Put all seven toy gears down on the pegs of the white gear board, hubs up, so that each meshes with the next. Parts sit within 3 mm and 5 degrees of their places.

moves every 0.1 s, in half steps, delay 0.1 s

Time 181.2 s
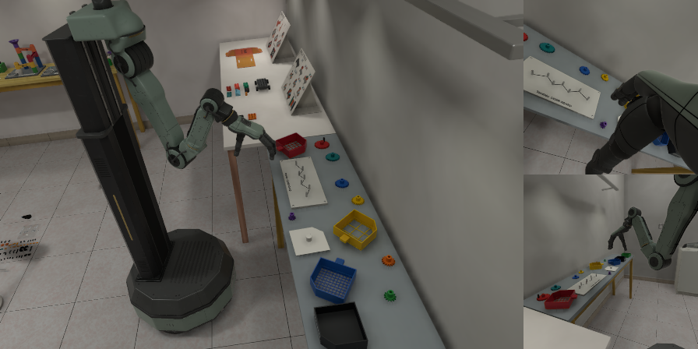C537 R475702558500600500600500493115t519487648i527625649m505626650r484626645e398712579

hold
B501500498
B504500492
B509500484
B513500476
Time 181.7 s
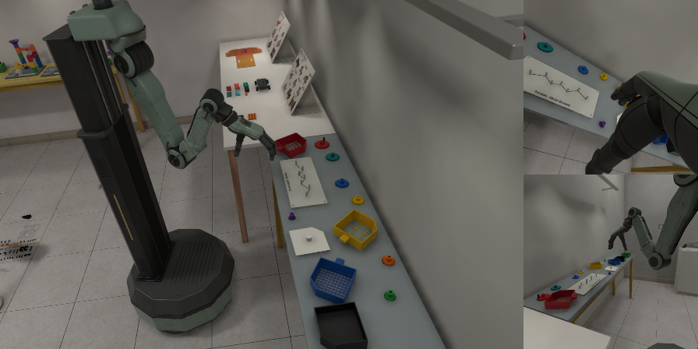C537 R476702555500600500600500491115t519487648i527625649m505626650r484626645e400712578

B517500469
R502500498 B521499461
R500500498 B525499455
B527499451
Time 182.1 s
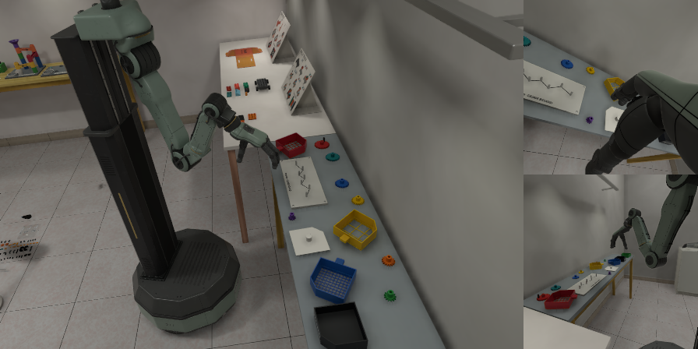C537 R479702540500600500598500479115t519487648i527625649m505626650r484626645e407712571

B530499446
R500500498 B532498440
B534498437
B535498437
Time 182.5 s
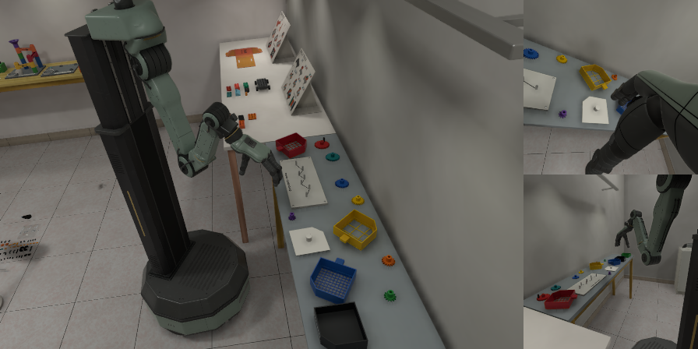C537 R481702515500600500593500462115t519487648i527625649m505626650r484626645e415712560

B536498435
B537498434
B536498434
B535498436
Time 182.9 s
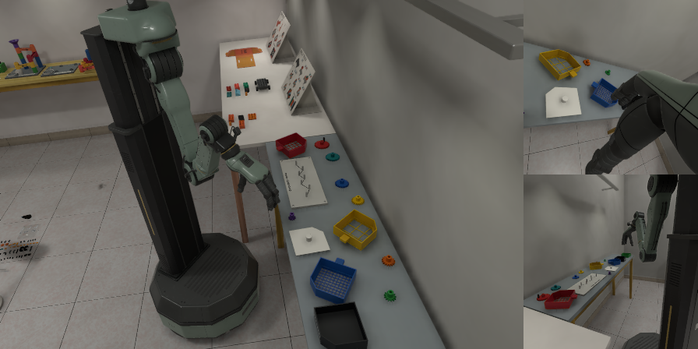C537 R479702488500600500583500444115t519487648i527625649m505626650r484626645e423712545

B534498438
B533498442
B530498446
B527498451
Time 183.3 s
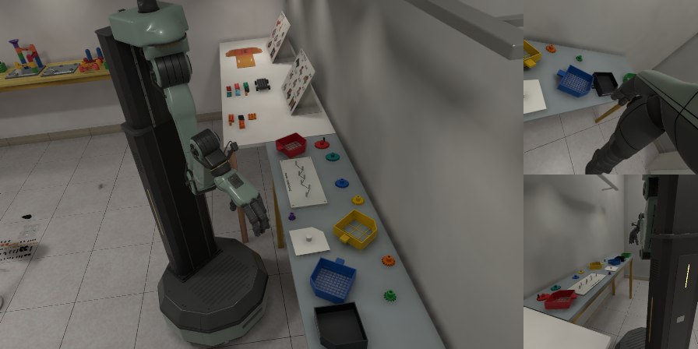C537 R471702464500600500571500430115t519487648i527625649m505626650r484626645e427712530

B524498457
B521499464
R500500502 B517499472
B513499477
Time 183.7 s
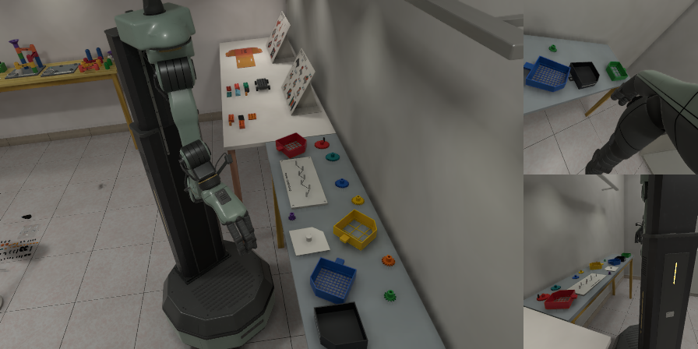C537 R465702450500600500563500422115t519487648i527625649m505626650r484626645e428712521

B508499484
R500498502 B504499492
hold
hold
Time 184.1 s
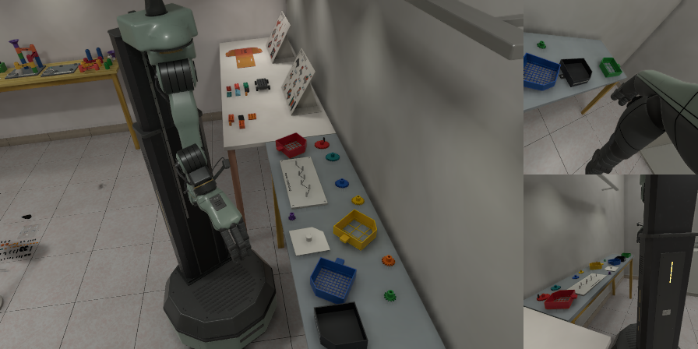C537 R463702446500600500560500420115t519487648i527625649m505626650r484626645e428712518

hold
hold
B500500500
Ri498500500m500490500r500497500
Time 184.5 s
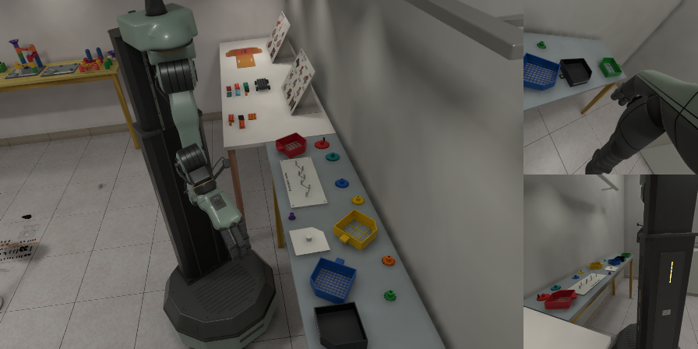C537 R463702446500600500560500420115t519487648i527625649m505626650r484626645e428712518

Ri496500500m500464493r500471500
Ri494500499m501438468r501436480
Ri494500499m502443451r502432450
Rm504468451r503457443
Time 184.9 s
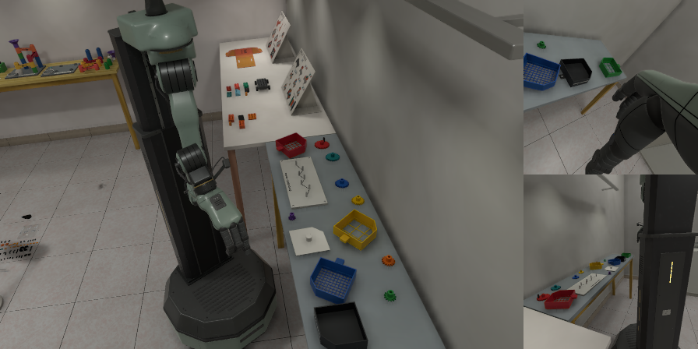C537 R463702446500600500560500420088t519487647i521625648m506563619r485561623e428712518

Rr502486461
hold
Rm500499497r500499493
Rr500501495
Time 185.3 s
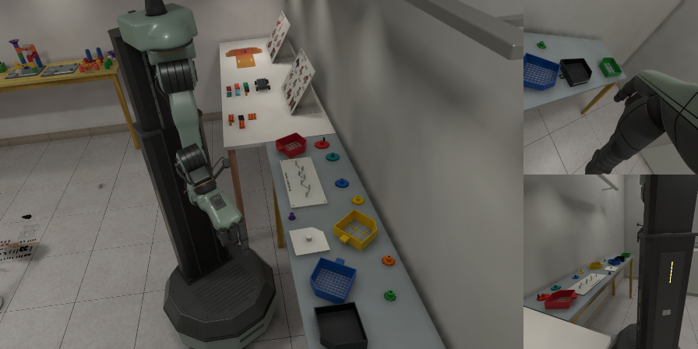C537 R463702446500600500560500420083t520487648i519625648m508553591r487547584e428712518

R508502500500498500500t500502501i500491502
R526506499498494500500t500506501i500487502
R550514498494488502500t500509501i500486501
R574522496490482502500t500511501i500489500
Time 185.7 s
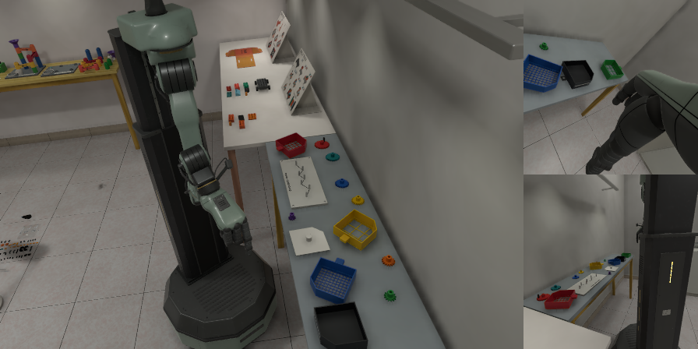C537 R468703446499600498564499423071t520492648i519612650m508552590r487548580e430712519

R592526497488478503500t500509500i500490500
R600528497486474503500t500506499i500490500
R600528495484470503500t500504498i500489500
R598526495484470503500t500507500i500495500
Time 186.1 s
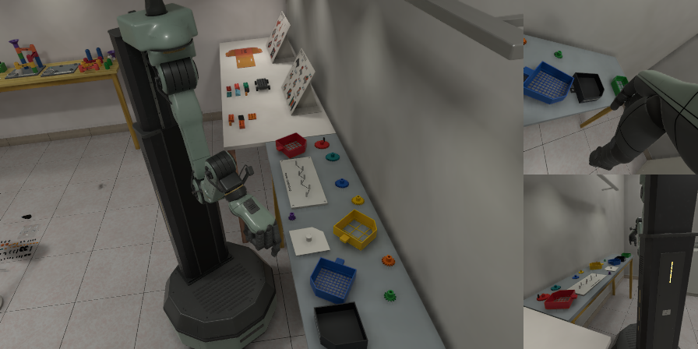C537 R489709445497599488578495438054t520503649i519598650m508552590r487548580e435713521

R598526497482470503500t500509500i500495500
R596528497482468503500t500511500
R594528497484468503500t500511500
R590526496484468501500t500504500i501493500m500500499r500500499
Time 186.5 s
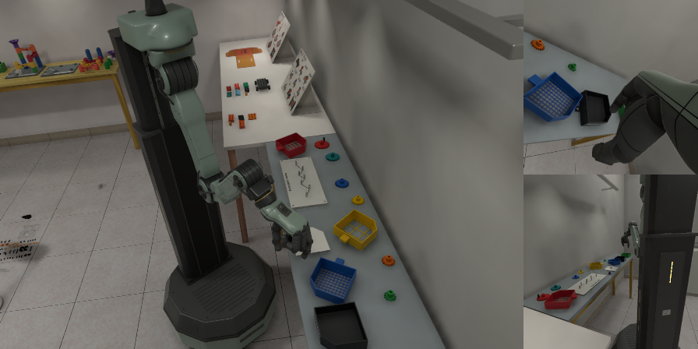C537 R510715443497597476590492458039t520515649i519594650m508552590r487548580e441711521

R590526496484468501500t500499500i500499500
R588528498484468503500t500501500
R590528496484468503500t500503500
R590530496484468503500t500504500r500500501
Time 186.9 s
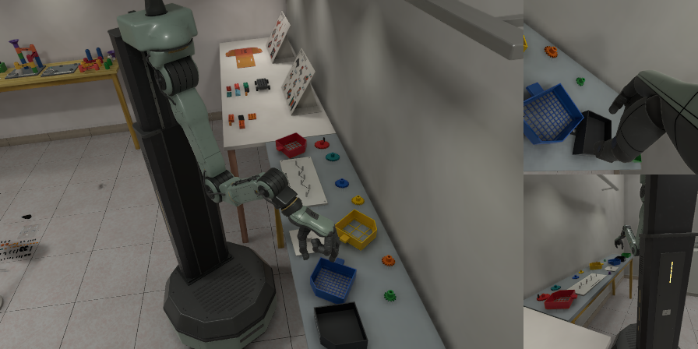C537 R530721442502594465598492482037t520517649i520593650m508552589r487548579e448709519

R590530496484468503500
R590532496482468501500
R592534495482468501500
R594538495484470503500m500500501
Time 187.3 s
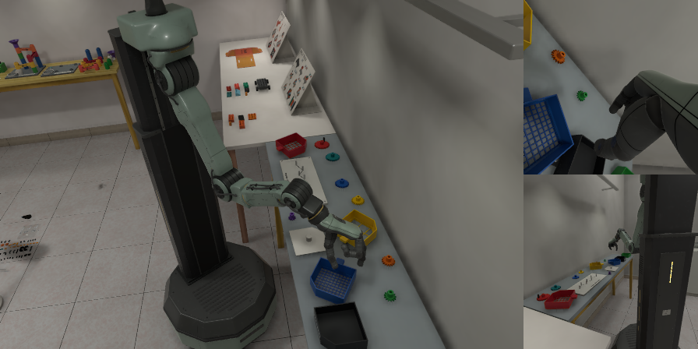C537 R551728440508589454600494507035t520519649i520593650m508552589r487548580e456705515

R594540493486470503500
R594544495486470501500
R586546494488474501500
R576550496490480500500
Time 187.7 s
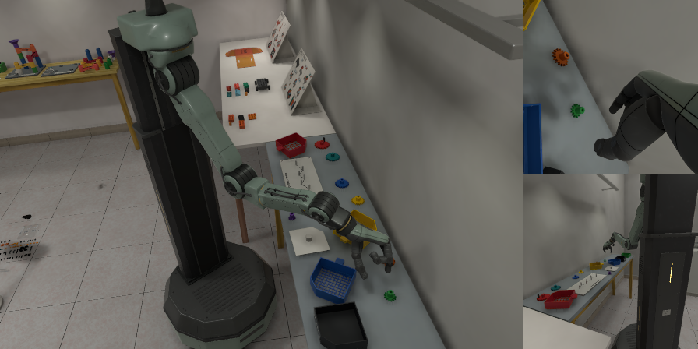C537 R571738439516584449596499528034t520519649i520593650m508552590r487548580e468697510

R560548495492486500500
R536542498
R516530497
R506516498
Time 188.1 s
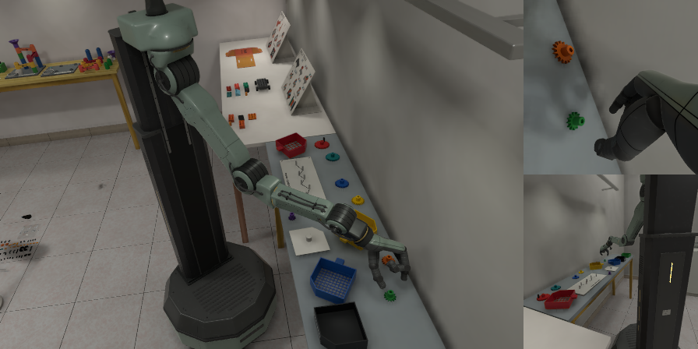C537 R581747438519583447594501534034t520519649i520593650m508552590r487548580e475691507

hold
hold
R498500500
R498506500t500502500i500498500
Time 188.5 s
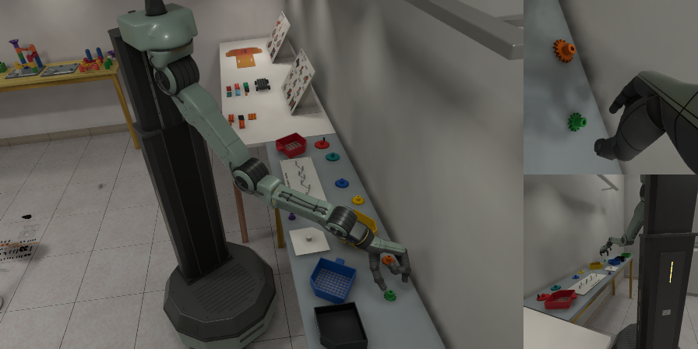C537 R581748438519582447594500534034t520519649i520593650m508552590r487548580e475691506

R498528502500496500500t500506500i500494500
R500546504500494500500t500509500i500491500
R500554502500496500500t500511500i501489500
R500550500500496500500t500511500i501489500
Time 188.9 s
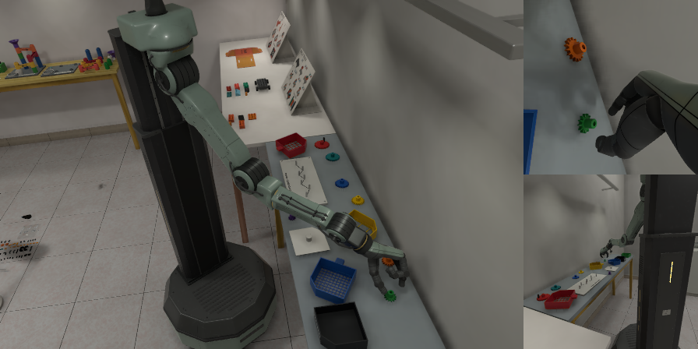C537 R581756438520582447593500537021t520528649i520584650m508552590r487548580e476690505

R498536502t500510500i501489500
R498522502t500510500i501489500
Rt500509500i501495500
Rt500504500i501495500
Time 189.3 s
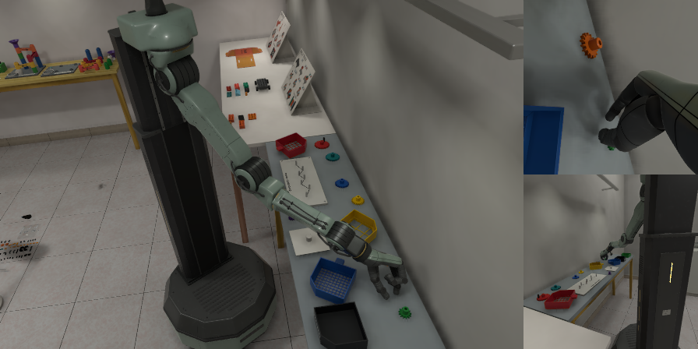C537 R581762439521582447593500538003t520540649i521572650m508552590r487548580e477688504

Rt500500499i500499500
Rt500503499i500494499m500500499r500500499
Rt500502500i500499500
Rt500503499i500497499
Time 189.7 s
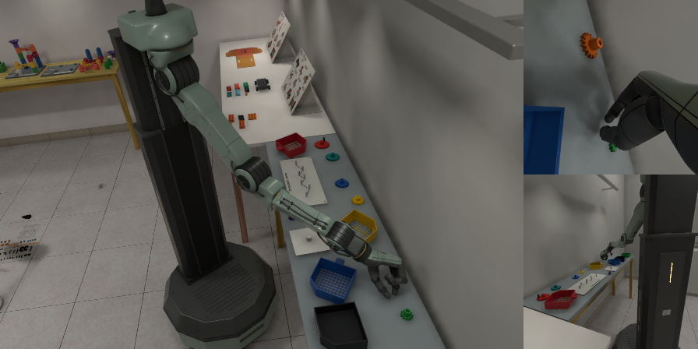C537 R581762439521582448593500538000t520543648i522567650m508552589r487548580e477688504

R500494500t500502499i500498499m500500499r500500499
R500480498500502500500t499494500i499506500
R500462494500506500500t499481501i498520501m500500501r500500501
R497444484500508500500t500476501i498521501m500500501r500500501
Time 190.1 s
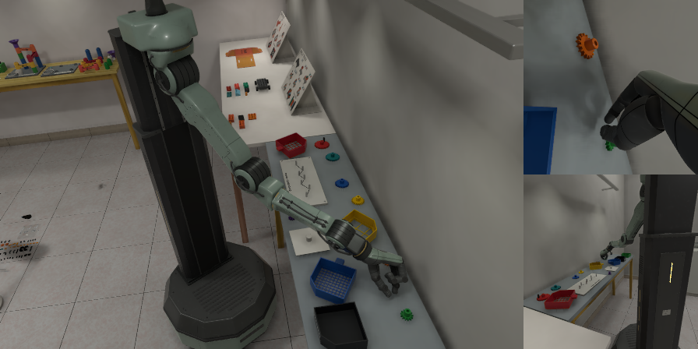C537 R581757438520582447593500536007t519537648i521574650m508552589r487548579e476690505

R497440478500508500500i498519500
R497454478500508500500t500491500i499510500
R497472484
R500488492
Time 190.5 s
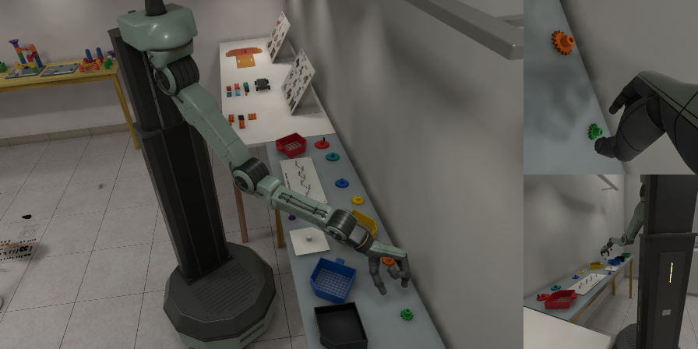C537 R580747434518582446595500531034t519520649i519593650m508552590r487548580e475690504

hold
R500500502
hold
B502500500
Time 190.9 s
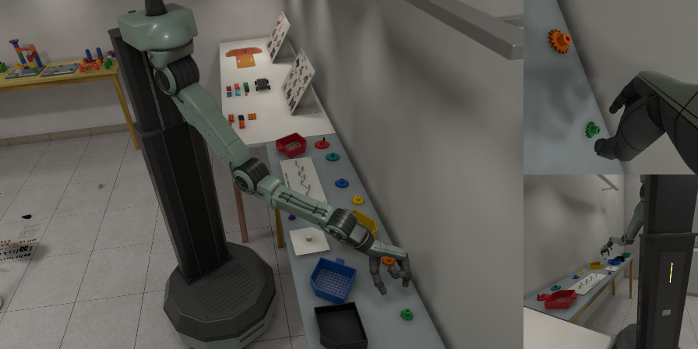C537 R580747434517582446595500531034t519519649i519593650m508552590r487548580e476690504

B511500500
B524500500
B534500501
B534500501
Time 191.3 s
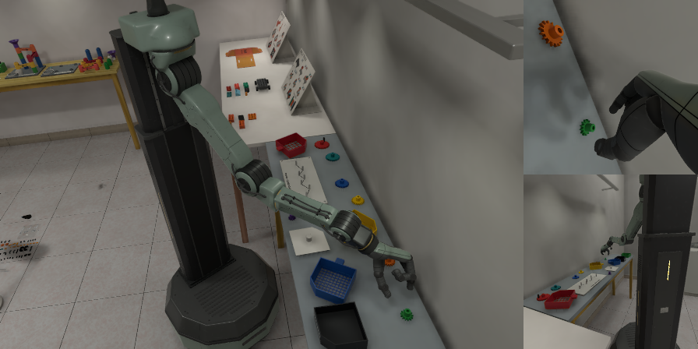C537 R585746426518582446595500531034t519519649i519593650m508552590r487548580e481690497

B524500501
hold
hold
hold
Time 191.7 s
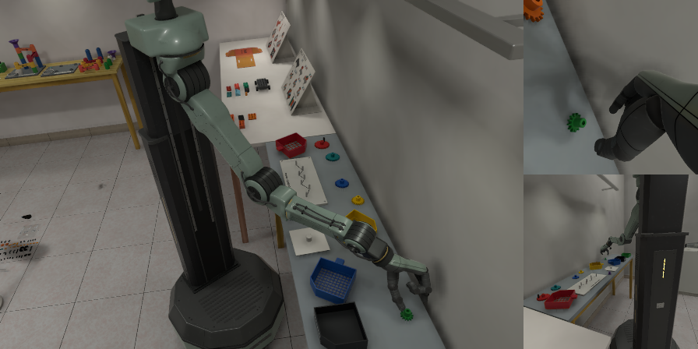C537 R589747422517582446595500531034t519519649i519593650m508552590r487548580e485690492

hold
hold
hold
hold
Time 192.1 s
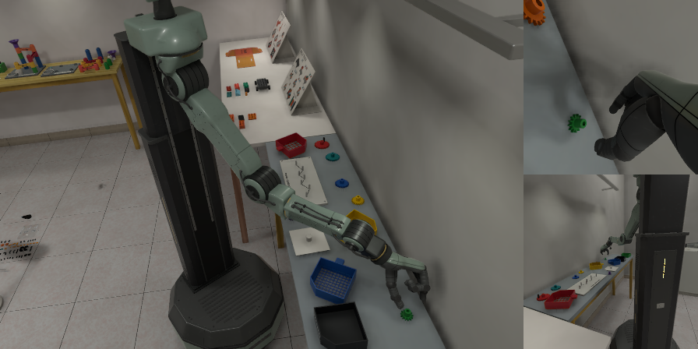C537 R589747421517583446595500531034t519519649i519593650m508552590r487548580e485690492

hold
hold
hold
R502526498t500504500i500497500
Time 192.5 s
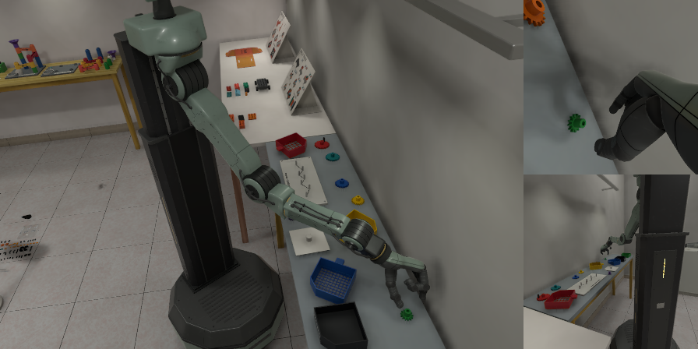C537 R589747422517582446595500531034t519519649i519593650m508552590r487548580e485690492

R500548500t500507500i500493500
R500560500t500510500i500490500
R502556500t500511500i501489500
R500542500t500510500i501489500
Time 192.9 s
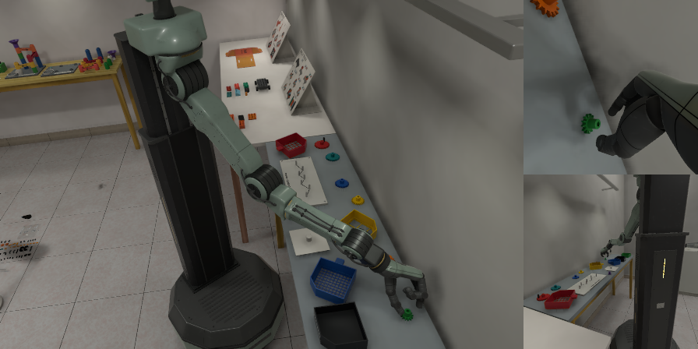C537 R589759421517582446595500531019t520529649i520583650m508552589r487548580e487687491

R498526500t500510500i501489500
R500510500t500510500i501492500
Rt500508500i501494500
Rt500501500i500497500
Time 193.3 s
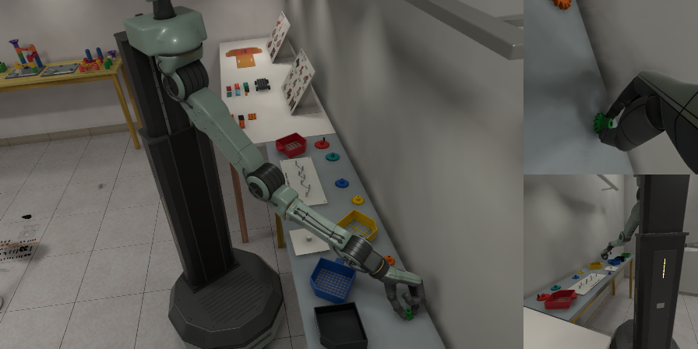C537 R589762421518582446595500531004t519540649i521574651m508552590r487548580e488685490

Rt501502499i501493498m500500499r500500499
Rt501507497i502489496m500500496r500500497
Rt501513496i502487496r500500496
R498496500i501489497m500500496
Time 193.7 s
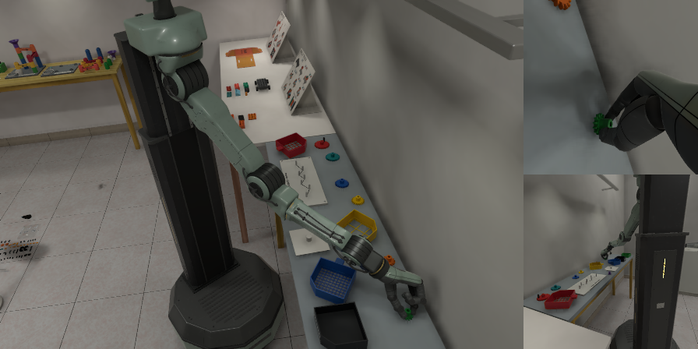C537 R589762421517582446595500531003t519539649i522570650m508552586r487549577e488685490

R500478500t502513496m500500496r500500497
R500458502i502489496m500500496r500500497
R498442510m500500496r500500497
R493434518i502488496m500500496r500501497
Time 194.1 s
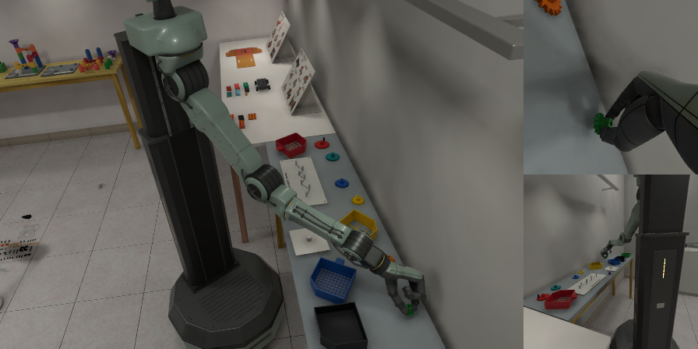C537 R589754422518582446595500531002t519540648i522570650m508553582r487549573e485689492

R489432527m500500496r500501497
R482444545500496500500
R477454561500492500500m500501497r500501497
R472466575500488502500
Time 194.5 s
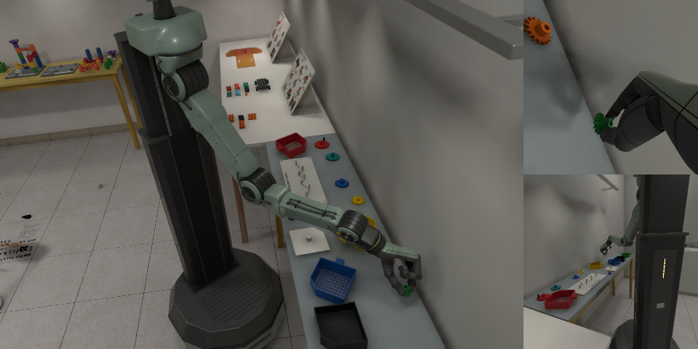C537 R586741432520582446594500534002t519540648i521570650m508553577r487550570e479697500

R468480590500482502500
R465494598500478500500r500502499
R463500600500478500500
R463502600502476500500
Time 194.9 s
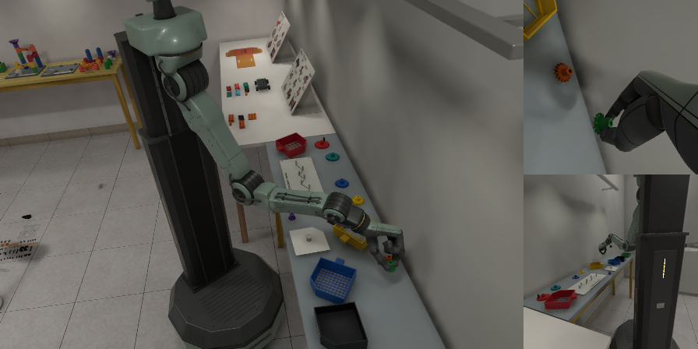C537 R578738453527582449588500548003t519540648i521570650m508554576r487552568e468706510

R463502598502476502500
R463502600502474502500
R463502600502474500500
R463502600500472500500
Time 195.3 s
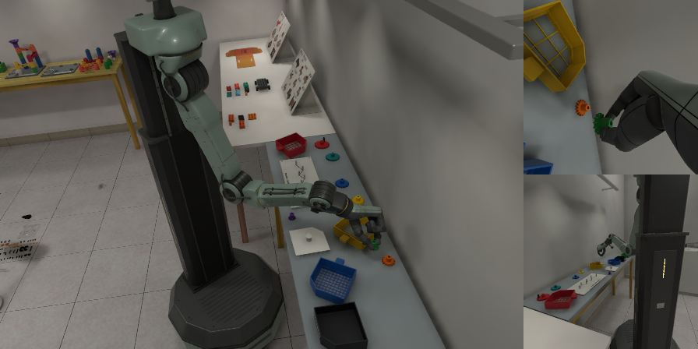C537 R571738475536582456577500563003t519540648i521570650m508554576r487552568e458712520

R463502598500472502500
R465502598502470502500
R465504600502470500500
R463502600502470500500
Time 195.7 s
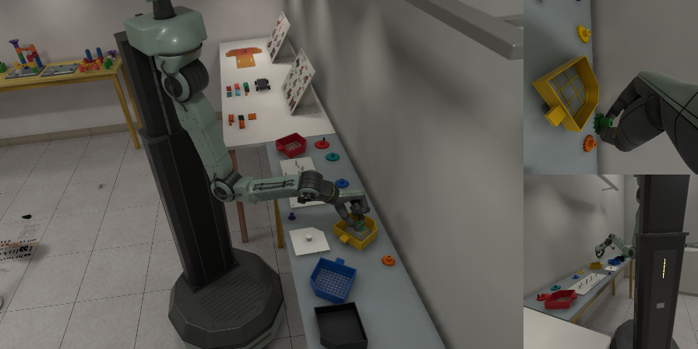C537 R563738497545582464562500578003t519540648i521570650m508554576r487552568e448715527

R463502600502470502500
R465502598502470502500t504512497
R465502598502470500500
R465502600502470500500
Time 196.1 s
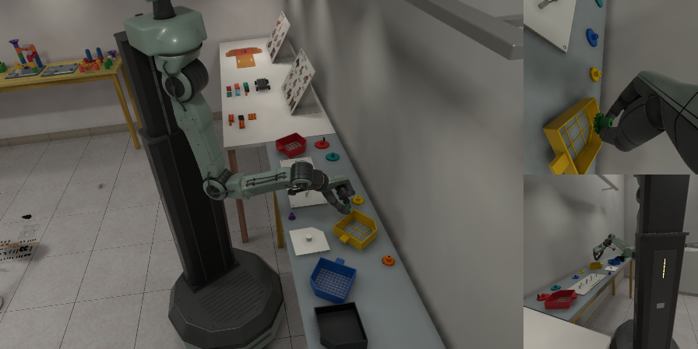C537 R555738519551582475544500590003t520540648i522570650m508554576r487552568e440716532

R463502600502470500500
R463502598502470500500
R465500598500470500500
R465502600502470502500
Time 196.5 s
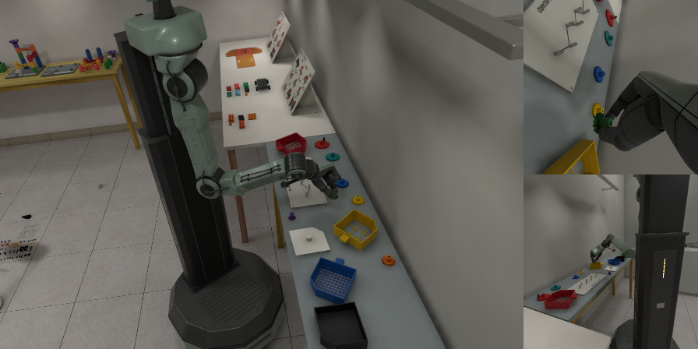C537 R547738541555582486523501597003t521540648i521570650m508554576r487552568e434717535

R465502600502470502500
R465502600502470500500
R465500600502472500500t501512496
R465502598502472500500
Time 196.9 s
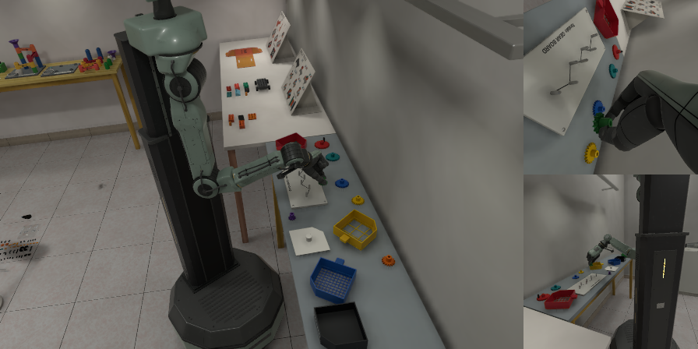C537 R540738563557582498502501600003t521540648i521570650m508554576r487552568e430717536

R465502598502472500500
R467504600502474502500
R467506600502476502500
R467510600502476500500
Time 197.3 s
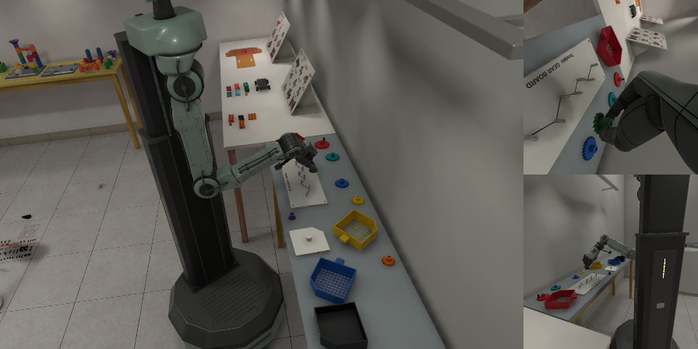C537 R532739585556583508483501599003t520540648i521570650m508554576r487552568e430717536

R465514600502478500500
R466526592502482500500
R472538581502486500500
R481542559
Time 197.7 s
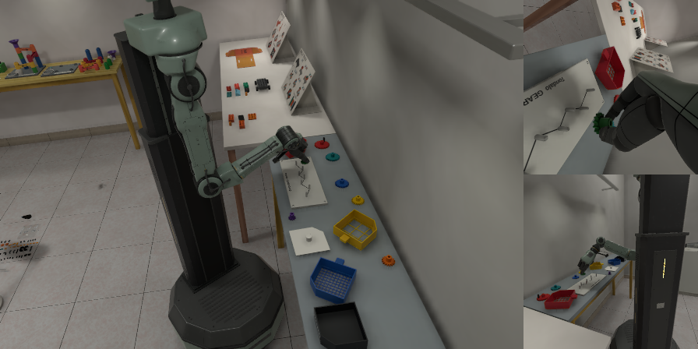C537 R525744605554582515471501596003t520540648i521570650m508554576r487552568e431717536

R490538533504496502500
R495526512
hold
R500502500
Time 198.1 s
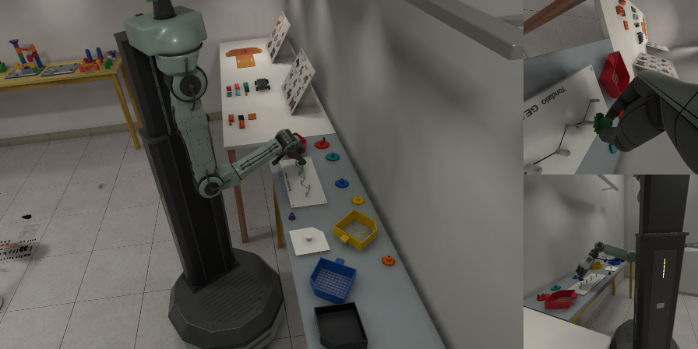C537 R524750610554583518469500595003t520540648i521570650m508554576r487552568e430717536

hold
hold
R502506500
R502514502
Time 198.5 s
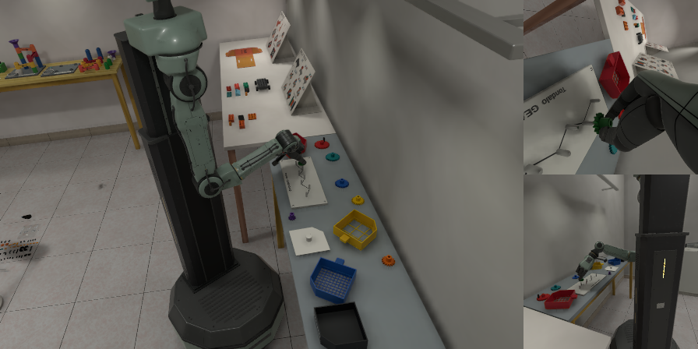C537 R524750610553583518469500595003t520540648i521570650m508554576r487552568e430717536

R502518502
R500520500
R500520500
R500522500
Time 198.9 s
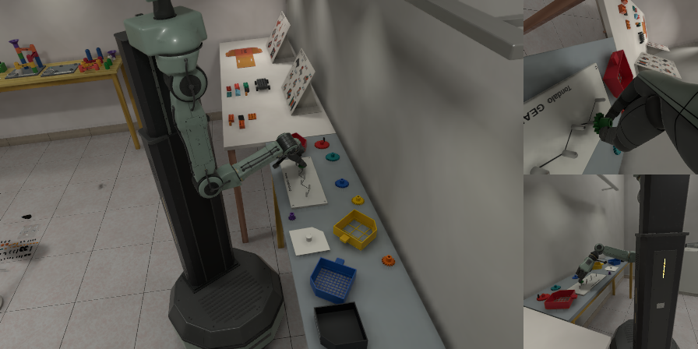C537 R524754610554583518469499595003t520540648i521571650m508554576r487552568e430717536

R500524498
R498522498
R498516498
R498508500
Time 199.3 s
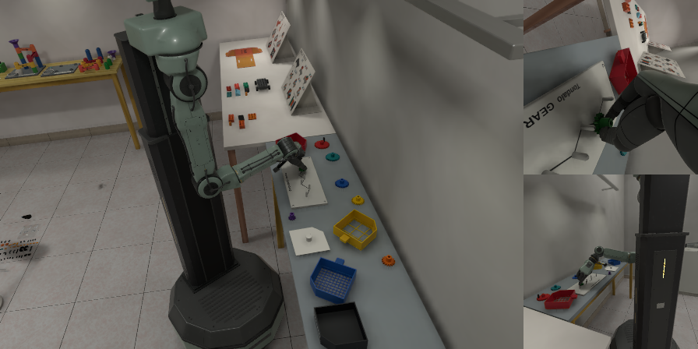C537 R524759610554582518469499595003t520540648i521571650m508554576r487552568e430717536

R498504500
hold
hold
R498500498t502508498i501492497
Rt500502500i500498500
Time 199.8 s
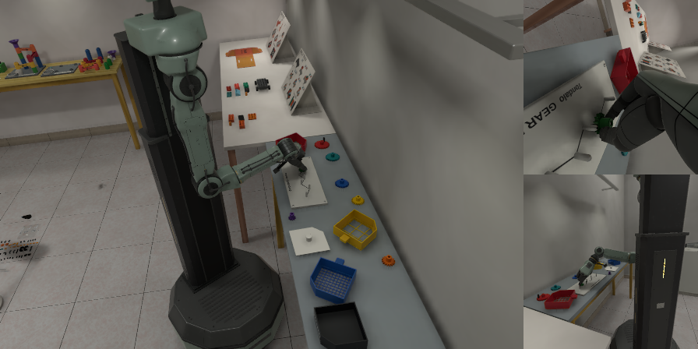C537 R524759610554582518469499595003t520540648i521571650m508554576r487552568e430717536

Rt500499500i500501500
R498498500
R500496500t500499500
R500490500i500501500
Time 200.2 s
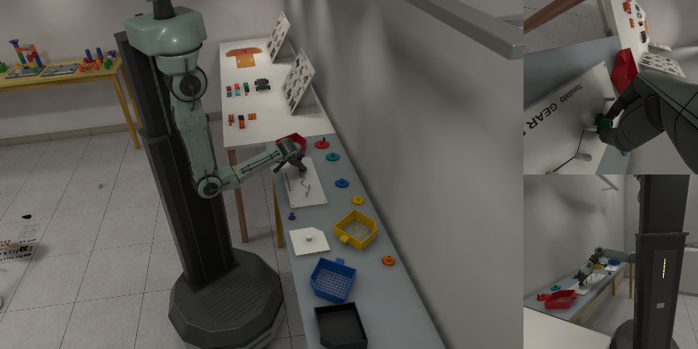C537 R524759610553583518469499595006t519538648i521573650m508554576r487552568e430717536

R500472500t501497500i500503500
R504454496t501492500i499509500m500499505r500498504
R519438481500504500500t500489500i498511499r500497508
R538432464498510500500t500488500i499512499m500497506r500497508
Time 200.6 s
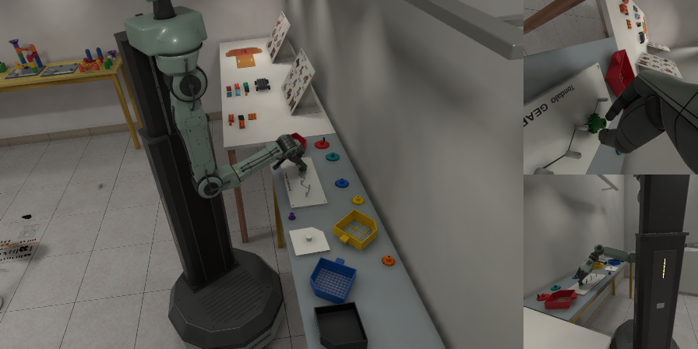C537 R525752609554583518469499595014t520533649i521579650m508553579r487551570e431717536

R555446447498516502500t500489500i499511500m500500507r500499506
R567468433500520502500t500491500i500509500r500499504
R570484426500524502500t500495500m500501506r500500503
R570494426498524502500
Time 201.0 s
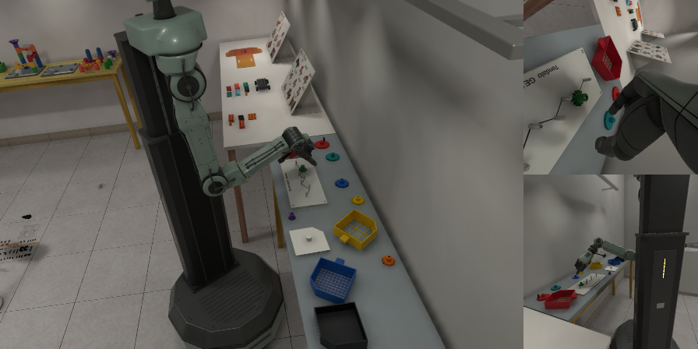C537 R537742596554583511482499598033t520520649i520592650m508552587r487548578e438717538

R573498428498524502500r500500501
R574500426498526500500
R574502426498526500500
R572502426498526502500
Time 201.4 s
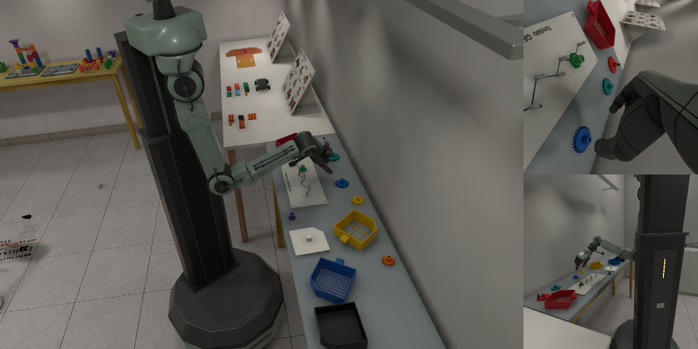C537 R553741579554584500500499600035t519519648i520593650m508552589r487548580e446716538

R570504426498524502500
R571508428500524500500
R567516433500520500500
R559522439498516500500
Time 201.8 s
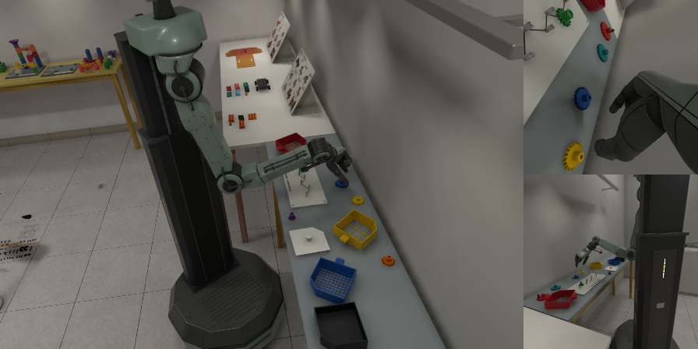C537 R569743563552585491518499598035t519519648i520593650m508552590r487548580e456714536

R542524458498510500500
R521524477
R508514492
R502504500
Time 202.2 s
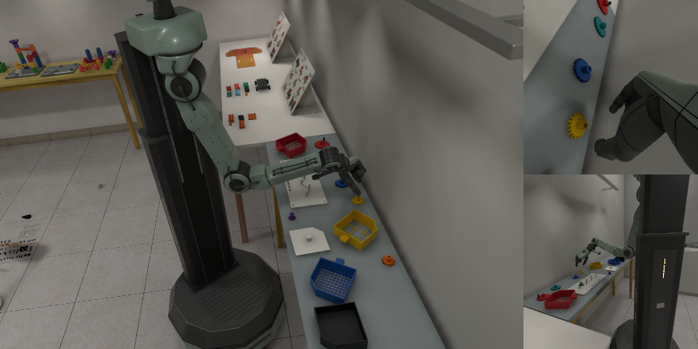C537 R576748554550586488524500597035t519519648i520593650m508552590r487548580e460712534

hold
hold
R498522500500498500500t500502500i500499500
R498544500500496500500t500505500i500495500
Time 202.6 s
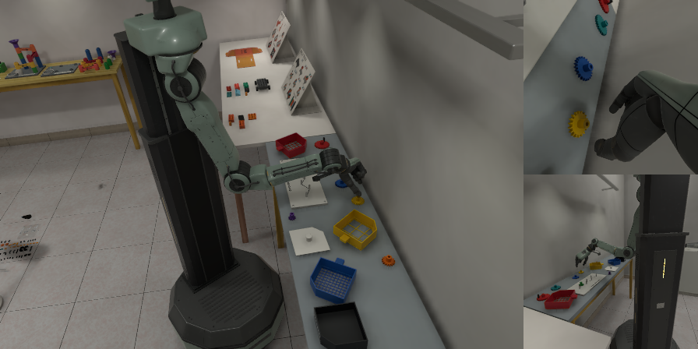C537 R577749554551585488524500597035t519519648i520593650m508552590r487548580e460713534

R498552500500496500500t500508500i500492500
R500548500500496500500t500510500i500490500
R500538500t500510500i501489500
R500524500500498498500t500510500i501489500
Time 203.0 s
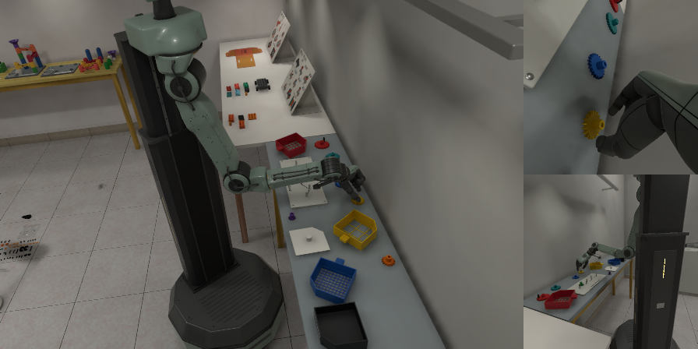C537 R576760554551585489521500598021t520528649i520584650m508552590r487548580e460713534

R498512498t500510500i501489500
R498504498500500500500t500510500i501490500
Rt500508500i501496500
Rt500501499i500498499
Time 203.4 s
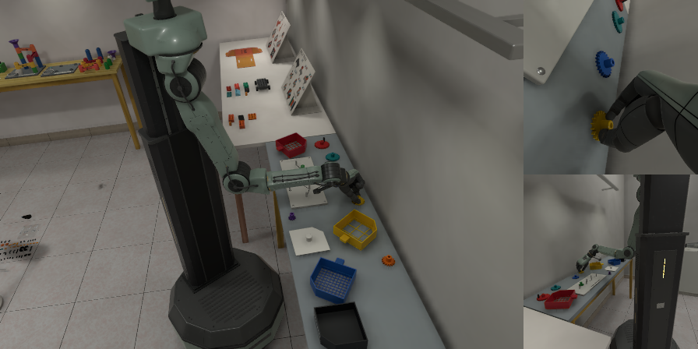C537 R576762554552585489520500598006t519538649i521574651m508552590r487548580e459713534

Rt501505497i501493497m500500498r500500498
Rt501509497i502487496m500499496r500500496
R500496500t501511497
R500478500m500500496r500500496
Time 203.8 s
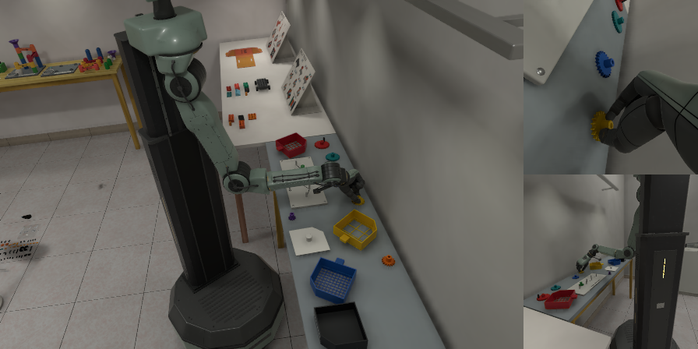C537 R576762554551585489520500598006t519537648i521573650m508552587r487548577e459713534

R498456502t501513496i502488496m500500496r500500497
R487432513500498500500m500500496r500500497
R469420526500494500500m500500496r500501497
R448432541500492500500
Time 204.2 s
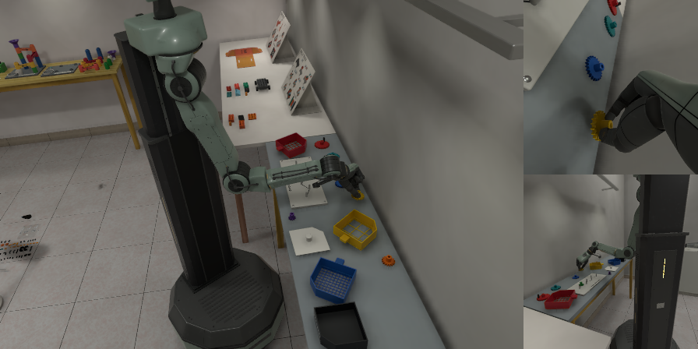C537 R574750556552585490519500598004t519538648i522570649m508552582r487549573e458713535

R431454553500490500500m500500496r500501497
R421476562500490500500
R417490566500488502500m500501497r500501497
R417498566500486502500
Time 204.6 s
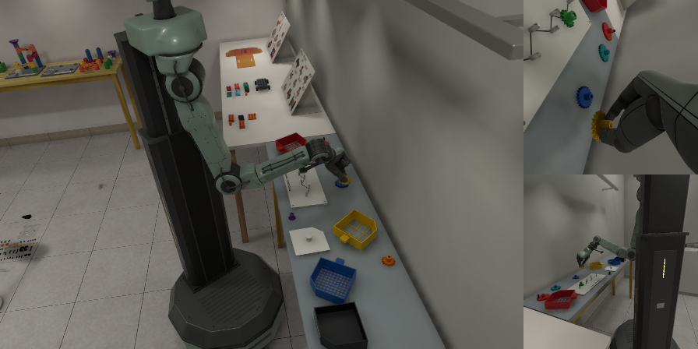C537 R559741568553585493512500599004t519538648i522570649m508552578r487550569e446716537

R417500566500488500500
R417502566502488500500m500501499r500501499
R417504564502486502500
R417508564502488502500
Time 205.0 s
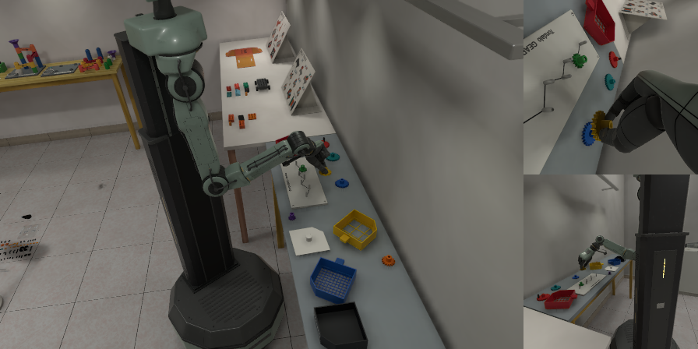C537 R541741583553585498502500600005t519538648i522570649m508554576r487551567e433717536

R419512564502488500500
R423518560500490500500
R433524553500492500500
R456530536502494502500
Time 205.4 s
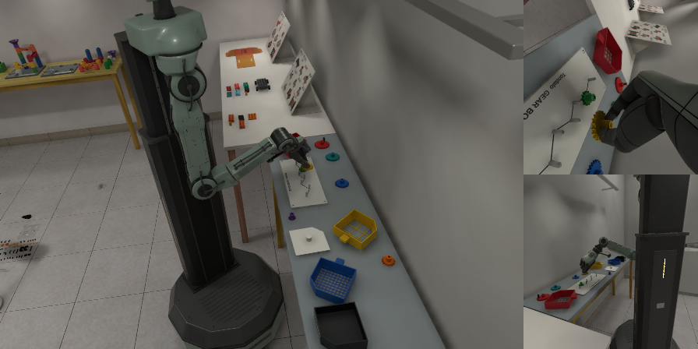C537 R523744597553585502495501600005t519538648i522570649m508554576r487551567e422717532

R477530519
R492518506
R498506500
hold
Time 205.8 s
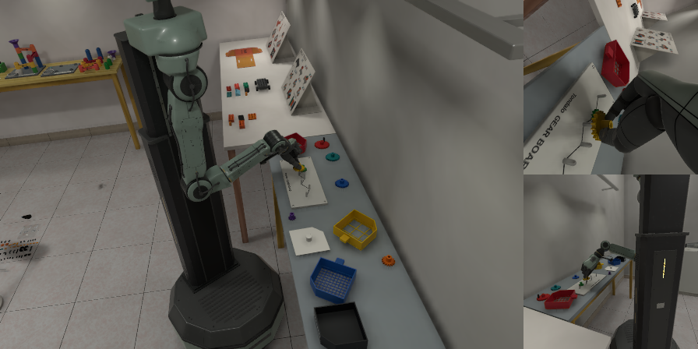C537 R519749601552585503493500600005t519538648i522570649m508554576r487551567e420716531

hold
R500508502500494500500
R500516502500488500500
R500518502
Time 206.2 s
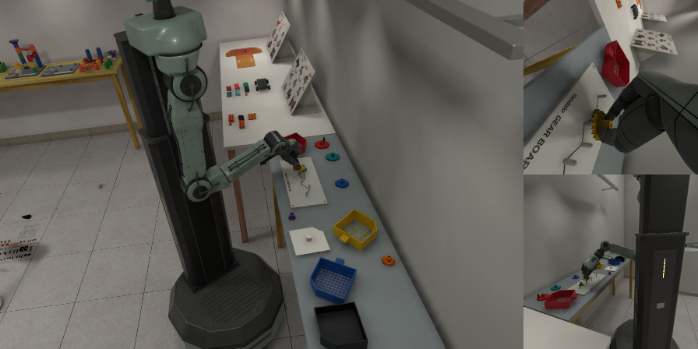C537 R518751601552585505490500599005t519538648i522570649m508554576r487551567e421716531

R500518500
R500522500
R500522500
R500522500
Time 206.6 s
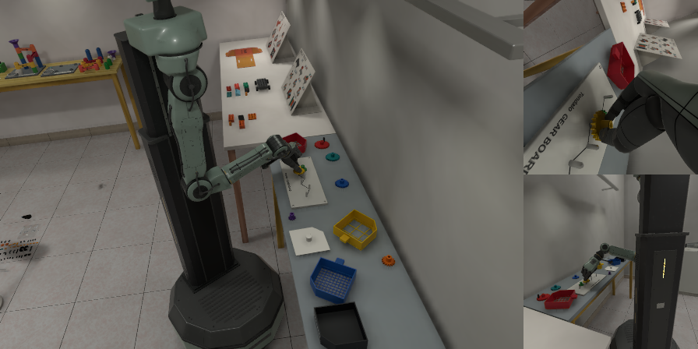C537 R519755601552585506488500599005t519538648i522570649m508554576r487551567e420716531

R500520500
R500514500
R500508500
R500504500500498500500
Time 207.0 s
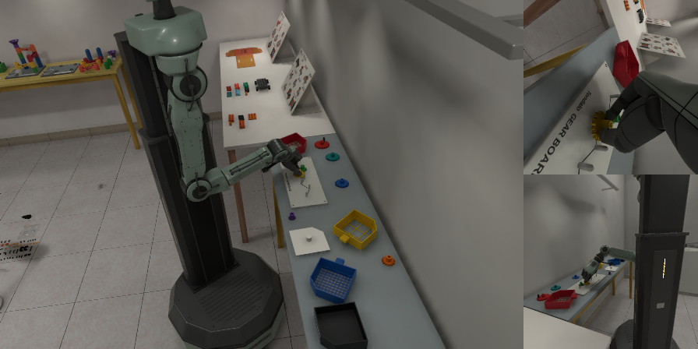C537 R519759601552585506488500599005t519538648i522570649m508554576r487551567e420716531

Rt502513497
hold
hold
R500502500t501507498i501495499
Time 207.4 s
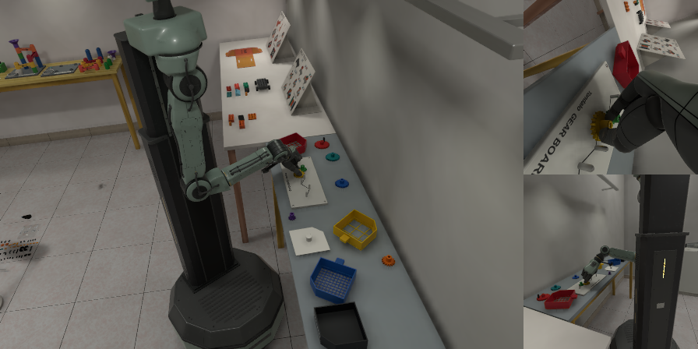C537 R519759601552585507487500599005t520538649i522570649m508554576r487551567e420716531

Rt500500499i500499500
R500500500t500499500i500501500
Rt500499500
R500498500t500499500i500501500
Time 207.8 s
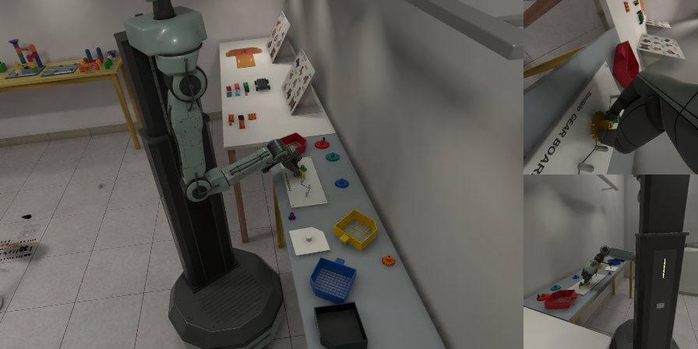C537 R518759601552585507487500599007t520536649i521571649m508554576r487551567e420716531

R500492500i500502500
R500476500t500496500i499506500m500500501r500500501
R502458504t500492500i499511500m500500502r500498506
R511442519500498500500t500490500i498513500m500499508r500497508
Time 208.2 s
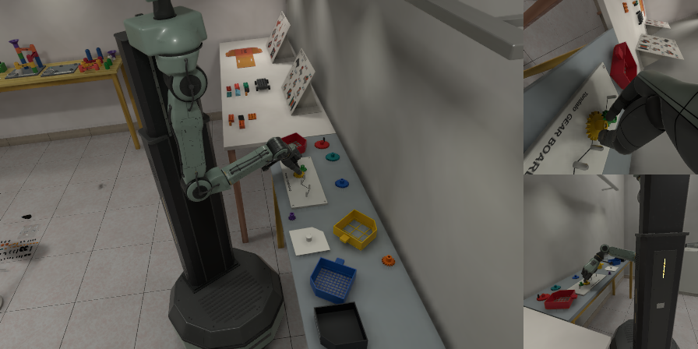C537 R519753602552585507487500599015t520532649i521577649m508554577r487551569e421717531

R522434539500496500500t500489500i499513501m500499505r500497508
R533448562500492500500t500490500i499511500m499500507r500499506
R540468578500490498500t500494500i500507500m499500507r500500504
R544484584500488498500
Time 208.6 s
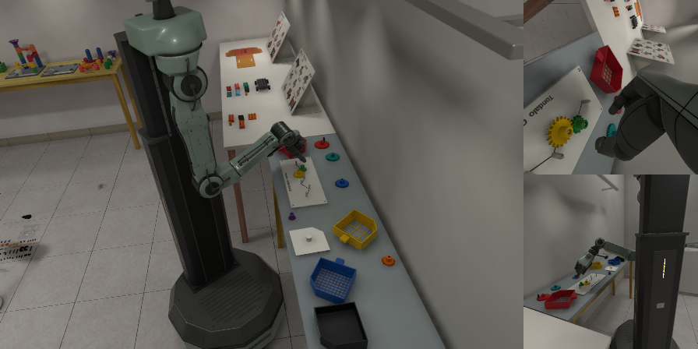C537 R525742614552585509482500598033t519520649i519592650m508553586r487548578e435717538

R544492586502486498500
R544498586502486498500r500500501
R544500586502486498500m500500501
R544500586502486500500
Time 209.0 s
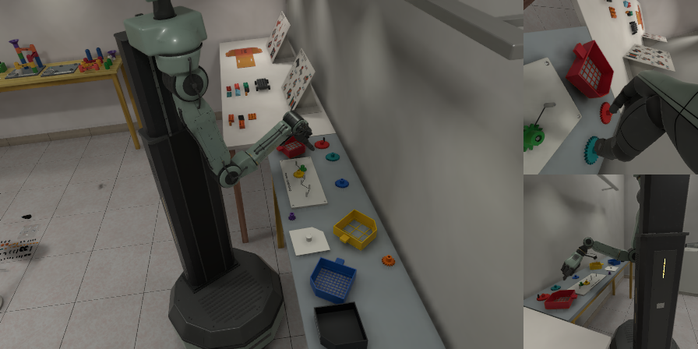C537 R535741634552584515472501596035t519519649i520593650m508553589r487548579e451714550

R546502586502488500500
R546506586502488498500
R544510584502488498500
R540514578502488498500
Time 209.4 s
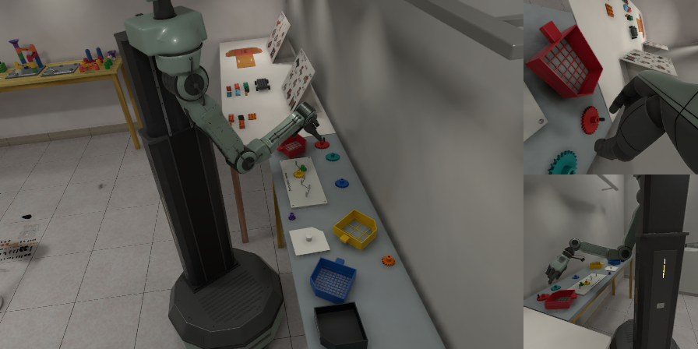C537 R545743653551584520463501593035t519519649i520593650m508553590r487548580e465707563

R535520568502492498500
R524524545502496498500
R513524523
R504516508
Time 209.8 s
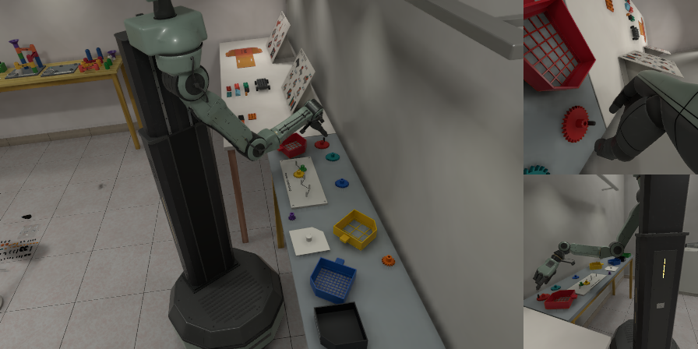C537 R551747664551583522460501591035t519519649i520593650m508553590r487548580e472701571

hold
hold
hold
R500522500t500502500i500499500
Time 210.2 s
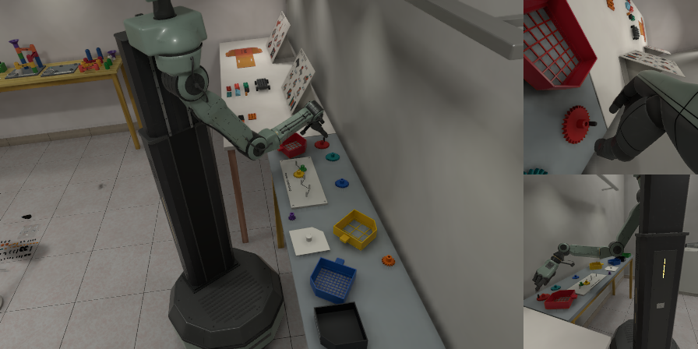C537 R551748664551583522459500591035t520519649i520593650m508553590r487548580e472701571

R500544500t500505500i500495500
R500554500t500508500i500492500
R500550500t500510500i500490500
R500538498t500510500i501489500
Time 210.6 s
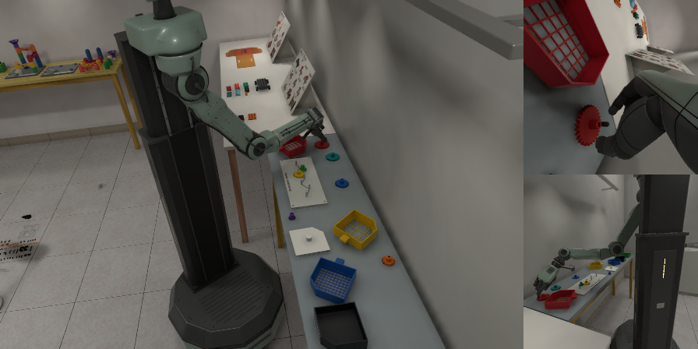C537 R551758664551583522460500591023t520527649i520586650m508553590r487548580e473701571

R500524498t500510500i501489500
R500510500t500510500i501489500
Rt500510500i501490500
R498502500t500501500i500498500
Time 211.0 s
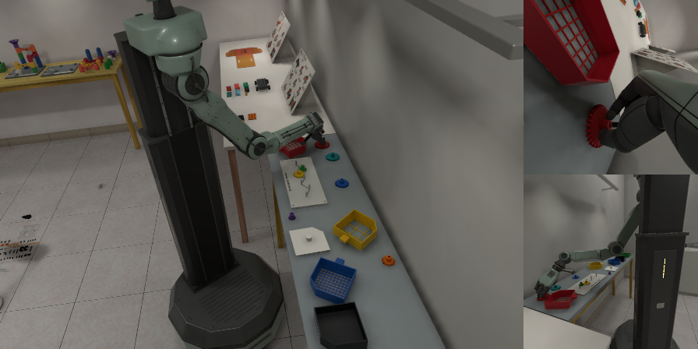C537 R551762664551583522460500591005t520538649i521573650m508553590r487548580e473701571

Rt500503498i500497498m500500497r500500498
Rt501504498i501496498m500500496r500500496
Rt501506498i501495498
R500496498t501506499i501495499m500500496r500500496
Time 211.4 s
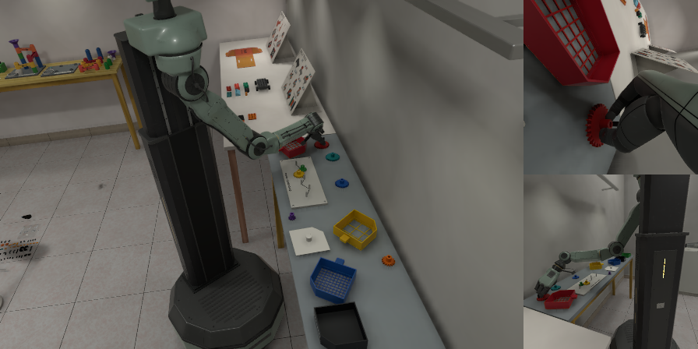C537 R551762664551583523460500591005t520539648i521572649m508553586r487548576e473701571

R500478498t500507498i500494498m500500496r500500497
R498454496t500503499i500498499m500500496r500500497
R487436485m500500496r500501497
R477428471500502500500i500497499m500500496r500501497
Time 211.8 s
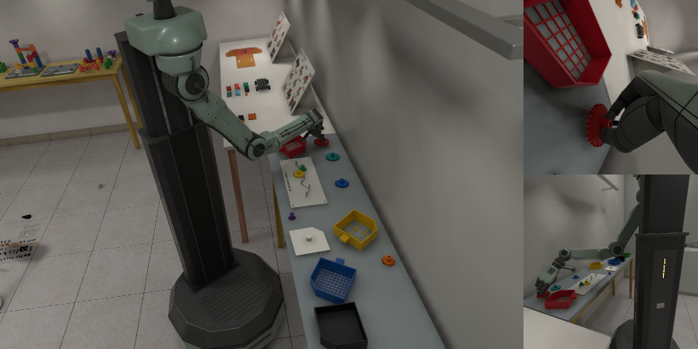C537 R550753663551583522459500591005t520539648i521572649m508553581r487549572e471703569

R464436454500504500500t501505499i501495499r500501497
R451456438500506500500t501506499i501494499m500501497r500501498
R440476427500506502500t501508498i501492498m500501497r500501498
R434490419500508500500t501510498i501491498r500501498
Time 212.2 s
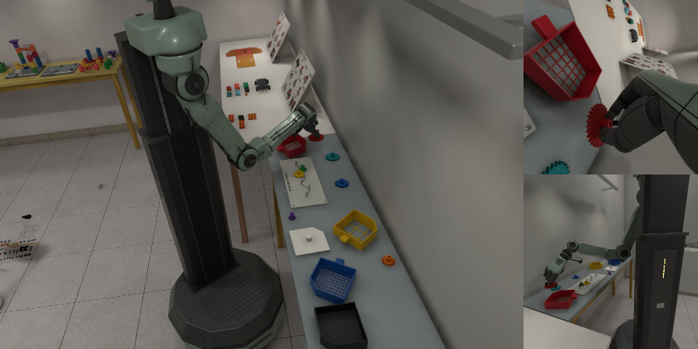C537 R540743650551583521463500593005t520539648i522572649m508554577r487550569e459710559

R432498415498508500500t501510497i501491497r500502498
R430504413498506500500t501511497i501490497
R434510417500506500500
R436518421500506502500i502490497
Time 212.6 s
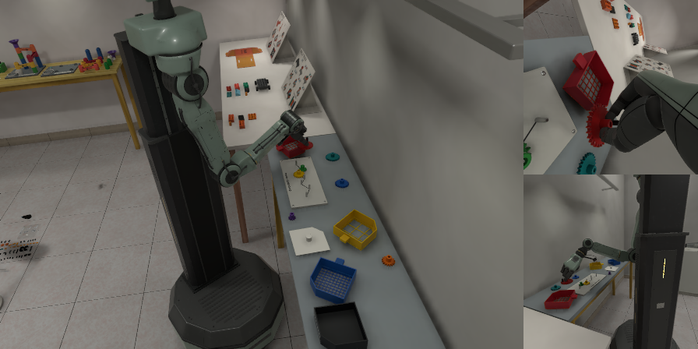C537 R525743631553583518468500595004t519540648i521571649m508554576r487552567e442716544

R449524434
R468530460498502500500
R483528481498502500500
Rt502509498i501491498
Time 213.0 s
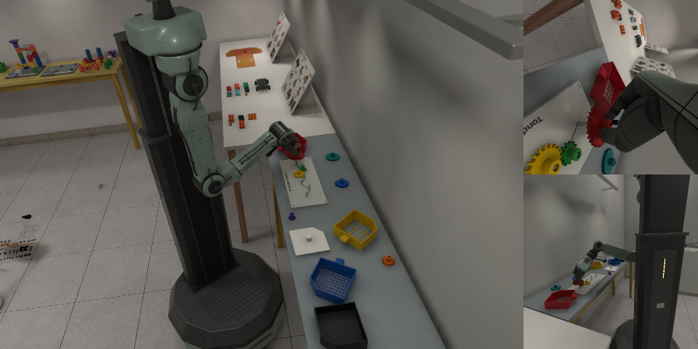C537 R517749621553583517470500595004t519540648i522571649m508554576r487552567e431717536

Rt501505499i500495499
Rt502504499i500497499m500500501r500499501
Rt501504499i500496499r500499502
R500504500500506500500m500499502
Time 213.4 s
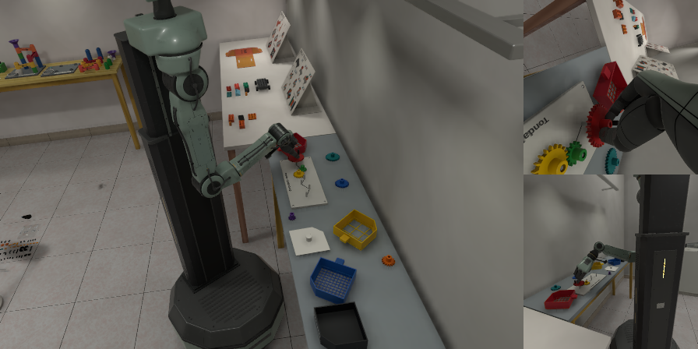C537 R517749621553583517470500595005t520539648i521572650m508554577r487551568e431717536

R500512502500518500500
R500518502500520500500
R500518500t501506499i501494499r500500501
R500518500t501505499
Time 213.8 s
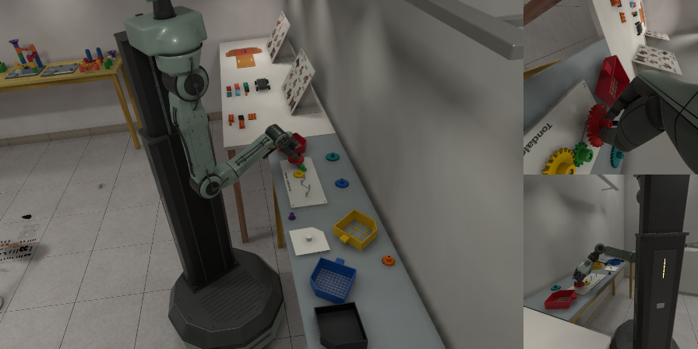C537 R517752621554583511480500598004t520539648i521572650m508553578r487551569e429717535

R500522500
R500522500t500505499m500500501
R498520500
R500518500
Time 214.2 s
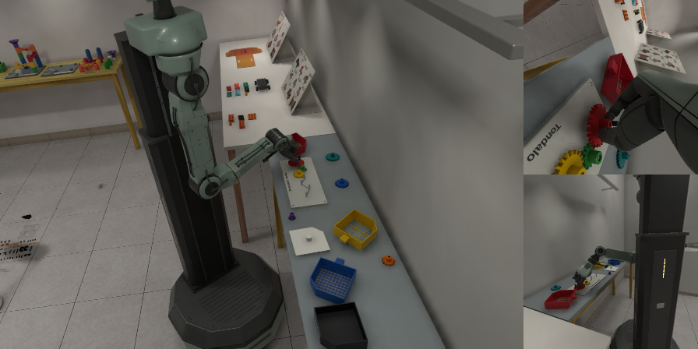C537 R517757621554583511480500598004t520539649i521572650m508553578r487551570e428717534

R500512500
R500506500
R500504500500502500500t501507498
Rt501508498i501494498m500501499r500500499
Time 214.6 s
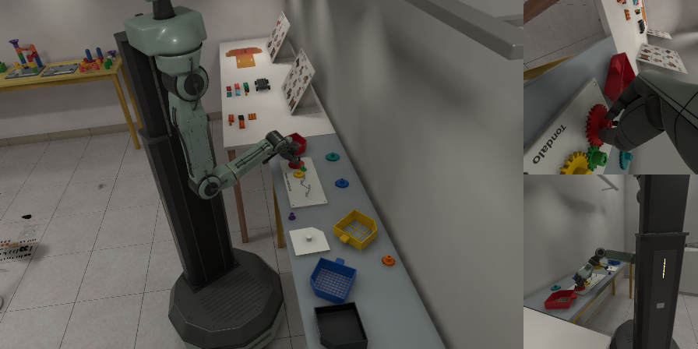C537 R517758621554583511481500598004t520539649i521571650m508553579r487551570e428717534

Rt501509497i501492497m500501498
Rt501511497i501491497r500500498
R500502500t501506499i501495499r500500499
R500500500t500501500i500500501m500499501r500500501
Rt500499500i500501500
Rt500499500i500501500
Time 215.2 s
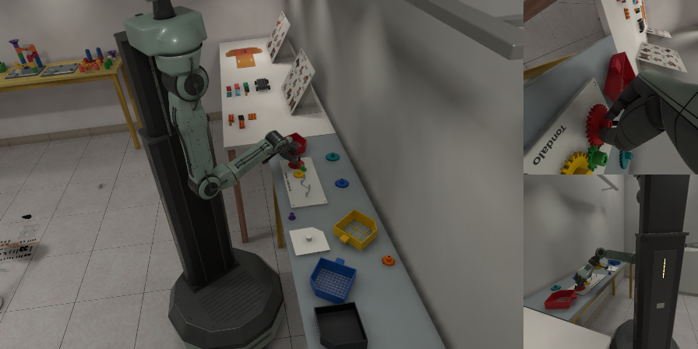C537 R517758621554583511481500598006t520537649i521572650m508553578r487551570e428717534

R500498500t500499500i500501500
R500496500t500499500i500502500
R500484500t500495500i499505500
R500466498t500493500i499509500m500498504r500498504
R499448486t500490500i498511500m500497505r500499506
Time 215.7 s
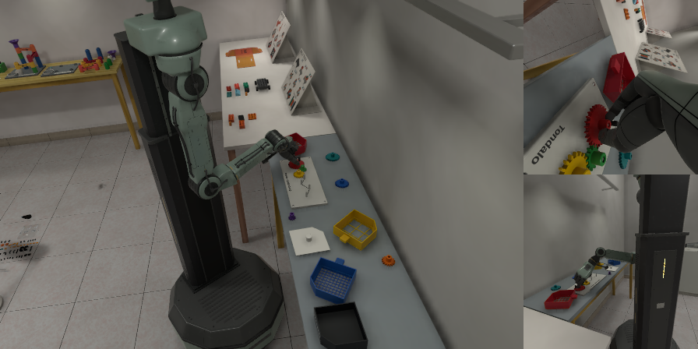C537 R517756621554583511481500598011t520534649i521576650m508553578r487551570e428717534

R498434464t500490500i499511500m500500508r500499507
R495434438500498500500t500489500i499510500r500499506
R492454416498498502500i500508500m500502504
R491476402m500500503
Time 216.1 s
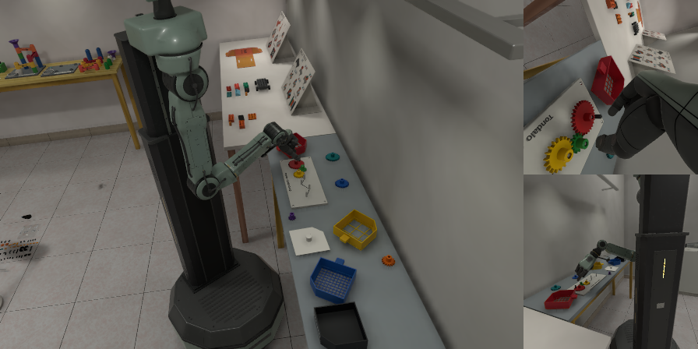C537 R516743611554583512480500598030t519522649i520590651m508552586r487549578e424717532

R489490396498498502500m500500503
R489498396
R491500400498500502500
R491502404498500502500
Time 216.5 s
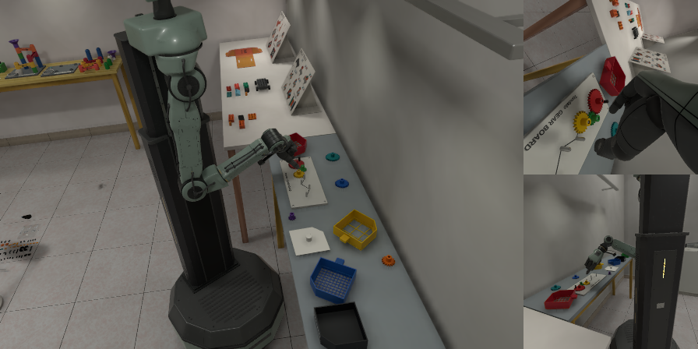C537 R513740589553584512479499598034t519519649i520593650m508552590r487549579e414716532

R491504406498498502500
R493502408
R491502408496500502500
R491504406496500504500
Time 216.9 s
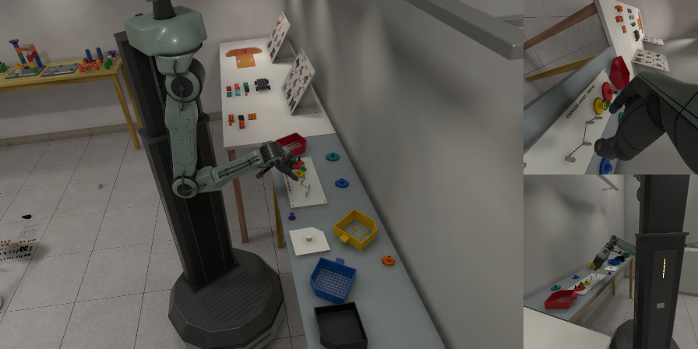C537 R511740569552584513477499597035t520519649i520593650m508552590r487549579e411715538

R491506406
R491510406498500502500
R491514406496498502500
R493520408
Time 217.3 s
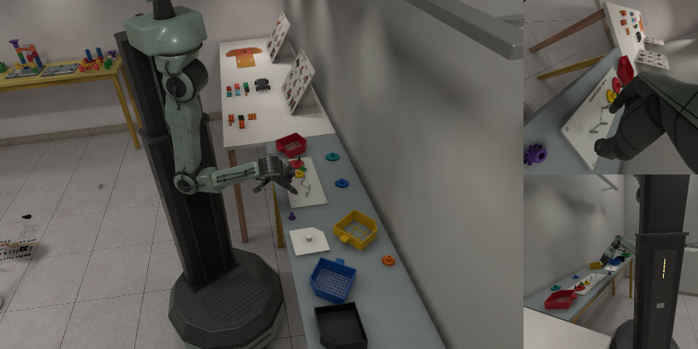C537 R509742548551585513476499597035t520519649i520593650m508552590r487549579e416716542

R494526424
R496530450498500502500
R497526476
R500514492
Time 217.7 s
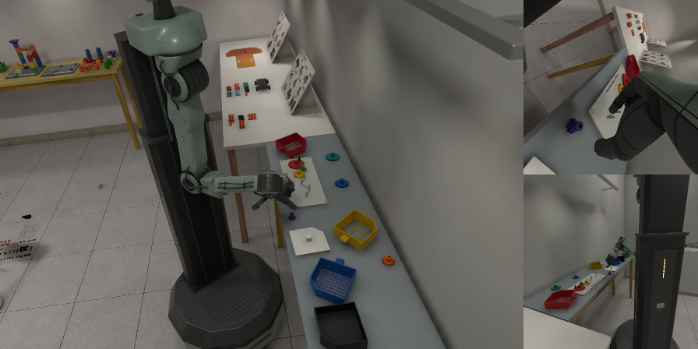C537 R507747534551585514475499597035t520519649i520593650m508552590r487549579e420716542

hold
hold
R500522500t500502500i500498500
R500544500t500506500i500494500
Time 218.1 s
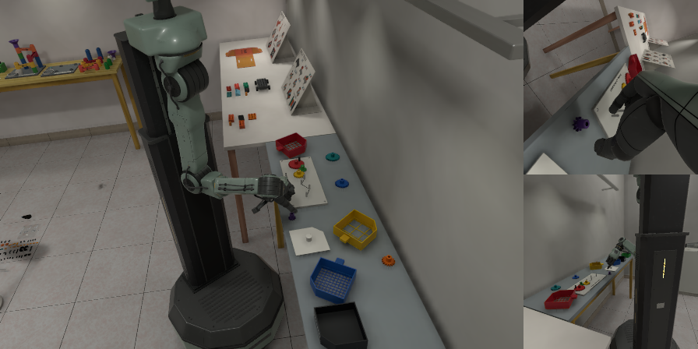C537 R507749534550585513475500597035t520519649i520593650m508552590r487549579e420716543

R500552500t500509500i500491500
R498550500t500511500i500489500
R498538500t500511500i501489500
R500524500t500511500i501489500
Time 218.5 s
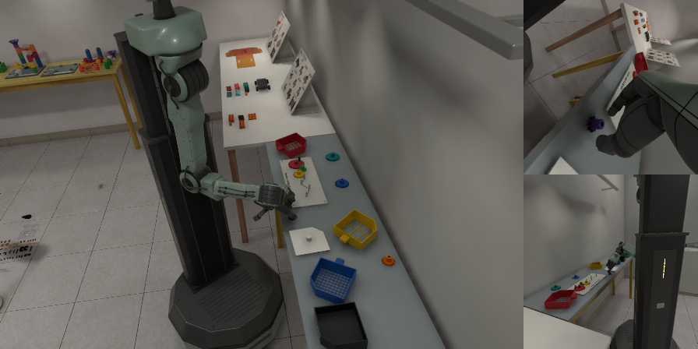C537 R507760534550586513475500597019t520529649i520583651m508552590r487549579e418716543

Rt500511500
R500502500t500509500i501493500
Rt500504500i501494500
Rt500502498i501494498
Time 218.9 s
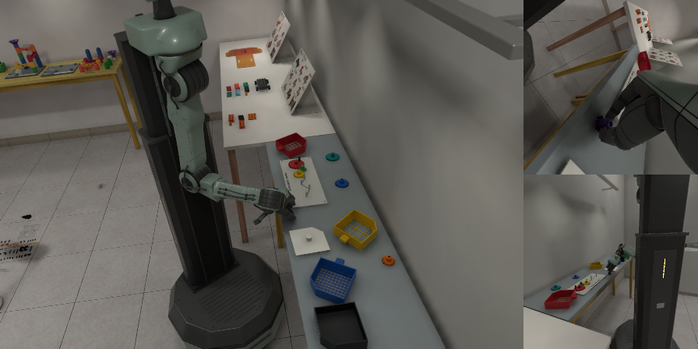C537 R507762534550586513475500597004t520540650i521574651m508552590r487549579e418716544

Rt501507497i502490496m500500497r500500498
Rt501511496i501490496m500499496r500500496
R500496500t502514496i502489496
R500478500m500500496r500500497
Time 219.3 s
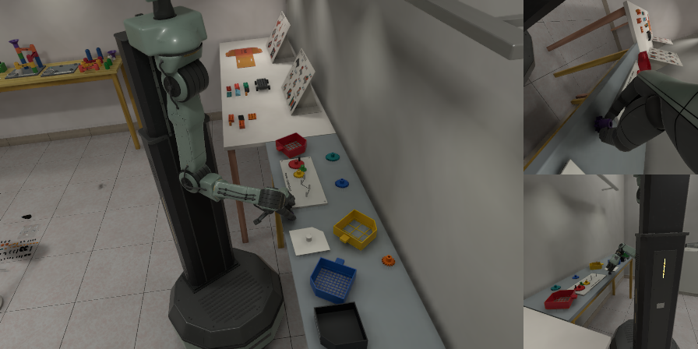C537 R507762534550586513475500597003t519539648i521571650m508552587r487549576e418716544

R502458504m500500496r500500497
R507436520m500500496r500500497
R512422539500502500500m500500496r500501497
R517434563500506500500m500500496r500501497
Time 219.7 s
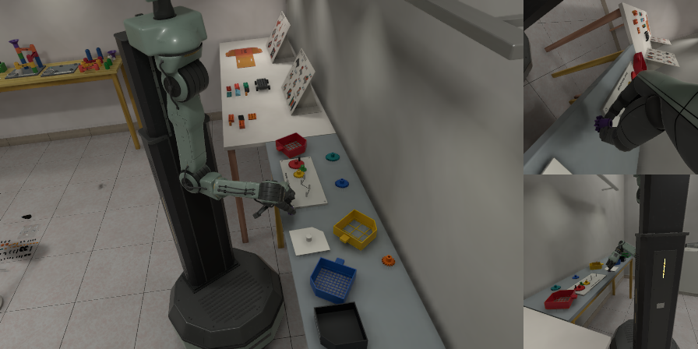C537 R508751537550586512476500597002t520540648i522571650m508552582r487549573e418716542

R522456581500512500500
R522478585502516500500m500501497r500501497
R520490581502520500500
R520498577502520498500
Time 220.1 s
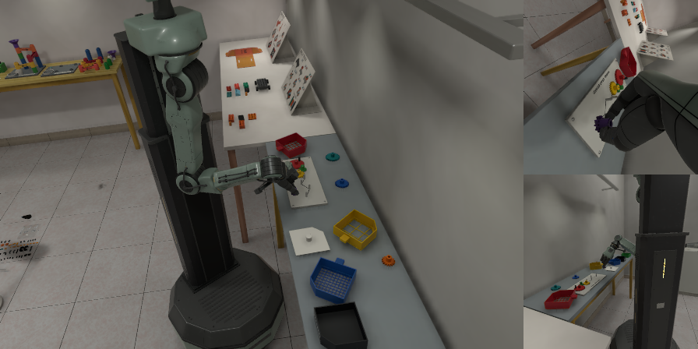C537 R513742553550586506486501599003t520540648i522571650m508553578r487550569e413715539

R520500575504520498500m500501498r500501499
R520500573504520498500
R520502573502520498500
R520506573502520498500
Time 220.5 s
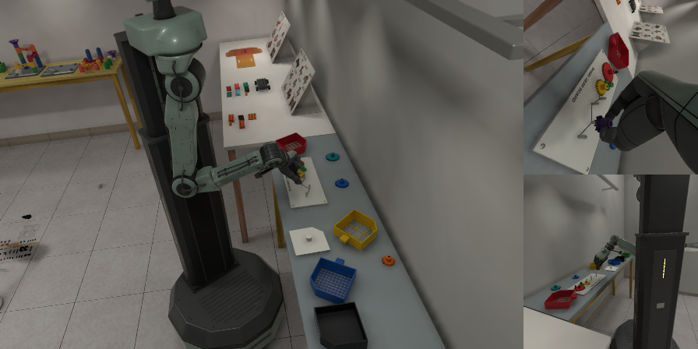C537 R518742569551586498502501600003t520540648i522571650m508554575r487551568e411715534

R520506573502520498500
R520510575502518498500
R520518579502518500500
R520526571502514500500
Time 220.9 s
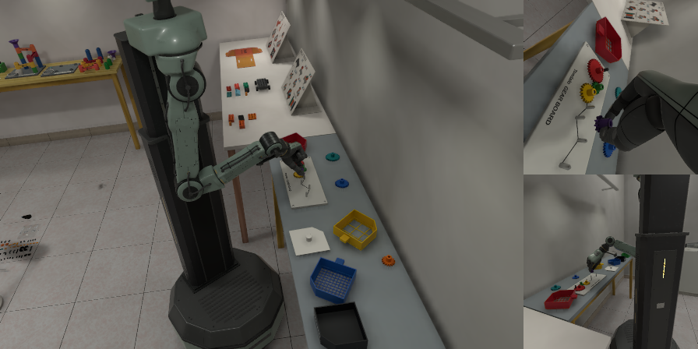C537 R522744585550586491517501599003t520540648i522571650m508554575r487551568e417716530

R512530547500508498500
R505524522t503512497
R500512506
hold
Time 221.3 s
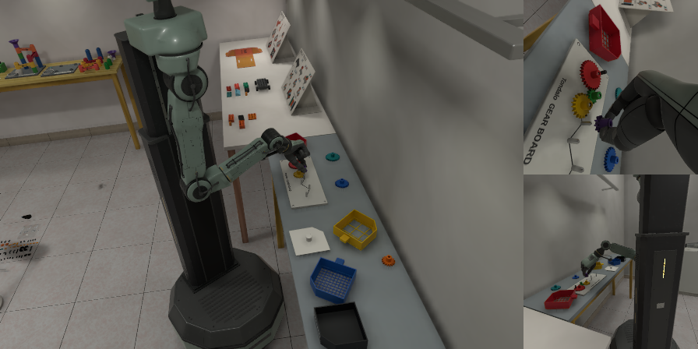C537 R525749594550586488523501597003t520540648i522572650m508554575r487551568e420716530

R500502500
hold
hold
R500508498502494500500
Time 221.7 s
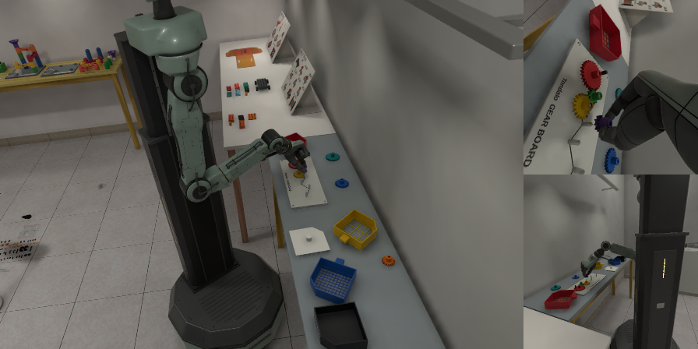C537 R525749594550586488522500597003t521540649i522572650m508554575r487551568e420716530

R500516494502490500500
R500520496
R500520500500498500500
R500522500
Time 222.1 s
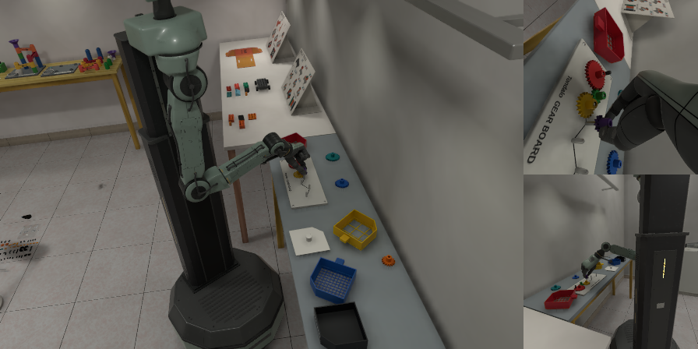C537 R525752594551586491518500598003t521540649i522572650m508554575r487551568e419716530

R500522500
R498522500
R498520500
R500514500
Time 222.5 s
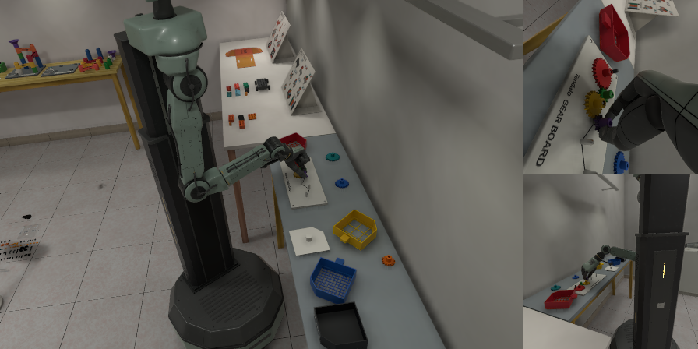C537 R525757594551586491518500598003t521540649i522572650m508554575r487551568e418716530

R498508500
hold
hold
Rt502509497i501491497
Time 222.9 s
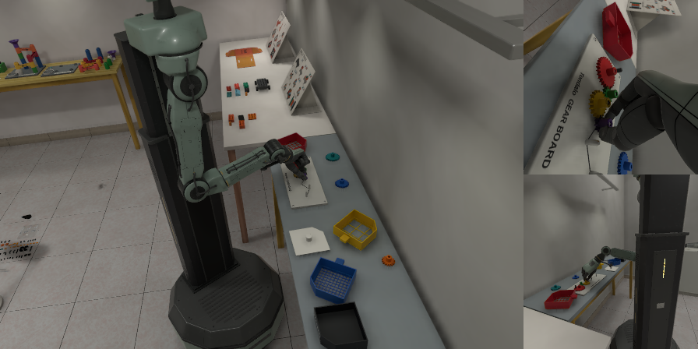C537 R525759594551586491518500598003t520540649i522572650m508554575r487551568e418716530

R500498500t500503499i500497499
Rt500499500i500501500
R500496500
R500494500t500499500
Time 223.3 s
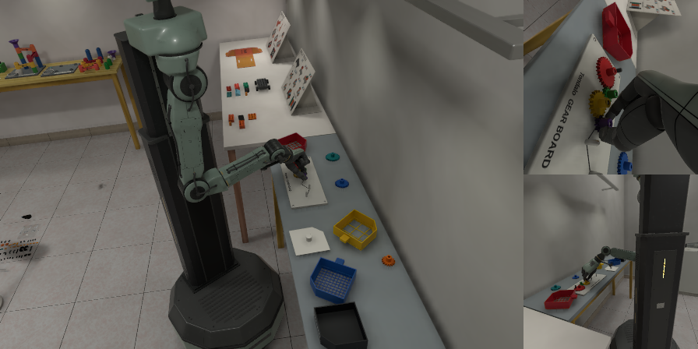C537 R525759594551586491518500598006t520539649i522573650m508554575r487551568e418716530

R500490500t500499500i500501500
R500476500t501497500i500503500
R506460498t500493500i499507500m500499503r500499503
R528446493500496500500t499491500i498510500m500499507r500498507
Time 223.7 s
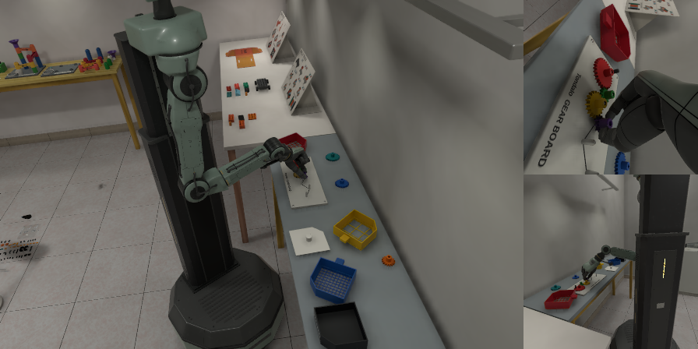C537 R525755594551586491518500598009t521536649i522576650m508554575r487551568e419716530

R553442487500492500500t499489500i498511500m500501508r500497508
R579456482498488500500t500489500i499511500m500500507r500499507
R593476477498488502500t500490500i500509500m500499506r500500505
R599490475500488502500t500494500i500505500m500499505r500500503
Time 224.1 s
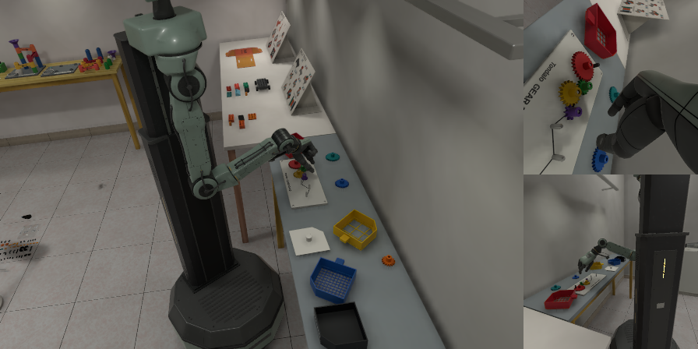C537 R538744590551586495511500599029t520523649i520589650m508553585r487549577e434717537

R597500475500488500500m500500504
R589506478500490498500r500500501
R579512480500492498500
R553518487500494500500
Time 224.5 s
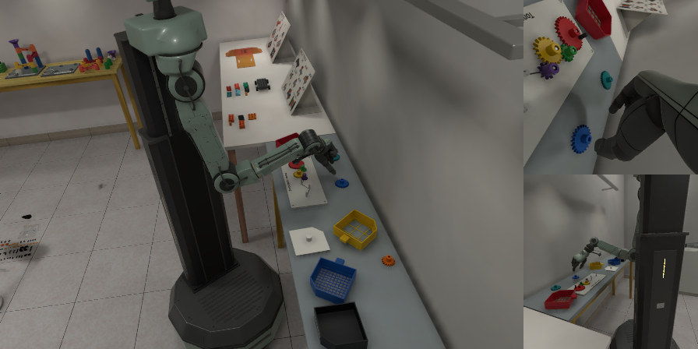C537 R558745585551586499502500600034t520519649i520593650m508553589r487549579e453714540

R530520493
R510514498
hold
R498500500
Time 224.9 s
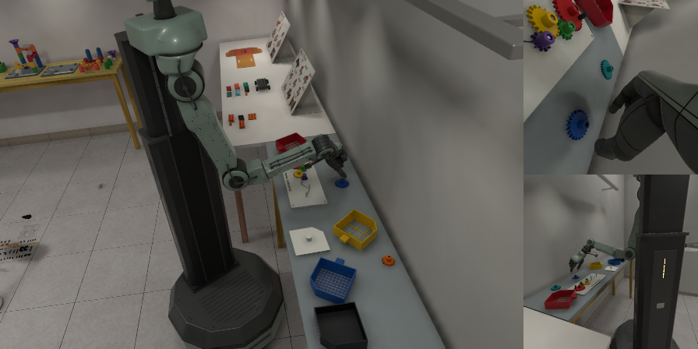C537 R564748584551586500500500600034t520519649i520593650m508553590r487549580e456713540

hold
R500504500t500502500i500498500
R500522500t500506500i500495500
R500540500t500509500i500491500
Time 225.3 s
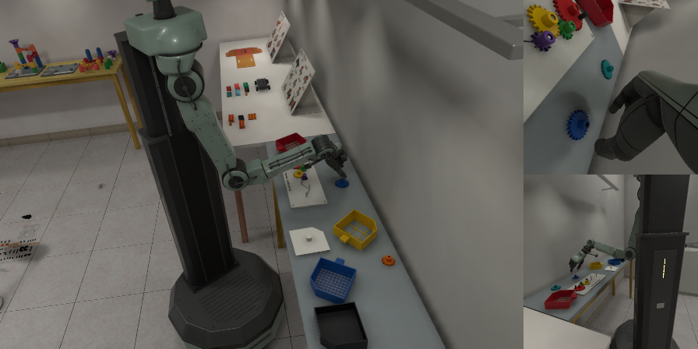C537 R565749584551586500500500600033t520520649i520592650m508553590r487549580e456714540

R500548500t500511500i500490500
R498550498t500511500i501489500
R498538498t500510500i501489500
R498524500t500510500i501489500
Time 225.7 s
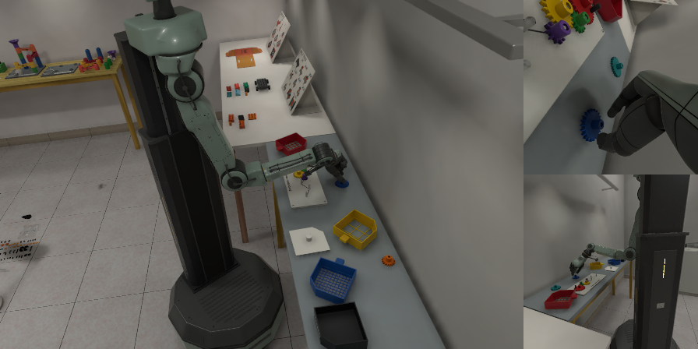C537 R564760584551586500500500600014t520533649i521579650m508553590r487549580e455714540

R500512500t500509500i501494500
Rt500504500i501495500
Rt501502498i501494498m500500499
Rt501507497i501489496m500500496r500500497
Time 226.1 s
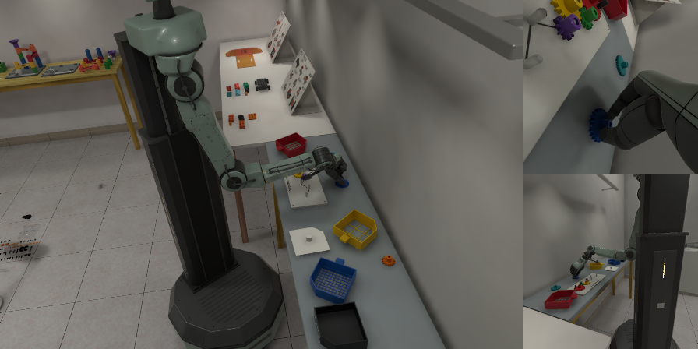C537 R564761584551586500500500600005t519539649i521573651m508553590r487549580e455714540

R500502500t502512496i502487495r500500496
Rm500500496
R500496500t502513496m500500496r500500497
R498478500t501511497i501492498m500500496r500500497
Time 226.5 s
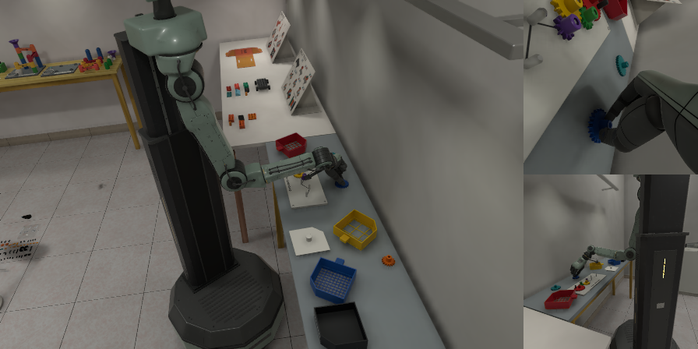C537 R564762584551586500500500600004t519538648i522570649m508553585r487549576e455714540

R494452500t501507498i501496499m500500496r500500497
R474432499500498500500t501505499m500500496r500501497
R448422501500496500500t501506499m500500496r500501497
R422438500500494500500t501507498i500493498m500501497r500501497
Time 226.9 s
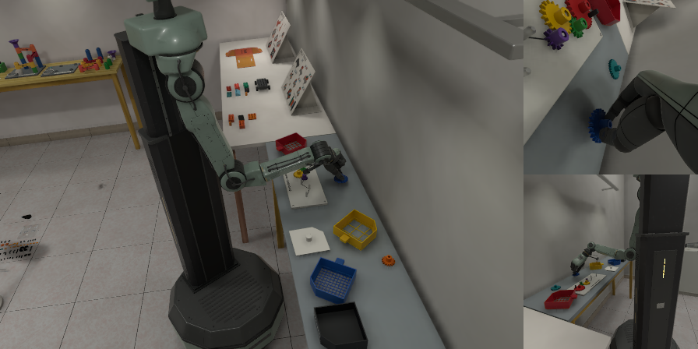C537 R560750584551586501499500600005t519538648i522571650m508553580r487549572e451715539

R402464501500494500500t502509498i501492498m500501498r500501497
R392486501500494500500t502510497i501491497m500501498
R390500501500494502500t502511497i502489497r500501498
R394510501500494502500t502512497i502488496
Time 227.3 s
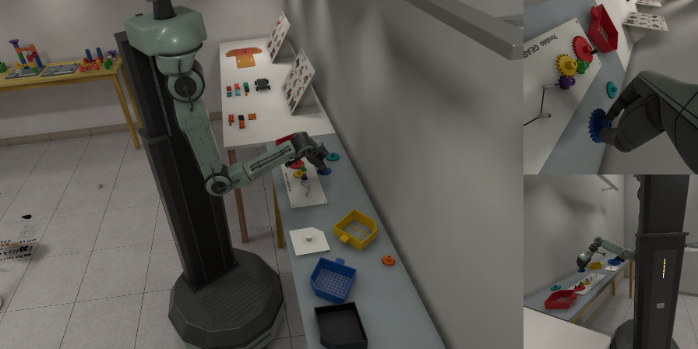C537 R539743584552585503495500600005t520539648i521571650m509554577r487551568e432717536

R404520501
R434526501500498500500
R464528500t502510497i501491497
R486518501t502509498i501492498
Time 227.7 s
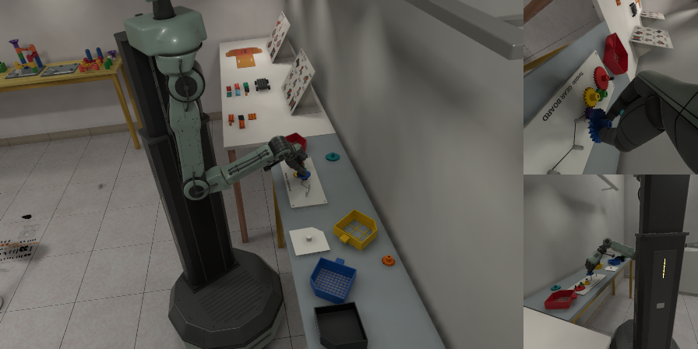C537 R521747584552585504493500600004t520539648i522570650m509554576r487551567e416716533

R498508500t501505499i500496499
Rm500499501r500500501
Rm500499502r500500502
hold
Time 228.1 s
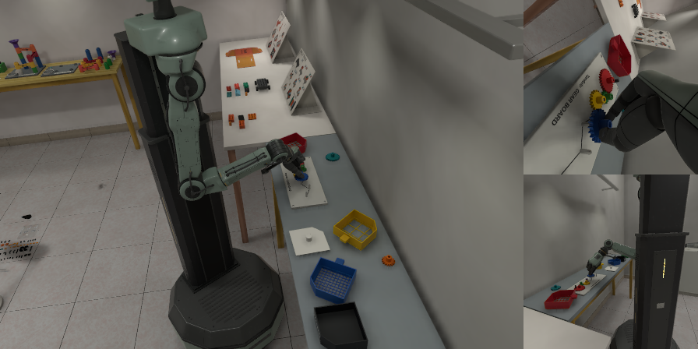C537 R520749584552586504492500600005t520538649i521571650m509554577r487551568e416716532

R498506500500506500500
R498514502500512500500
R498518502
R500520500
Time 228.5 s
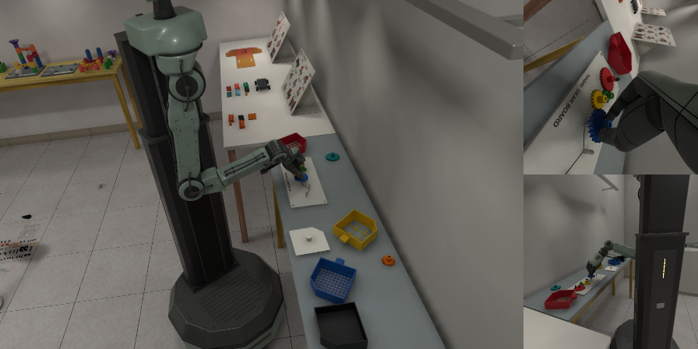C537 R520751585552586501498500600005t520538649i521571650m509553578r487551569e414716532

R500522500
R500522500
R500520500
R498520500
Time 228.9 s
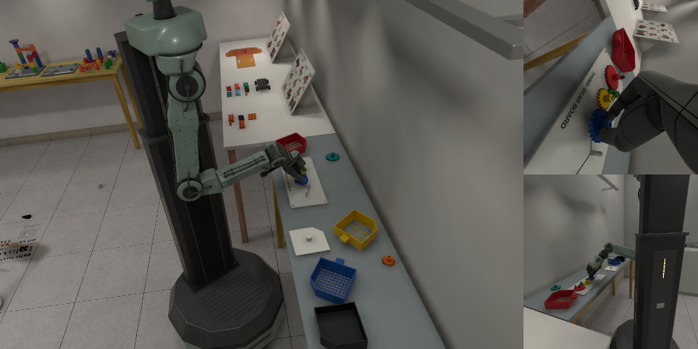C537 R520756585552586501498500600005t520538649i521571650m509553578r487551569e413716531

R500514500
R500508500
hold
hold
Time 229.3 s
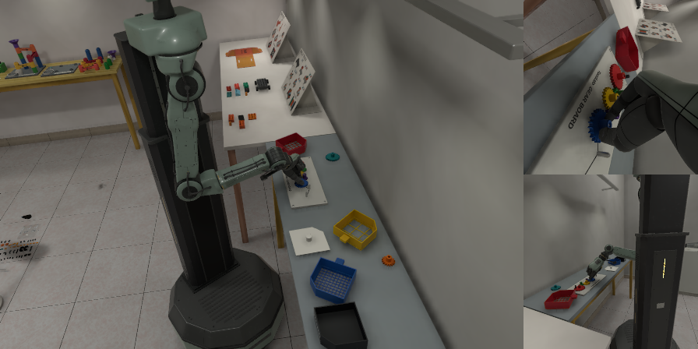C537 R520758585552586501498500600005t520538649i521571650m509553578r487551569e413715531

Rt501504499i500496499m500500501
R500498500t500501500i500499500m500500501
Rt500499500i500501500m500500499
R500498500m500500499
R500496500t500499500i500501500
R500490500t500499500i500501500
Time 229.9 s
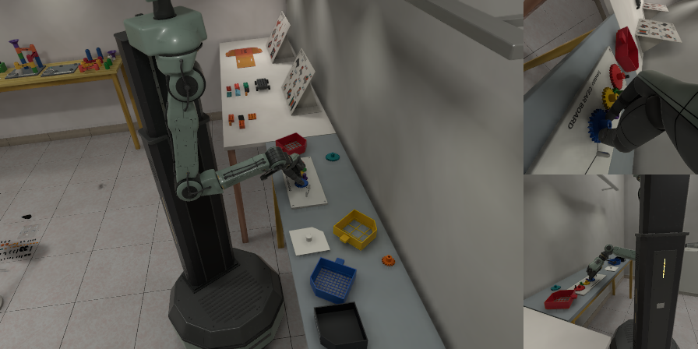C537 R520758585552586501498500600007t520537649i521573650m509553578r487551569e413715531

R500474500t500497500i499503500
R502456496t500494500i499507500m500500502r500499503
R511436481500502500500t500491500i499510500m500500505r500498506
R524424465500504500500t500490500i499511500r500498507
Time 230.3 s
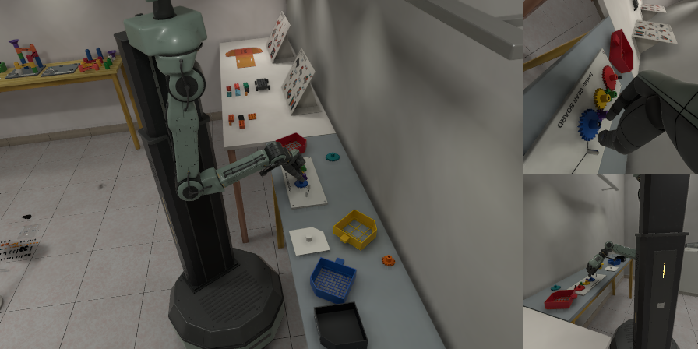C537 R521748583552585501498500600016t519531649i520579650m509553580r487550572e415716532

R537436444500506500500t500489500i499511500r500499506
R548458426498510500500t500490500i499510500m499498505r500499504
R554478415498514500500t500494500m499500506
R554492413498514500500t500498500m499500506
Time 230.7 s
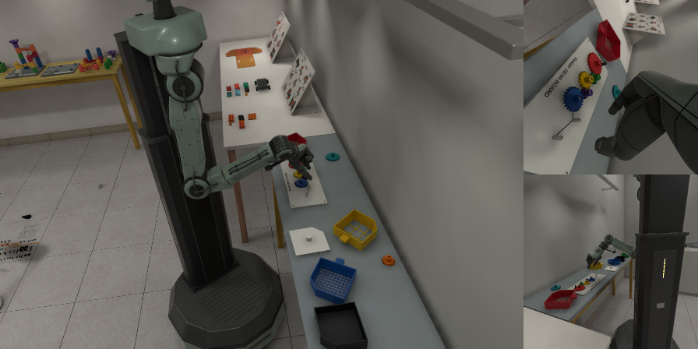C537 R531738568552585498505500600034t519519649i519592650m508552586r487548579e423717536

R554498413498514500500m500500503r500500501
R556500413500516500500m500500502
R556502411498518500500
R556502411498518500500
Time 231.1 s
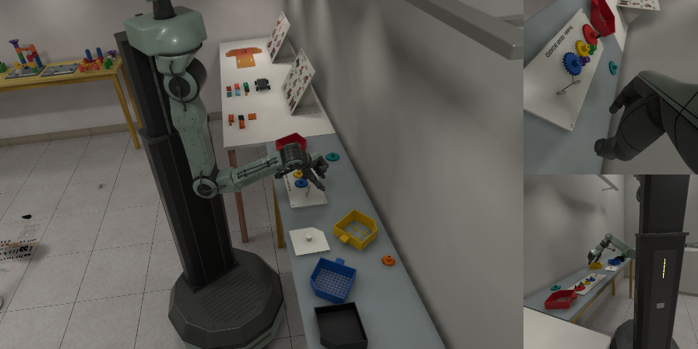C537 R542738548551585492516500599035t519519649i519593650m508552590r487548580e433717535

R556500413498518498500
R556500413498516498500
R556500413498516500500
R554500413498518500500
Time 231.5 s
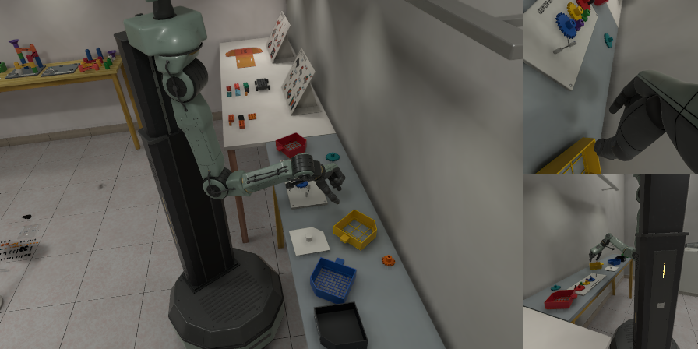C537 R555738529550585486528500596035t519519649i519593650m508552590r487548580e445716531

R554500413498518498500
R556500413498518498500
R556500415498518498500
R554500415498516498500
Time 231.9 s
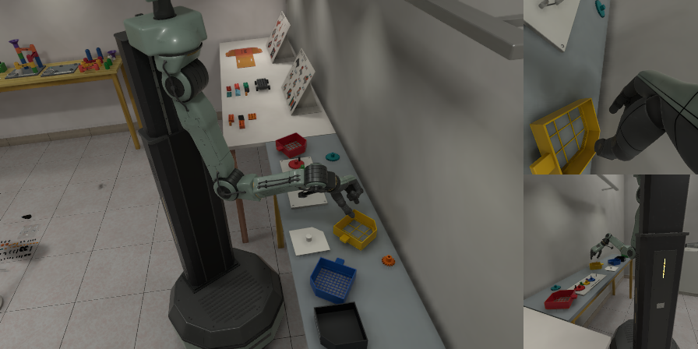C537 R567738509548585479540500591035t519519649i519593650m508552590r487548580e456713525

R554500413500516498500
R556504413500516498500
R554508413498514500500
R552514415498512500500
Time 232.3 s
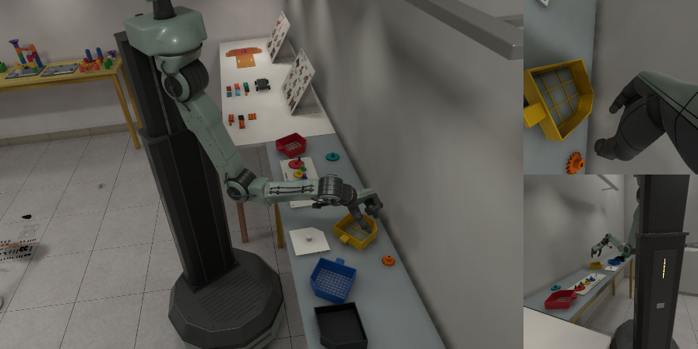C537 R578739489546585473550500586035t519519649i519593650m508552590r487548580e467708516

R550524423498510498500
R543532434498508498500
R526534457498506498500
R513530479
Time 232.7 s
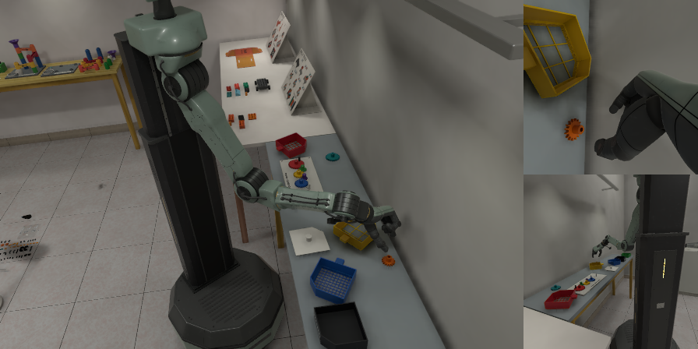C537 R587745475544585470556500583035t519519649i519593650m508552590r487548580e475702508

R504518496
R500506502500500500500
hold
hold
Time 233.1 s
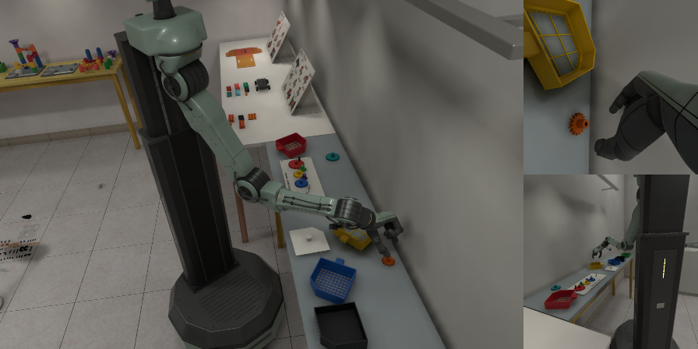C537 R588748474544584470556500583035t519519649i519593650m508552590r487548580e476702508

R500520500t500502500i500497500
R500542500t500506500i500493500
R498554500t500509500i500490500
R500550500t500511500i501489500
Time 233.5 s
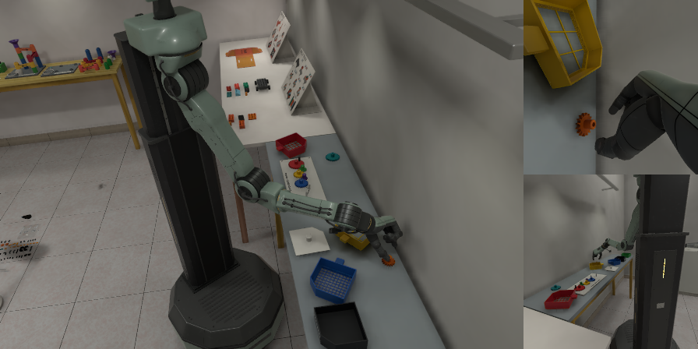C537 R588756474544584470556500583027t519524649i519587651m508552590r487548580e476702508

R500538500t500511500i501489500
R500522500t500511500i501489500
R498510500t500511500
Rt500509500i501493500
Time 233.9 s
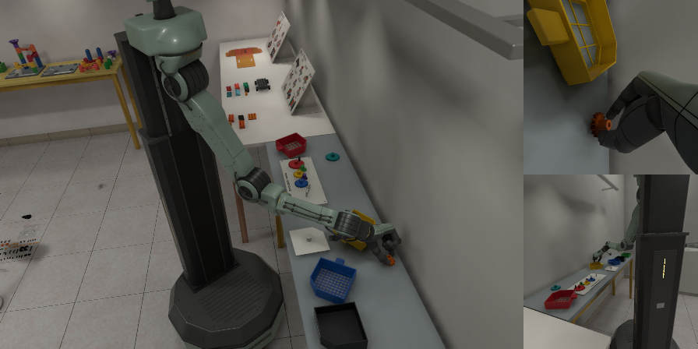C537 R588761474545584470556500583007t519538649i521574651m508552590r487548580e476702508

Rt500504500i501495500
Rt500502498i501494498m500500499
R500502500t501507497i502490496m500500497r500501497
Rt501510496i501489496m500499496r500500496
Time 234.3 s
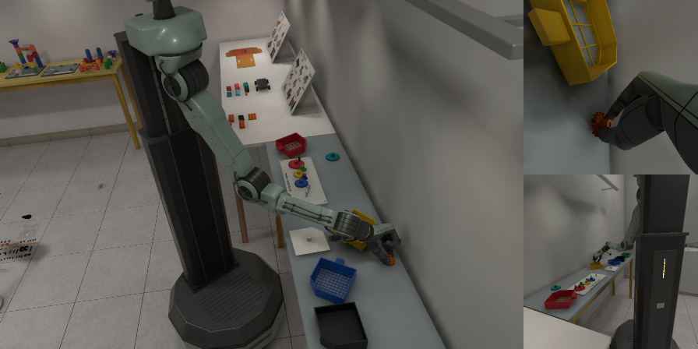C537 R588761474545584470556500583004t519539649i521571650m508553589r487549579e476702508

R500498500t502514496i502488496m500500496
R500478500m500500496r500500497
R498454502m500500496r500500497
R493430514m500500496r500500497
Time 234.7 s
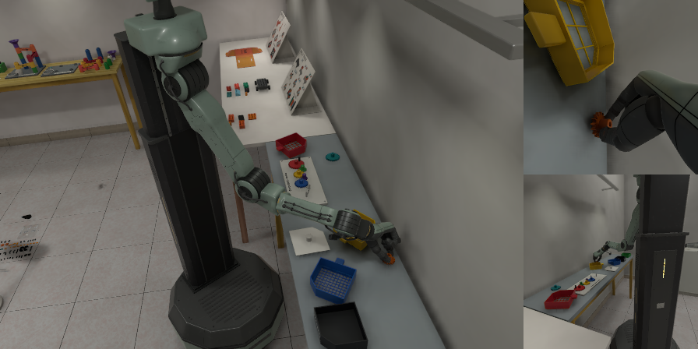C537 R588757474545584470556500583003t519540648i522571650m508552583r487549574e475702508

R483416529500498500500m500500496r500501497
R470424550500496500500m500500496r500501497
R459442568500494500500
R452466580500492502500m500500497r500501497
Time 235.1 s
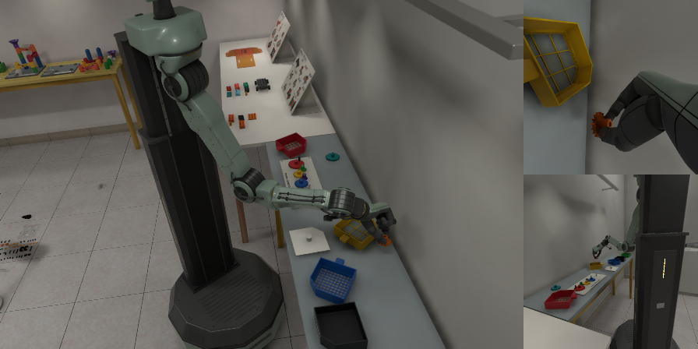C537 R582741485546584471554500584003t519540648i522571650m508552579r487550571e469707514

R448484589500490502500
R446496591502490500500m500501498r500501498
R444500591502490500500
R444502591500490500500
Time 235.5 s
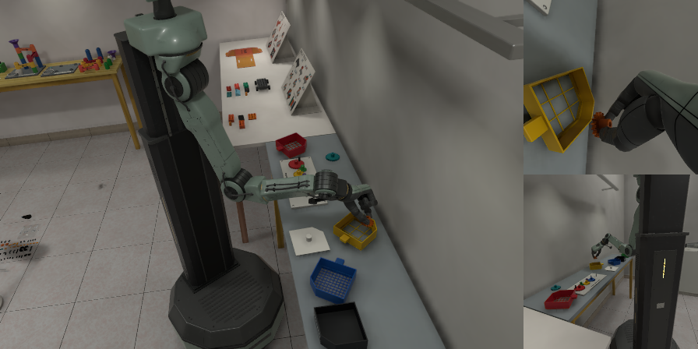C537 R570738504548584474548500588003t519540648i522571650m508553576r487551568e457713524

R444502591500490500500
R446502591502488502500
R446502591502488502500m500501499r500501499
R446502591502490500500
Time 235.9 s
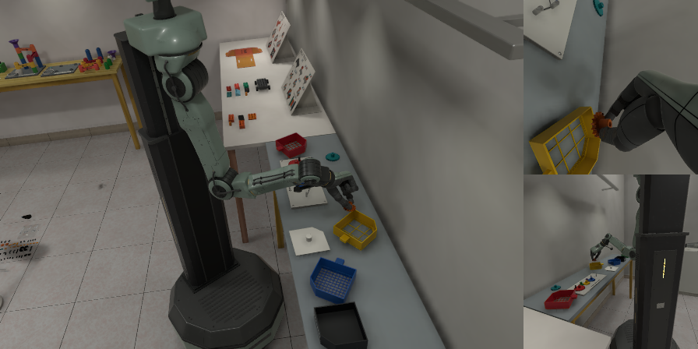C537 R558738525549584478540501591004t519540648i522571650m508554576r487551568e444716531

R446502589502490500500
R446500589500490500500
R446500591500488500500
R446502589502488500500
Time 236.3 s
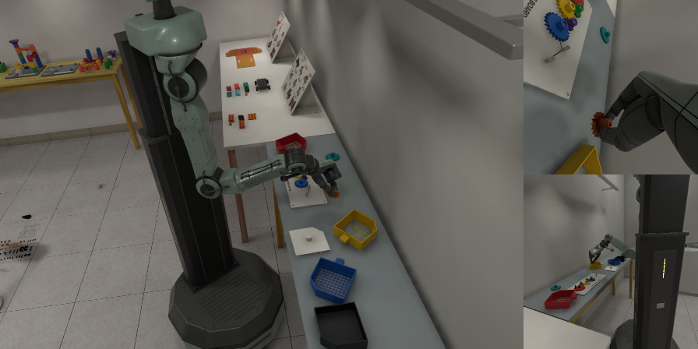C537 R546738545551584481533501594004t519540648i522571650m508555575r487552567e431717536

R446506589502490502500
R446510589502492502500
R448516589502492500500
R450526581502492500500
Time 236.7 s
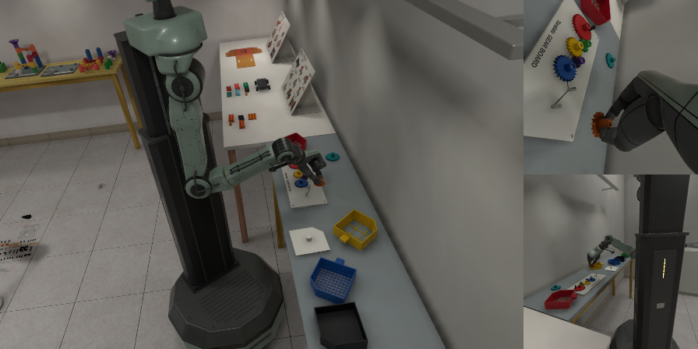C537 R535741565552584485528501596004t519540648i522571650m508555575r487552567e420717535

R457534568502494500500
R474536545502496500500
R487534523
R496522506
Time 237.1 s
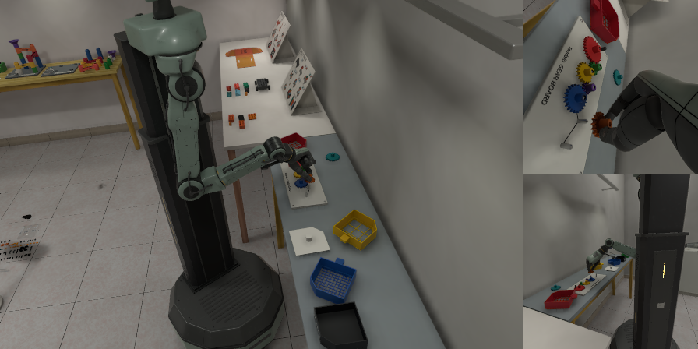C537 R528748575552584486525501597004t519540648i522571650m508555575r487552567e414716532

R500506500t503513496
hold
hold
R500508500500504500500
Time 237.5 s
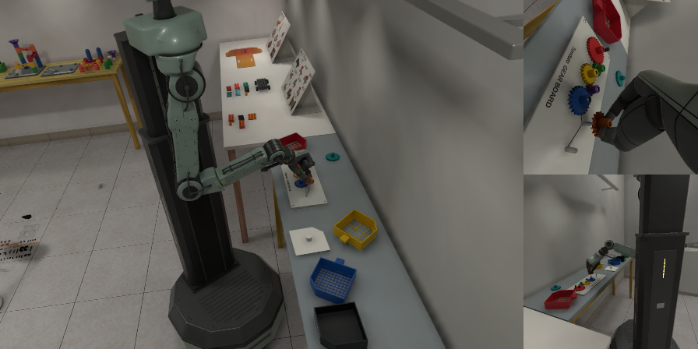C537 R528749575552584487525500597004t520540648i522571650m508555575r487552567e414716532

R502518502500508500500
R502520502
R500518500
R498520500
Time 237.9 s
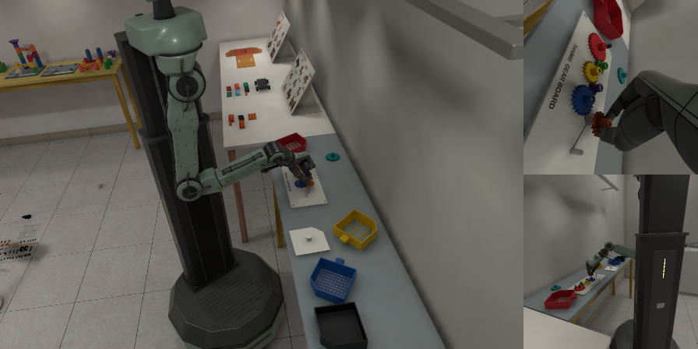C537 R528753576551584485528500596004t521540648i522571650m508555575r487552567e413715531

R500522500
R500522500
R498520500
R500512500
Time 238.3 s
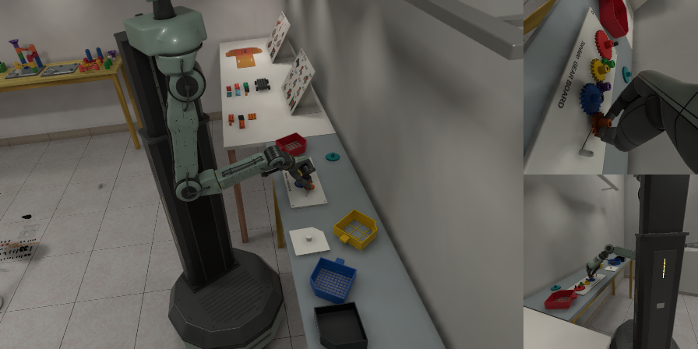C537 R529757575552584485528500596004t520540648i522571650m508555575r487552567e412715531

R500508500
hold
hold
Rt501509498i501491498
R498498500t500503499i500497499
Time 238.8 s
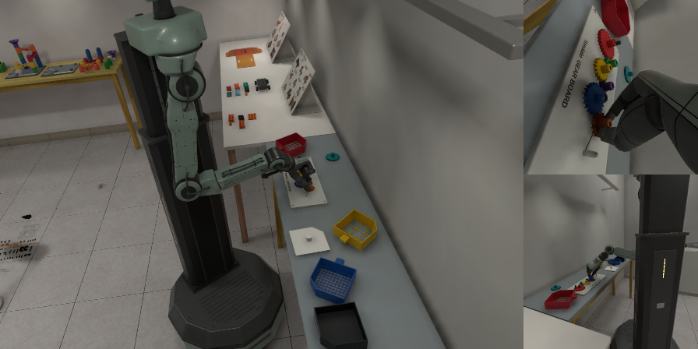C537 R529758575552584485528500596004t521540648i522571650m508555575r487552567e412715531

Rt500499500i500500499
R500498502i500500499
R500496502i500501500
R500490500t500499500
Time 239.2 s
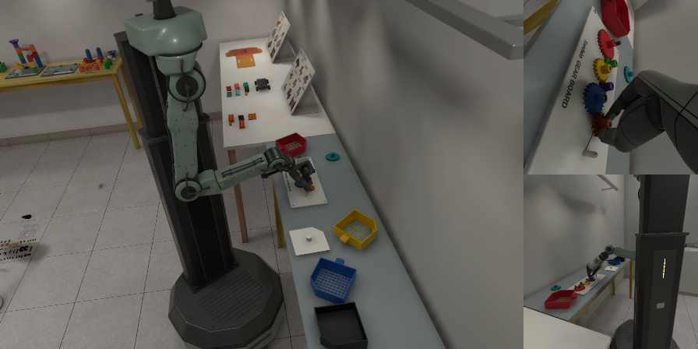C537 R528758576552584485528500596007t520538649i521573650m508554575r487552567e412715531

R500472500t501497500i500503500
R504454506t500493500i499507500m500498503r500499504
R515440527500494500500t500491500i499510500m500500505r500498506
R529436551500488500500t499489500i498511500m500497507r500499506
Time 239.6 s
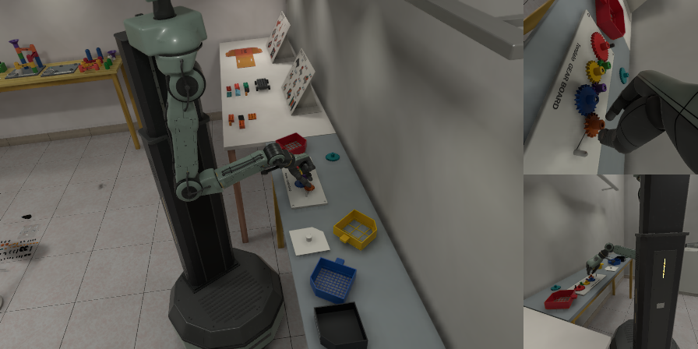C537 R529751577552584485527500596013t520533649i521578650m508553577r487551569e416716532

R540452572500484502500t499489500i499511500m500499508r500499507
R548472588500478502500t499490500i499510500m500501505r500499506
R551488592500476500500t500494500m500501505r500499505
R551496592500474500500m500500504
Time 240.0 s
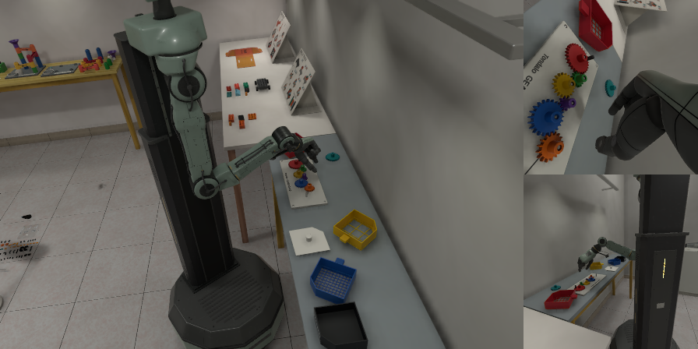C537 R538742594553585492514501599033t519520649i519592650m508553585r487549578e435717538

R551500592502474502500
R551502594502474500500m500500502
R551504594502474500500
R551508592502476500500
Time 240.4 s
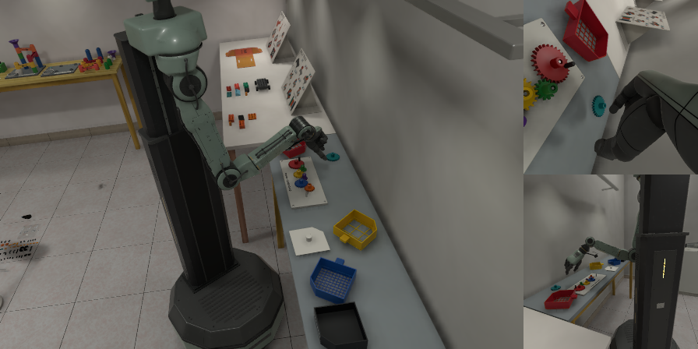C537 R550742615553585502494501600035t519519649i519593650m508552589r487549579e454714548

R548514586502480500500
R542520576502482500500
R531524553
R517526529502496500500
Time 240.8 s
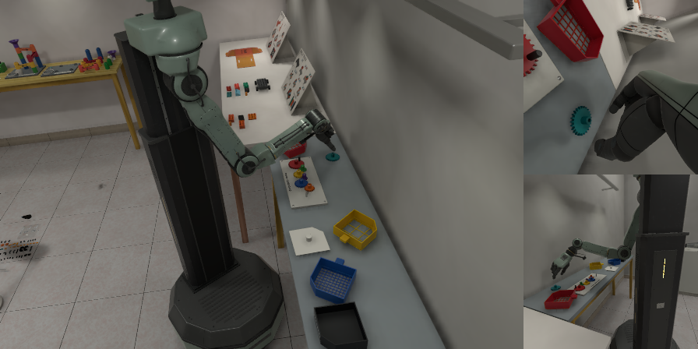C537 R560745633552585510480501598035t519519649i519593650m508553590r487549579e467708557

R504516510
R500506500
hold
hold
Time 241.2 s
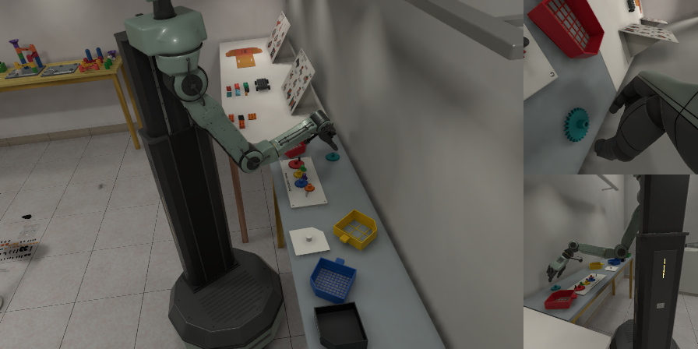C537 R561748636552585511479500598035t519519649i519593650m508553590r487549579e468707558

R500522500t500502500i500498500
R500544500t500505500i500494500
R498554500t500509500i500491500
R500550500t500511500i501490500
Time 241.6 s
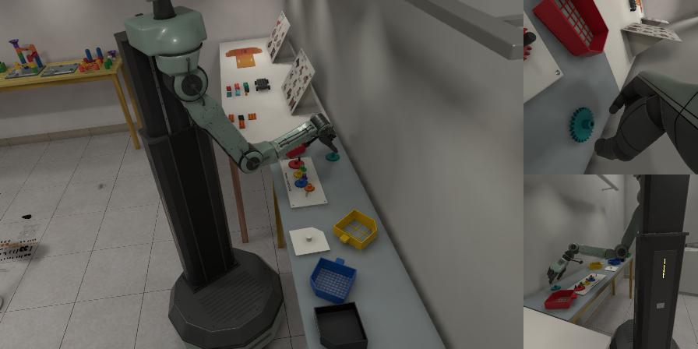C537 R561754636552585511479500598030t519522649i519590650m508553590r487549579e468707557

R500538500t500511500i501489500
R500524498t500510500i501489500
Rt500510500i501489500
Rt500510500i501494500
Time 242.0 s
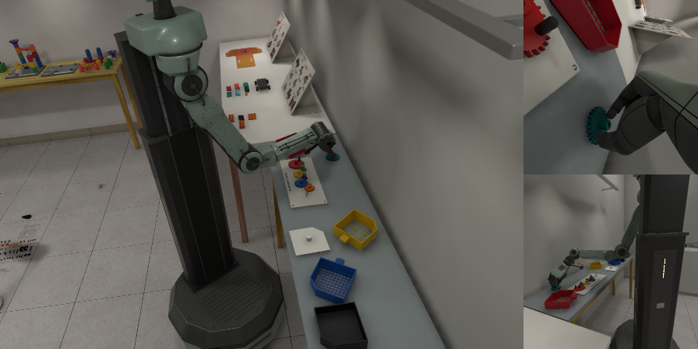C537 R561762635552585511479500598011t520535649i521576650m508553590r487549579e467707557

Rt500503500i501494500
R500502500t500501499i500496499
Rt500505498i501491497m500500497r500500498
Rt501511496i502488495m500499496r500500496
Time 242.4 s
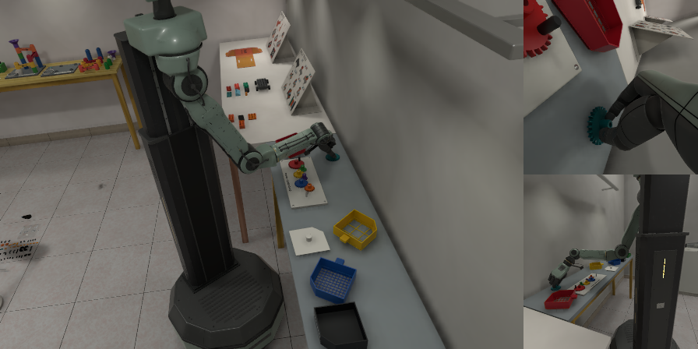C537 R561761635552585511479500598005t519538649i521572651m508553590r487549579e467707557

R500498500t502512496i502489496
R500480500t502513496i502489496m500500496r500500497
R498458498t501511497i501491497m500500496r500500497
R493434486t501507499i501494499m500500496r500500497
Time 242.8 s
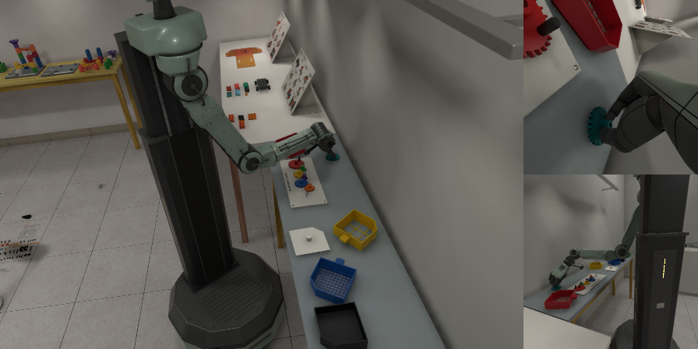C537 R561759635552585511479500598003t520539648i522570650m508552584r487549575e467708557

R485420471t501506499i501495499m500500496r500500497
R473428447m500500496r500501497
R464448426500502500500t501507498i501492498r500501497
R460470414t501508498i501491497m500501497r500501497
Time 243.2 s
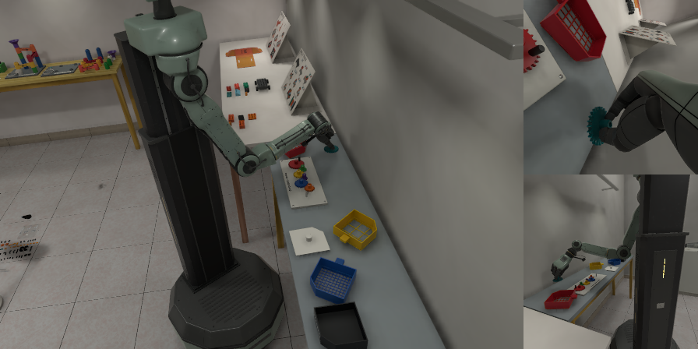C537 R556744627552585511479500598004t520539648i522571650m508552579r487550571e461711551

R456486410498502502500t500510498i501490497r500501498
R453496408498502502500t501511497i502489496m500501498
R455500408t501512496i502488496r499501499
R455502408500502500500
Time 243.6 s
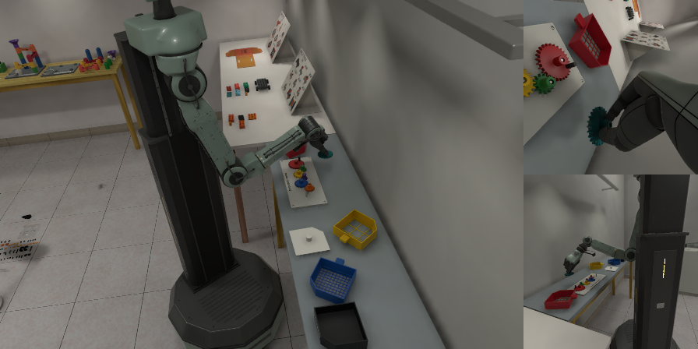C537 R546740607552585511481500598004t520539649i522571650m508554577r487551568e448715542

R455502408500504500500r500501499
R453504408
R453506408498502502500
R455508408
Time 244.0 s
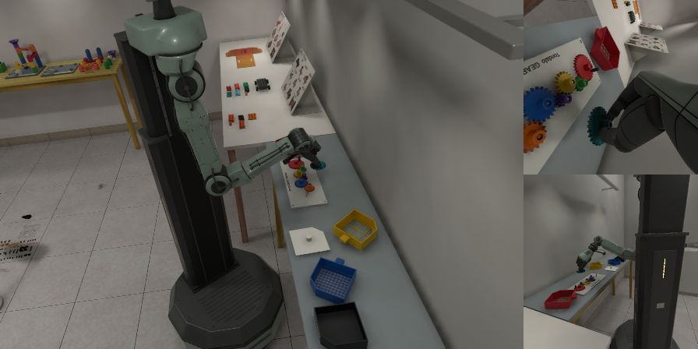C537 R536741587552585510482499598004t520539648i522571650m508554576r486552567e434717536

R455512408498502500500
R458520416
R464528428
R478530451498502502500
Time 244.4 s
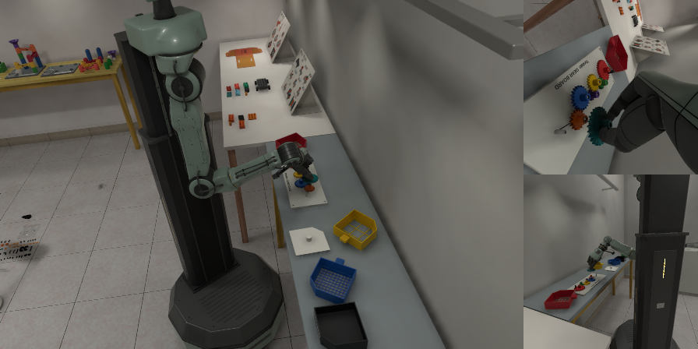C537 R527744568553584510483499599004t520539648i522571650m508554576r486552567e423717536

R487530475498502502500
R495518488t501510498i501490497m500501499
Rt501506499i501494498
Rt501505499i501495499m500500501r500499501
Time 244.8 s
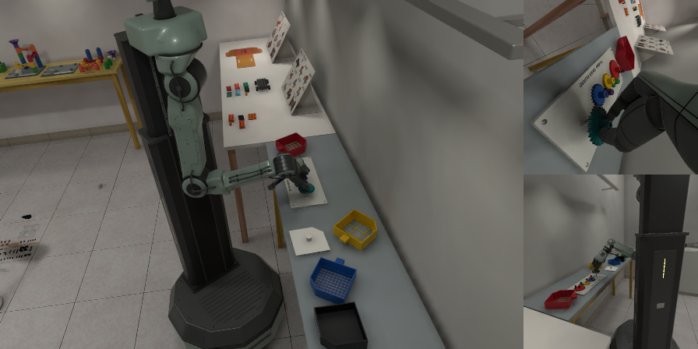C537 R524749563552585509484500599004t520539648i521571650m508554576r486552567e420717537

Rm500499502r500499502
R500502500m500499502
R500510500500496500500
R498516500500490500500
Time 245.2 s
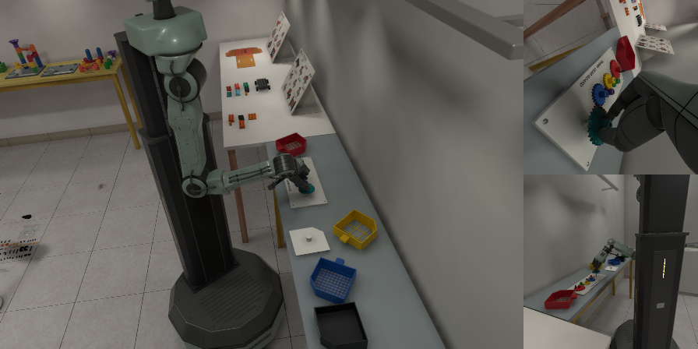C537 R524749563552585509483500599005t520539648i522571650m508553577r486551569e421717537

R498518500
R500518500
R500520500
R500522500
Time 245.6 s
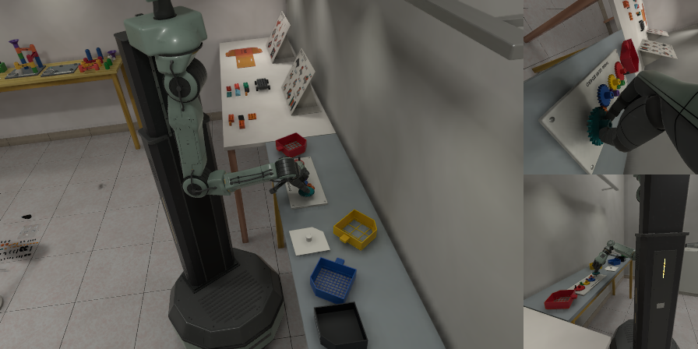C537 R524753563552585511479500598005t520539648i522571650m508553578r486551569e421717537

R500522500
R500520500
R500514500
R498508500
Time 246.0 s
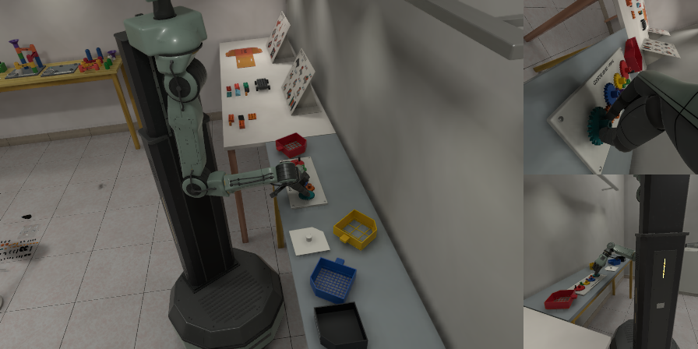C537 R524758563552585511479500598005t520539648i522571650m508553578r486551569e420717537

hold
Ri501493498m500500501r500500501
Rt501507498i501492497m500501500r499500500
Rt501509498i501491497m500500499r500500499
Rt501507498i501493498m500500499
R500500500t500502500i500498500r501500500
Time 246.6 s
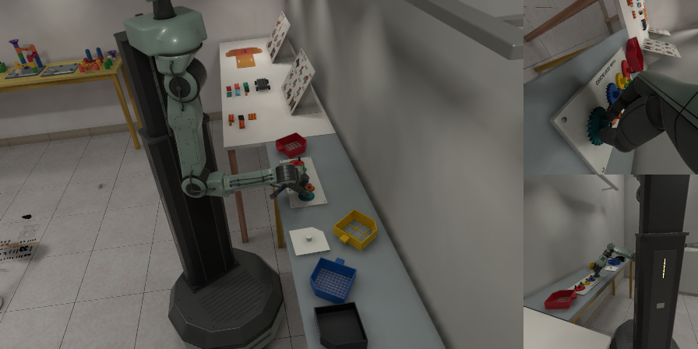C537 R524758563552585511479500598005t520538649i521571650m508554577r486551569e420716537

R500498500t500499500i500501500m500500501r500500501
Ri500501500
R502498500t500499500i500501500
R502496500t500499500i500501500
R500490500t500497500i499503500
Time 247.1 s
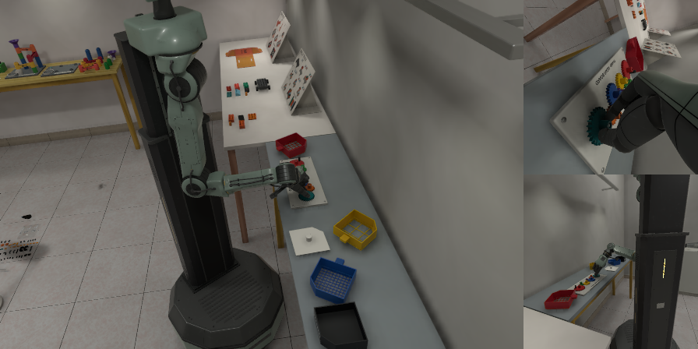C537 R524758563552585511479500598007t520537649i521572650m508554578r486551570e420717537

R500476500t500494500i499508500m500500502r500499503
R500460500t500491500i499511500m500501504r500499506
R500438500t500490500i499512500m500499508r500499506
R500420500t500489500i499511500m499500505r500499506
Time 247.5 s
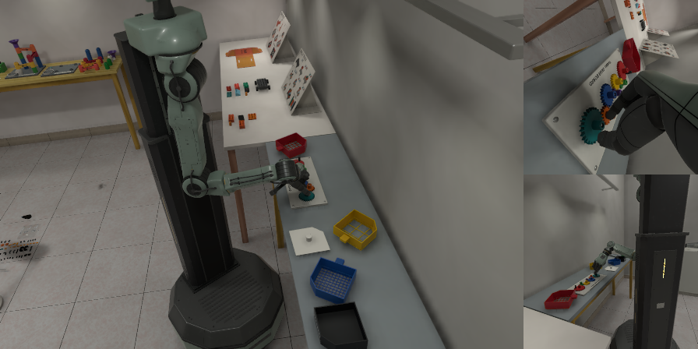C537 R524751563552585511479500598020t520529649i520582650m508554581r486550574e422717537

R500414500t500490500i499510500r500499504
R500422500t500494500m500500503r500499503
R502442500t500498500
R502462500
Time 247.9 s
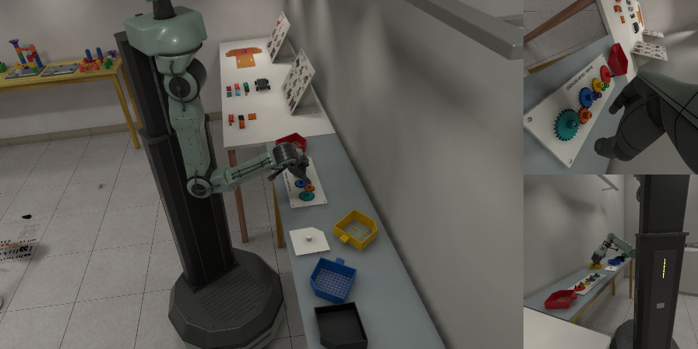C537 R524734563552585511479500598035t520519649i519593650m508553587r486548579e427717536

R500482500m500499502
hold
hold
hold
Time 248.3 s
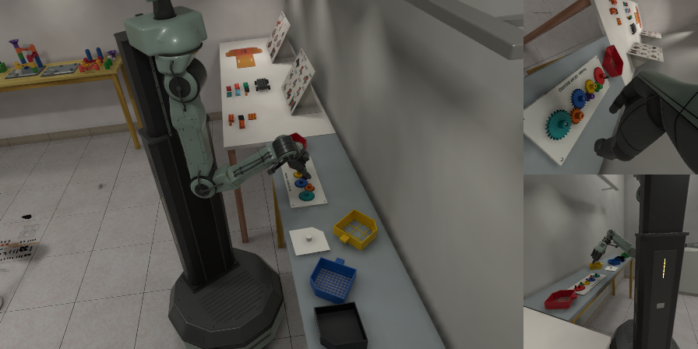C537 R524730563552585511479500598035t520519649i519594650m508552589r486548579e428717536

hold
hold
hold
hold
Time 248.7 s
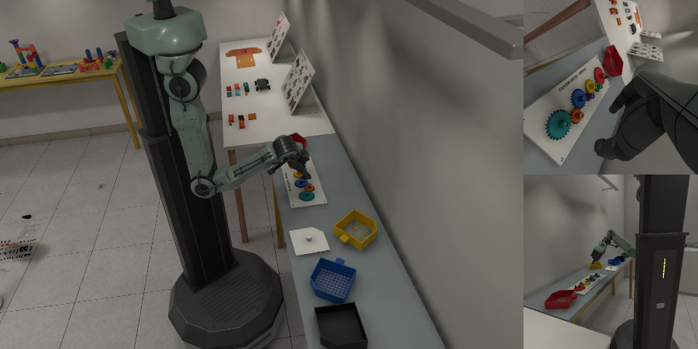C537 R524730563552585511479500598035t520519649i519594650m508552589r486548579e428717536

hold
hold
hold
hold
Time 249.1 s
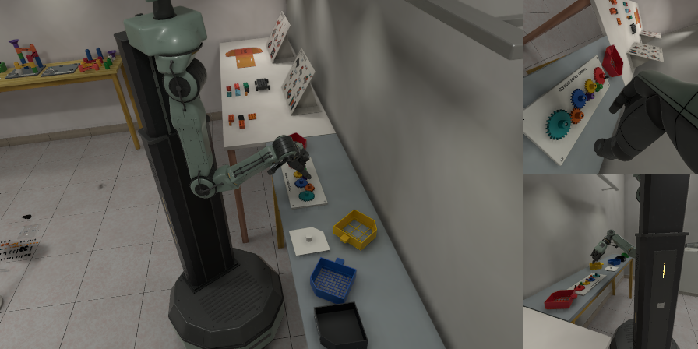C537 R524730563552585511479500598035t520519649i519594650m508552589r486548579e428717536

done
